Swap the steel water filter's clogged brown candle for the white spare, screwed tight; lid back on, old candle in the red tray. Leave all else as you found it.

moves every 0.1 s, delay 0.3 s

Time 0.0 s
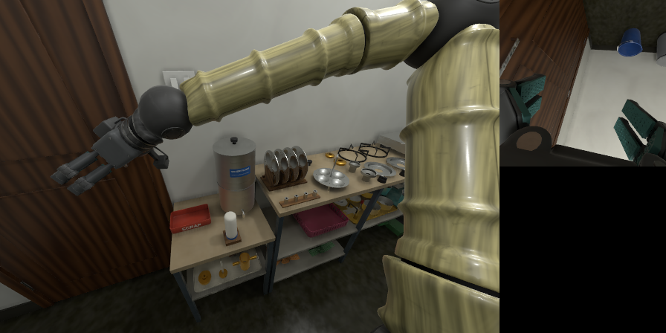C532 R419552326414551507492501400112e584493337

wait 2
R499498501501500501500
R498497502502499501500
R498495503503498502500
R497493505504498503500
R496491507505497504500
R495490508507496504500e501499499
R495489509508496505500e502498497
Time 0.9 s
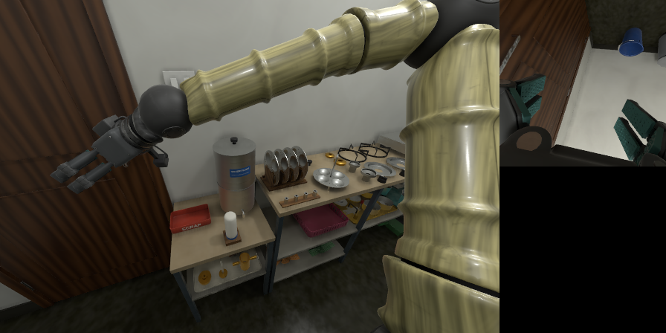C532 R419551327414550507494503400112e584493338

R496487508509495505500e503499498
R496485509510495506500e503501500
R496485511512494506500e503501500
R496485510513493506500e503502500
R497485510514492506500e504502501
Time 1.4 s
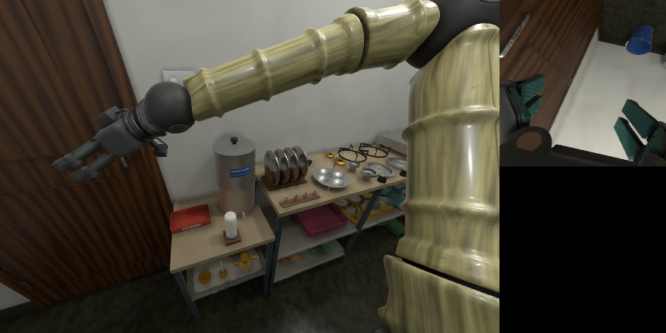C532 R416545332409542507500516401112e585493337

R498485509515491506500e504503502
R499486509515491505500e504503502
R500488509516491504500e505503501
R502489509518490504500e505503501
R504492509519489503500e505503501
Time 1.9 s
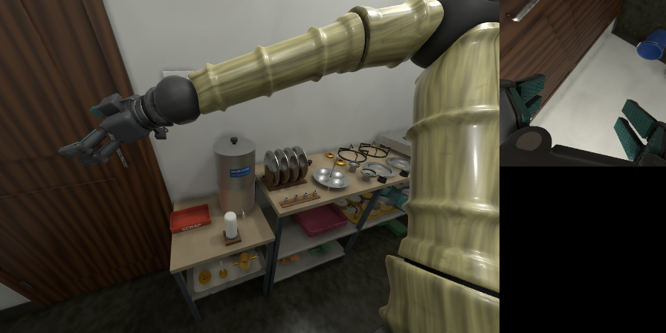C532 R415537337405530503510541409112e586493336

R505496509519489502500e505503501
R507499510520488500500e505503500
R509502511521488499500e505501499
R511506512521489497500e505501499
R512508514521489496500e505501499
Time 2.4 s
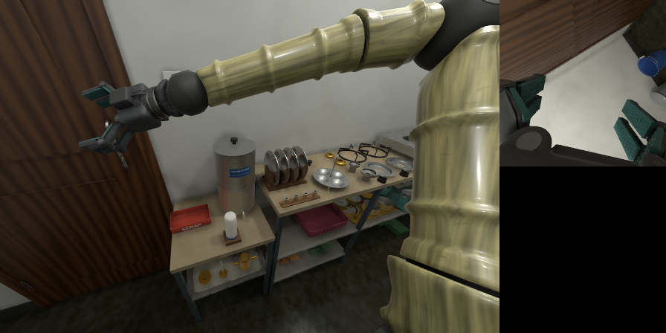C532 R416532342403525494523569431112e589494336

R514512516521489495500e504500498
R516515519521490493500e504500498
R519518521521490491500e505500498
R521519525521491490500e504500497
R523521527520492489500e504499497
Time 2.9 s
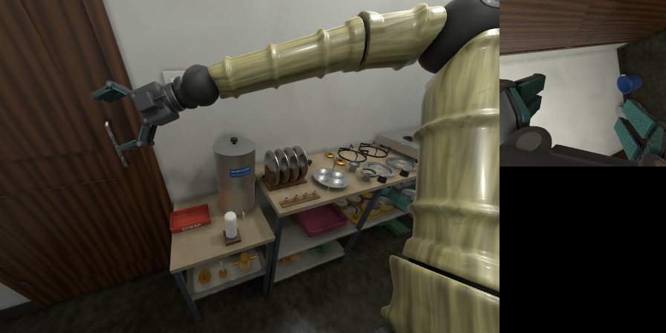C532 R423536349408535485538587469112e592495336

R525522530520493488500e504499497
R527521533520493487500e503499497
R529521535519494486500e503499497
R530520537518496485500e503498498
R531518538518497485500e502498498
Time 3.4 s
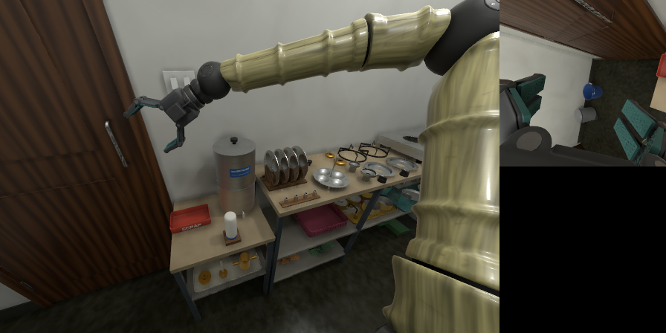C532 R435547363418557488556582510112e595495335

R533516539517498484500e502499497
R534514539516498484500e502499497
R534511539515499485500e502498497
R533509537514500486500e502498497
R533506535513501486500e502498497
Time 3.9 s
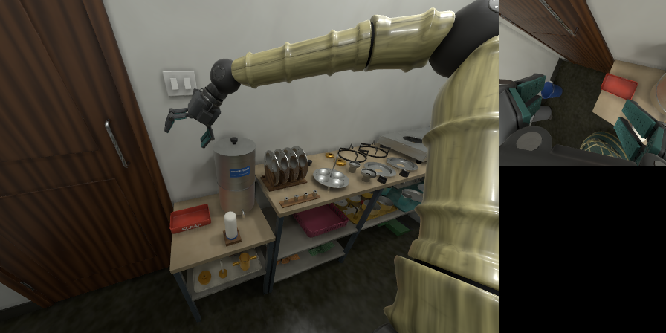C532 R452557383437578504573556540112e597496335

R532504534512501486500e501498498
R530502531511501487500e501498498
R528501528510502488500e501499498
R526499526509502490500e501499498
R523498523508502491500e500498498
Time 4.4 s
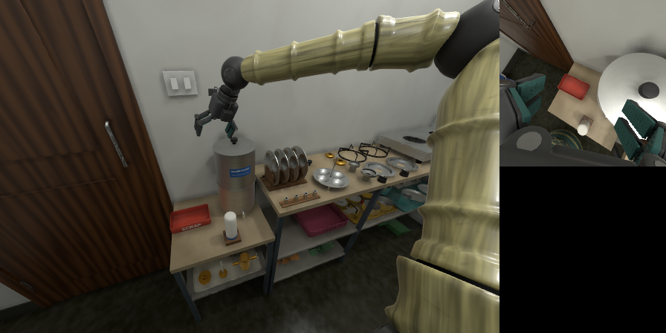C532 R470562404459588525583525550112e599497334

R520497519507502492500e500498498
R516497515506501493500e500499499
R513498512505501494500e500499499
R510499509504501495500e500499499
R507499506502501497500e500500499
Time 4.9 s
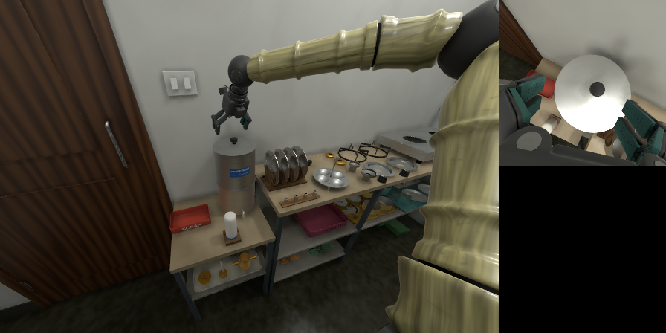C532 R484561417476589540587501550112e601497334

R503499503501501499500
hold
hold
R499499499
hold
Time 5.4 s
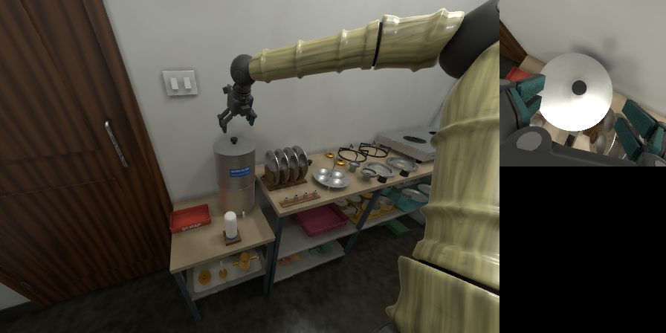C532 R490560422483588545587492549112e601496333

hold
R499499499
hold
hold
hold
R497511503500500500473
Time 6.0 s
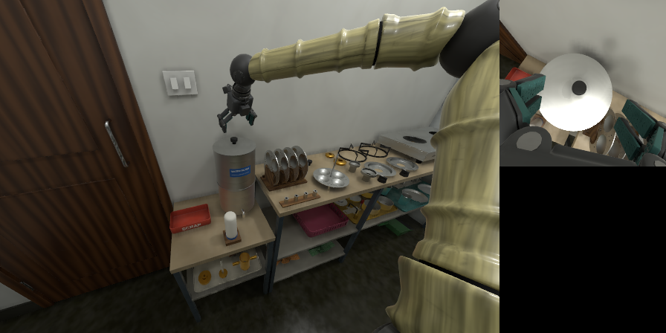C532 R489560422483588545587492548112e601496333

R495523506500500500460
R494531509500500499460e492508513
R493531510500500500460e492509514
R494527510500500500480e492508513
R496521509
R498512506
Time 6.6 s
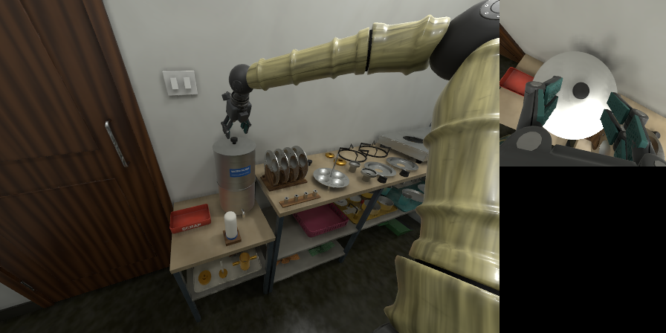C532 R488568424484588545587492548068e598498336

hold
hold
hold
hold
hold
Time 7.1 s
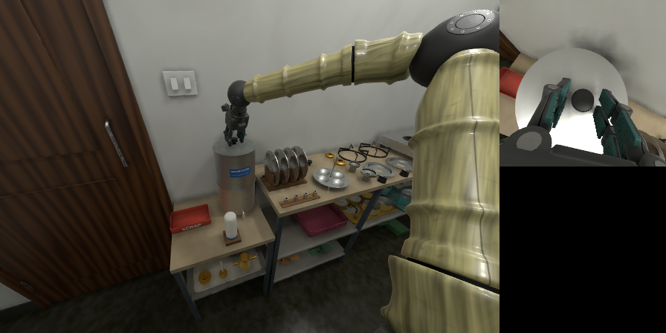C532 R486578428484588545587492548048e595501341

hold
R499500499500500500460
R499500499500500500460
R500500500500500500460
R500500501500500500490
R500494500500500500490
R499483500500500500490
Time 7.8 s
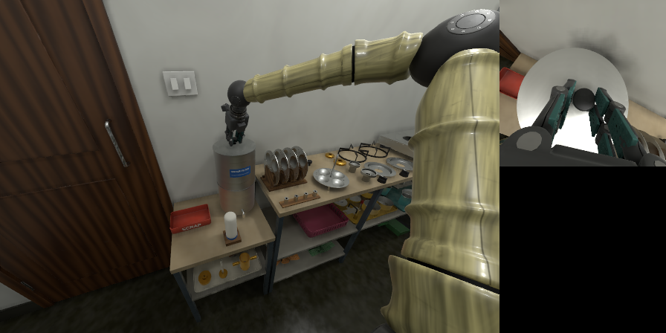C532 R486578428483588545587492548031e595501341

R495477491501499500500
R487479477e499490490
R479486464501498500500
R475493456500497500500
R473497452e490484488
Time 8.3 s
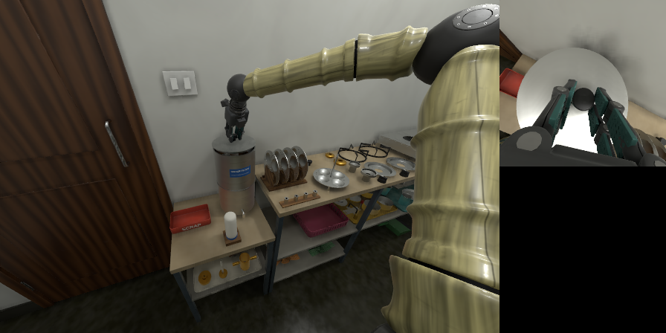C533 R485573427483588545587492549031e595499339

R473498451499498500500e488486490
R473499452499497500500e486485489
R473499452499497500500e485485489
R472498451500497500500e483485489
R472499451500497500500e482485488
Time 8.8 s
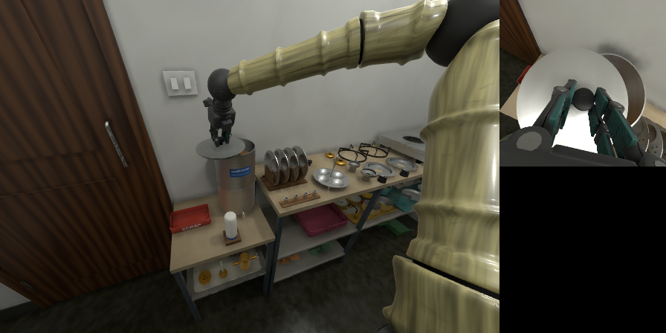C532 R473569404482587545585491552031e591491333

R473502452499497500500e480485488
R474506453499497500500e478487490
R475514454500497500500e476488492
R475523457500497501500e473490494
R479531463499497500500e470493497
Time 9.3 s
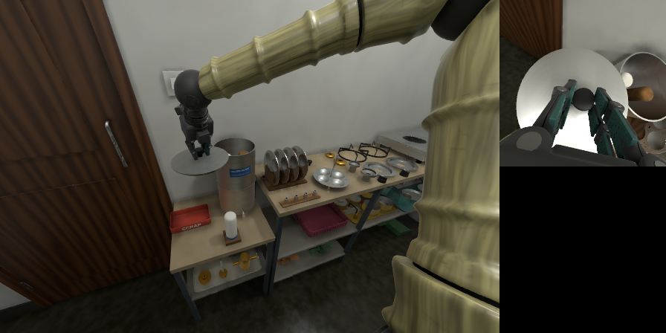C532 R458569378479587544582491556031e581482326

R483540470e467496500
R488547478e465499503
R492551486e465502506
R496553492e466505509
R499554496e466509512
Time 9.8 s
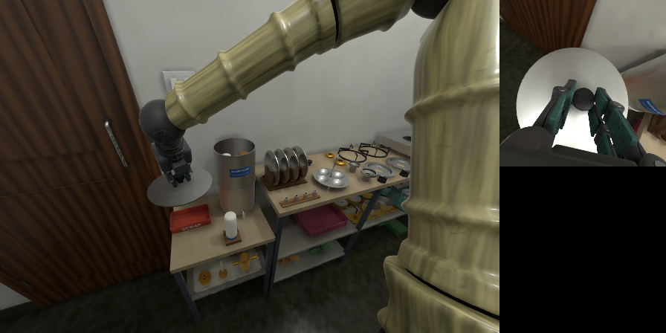C532 R446583357478588543580491560031e565477323

R500554499e466512515
R500554500e465516518
R501554499e466521521
R501554499e468526525
R501554500e470531528
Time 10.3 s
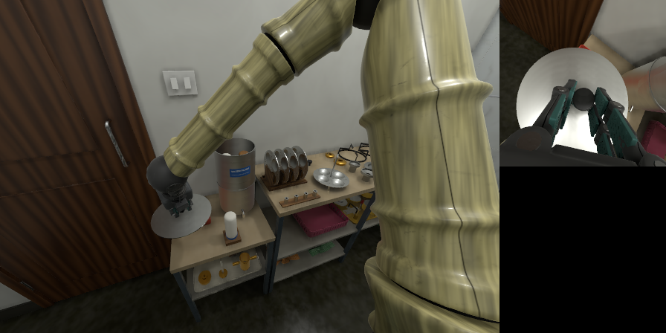C532 R443612353477588542579492560031e546481328

R500554500e473537531
R500553500
R500552500
R500546500
R501535500
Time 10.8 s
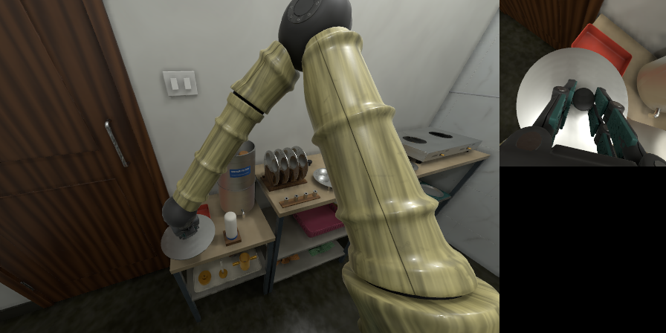C532 R444642353478588542579491560031e529496342

R501525499
R500519499
R500513500
R500506500
hold
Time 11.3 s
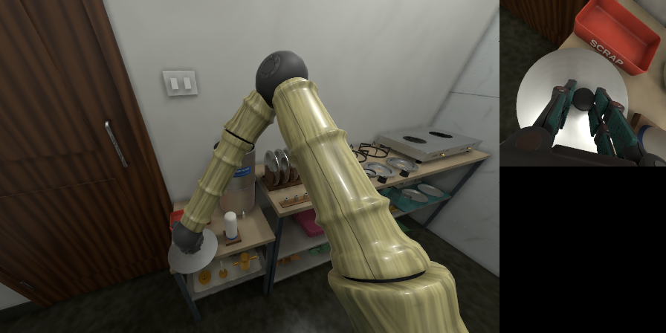C532 R444664353477588542579492560031e520515355

hold
R500500500
hold
hold
hold
hold
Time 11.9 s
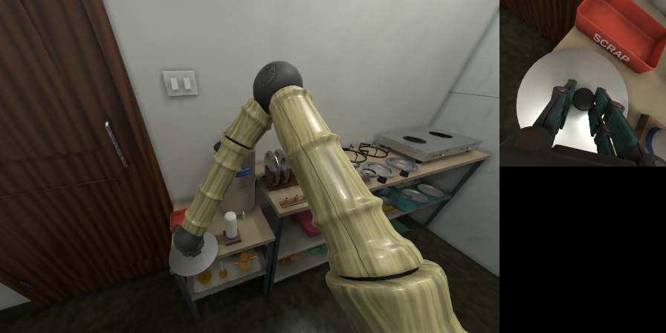C532 R444667353477588542579492560031e519518357

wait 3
R500499500500500500520
R500500500
hold
R500501500501500500500
hold
hold
R500499500500500500505
R501493497
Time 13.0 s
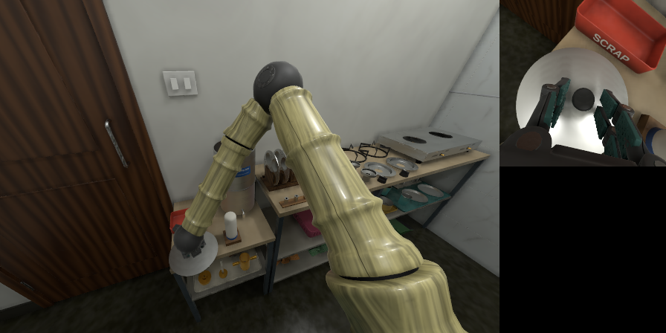C532 R444667353477588542580492560051e519518357

R504483492500500500507
R507469491499502501500
R509457493498505501500
R509450502497508502500
R508448511495510503500
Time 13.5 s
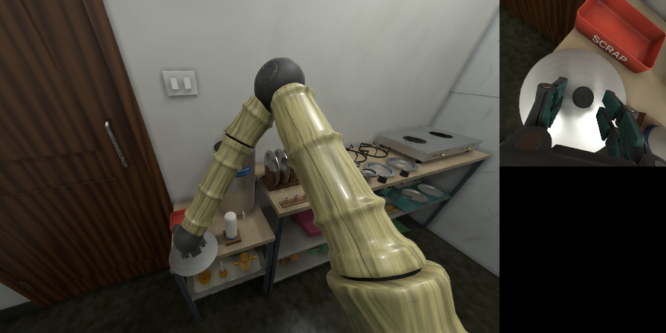C533 R445664351477588543579492560060e521515355

R506447518494512505500
R506447520494513505500
R506447519494513504500
R506447518494513504500e542482484
R506447519495513504500e543489488
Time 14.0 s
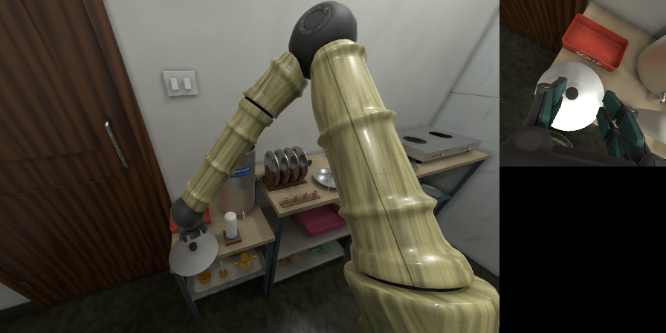C532 R449638354478589540588500548059e538496344

R506448519495512504500e541493491
R506448518495512504500e538496492
R505447518495513504500e535497492
R507448520494513504500e531499492
R507449521494513505500e528499493
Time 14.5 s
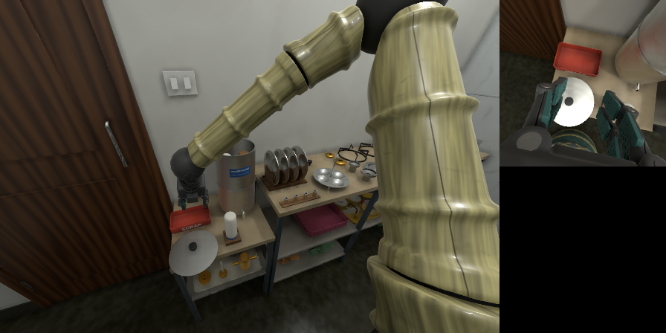C532 R452610364480591535596511525059e561487336

R510453526494514505500e525501496
R513457531494515505500e522504498
R515467534493516503500e515505501
R516478535492517501503e505504503
R516488535492517499500e497504505
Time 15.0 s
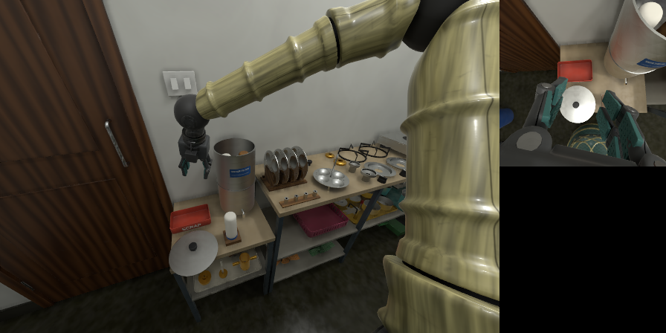C532 R457582375480593530598521499059e578487332

R517495536492517497500e494505508
R520501538492518497500e492507511
R522506541493518497500e492509513
R523510542493517497500e491512515
R522511542492517497500e490513516
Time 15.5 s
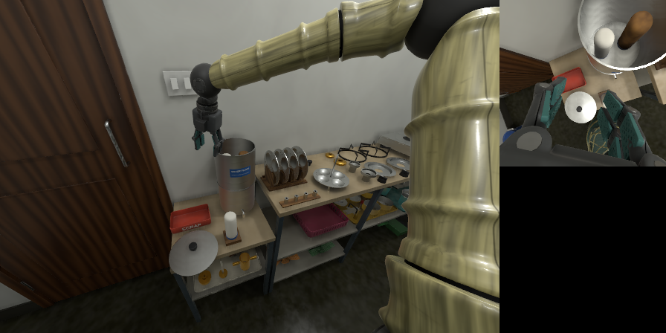C532 R466571394487597521592520466062e581489335

R522513542492517497500e488515517
R522512542492517497500e488516517
R520510537493515498500e489515516
R516508529495512498500e491512513
R510505517498507498500
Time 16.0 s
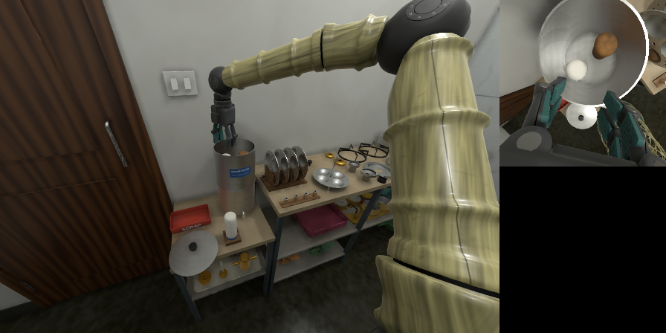C532 R478576416496600508577508436062e576496343

R503501507
hold
R499500499500500500500
hold
hold
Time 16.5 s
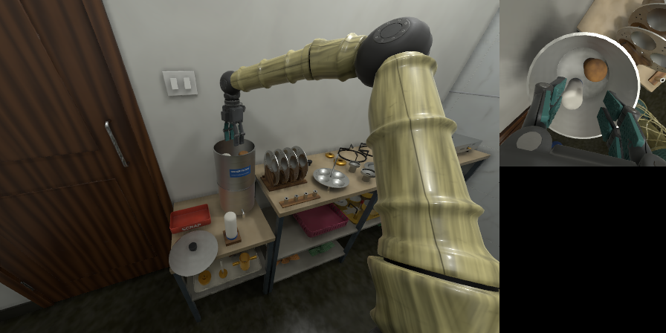C532 R486579429500600500564500423062e572502349

R500499499
R502500500
R511503503
R521509506
R526521507e519509503
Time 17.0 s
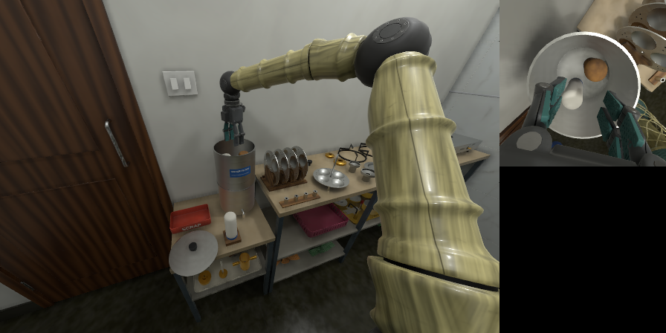C532 R485579429500600500564500423062e572502349

R524532507e518513506
R513539504e510514508
R504539501e503512509
R500532499e499510508
R499523499e499507505
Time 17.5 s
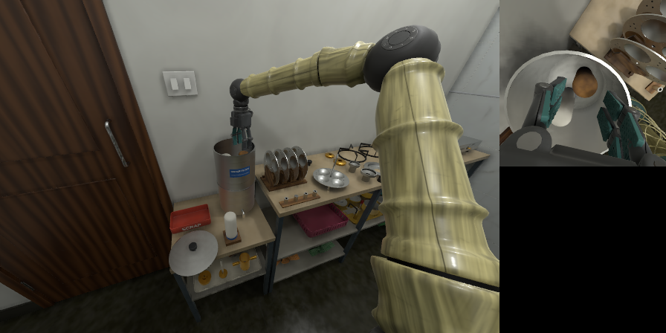C532 R495588432500600500564500423062e579505350

R500511500e500504503
hold
R499500499
R499500499500500500460
R500500500500500500460
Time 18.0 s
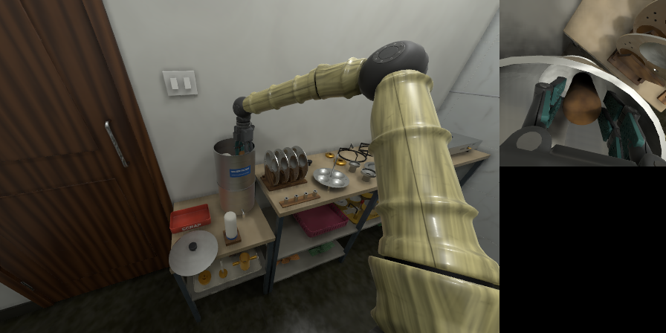C533 R496603432500600500564500423062e579510353

R500499500500500500460
R500499499500500500460
R500499499500500500490
R500499499500500500490
R500499499500500500490
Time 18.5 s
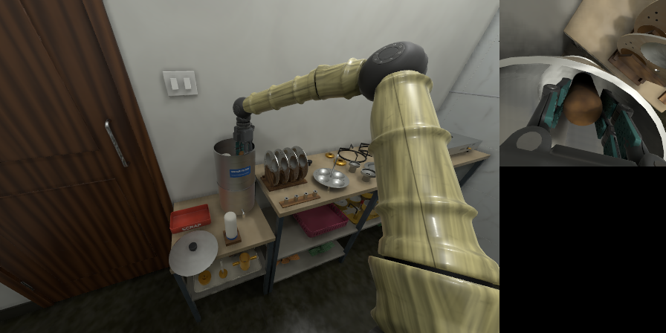C532 R496603433500600500564500423049e580510354

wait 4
R500499499500492500500
R500499499500483500500
R500499499500473500500e508510504
R500499499500465500500
R500499499500456500500e513516507
R500499499500450500500
R500499499500447500500e513518508
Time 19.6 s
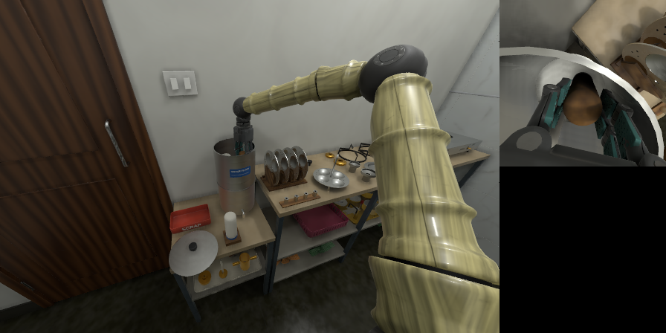C532 R496603433500600500579500439049e581512354

R500499499500447500500
R501499499500447500500e511517507
R501499499500447500500
R501499499500447500500e509516506
R501499499500447500500
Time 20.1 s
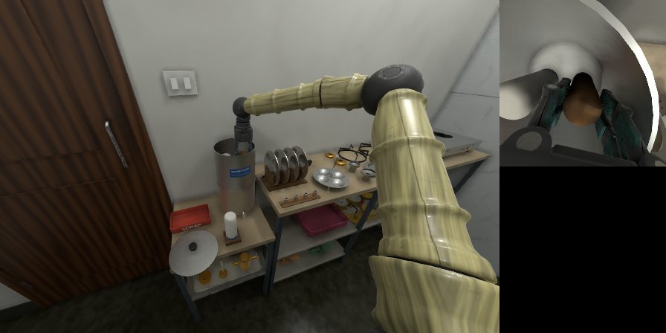C533 R496603433500600500597500523049e587520358

R501499499500447500500e508516505
R501499499500447500500
R501499499500447500500e507515505
R501499499500448500500
R501499499499448500500e505513504
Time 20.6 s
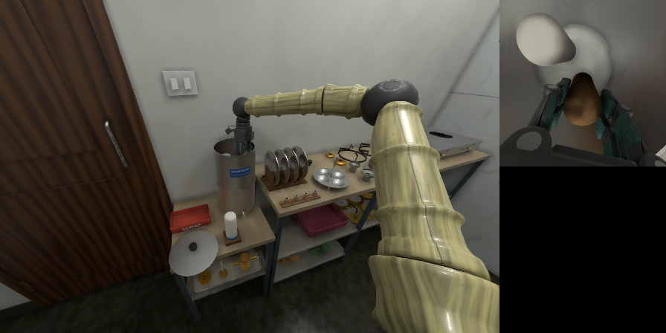C532 R496603432500600500536500593049e591528361

R501499499499447500500
R501499499499447500500e505513504
R501499499500447500500
R501499500499447500500e503512504
R501499500499447500500
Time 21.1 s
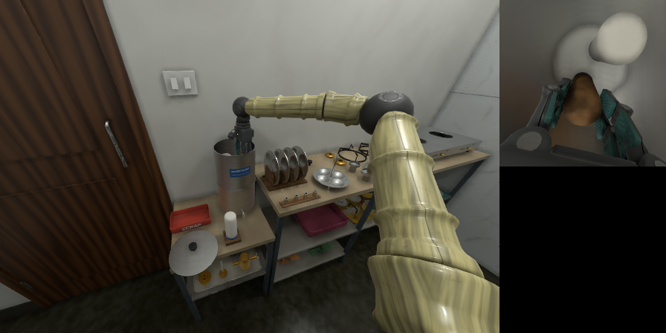C533 R496603432500600500443500582049e594535363

R501499500500447500500e503511503
R501499500500447500500
R501499500500448500500e503511503
R500499500500452500500
R500499500500469500500
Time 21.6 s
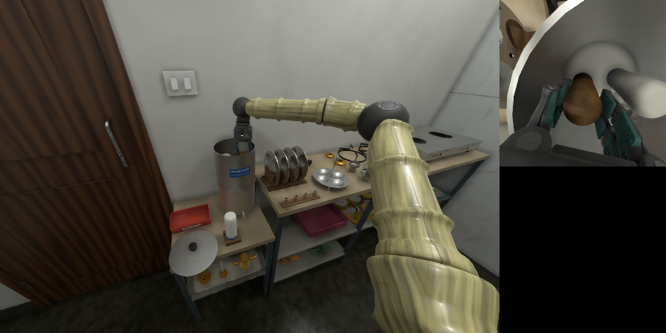C532 R496603432500600500400500499049e596541365

hold
hold
hold
R500499499500500500510
R500499499500501500508
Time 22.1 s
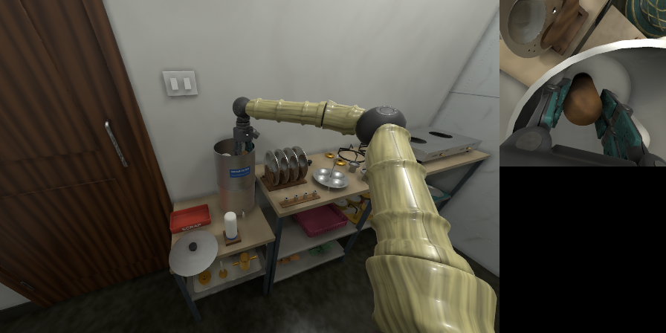C532 R496603432500600500422500437049e596544366

R500500500500504500500
R500500500500509500500
R499500500500526500500e500498499
R499499499500544500500
R500499499500552500500e499492497
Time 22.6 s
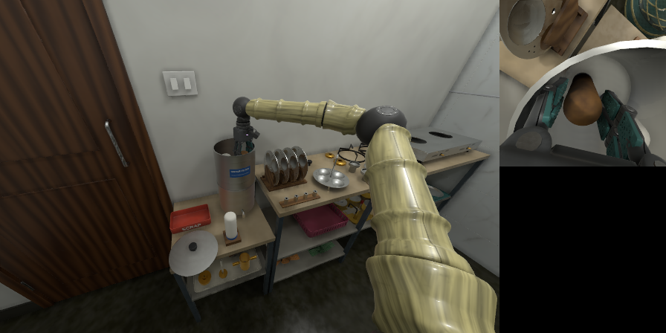C532 R496603432500600500421500439057e596544366

R500499499500554500500
R500500500500554500500e498491497
R500499500500553500500
R499500499500553500500e497490497
R499499499500554500500
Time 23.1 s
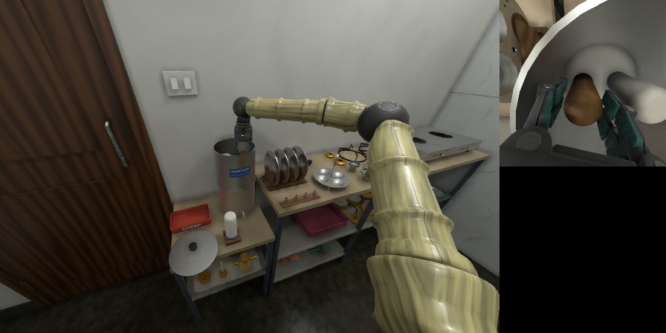C532 R496603432500600500401500510057e596540365

R499500499500554499500e496490497
R500499500500553499500
R500500500500553500500e495488497
R500499500500554500500
R499499500500554500500e495488496
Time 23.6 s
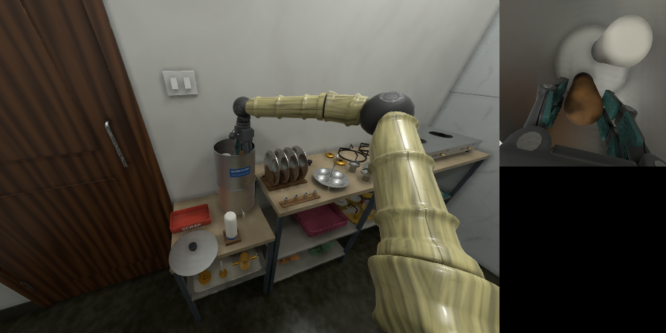C532 R496602432500600500455500589057e594534363

R499499499500553500500
R500500500500553500500e494487495
R500499500500554500500
R500499500500554500500e492485494
R500499499500553500500
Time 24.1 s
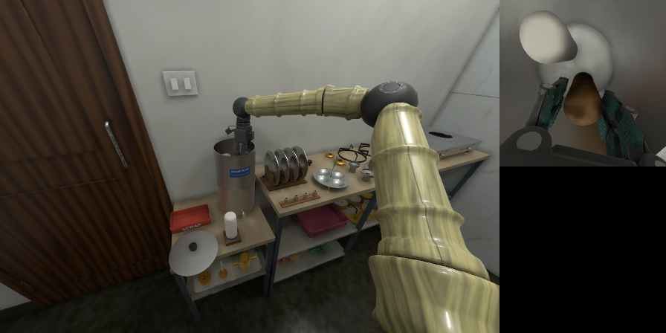C532 R496603432500600500550500586057e591527361

R500499499500553500500e491485494
R499499500500553499500
R500500500500554500500e488484494
R500500499500554500500
R500499499500553500500e487483492
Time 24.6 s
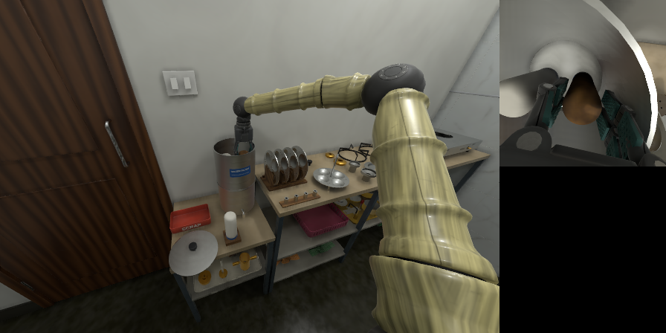C532 R496603432500600500600500505057e586519357

R499499500500550500500
R499499500500532500500
R500499500500512500487
hold
R500500500500498500500
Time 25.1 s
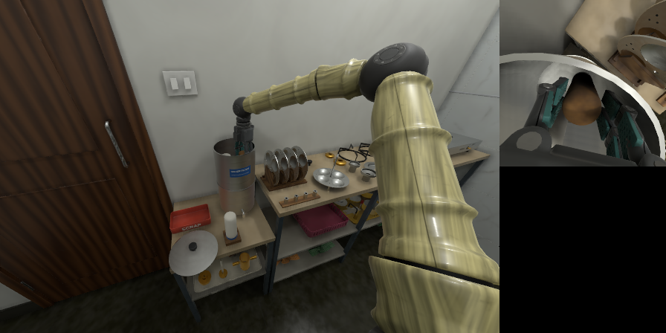C532 R496603432500600500559500419057e579509353

R500500499500494500500e504504502
R500500499500487500500
R500500499500471500493e510511506
R500500499500455500500
R500500499500448500500e515519509
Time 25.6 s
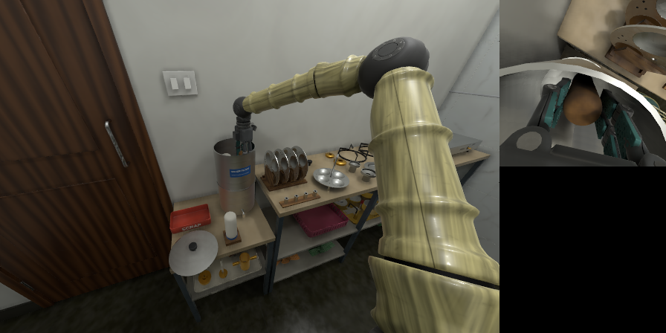C532 R497603433500600500553500415049e579509353

R500500499500446500500
R500500499500446500504e514520508
R500500498500446500500
R500500498499446500500e511518507
R500500498499446500500
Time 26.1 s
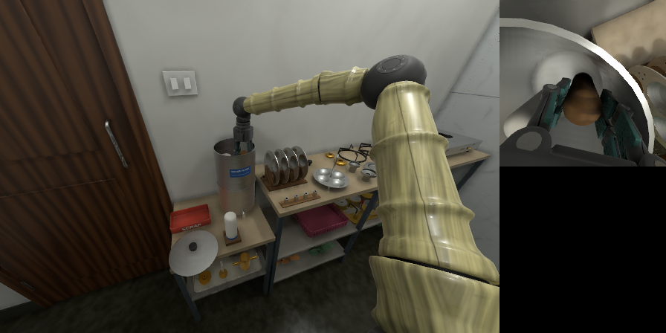C533 R496603433500600500597500476049e584516356

R501500498499446500500e509518507
R501500498500446500500
R501500499500446500500e508516506
R501500499499446500500
R501500499499446500500e507515505
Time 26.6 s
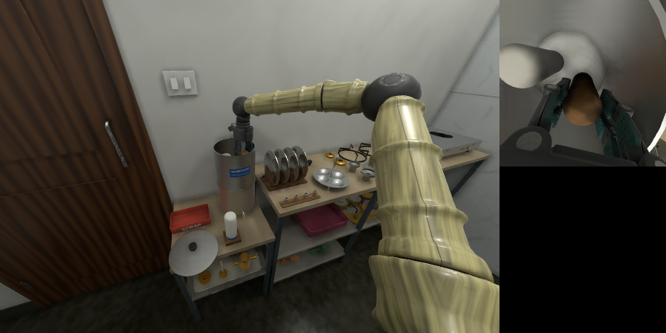C533 R496602433500600500573500568049e590525360

R501500499500446500500
R501500499500446500500e506515505
R501500499500446500500
R501500499500446500500e505514504
R501500499500446500500
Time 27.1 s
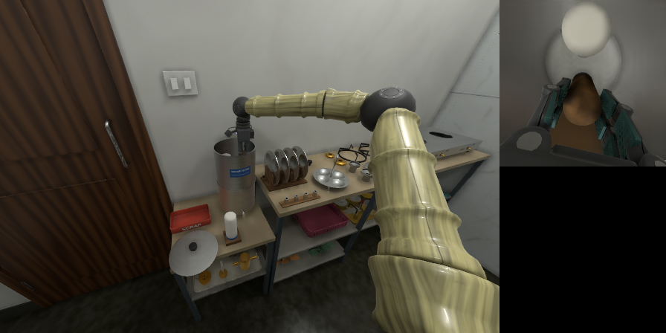C532 R496603432500600500483500598049e593532362

R501500500499446500500e504514504
R501500500500446500500
R501500500500446500500
R501500500500446500500e503511503
R501500500500447500500
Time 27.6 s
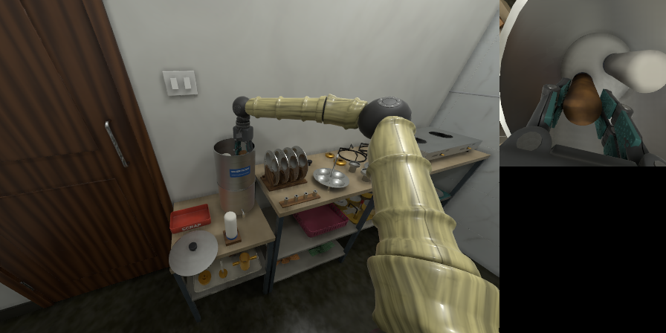C532 R496602432500600500408500539049e595539365

R500500500500450500500e502510503
R500500500500469500500
R500500500500489500500
R500500500500498500500
hold
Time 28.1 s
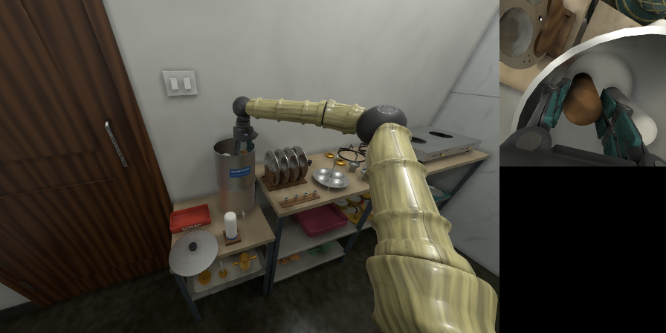C532 R496602432500600500416500445049e596544366

hold
R500500500500501500510
R500500500500502500507
R500500500500504500500
R500499499500509500500
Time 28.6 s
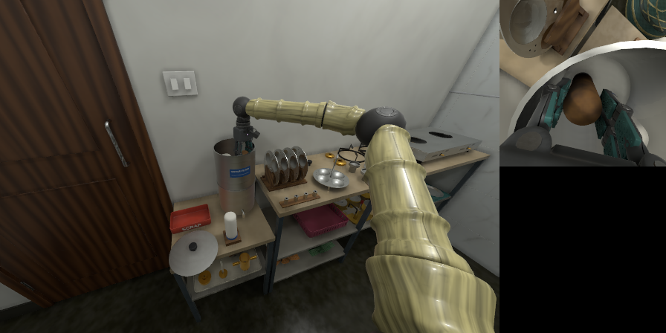C532 R496602432500600500422500437049e596545366

R500499499500526500500e500497499
R499500499500543500500
R499500500500552500500e498491497
R500499500500553500500
R500499500500554500500e498491497
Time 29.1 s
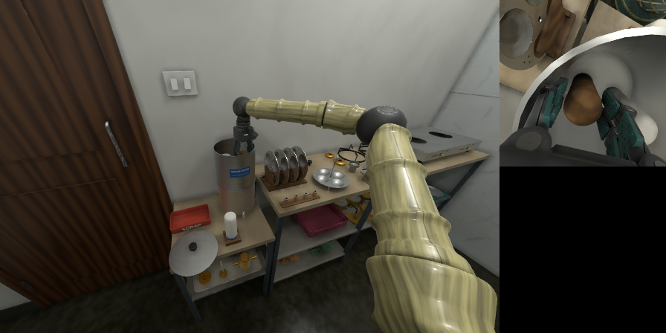C532 R496603432500600500408500462057e596544366

R500499500500554500500
R500500499500553500500e497489497
R499499499500553499500e497490497
R499499499500554499500
R499500500500554500500e496488496
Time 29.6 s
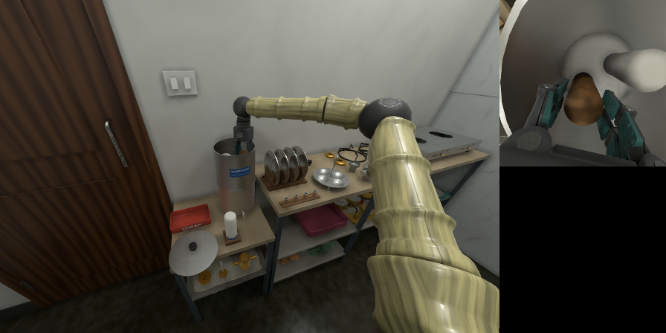C532 R497602432500600500418500557057e595538364

R500499500500553500500
R500500499500553500500e496489496
R500499500500554500500
R500500500500554500500e494487496
R499499500500553500500
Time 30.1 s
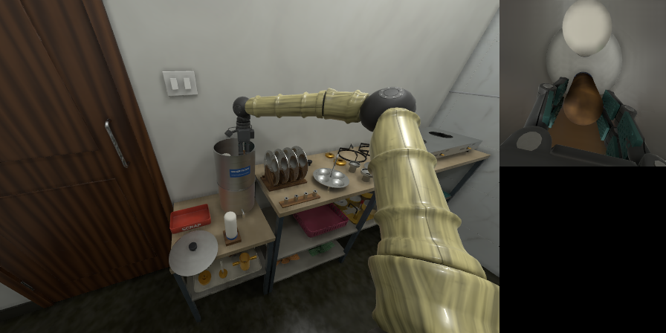C532 R496602432500600500503500600057e593532362

R499500499500553500500e493486495
R500499499500554499500
R500499499500554500500e492485494
R500499500500553500500
R500500500500553500500e490485494
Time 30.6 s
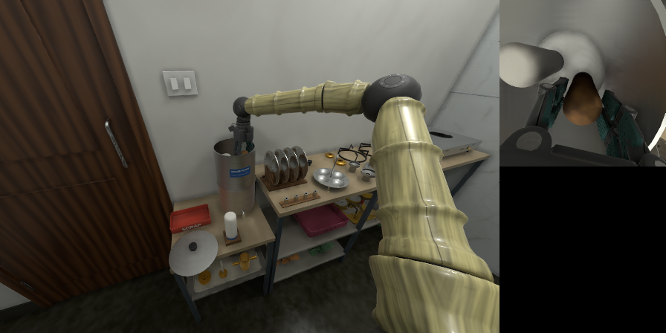C532 R496603432500600500586500552057e590524360

R499499500500553500500
R500499499500554500500e488484493
R500499499500554500500
R500500500500550500500e486484493
R499499500500531499500
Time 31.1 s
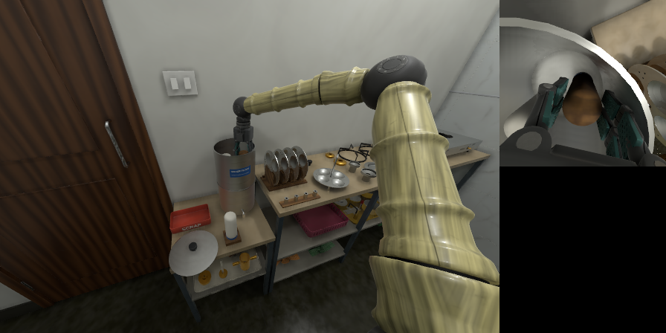C532 R496603432500600500590500456057e584516356

R500499500500512500487
R500500500500502500500
R500500500500498500500
R500500499500494500500
R500500499500487500500
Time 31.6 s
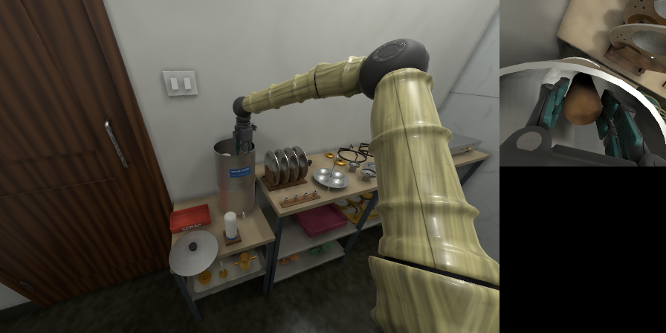C532 R496602433500600500550500413049e579509353

R500500499500471500493e510512506
R500500499500455500504
R500500499500448500500e515519509
R500500499500446500500
R500500499499446500500e513519508
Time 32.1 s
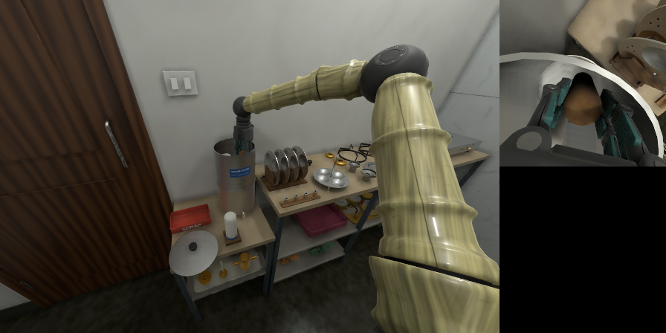C532 R496602433500600500574500433049e581511354

R500500499499446500500
R500500499499446500500e511519507
R500500499500446500500
R501500499500446500500e510517506
R501500499500445500500
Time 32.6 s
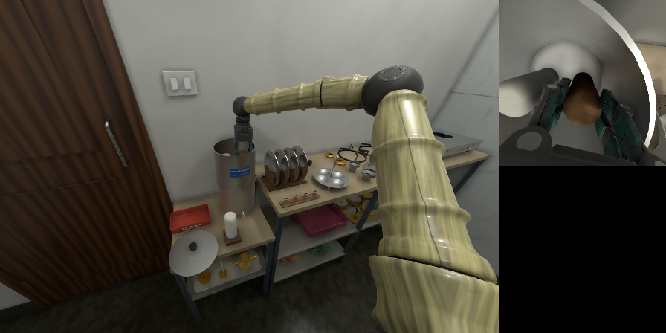C533 R496602433500600500597500525049e587520358

R501500499500445500500e508516506
R501500499500446500500
R501500499500446500500e507515505
R501500499500446500500
R501500499500446500500e505514504
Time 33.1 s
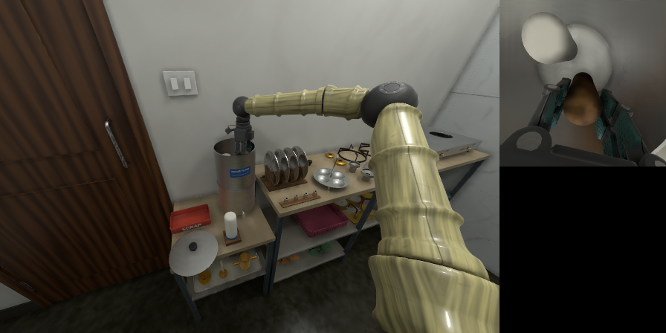C532 R496602433500600500531500595049e592529361

R501500499500446500500
R501499499499446500500e505514504
R501499499499446500500
R501498499499445500500e504513504
R501498499500446500500
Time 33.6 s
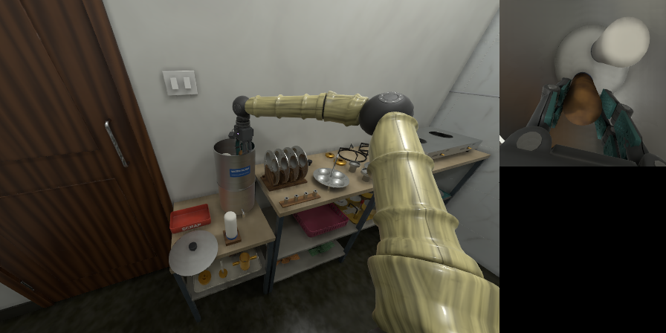C532 R496602432500600501438500578049e594535363

R501497500500446500500
R501496500500446500500e502510503
R500496499500446500500e503512503
R500495499500450500500e503509502
R500495499500468500500
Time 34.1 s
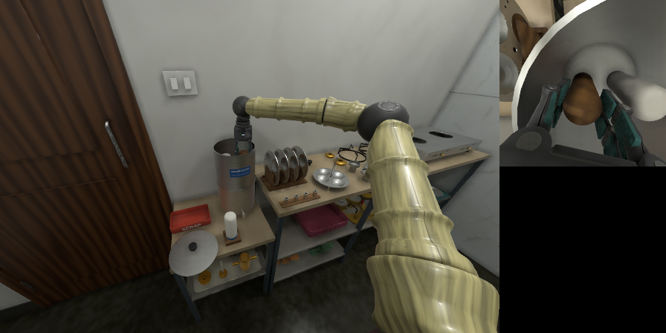C532 R496602432500600500400500491049e596541365

hold
hold
hold
R500499499
hold
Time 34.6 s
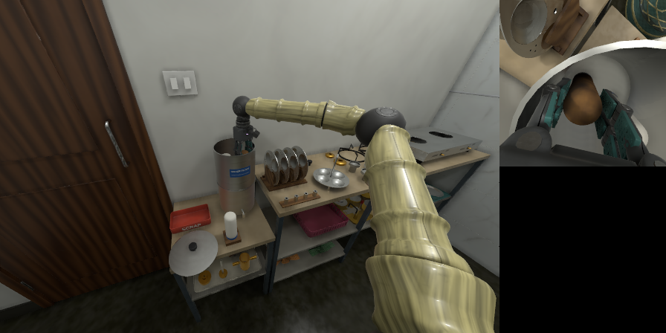C533 R496602432500600500422500437049e596545366

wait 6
R500497499500500500510
R500496499500501500508
R500495499500504500500
R500498500500509500500
R499500500500526500500
R500500500500543500500e499494498
R500500500500551500500
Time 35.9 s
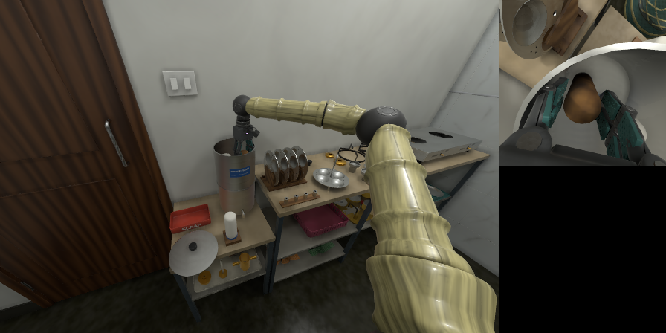C532 R496601432500600500420500440057e596544366

R500501500500553500500e498492498
R500500500500553500500
R499500499500553500500e498491497
R500500499500553500500
R500500500500553500500e497490497
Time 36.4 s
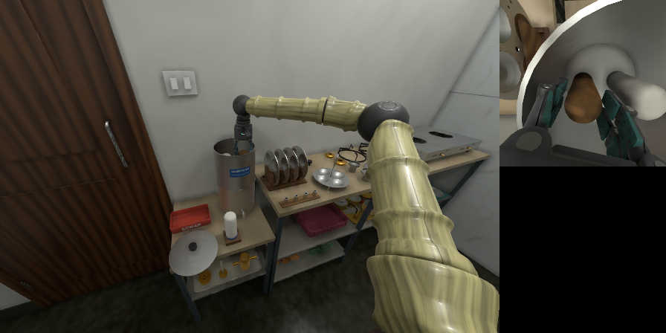C532 R496601432500600500400500510057e596540365

R499499500500553500500
R499500499500553499500e496489497
R500499499500553499500
R500500500500553500500e496489496
R500500500500553500500
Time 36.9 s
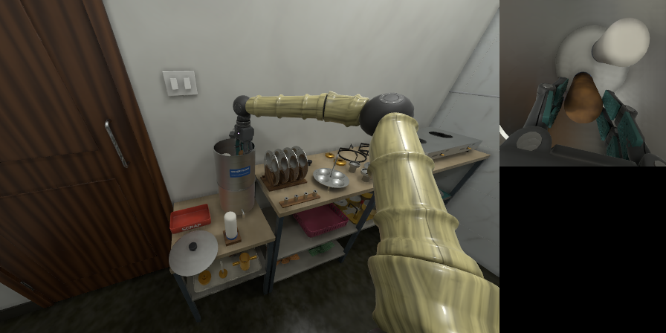C532 R496601432500600500453500588057e594535363

R499500500500553500500e494488496
R499499499500553500500
R500500499500553500500e494487495
R500500500500553500500
R500500500500553500500e492486495
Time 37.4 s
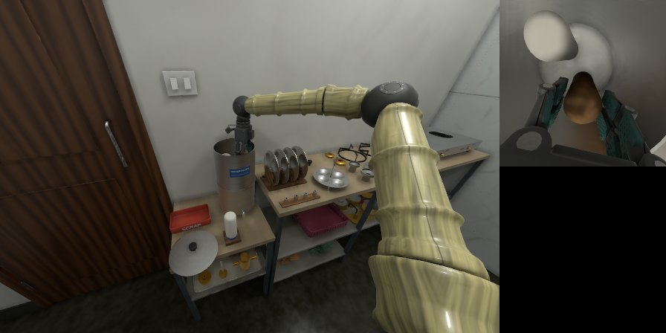C532 R496602432500600500548500588057e591528361

R500500500500553500500
R500500499500553500500e490484494
R499500500500553499500
R500500500500553500500e489484493
R500499499500553500500
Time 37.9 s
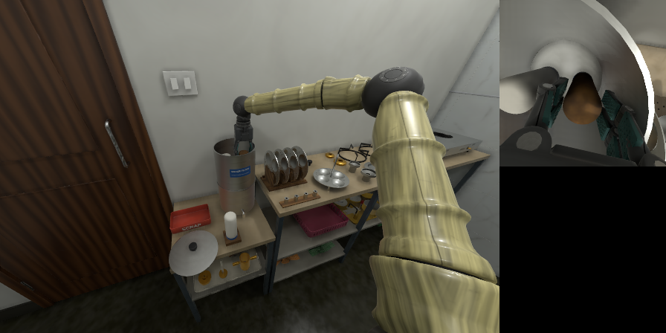C532 R496602432500600500600500508057e587520358

R500499499500553500500e487483492
R499500500500553500500
R499500500500549500500e485484492
R500499500500531500500
R500499500500512500486
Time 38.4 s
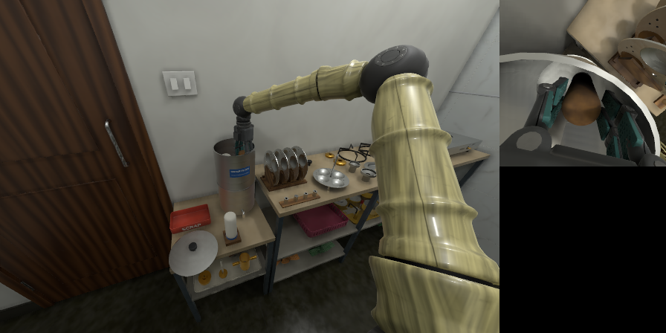C532 R496602432500600500561500421057e580511354

hold
R500500499500498499500
R500500499500494500500
R500500499500487500500
R500500499500471500493e511512506
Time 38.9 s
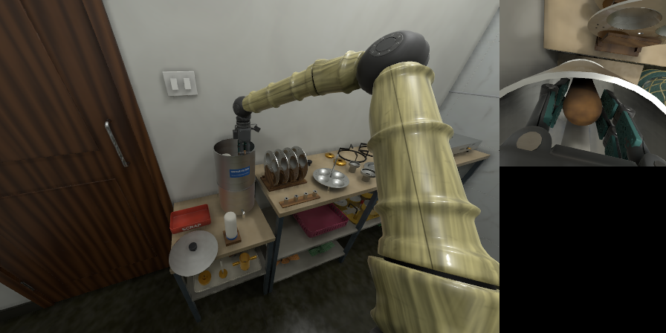C532 R496602432500600500517500402050e576506351

R500500499500455500500
R500500499500448500500e517519509
R500500499500446500500
R500500499500446501500e516520509
R500500499499446501500
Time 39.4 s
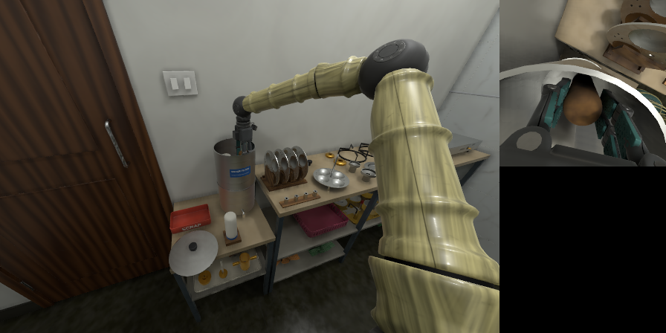C533 R496602432500600500555500417049e580510353

R500500499499446501500e513520508
R500500498500446500500
R500500498500446501500e512518507
R500500498500446501500
R501500498499446500500e510518507
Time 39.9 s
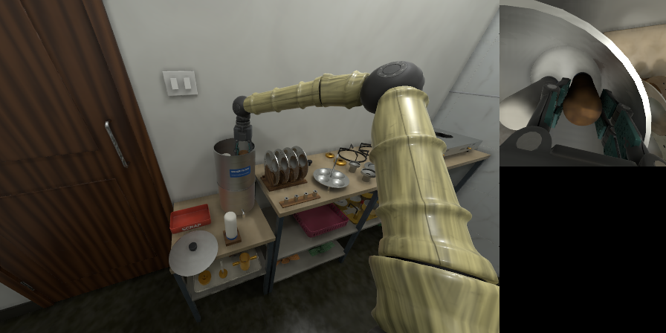C533 R496602433500600500600500501049e586519358

R501500498499446500500
R501500499499446500500e508516505
R501500499499446500500
R501500499499446500500e506515505
R501500499499446500500
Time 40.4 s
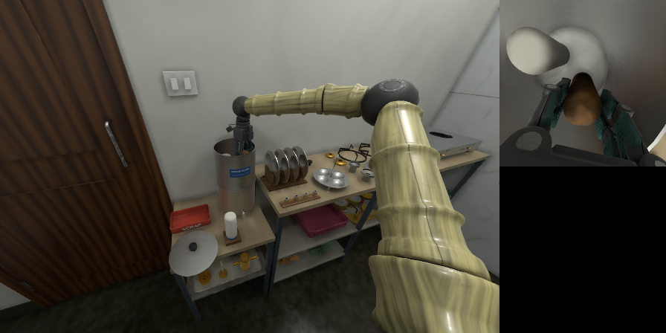C533 R496602432500600501554499584049e591528361

R501499499499446500500e506514504
R501499499499446500500
R501498499499446500500e504513504
R501498500499446500500
R501497500499446500500e503511503
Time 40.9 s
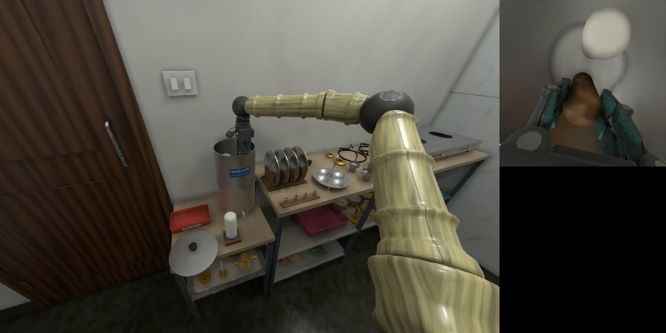C532 R496602432500600501459499591049e594535363

R501496500500446500500
R501496500500447500500e502510503
R500495500500451500500e502509503
R500497500500469500500e501506502
R500498499501488500500
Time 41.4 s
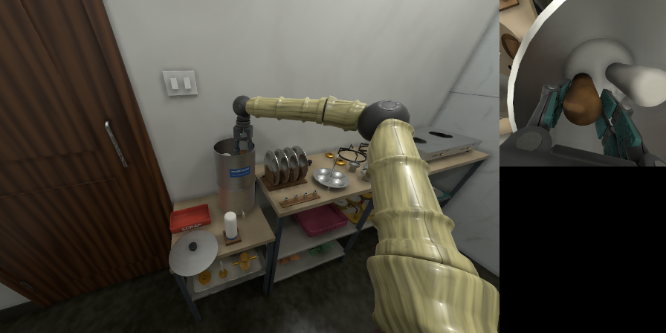C533 R496602432500600500401500515049e596540365

R500499499
R500498500500500500500
R499499500
R499498499
R499488499
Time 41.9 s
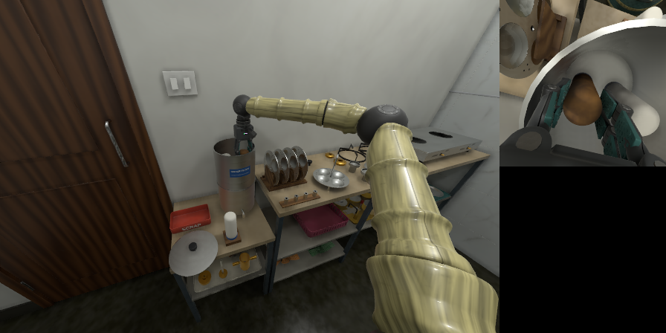C532 R497601432500600500406500467049e596543366

R500476499
R500463499500502500500
R500454499500504500500e496484495
R500448497500510500500e495481494
R500445496500516499500e493476492
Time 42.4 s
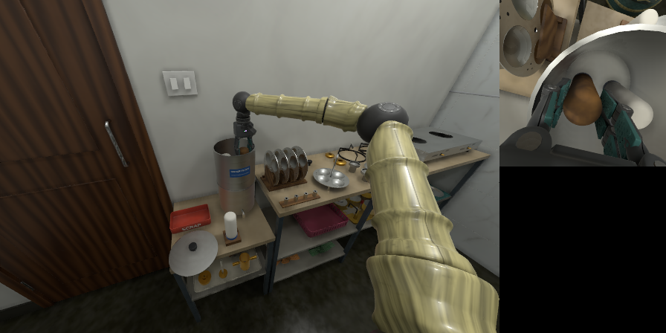C533 R496596432500600500405500467049e596541365

R500443495501518499500e492474490
R500443494500519500500e491474490
R498447494500519500500e489475490
R492453492500519500500e485476492
R476467486501516498500e479479494
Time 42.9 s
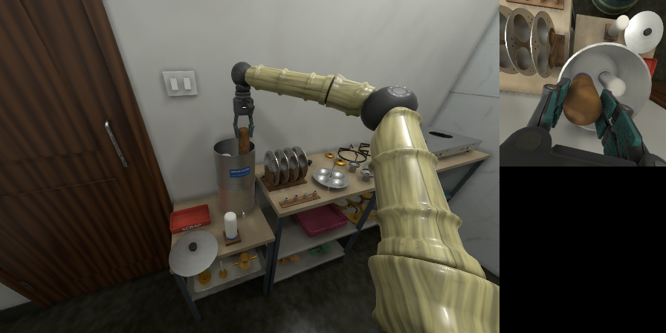C532 R497569431500600500401500488049e593530361

R461479480502513498500e471480497
R452491476502511497500e467483498
R449497475501511498500e465486499
R449500475501510498500e464487499
R450500476502510498500e462488498
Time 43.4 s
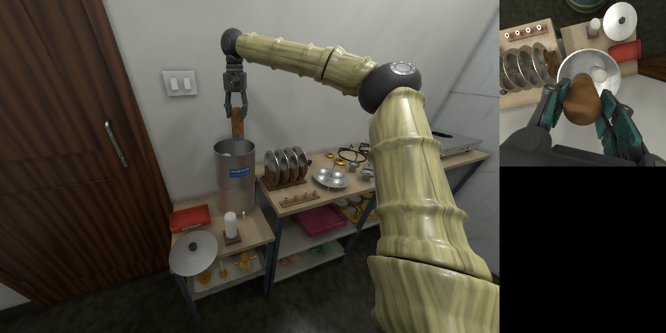C532 R488548425501600501402501520049e583517358

R450499475502510498500e461489497
R450499475501510498500e459489495
R449499476501510498500e457489494
R449500475502510498500e456491493
R450504475502510498500e456494492
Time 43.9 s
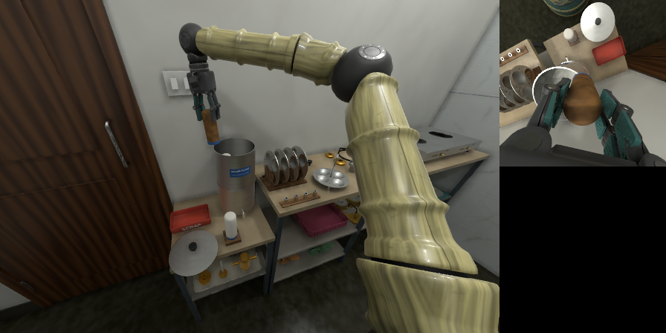C532 R461548412506600503408504539049e563510357

R452510476502511498500e456496492
R456521479503513497500e458499493
R462531481504514496500e461502494
R472541485506513494500e466504495
R482548490507512493500e470506497
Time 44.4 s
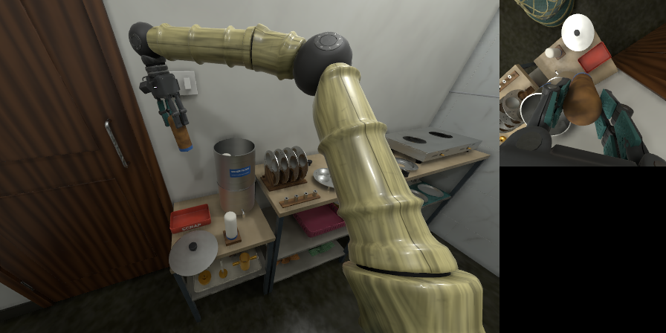C532 R434550399511599504418507556049e538506353

R491552495507511492500e477509500
R498554499507510493500e481511502
R502554501506510494500e484512503
R504554500506509494500e483514504
R504554500506509493500e481515504
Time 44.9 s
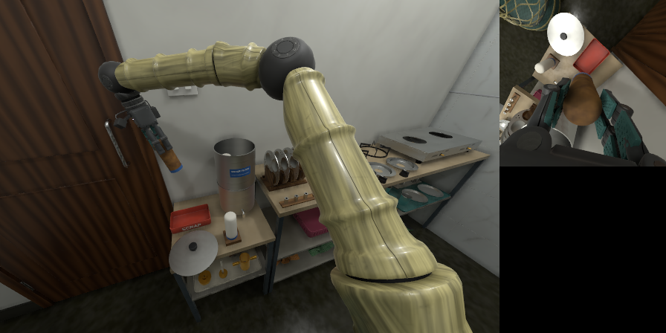C532 R420573392524596511434508575049e521509351

R503554500506509493500e479517503
R503554500506509494500e477519503
R504554501506509494500e476522503
R504553501506509493500e475524503
R503551501506509493500e475525502
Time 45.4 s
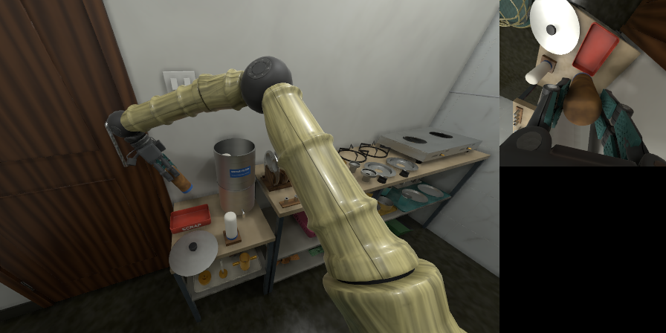C532 R422603393538591516450506586049e511517353

R502543500506508495500e478523502
R502532499504506497500
R502516500502503498500
hold
hold
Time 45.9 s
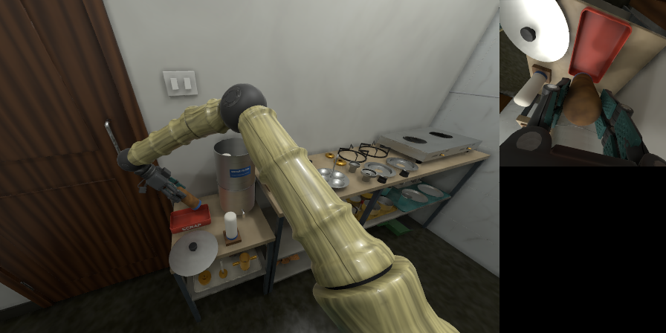C532 R424631393551584518465501594049e499530355

hold
R502511504
R504524507500499500500
R503529505e497517506
R501525501e497516505
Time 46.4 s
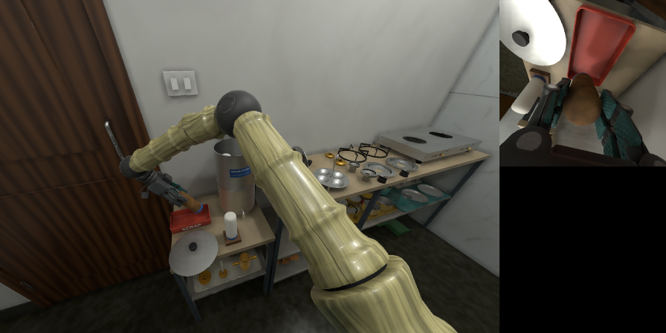C532 R424636394553583518468500595049e496533355

R501518499e496511503
R498514499e496508501
R487514495e485514498
R475517491e477520494
R471523489e474524493
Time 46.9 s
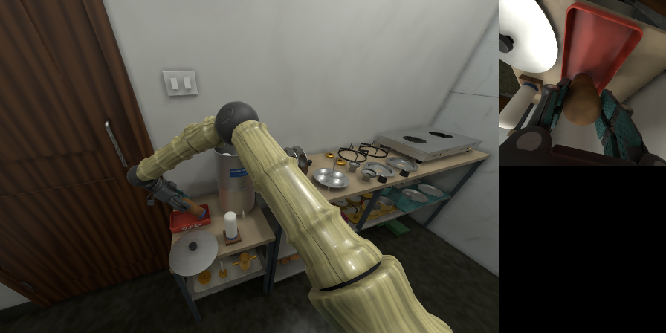C532 R425648396553583518467500594049e495540357

R477526491e478524495
R498517500e496510501
R516506506e513497507
R515509505e512500508
R503519500e500510503
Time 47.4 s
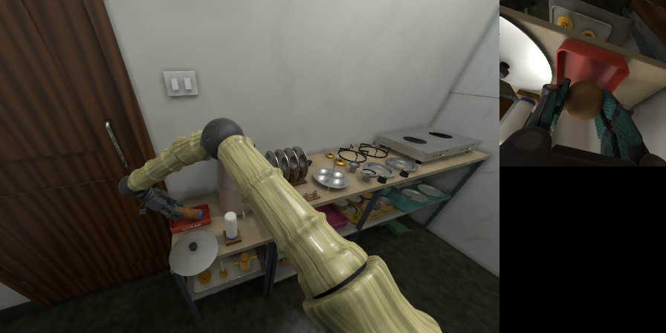C532 R415658392554582518467501594050e484550355

R495524498500500500500e492516500
R496519498e495515501
R499509499e498507501
hold
hold
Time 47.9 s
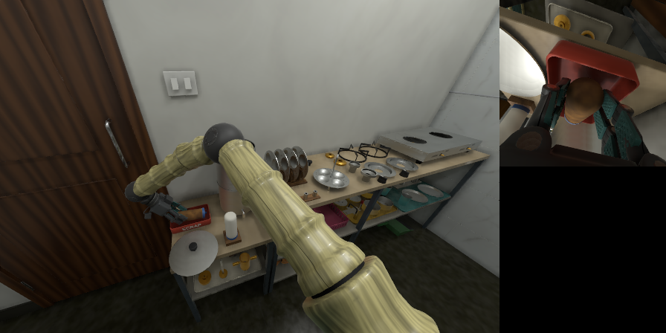C532 R418666393554582519467500594050e485554356

R500501500500500501510
R500501500500500501507
R500500500
hold
hold
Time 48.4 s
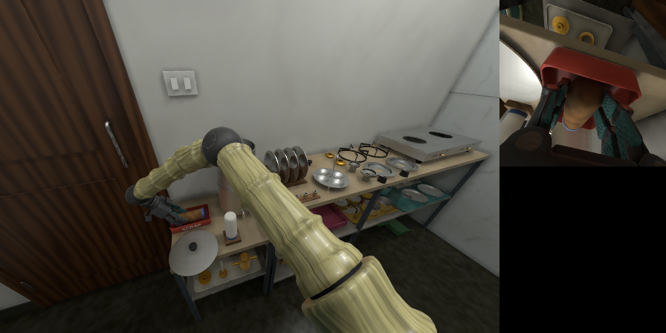C532 R417668393553582519467500594050e484556356

hold
R499498500
R497489499
R494478497
R496468496499499501500
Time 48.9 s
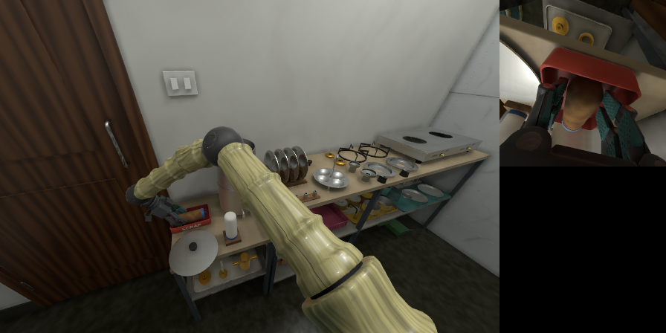C532 R417668393553583519467500594057e484555357

R501463495497497502503e516473501
R514459493494493505500e535466509
R524457492492490509503e553459513
R530456491491489510500e562459513
R531456490491489510503e565464512
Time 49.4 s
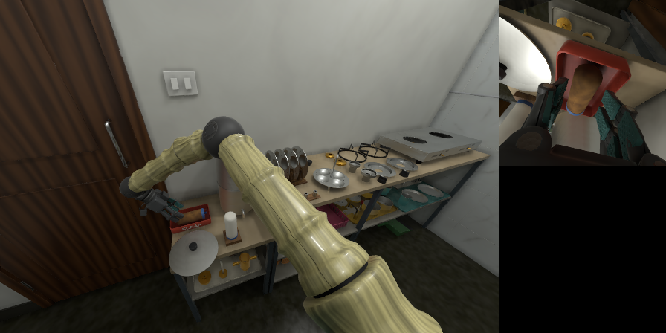C532 R416656391551584519465501594060e487547356

R533459490490488510500e568470510
R535462490490488510500e570477509
R538468489490487510500e571484508
R540475488491487509500e571491507
R543485487492485508500
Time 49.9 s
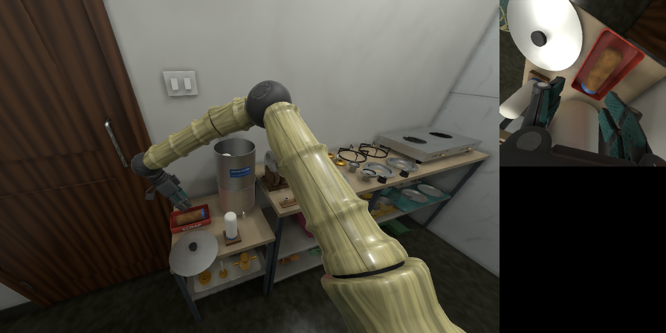C532 R431634386532594514445506584066e519526361

R546492486494484507503
R549499485495483506500e567505501
R550504484495483506500e568512500
R550507485495483506500e567515497
R548507486495484505500e564518495
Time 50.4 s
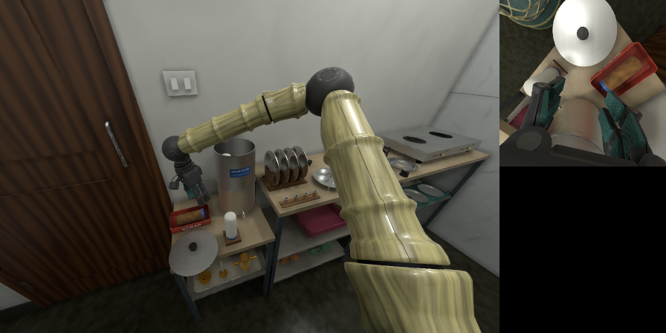C532 R453622379513599507424506565068e556521364

R540505488496487504500
R529505491497491503500
R515503495498495501500
R504501498499498500500
hold
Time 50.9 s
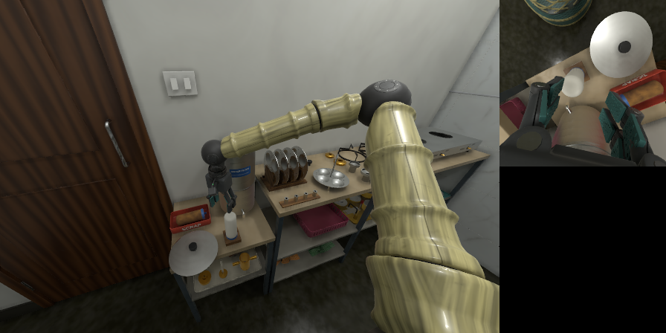C532 R478625372501600501408501539069e590528362

hold
hold
hold
R500500500
hold
hold
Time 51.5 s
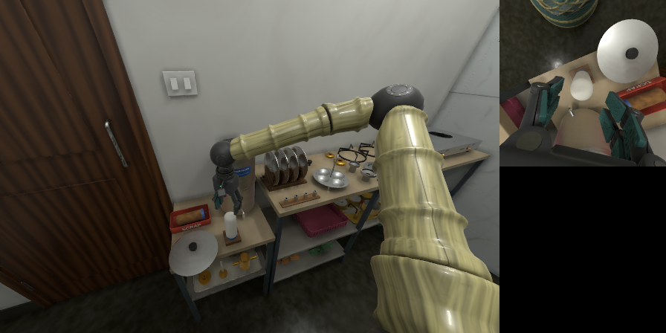C532 R482626370500600500406500535069e595530361

R500500500
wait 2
R500511502
R501523503
R501534503e495516509
R501538502500500500491e494520511
R501534501
R500525500
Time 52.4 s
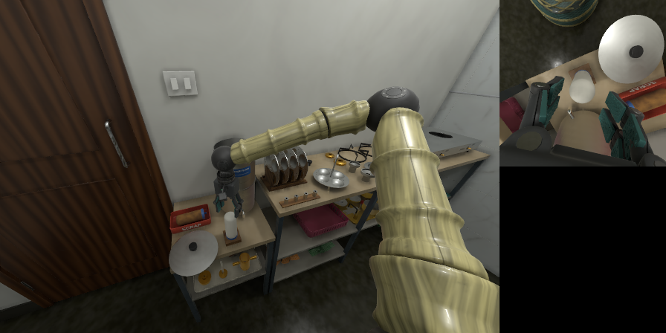C532 R482632371500600500406500535069e594532362

R500513499
R499504499
hold
R500499500500500500460
R500499500500500500460
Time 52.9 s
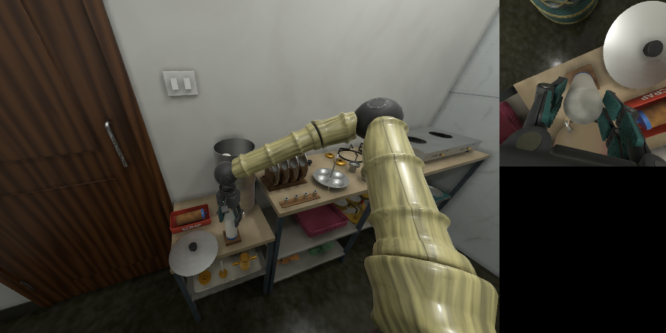C532 R483646372500600500406500535060e591539366

R500500500500500500460
R500500500500500500460
R500500500500500500490
R500500500500500500490
R500500500500500500490
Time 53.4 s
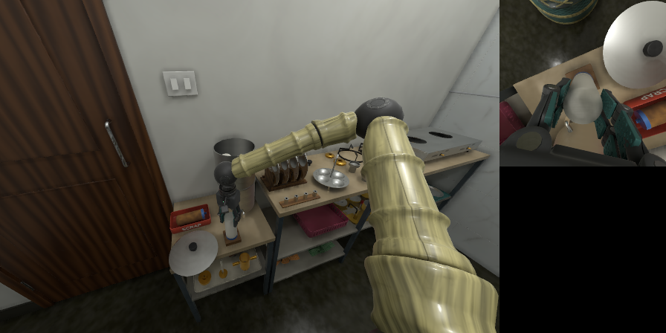C532 R482646372500600500406500535049e591539366

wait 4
R499489500
R499477500501500500500e506490494
R500463499503497500500e509485490
R501455498504494500500e511480487
R501448497505492501500e512476484
R500445497506491501500e513476483
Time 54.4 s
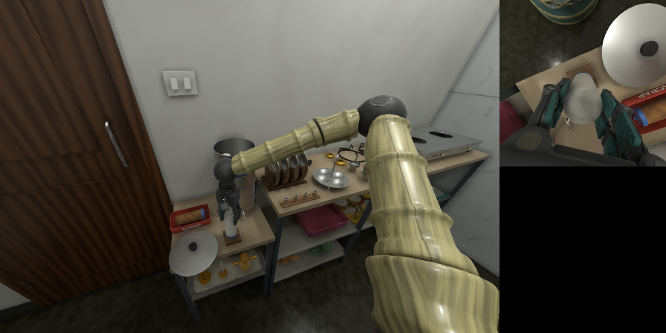C533 R482641372500600500406500535049e592536364

R500444497506491500500e512477483
R500444498506491500500e511478483
R501444498506491501500e512479482
R501444497506491501500e512481482
R500444497506491500500e510482483
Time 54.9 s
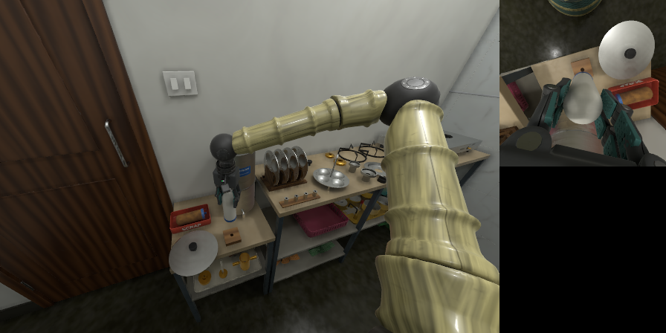C532 R483614371498600510402496521049e599525356

R500445498506491500500e509483483
R500444498506491501500e509483483
R501444499507491501500e509485484
R502445504507490501500e509488486
R502447512507489500500e508492488
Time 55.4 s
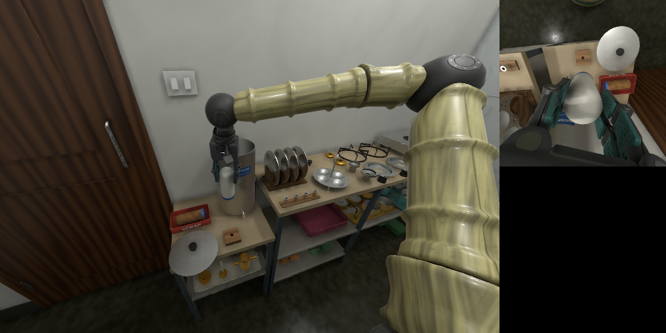C532 R483584369495598520400494504049e605514347

R505454524503489499500e505498495
R507464536499488498500
R508477546495489497500
R509489551493490495500
R509497553493491495500e485512517
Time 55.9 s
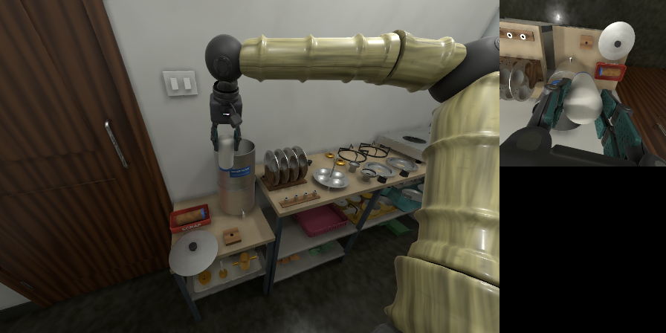C532 R485556374489595529402494484049e609509341

R509501554494492496500e484514519
R510503554494492496500e481512518
R509503554494492495500e477509517
R508503553494492495500e473509518
R508502551495492496500e472508517
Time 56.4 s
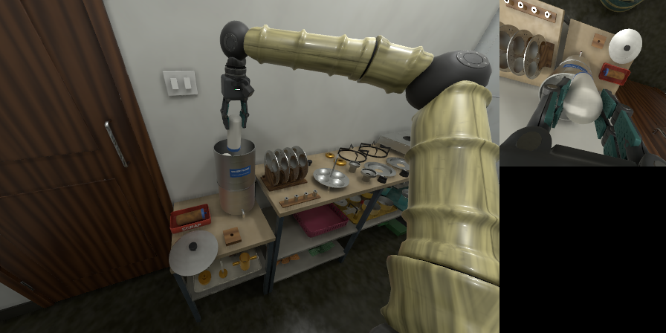C532 R490549401492599514406497466049e604515348

R508502542496494497500e475507514
R506501531497496497500
R502500516499497498500
R499500505500499499500
hold
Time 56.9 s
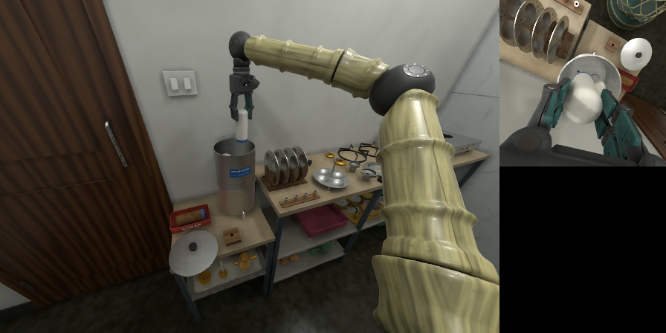C533 R496551428498600501412499453049e590520357

R500499499
hold
hold
hold
R499498498
hold
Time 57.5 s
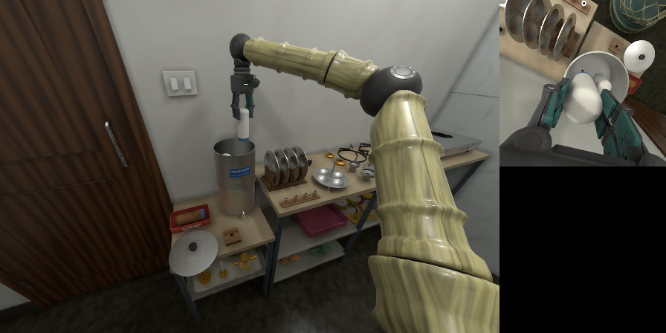C532 R496552433500600500413500451049e587520358

hold
hold
R500509500
R500519500
R500532501
R500540501e509517506
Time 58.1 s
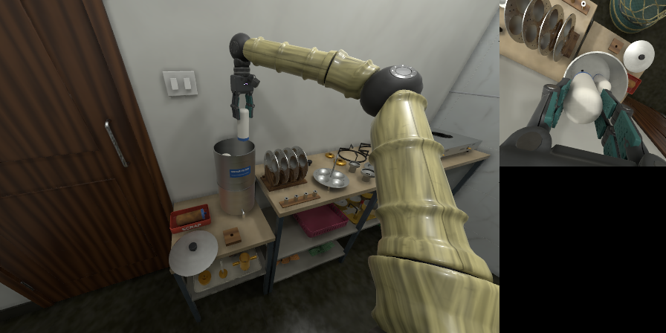C532 R496552432500600500413500451049e587520358

R500545500e510520507
R500546500e509519507
R500547500e508518507
R499546499e507518506
R499541499e506516505
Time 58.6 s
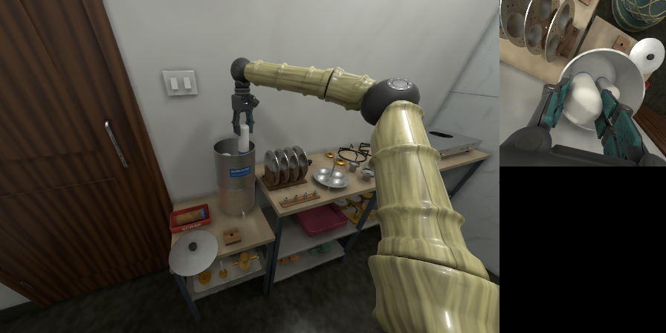C533 R496572433500600500413500451049e591527360

R500535499e504514505
R500527499e503511504
R500520500
R500510499
hold
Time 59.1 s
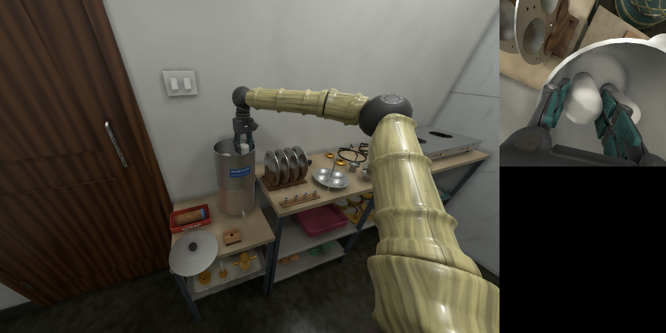C532 R496595433500600500413500451049e594536364

R499498499
hold
hold
hold
hold
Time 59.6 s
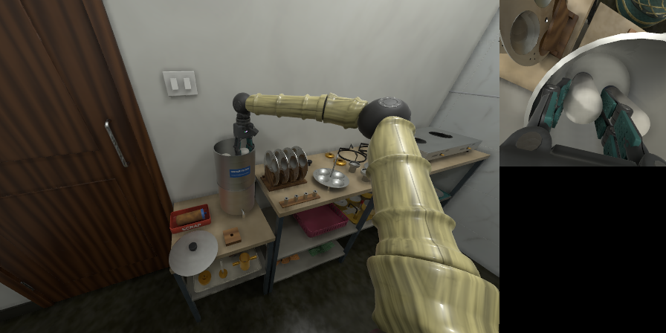C532 R496599433500600500413500451049e595538365

hold
R500500499
R500503499
R500505499
R500505500
R500504500
R499504499
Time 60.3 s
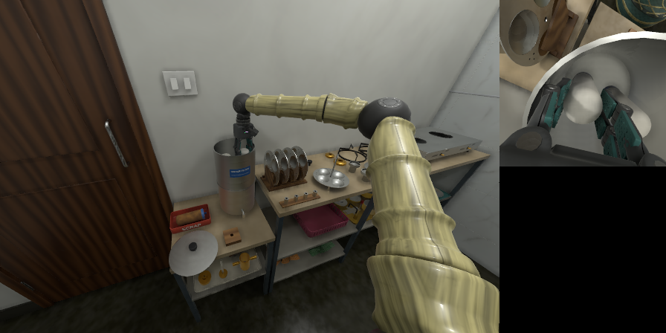C532 R496600433500600500413500451049e595538365

R500499499
R500499500
hold
hold
hold
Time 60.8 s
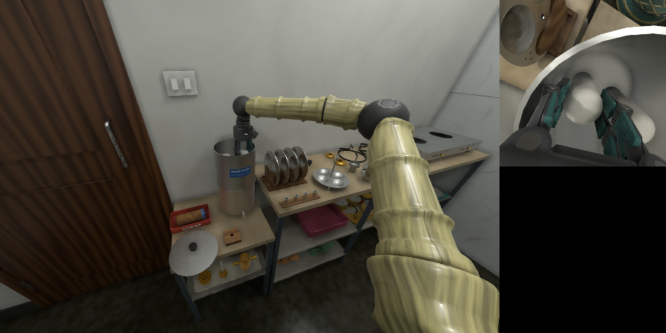C532 R496602433500600500413500451049e595539365

hold
R501499500500512500500
R501499500500525500500
R501499500500537500500e498493498
R501499500500547500500
R501499500500552500500e497490497
R500499500500554499500
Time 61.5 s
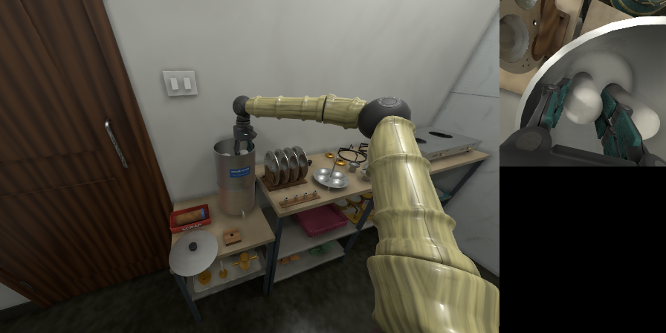C532 R496602433500600500406500467049e595537364

R500499500500554499500e495488496
R500499500500554499500
R500499500500555499500e494486495
R500499500500555499500
R499499500499554499500e492485495
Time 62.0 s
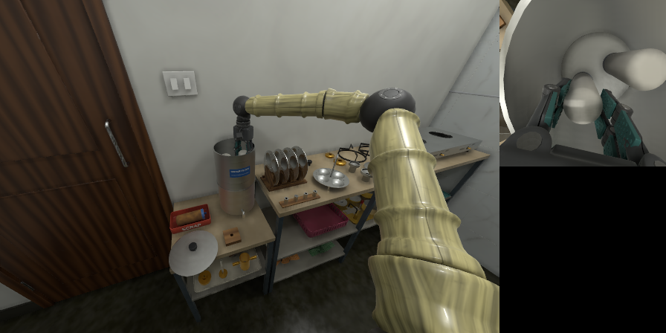C532 R496602433500600500417499556049e593532363

R499499500499554499500
R499499501499554499500e490485495
R499499501499554500500
R499499501499554500500e489484494
R499499501499554500500
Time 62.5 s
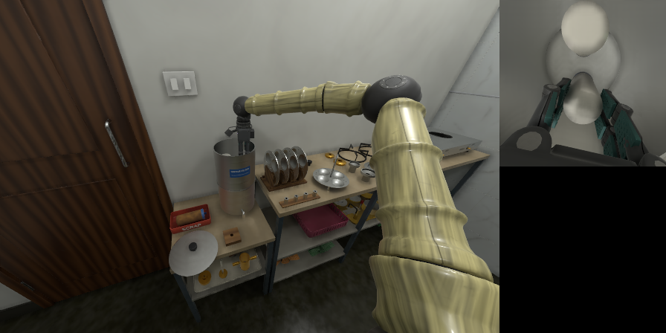C532 R496602433500600501504499600049e590524360

R499499501499554500500e488484493
R499499501500554500500
R499499502500554500500e486483492
R499499502500554500500
R500499502501554500500e483482490
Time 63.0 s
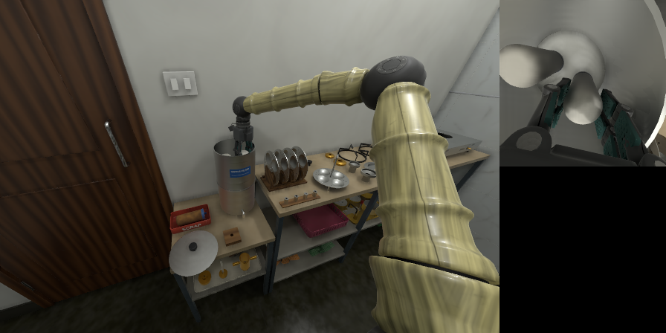C532 R496602432500600500587500550049e584515356

R500499502501554500500
R500499502501554500500e479480489
R500499502501554499500
R500499501501555499500e475481488
R500499501500555499500
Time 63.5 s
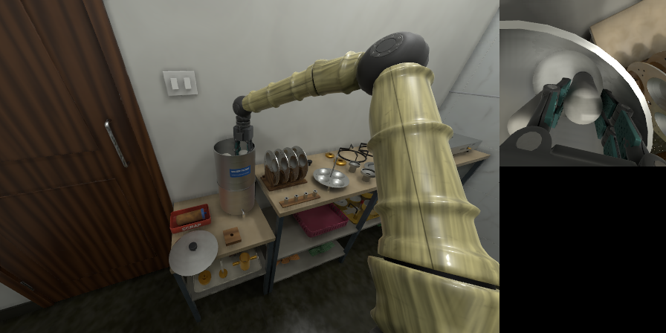C532 R496602432500600499589500454049e575505351

R501499501500554499500e470482487
R501499501500554499500
R501499501500554498500e466485487
R501499501499551498500
R501499501499534499500
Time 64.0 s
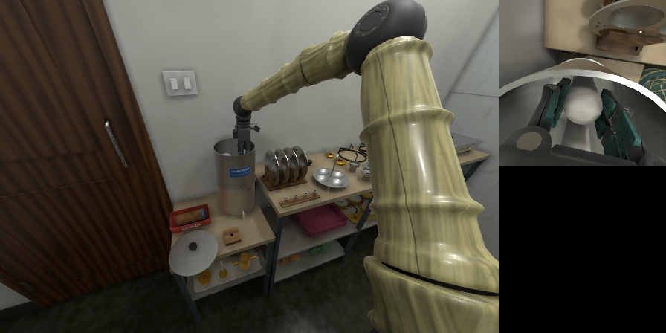C532 R496602433499600500508500400049e562496345

R500499500500513499500
hold
hold
R501499500500500500510
R501499500500499500508
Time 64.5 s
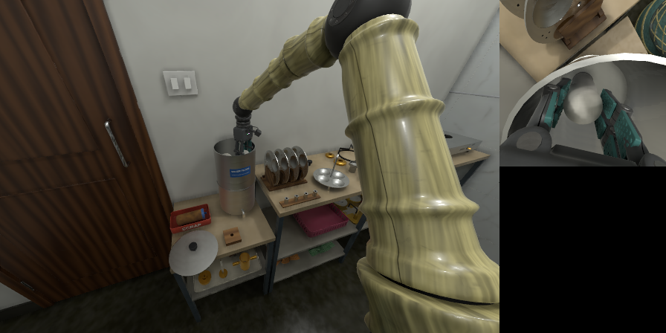C532 R496602433500600500441500419049e550490340

R501499500500496499500
R500500500500490499500
R499500500500474500500e518507508
R500500500500457500500
R501500500500449500500e532515514
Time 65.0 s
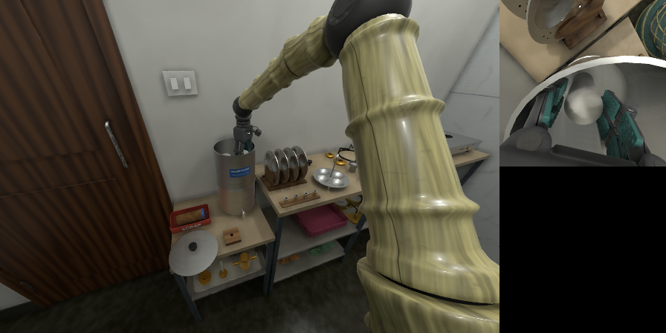C532 R496602433500600500443500418057e550490340

R499501499500447500500
R499500499500447500500e529518514
R499499499499447500500
R500500500499447501500
R500500500500447501500e524519512
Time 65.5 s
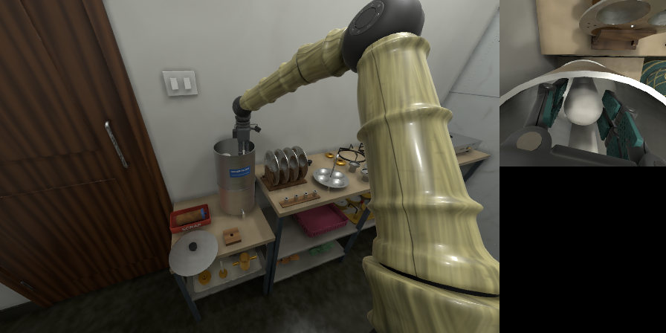C532 R496602433500600500514500401057e562496345

R500500499500447500500
R499500499500447500500e520520511
R499500500500447500500
R500500500500447500500e517520510
R499500500500447500500
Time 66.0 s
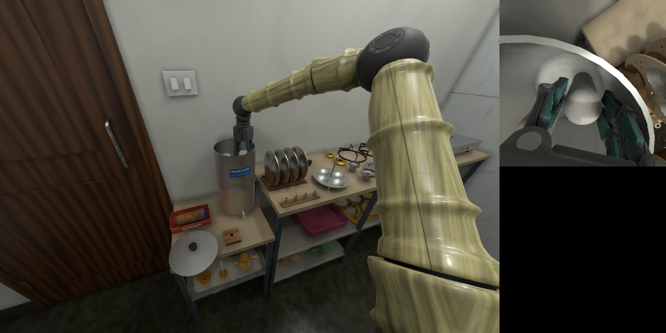C532 R496602433500600500591500458057e575506351

R499500499500447500500e514519509
R499500499500447500500
R500500500500447500500
R500500500500447501500e511517507
R499500499500447500500
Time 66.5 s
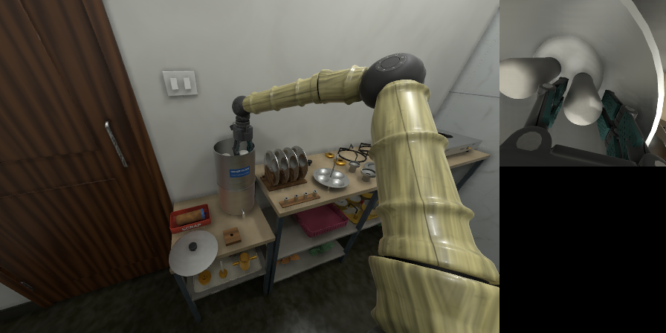C532 R496602433500600500585500553057e584516356

R500500499500448500500e509517507
R499499499500447500500
R500500500500447500500e507516506
R500500500500451500500
R499500500500469500500
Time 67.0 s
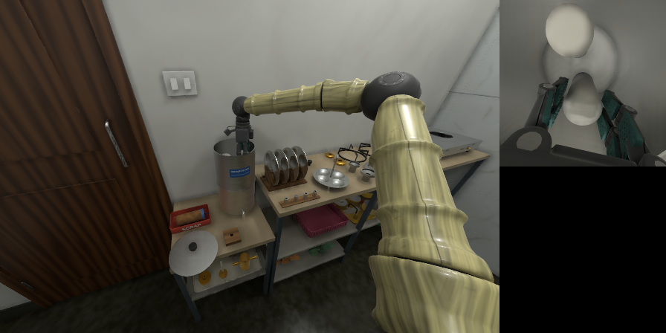C532 R496602432500600500503500600057e589524360

R499499499500488500487
R499499499
R500500500500501500500
R500500500500506500500
R500500500500513500500e500499500
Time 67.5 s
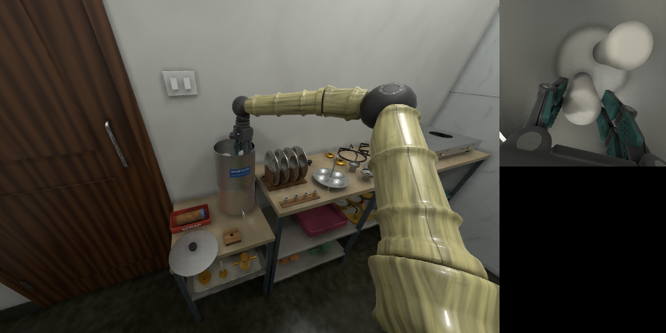C532 R496602432500600500439500579056e591529362

R500500500500529500493
R500500500500544500504e495490496
R500500500500552500500
R500500500500553499500e492486495
R500500500500553499500
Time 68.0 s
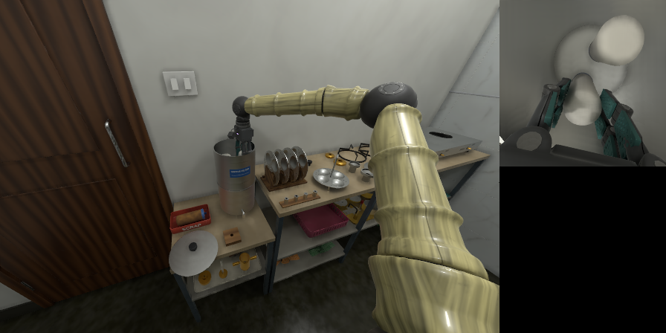C532 R496602432500600500458500591049e591528361

R500500499500553499500e491484494
R500500499500553500500
R500500499500553500500
R500500499499553499500e487483493
R500500499499553499500
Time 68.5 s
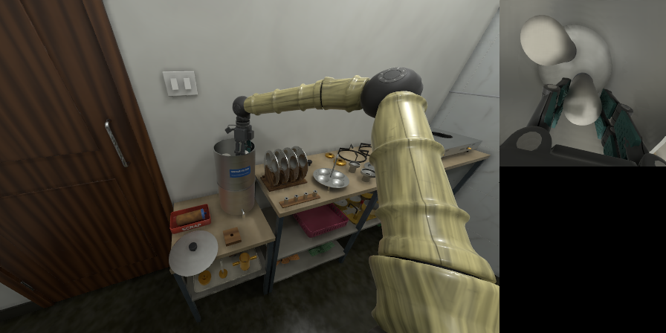C532 R496602433500600500552500585049e587521358

R499500499499553500500e486483492
R499500498500553500500
R499500498500553499500e483482490
R499500498500553499500
R499500499499553499500e479482490
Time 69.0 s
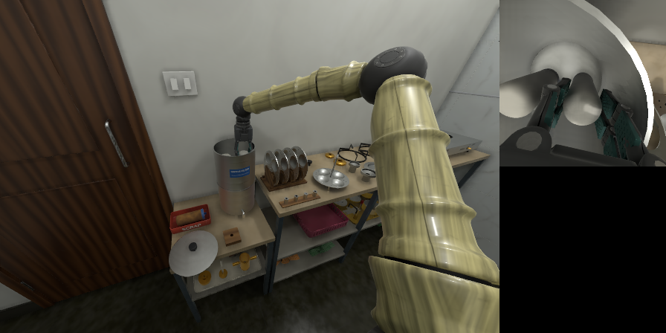C532 R496602433500600500600500504049e580511354

R498500499499552499500
R498500499500552499500e475482489
R498500499500553499500
R498500499499553500500e471484488
R498500500499553500500e470485488
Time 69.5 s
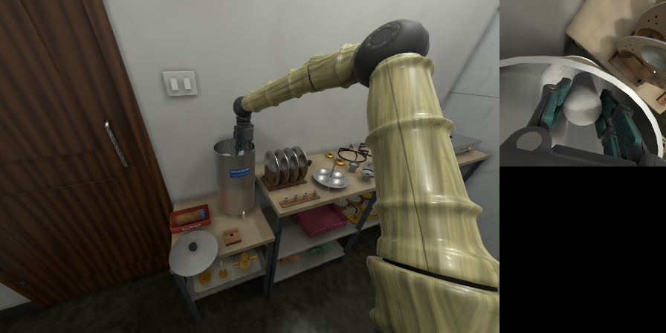C532 R496602433499600500558501419049e570501349

R498500500499553500500
R498500500499549499500e469488489
R498500500500531499500
hold
hold
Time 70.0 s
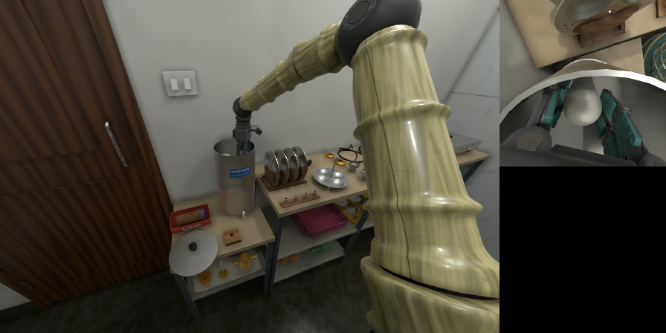C532 R496602432499600500464500407049e555492342

hold
R498500501500499500510
R498500501500498500508e494498497
R498500500501496500500e492497496
R499499499501491500500e496498497
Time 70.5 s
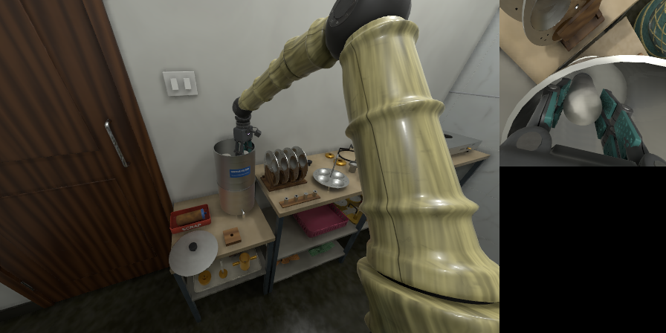C532 R496602432500600500440500420049e550491340

R500499499500473501500
R501500500499456500500
R501501500500448500500e531513513
R499500500500447500500
R500499499500447500500e532517514
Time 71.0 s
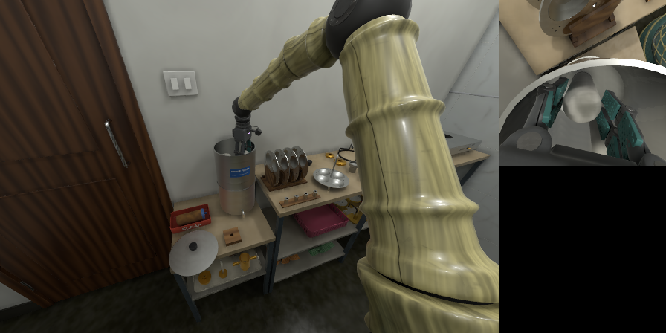C532 R496602432500600500465500406057e550490340

R500500500500447501500
R500500500500447501500
R500500500500447500500e524519513
R499500499500447500500
R500500499500447500500e521520512
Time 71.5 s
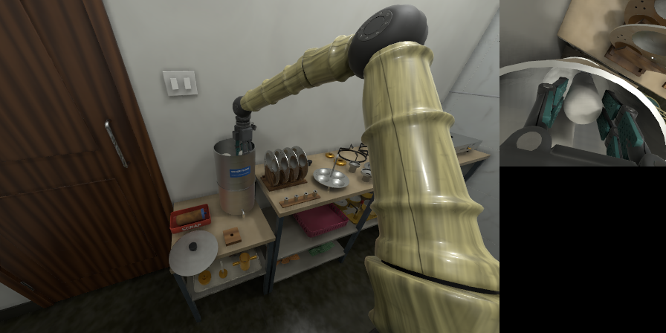C532 R496602433500600500559500419057e566498347

R500500500500447500500
R500500500500447500500e518520510
R499500499500447500500
R500500499500447500500e515519509
R500500499500447500500
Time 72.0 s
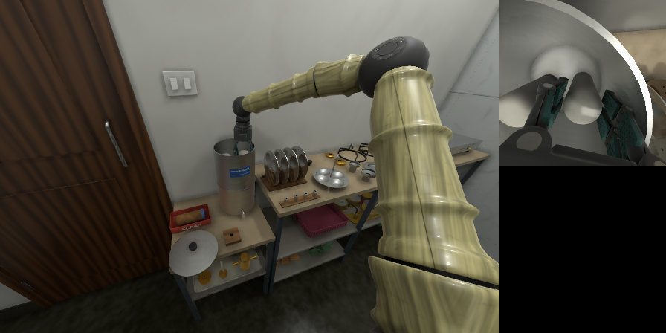C532 R496602433500600500600500506057e578508353

R499500500500447500500e512519509
R499500500500447500500
R500500500500447500500
R500500499500447500500e510517507
R499500499500447500500
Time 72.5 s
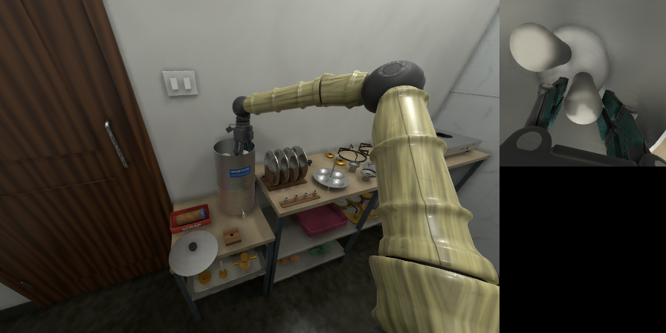C532 R496602432500600500550500587057e586518357

R500501500500447500500
R500500499500450500500e507515505
R499499499500468500500
R500500500500488500486
hold
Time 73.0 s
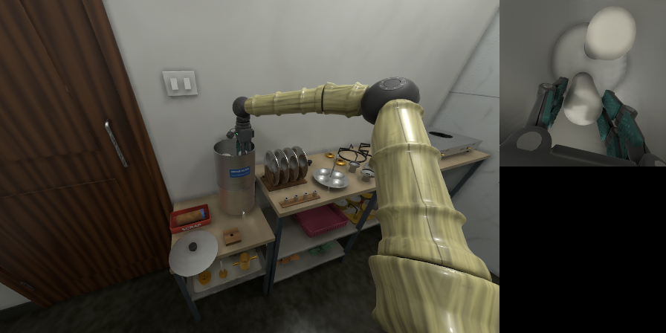C532 R496603432500600500455500589057e590526360

R500499499500502500500
R500499499500506500500
R500499499500513500500
R500499499500529500493
R500499499500545500504e495489496
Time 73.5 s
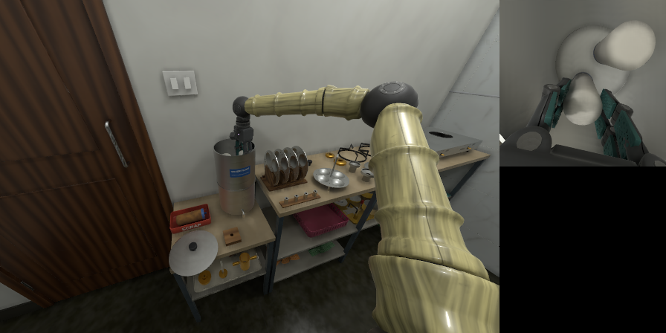C533 R496602432500600500440500580049e592529361

R500499499500552500500
R500499499500553500500e492484494
R500499499500554500500
R500499499500554500500e491484494
R500499499499554499500
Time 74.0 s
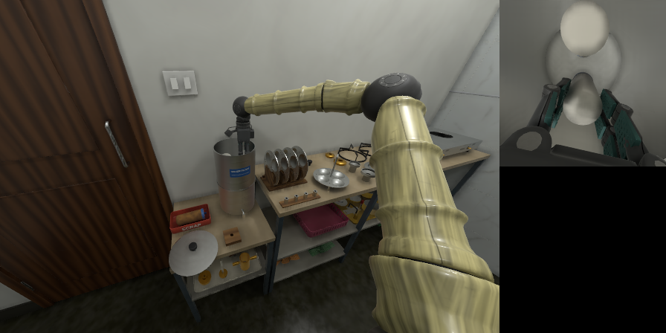C533 R496602432500600500504500600049e589524359

R500499499499554499500e487483493
R500499499499554500500
R500499499500553500500e486483492
R500499499500553500500
R500499499499554500500e483482491
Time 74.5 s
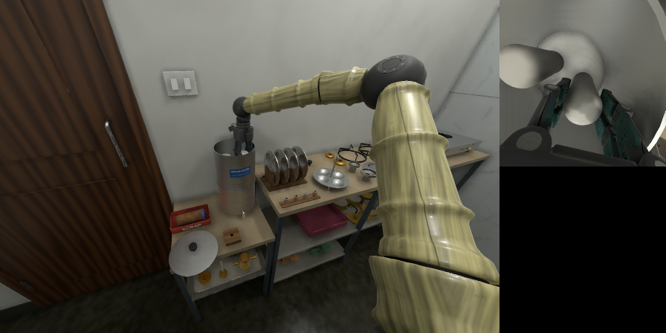C532 R496603433500600500586500551049e584515356

R500499499499554499500
R500499499500553499500e479481490
R500499499500553499500
R500499499500553499500e475481488
R500499499500553499500
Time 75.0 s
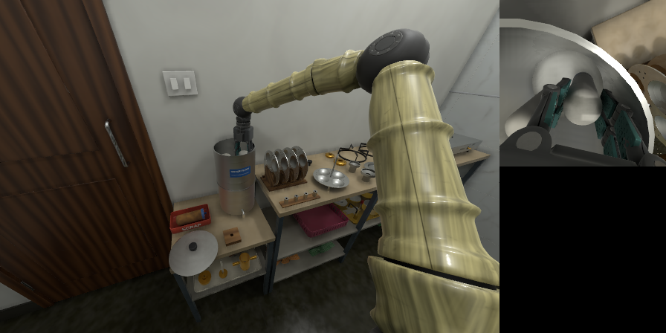C532 R496603432499600500590501456049e575505351

R500499499499553499500e472483488
R500499499499553499500
R500499499499553499500e468485487
R500499499499553499500
R500499499499549499500e468489489
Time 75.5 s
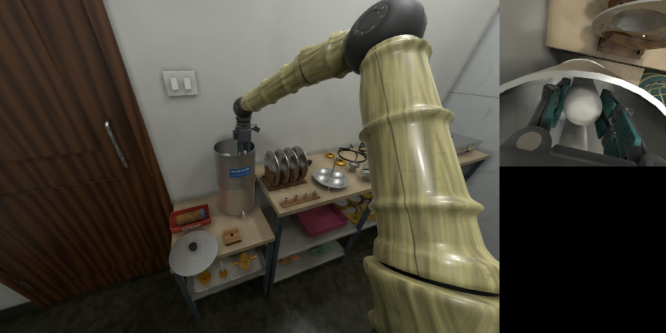C532 R496603432499600501513501401049e563496345

R500499499499531499500
hold
hold
hold
R500499499499499500510
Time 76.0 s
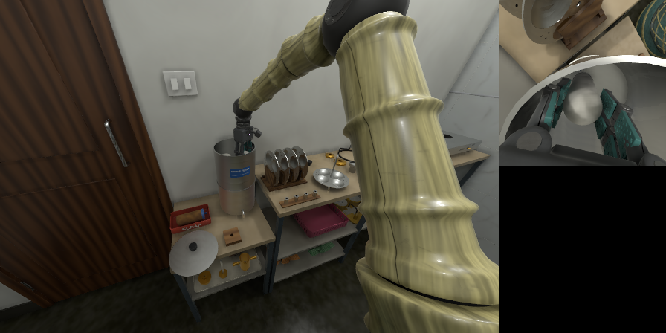C532 R496603432500600501440500420049e548490339

R500499499499498500508
R500499500500496500500
R500500500500491499500
R499500500500473500500e517507507
R499500500500455500500
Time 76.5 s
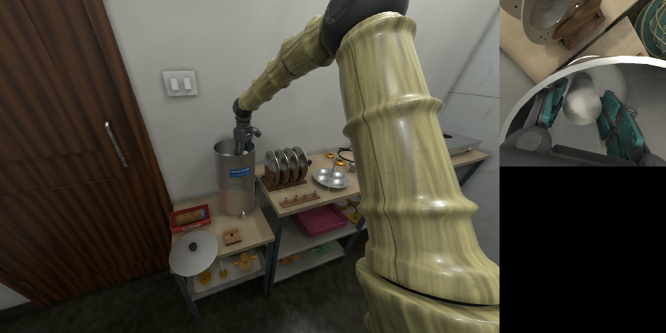C532 R496603432500600500441500419057e548490339

R501500500500447500500e533514514
R500499500500446500500
R500500499500446500500e532518514
R500500500500446500500
R500500500500445500500e527520513
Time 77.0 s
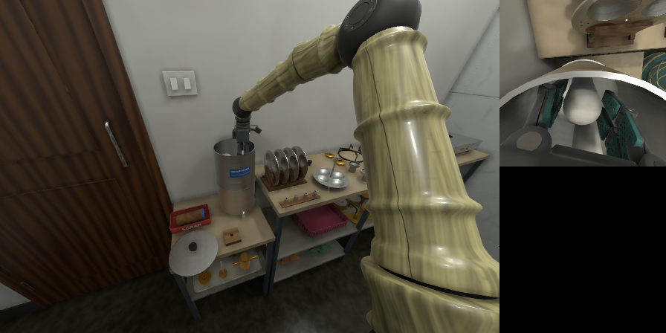C532 R496603432500600500505500400057e558494343

R499500499499445500500
R500500499499446500500e523520512
R500500500500446500500
R500500500500446501500e520520510
R499500499500446501500
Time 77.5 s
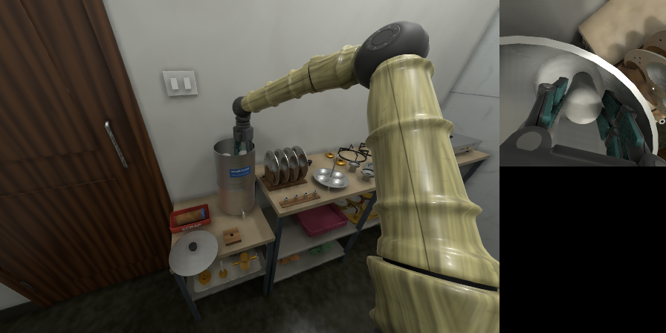C532 R496602432500600500588500452057e573503350

R499500500500445500500e516520510
R499500500500445500500
R500500500500446500500e513519509
R500500499500446500500
R499500499500445500500e511518507
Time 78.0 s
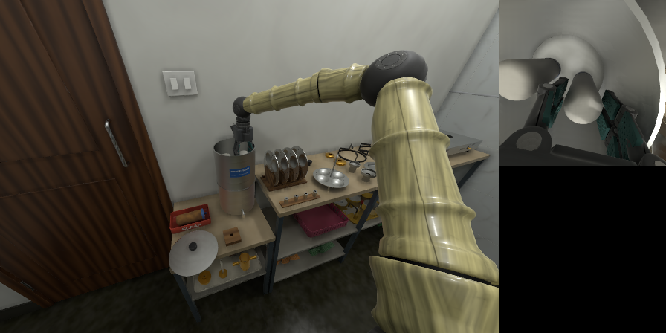C532 R496602432500600500587500550057e583514355

R499500499500446500500
R500500500500446500500e509517507
R500499500500445500500
R499500500500445501500e507516506
R499500499500446500500
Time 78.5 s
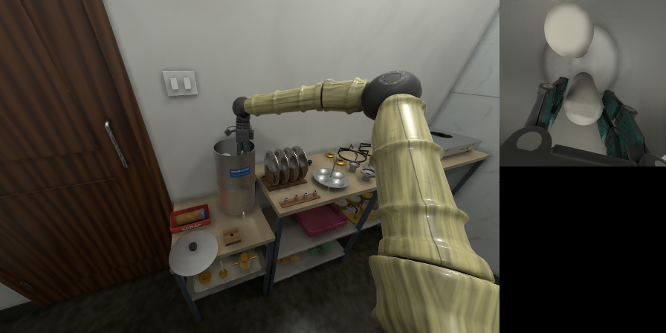C532 R496603432500600500504500600057e589523359

R500500499500447500500e506515505
R500499500500448500500
R500500500500448500500e505514505
R499500500500448500500
R499500499500448500500
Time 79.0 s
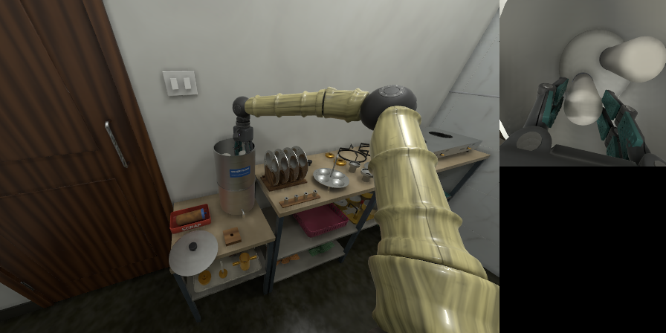C532 R496602432500600500418500557057e592531362

R500500499500449500500e504512504
R500499499500463500500
R500500500500483500460
R499500500500496500460
R499500499500501500460
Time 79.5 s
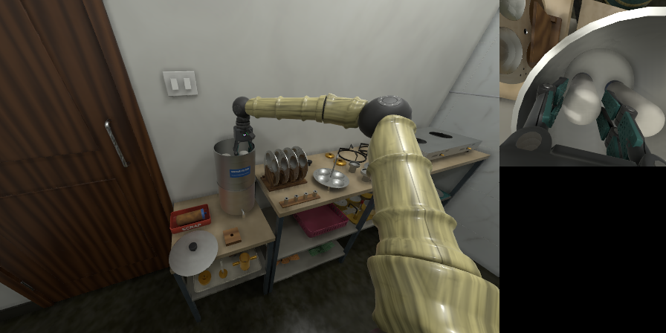C532 R496603432500600500406500467057e595537364

R499500500500505500490
R499500500500509500490
R499500500500524500490
R499500500500541500500e498493497
R499500500500551500500
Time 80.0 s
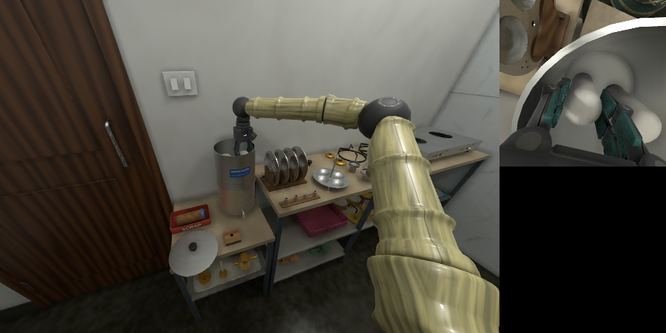C532 R496603432500600500407500464049e595538364

R500500500500553500500e498490496
R500500500500554500500
R500500500500554500500e496488496
R500500500500553500500
R500500499500553500500e495487495
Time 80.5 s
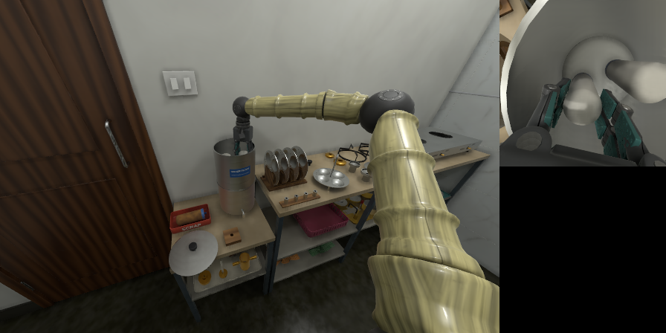C532 R496603432500600500409500542049e593533363

R500500499500554499500
R500500499500554499500e493486495
R500500499500553499500
R501500499500553499500e491484494
R501500499499554499500
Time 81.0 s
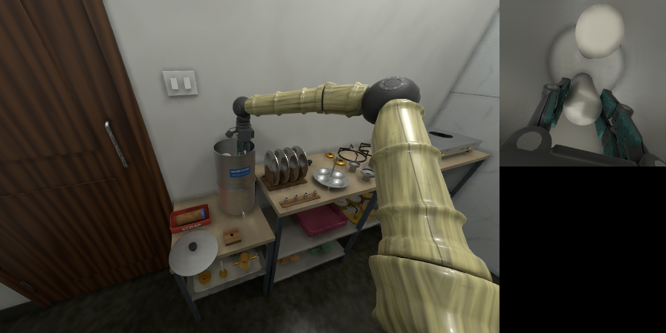C532 R496603432499600500487500599049e590526360

R501500498499554499500e489483493
R500500498499553499500
R500500498499553500500e488484493
R500500498499554500500
R500500498499554500500e485483492
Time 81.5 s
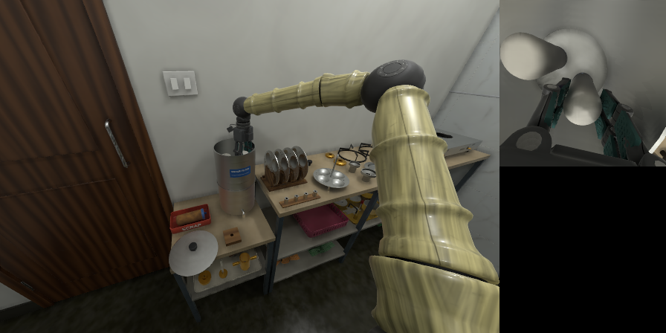C532 R496603433500600501576500565049e586518357

R500500498499553500500
R500500498499553500500e483482491
R500500498499548500500
R500500498500539499500e485487492
R500500498500529499500
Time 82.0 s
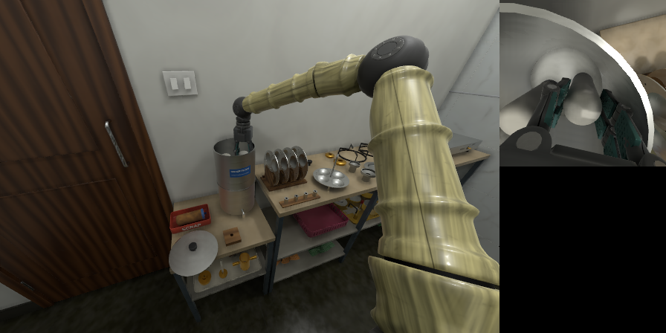C532 R496603433500600500596500472049e578508352

R500500499500522500500
R500500499499515500500
hold
hold
R500500499500504500510
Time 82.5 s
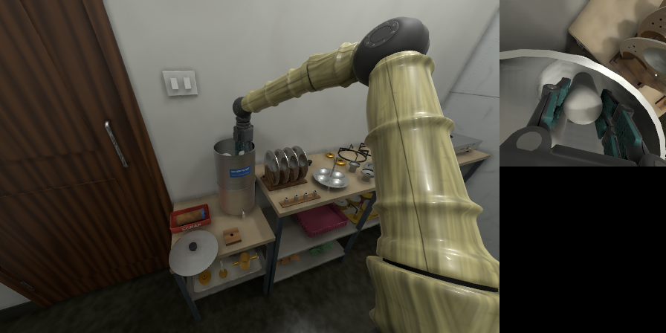C532 R496603432500600501568501427050e571502349

R500500499500504500507
hold
R499499500
hold
hold
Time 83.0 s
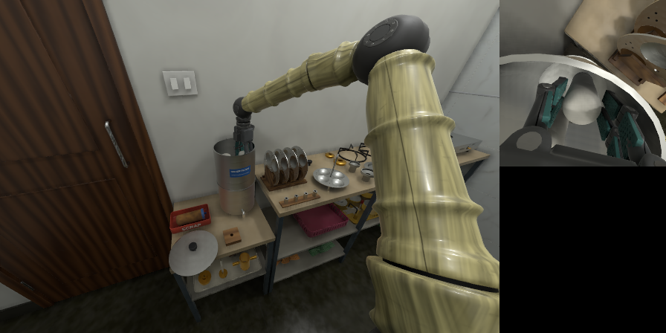C532 R496603432499600500564501423056e570501349

R500499499
R500491499
R500480500
R499467500e503492493
R499459499500499500503e503490491
R499453499500494500500e503489490
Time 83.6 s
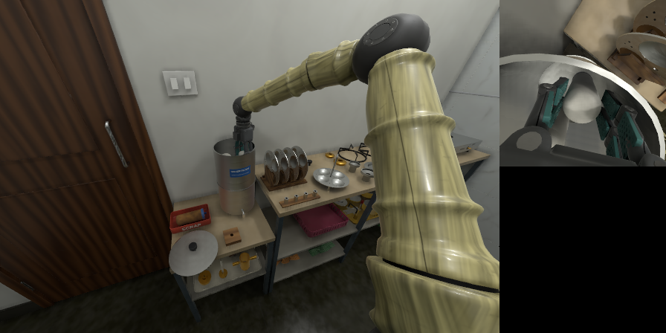C533 R496601432500600500564500423056e570500348

R498450497500488500505e504490490
R493458489501484500500e507490489
R485472477504482500500e508488486
R477485466506482501500
R472494458507482502504
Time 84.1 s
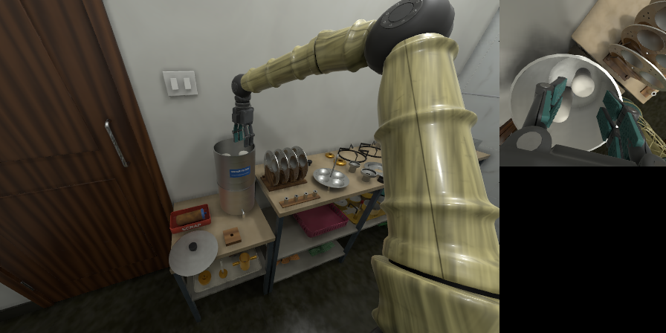C532 R496579432499600500570501429062e572495343

R470499454507483502500e509485481
R470500454508483502500e508487483
R470500454507483503500e506488484
R470501454507483503503e504489485
R471505456507482503500e503491487
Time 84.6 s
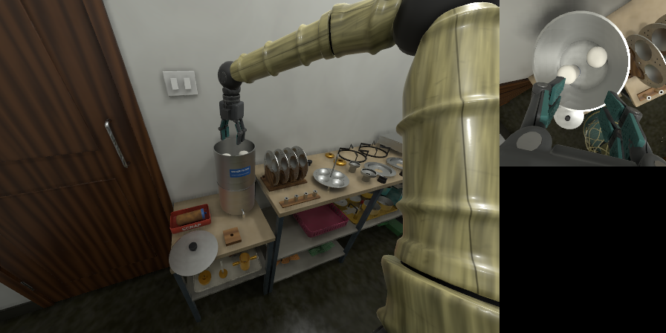C532 R484572414496599511589508456066e576487333

R473510458507482502500e501493490
R475516460507483501500e497495494
R477523462506483500500
R479531465506483497500
R482538467505484495500e473495500
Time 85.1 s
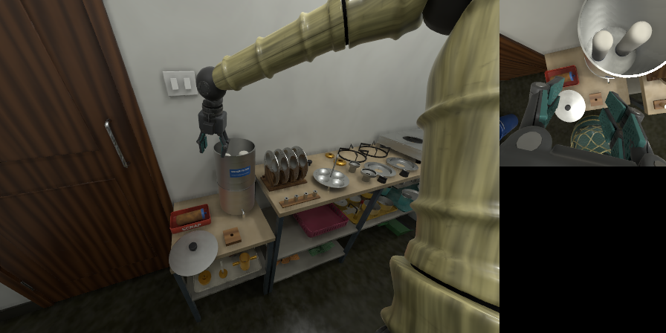C532 R468574390487596523598516489068e578481325

R484543470505484494500e469498503
R488547475505485494500e466499504
R490549477505485494500e461500504
R490549477505485494500e457500502
R490550477505486494500e451501500
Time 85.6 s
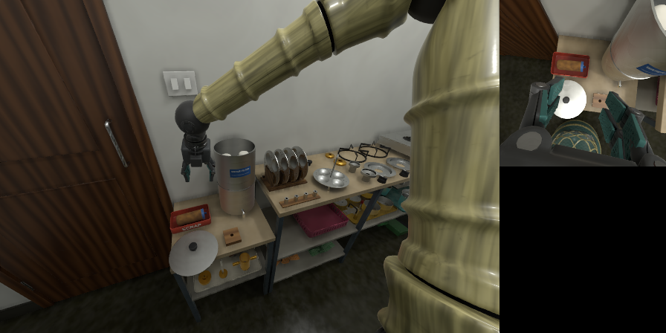C532 R458591371485594529597509521069e566478324

R490550477505486494500e446503498
R489549478505486494500e443505496
R490549478505486494500e439507494
R490549477505485494500e438511494
R490547478505485494500e440516495
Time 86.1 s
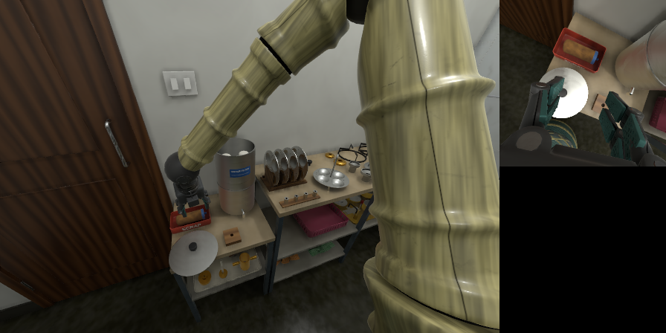C532 R452618359487593534588495547069e541479325

R491542481504488495500e450519499
R493533485503491496500e463518503
R496519490502494497500e479512503
R499507496e493505502
hold
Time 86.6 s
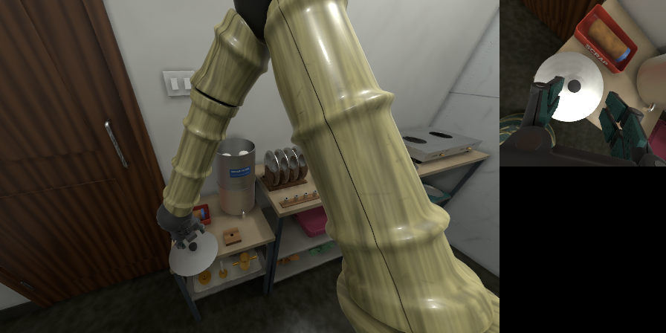C532 R446644348488591540572481567069e510486323

R500499500
R499500500500500500497
R499505502
R499512505500500500490
R498520509
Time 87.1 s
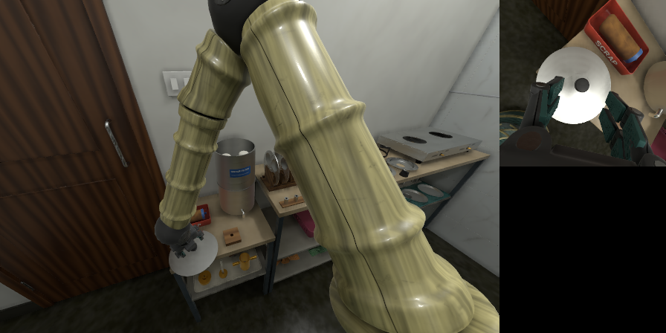C532 R445649346488591541568477570069e504489323

R496526511500500500495
R496526511
R497522510500500501496
R498518508
R498516507
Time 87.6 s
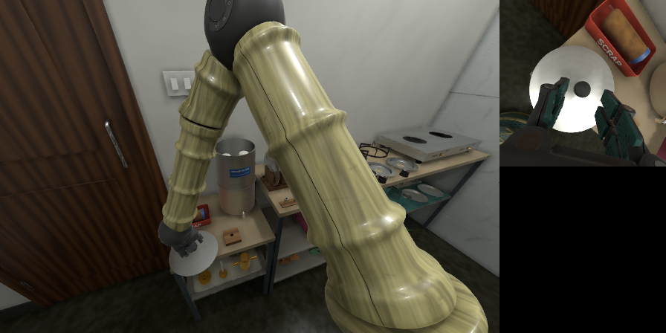C532 R444657349489591540568477570052e500496329

R498511504
hold
R500500501
R500500500500500500460
R500500500500500500460
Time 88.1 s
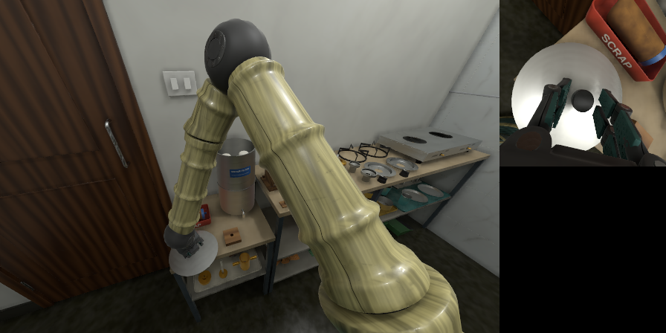C532 R443667353488591540568478570048e498505336

R500500500501500500460
R500500500501500500490
R500500500500500499490
R500500500500500499490
hold
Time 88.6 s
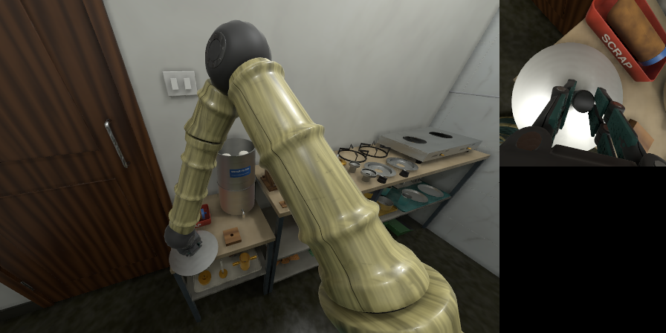C532 R443667353488591540568478570032e498505337

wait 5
R500501501
hold
hold
R500490500
R500478500
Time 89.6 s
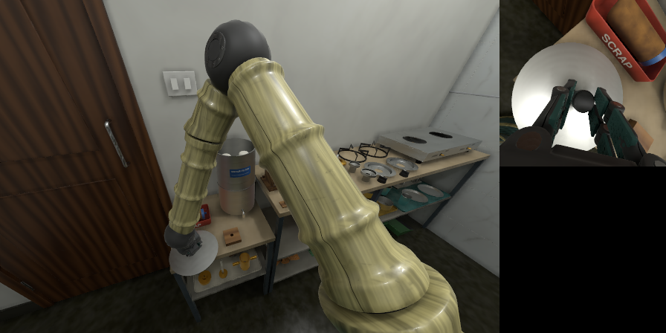C532 R443667353488591540568478570032e498505337

R500463500
R500453500
R500448500
R500446500
R500445500e536469478
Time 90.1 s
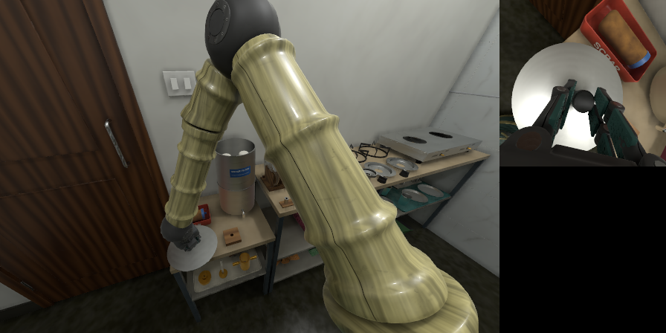C532 R443656353488591541568477570032e500497331

R500444501e544474487
R500445501e547479492
R499445501e547484494
R499445500e546487495
R500445500e544489495
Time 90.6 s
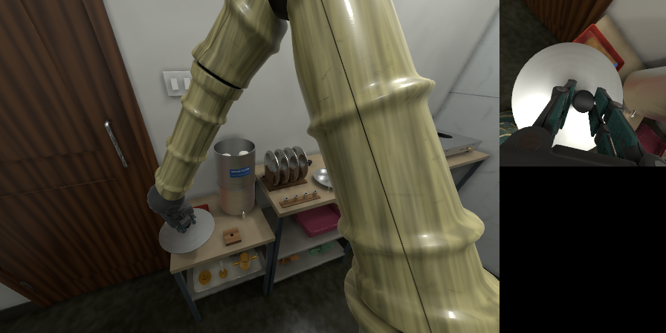C532 R443626353488591541568477570032e517479317

R501445502e541491495
R501445504e539493495
R504447509e537495497
R507448515e536498498
R512453523500501500500e535501502
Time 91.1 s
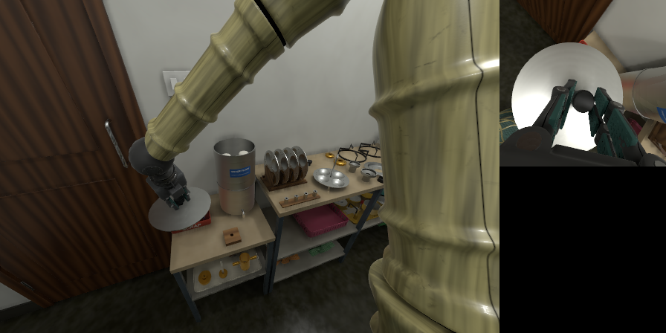C532 R443597354488591540568477570032e541472314

R516459530e533504504
R520468537501502500500e529506507
R523477542501503500500
R524486545500504500500
R525493547500503500500e519511514
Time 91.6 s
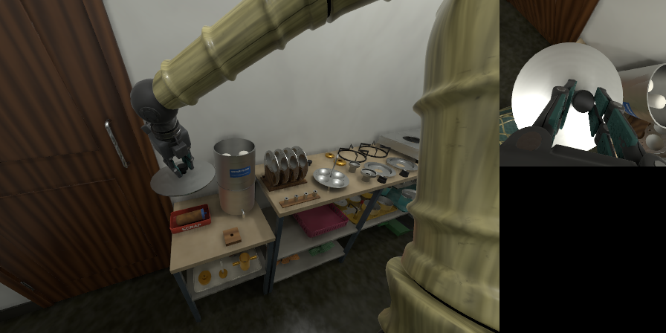C532 R450572365489591540568478570032e561471314

R526498548501503500500e519513516
R527500548501503500500
R527500547501503500500
R526500547e514514515
R526500547501502500500e513515516
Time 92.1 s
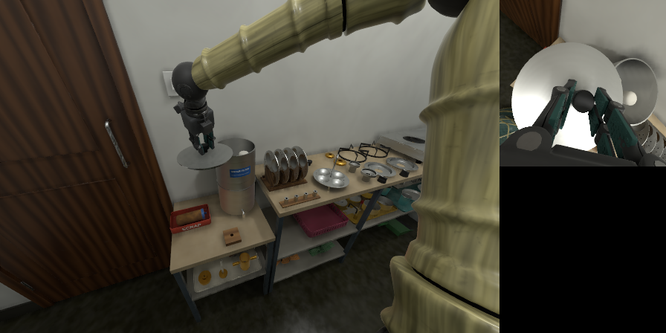C532 R463567390491591541572478565032e573477321

R526501547501503500500e511515515
R525500545501503500500e509514514
R523500542501503500500e507513514
R518505533
R512511522
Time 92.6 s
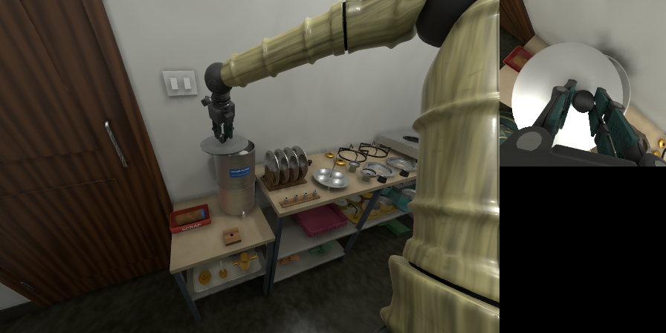C533 R478567415493591541575478562032e580485329

R505515510
R501515503
R500510499
R500504499
hold
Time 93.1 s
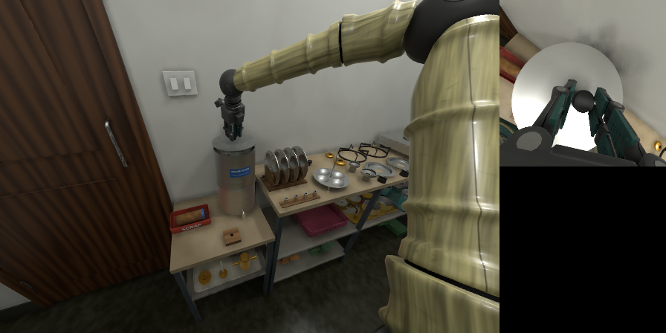C532 R485573429493591542577478560032e583491335

R499499499
hold
hold
hold
R499498499
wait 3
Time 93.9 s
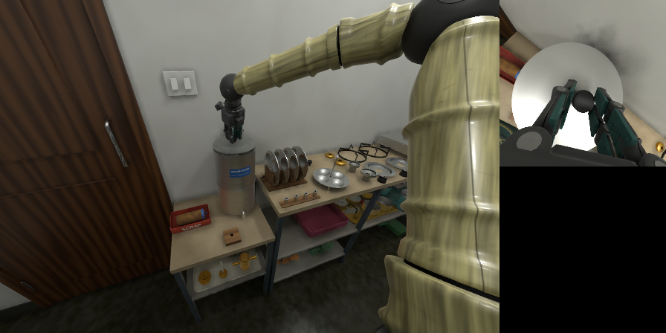C532 R485575428493591542577478560032e582491336

hold
R500501499
R500502498
R500503498
R500504499
R500505500
R500505500
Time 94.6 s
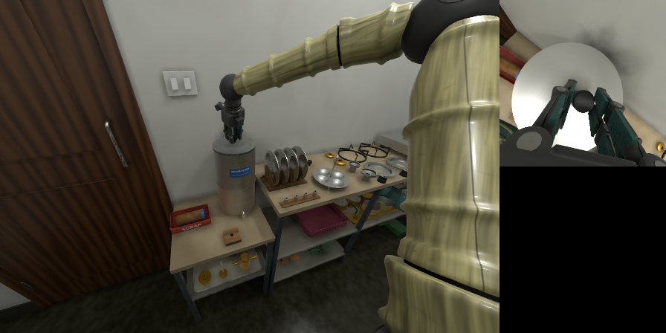C532 R485575428493591542577478560032e582491336

R500505499
R500505499
hold
R500500500500500500500
hold
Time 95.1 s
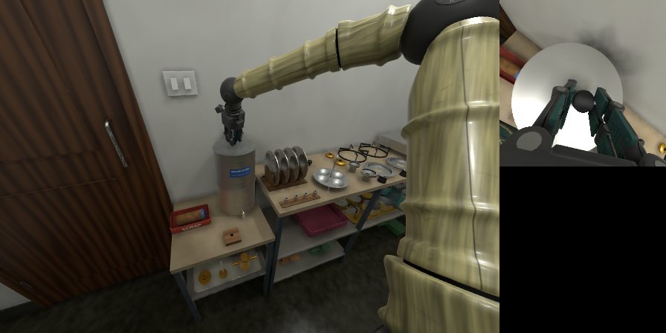C532 R485578428493591542577478560032e582491336

hold
hold
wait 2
R499500500500500499518
hold
hold
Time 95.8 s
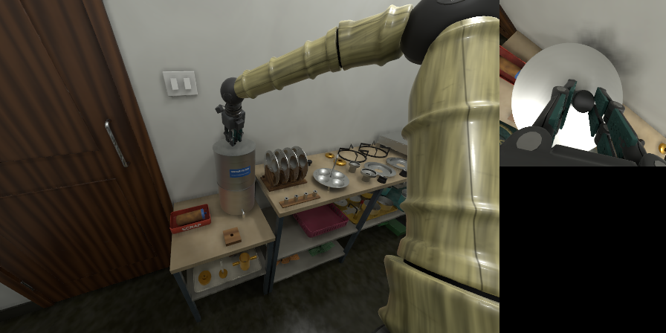C532 R485578428493590542577478560032e582491336

hold
R500500500
hold
R500498499500501500504
R501491496
R501481492500500500512
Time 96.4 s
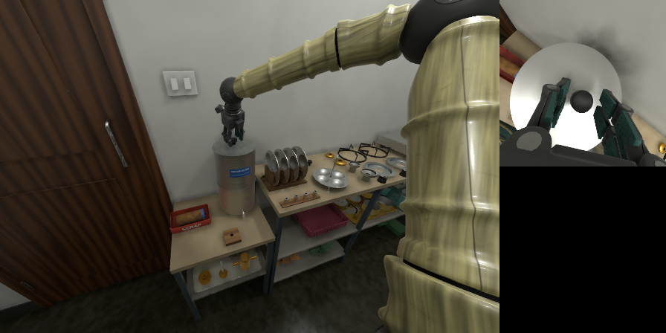C532 R485577428493591542577478560050e582491336

R501469487
R502461483500500500508e510489484
R502458482e511489483
R502459483500500500505e509490483
R502467486e506492486
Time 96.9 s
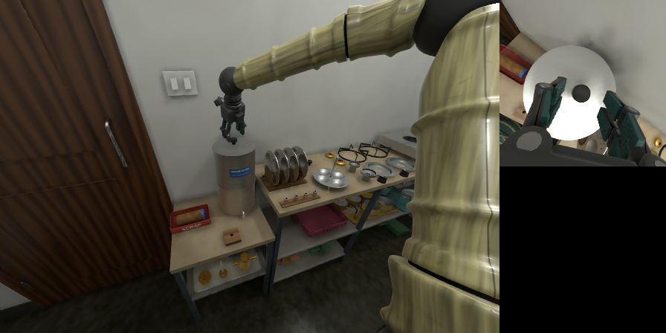C532 R486568424494591542577478560065e583488332

R501476490e504494490
R500487495
hold
hold
R500500500
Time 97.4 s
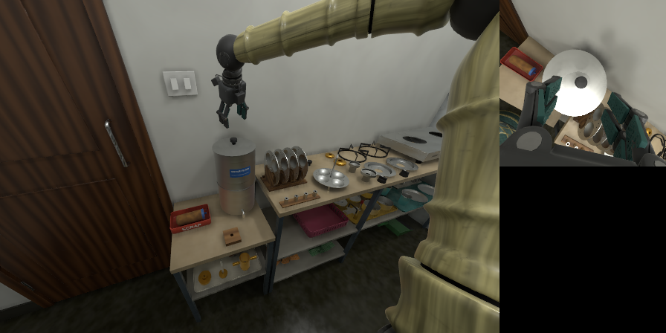C532 R487550417493590542577478560075e588483324

hold
hold
R500500500
R501500501
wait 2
R499500499
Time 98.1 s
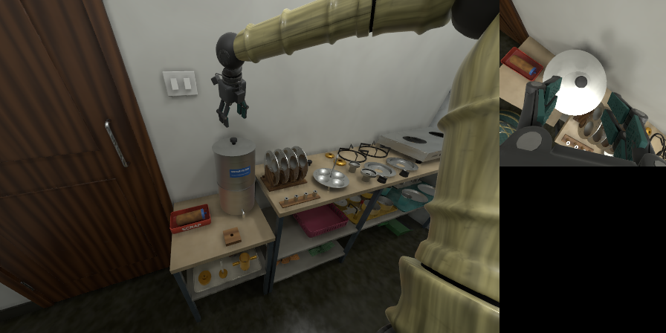C532 R487550416494591542577478560075e588483324

hold
hold
hold
hold
hold
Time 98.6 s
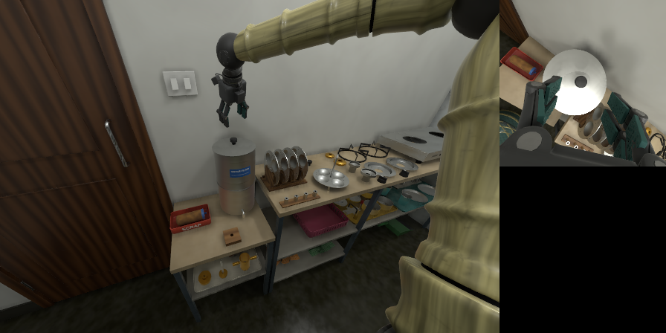C532 R487550416494591542577478560075e588483324

hold
hold
hold
hold
hold
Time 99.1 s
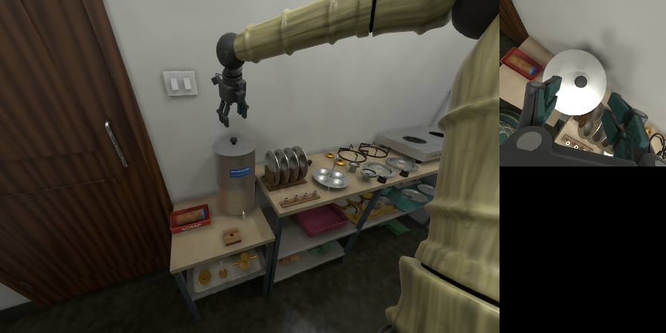C532 R487550416494591542577478560075e588483324

hold
hold
hold
hold
hold
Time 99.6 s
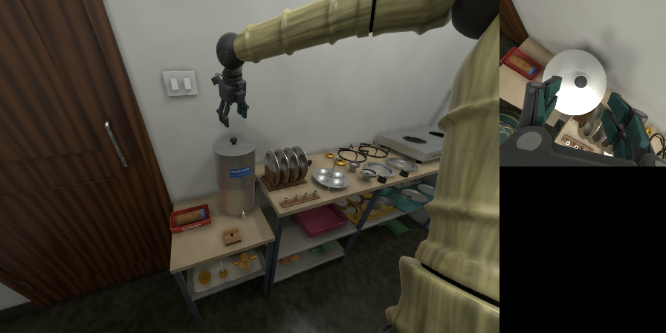C532 R487550416494591542577478560075e588483324

done
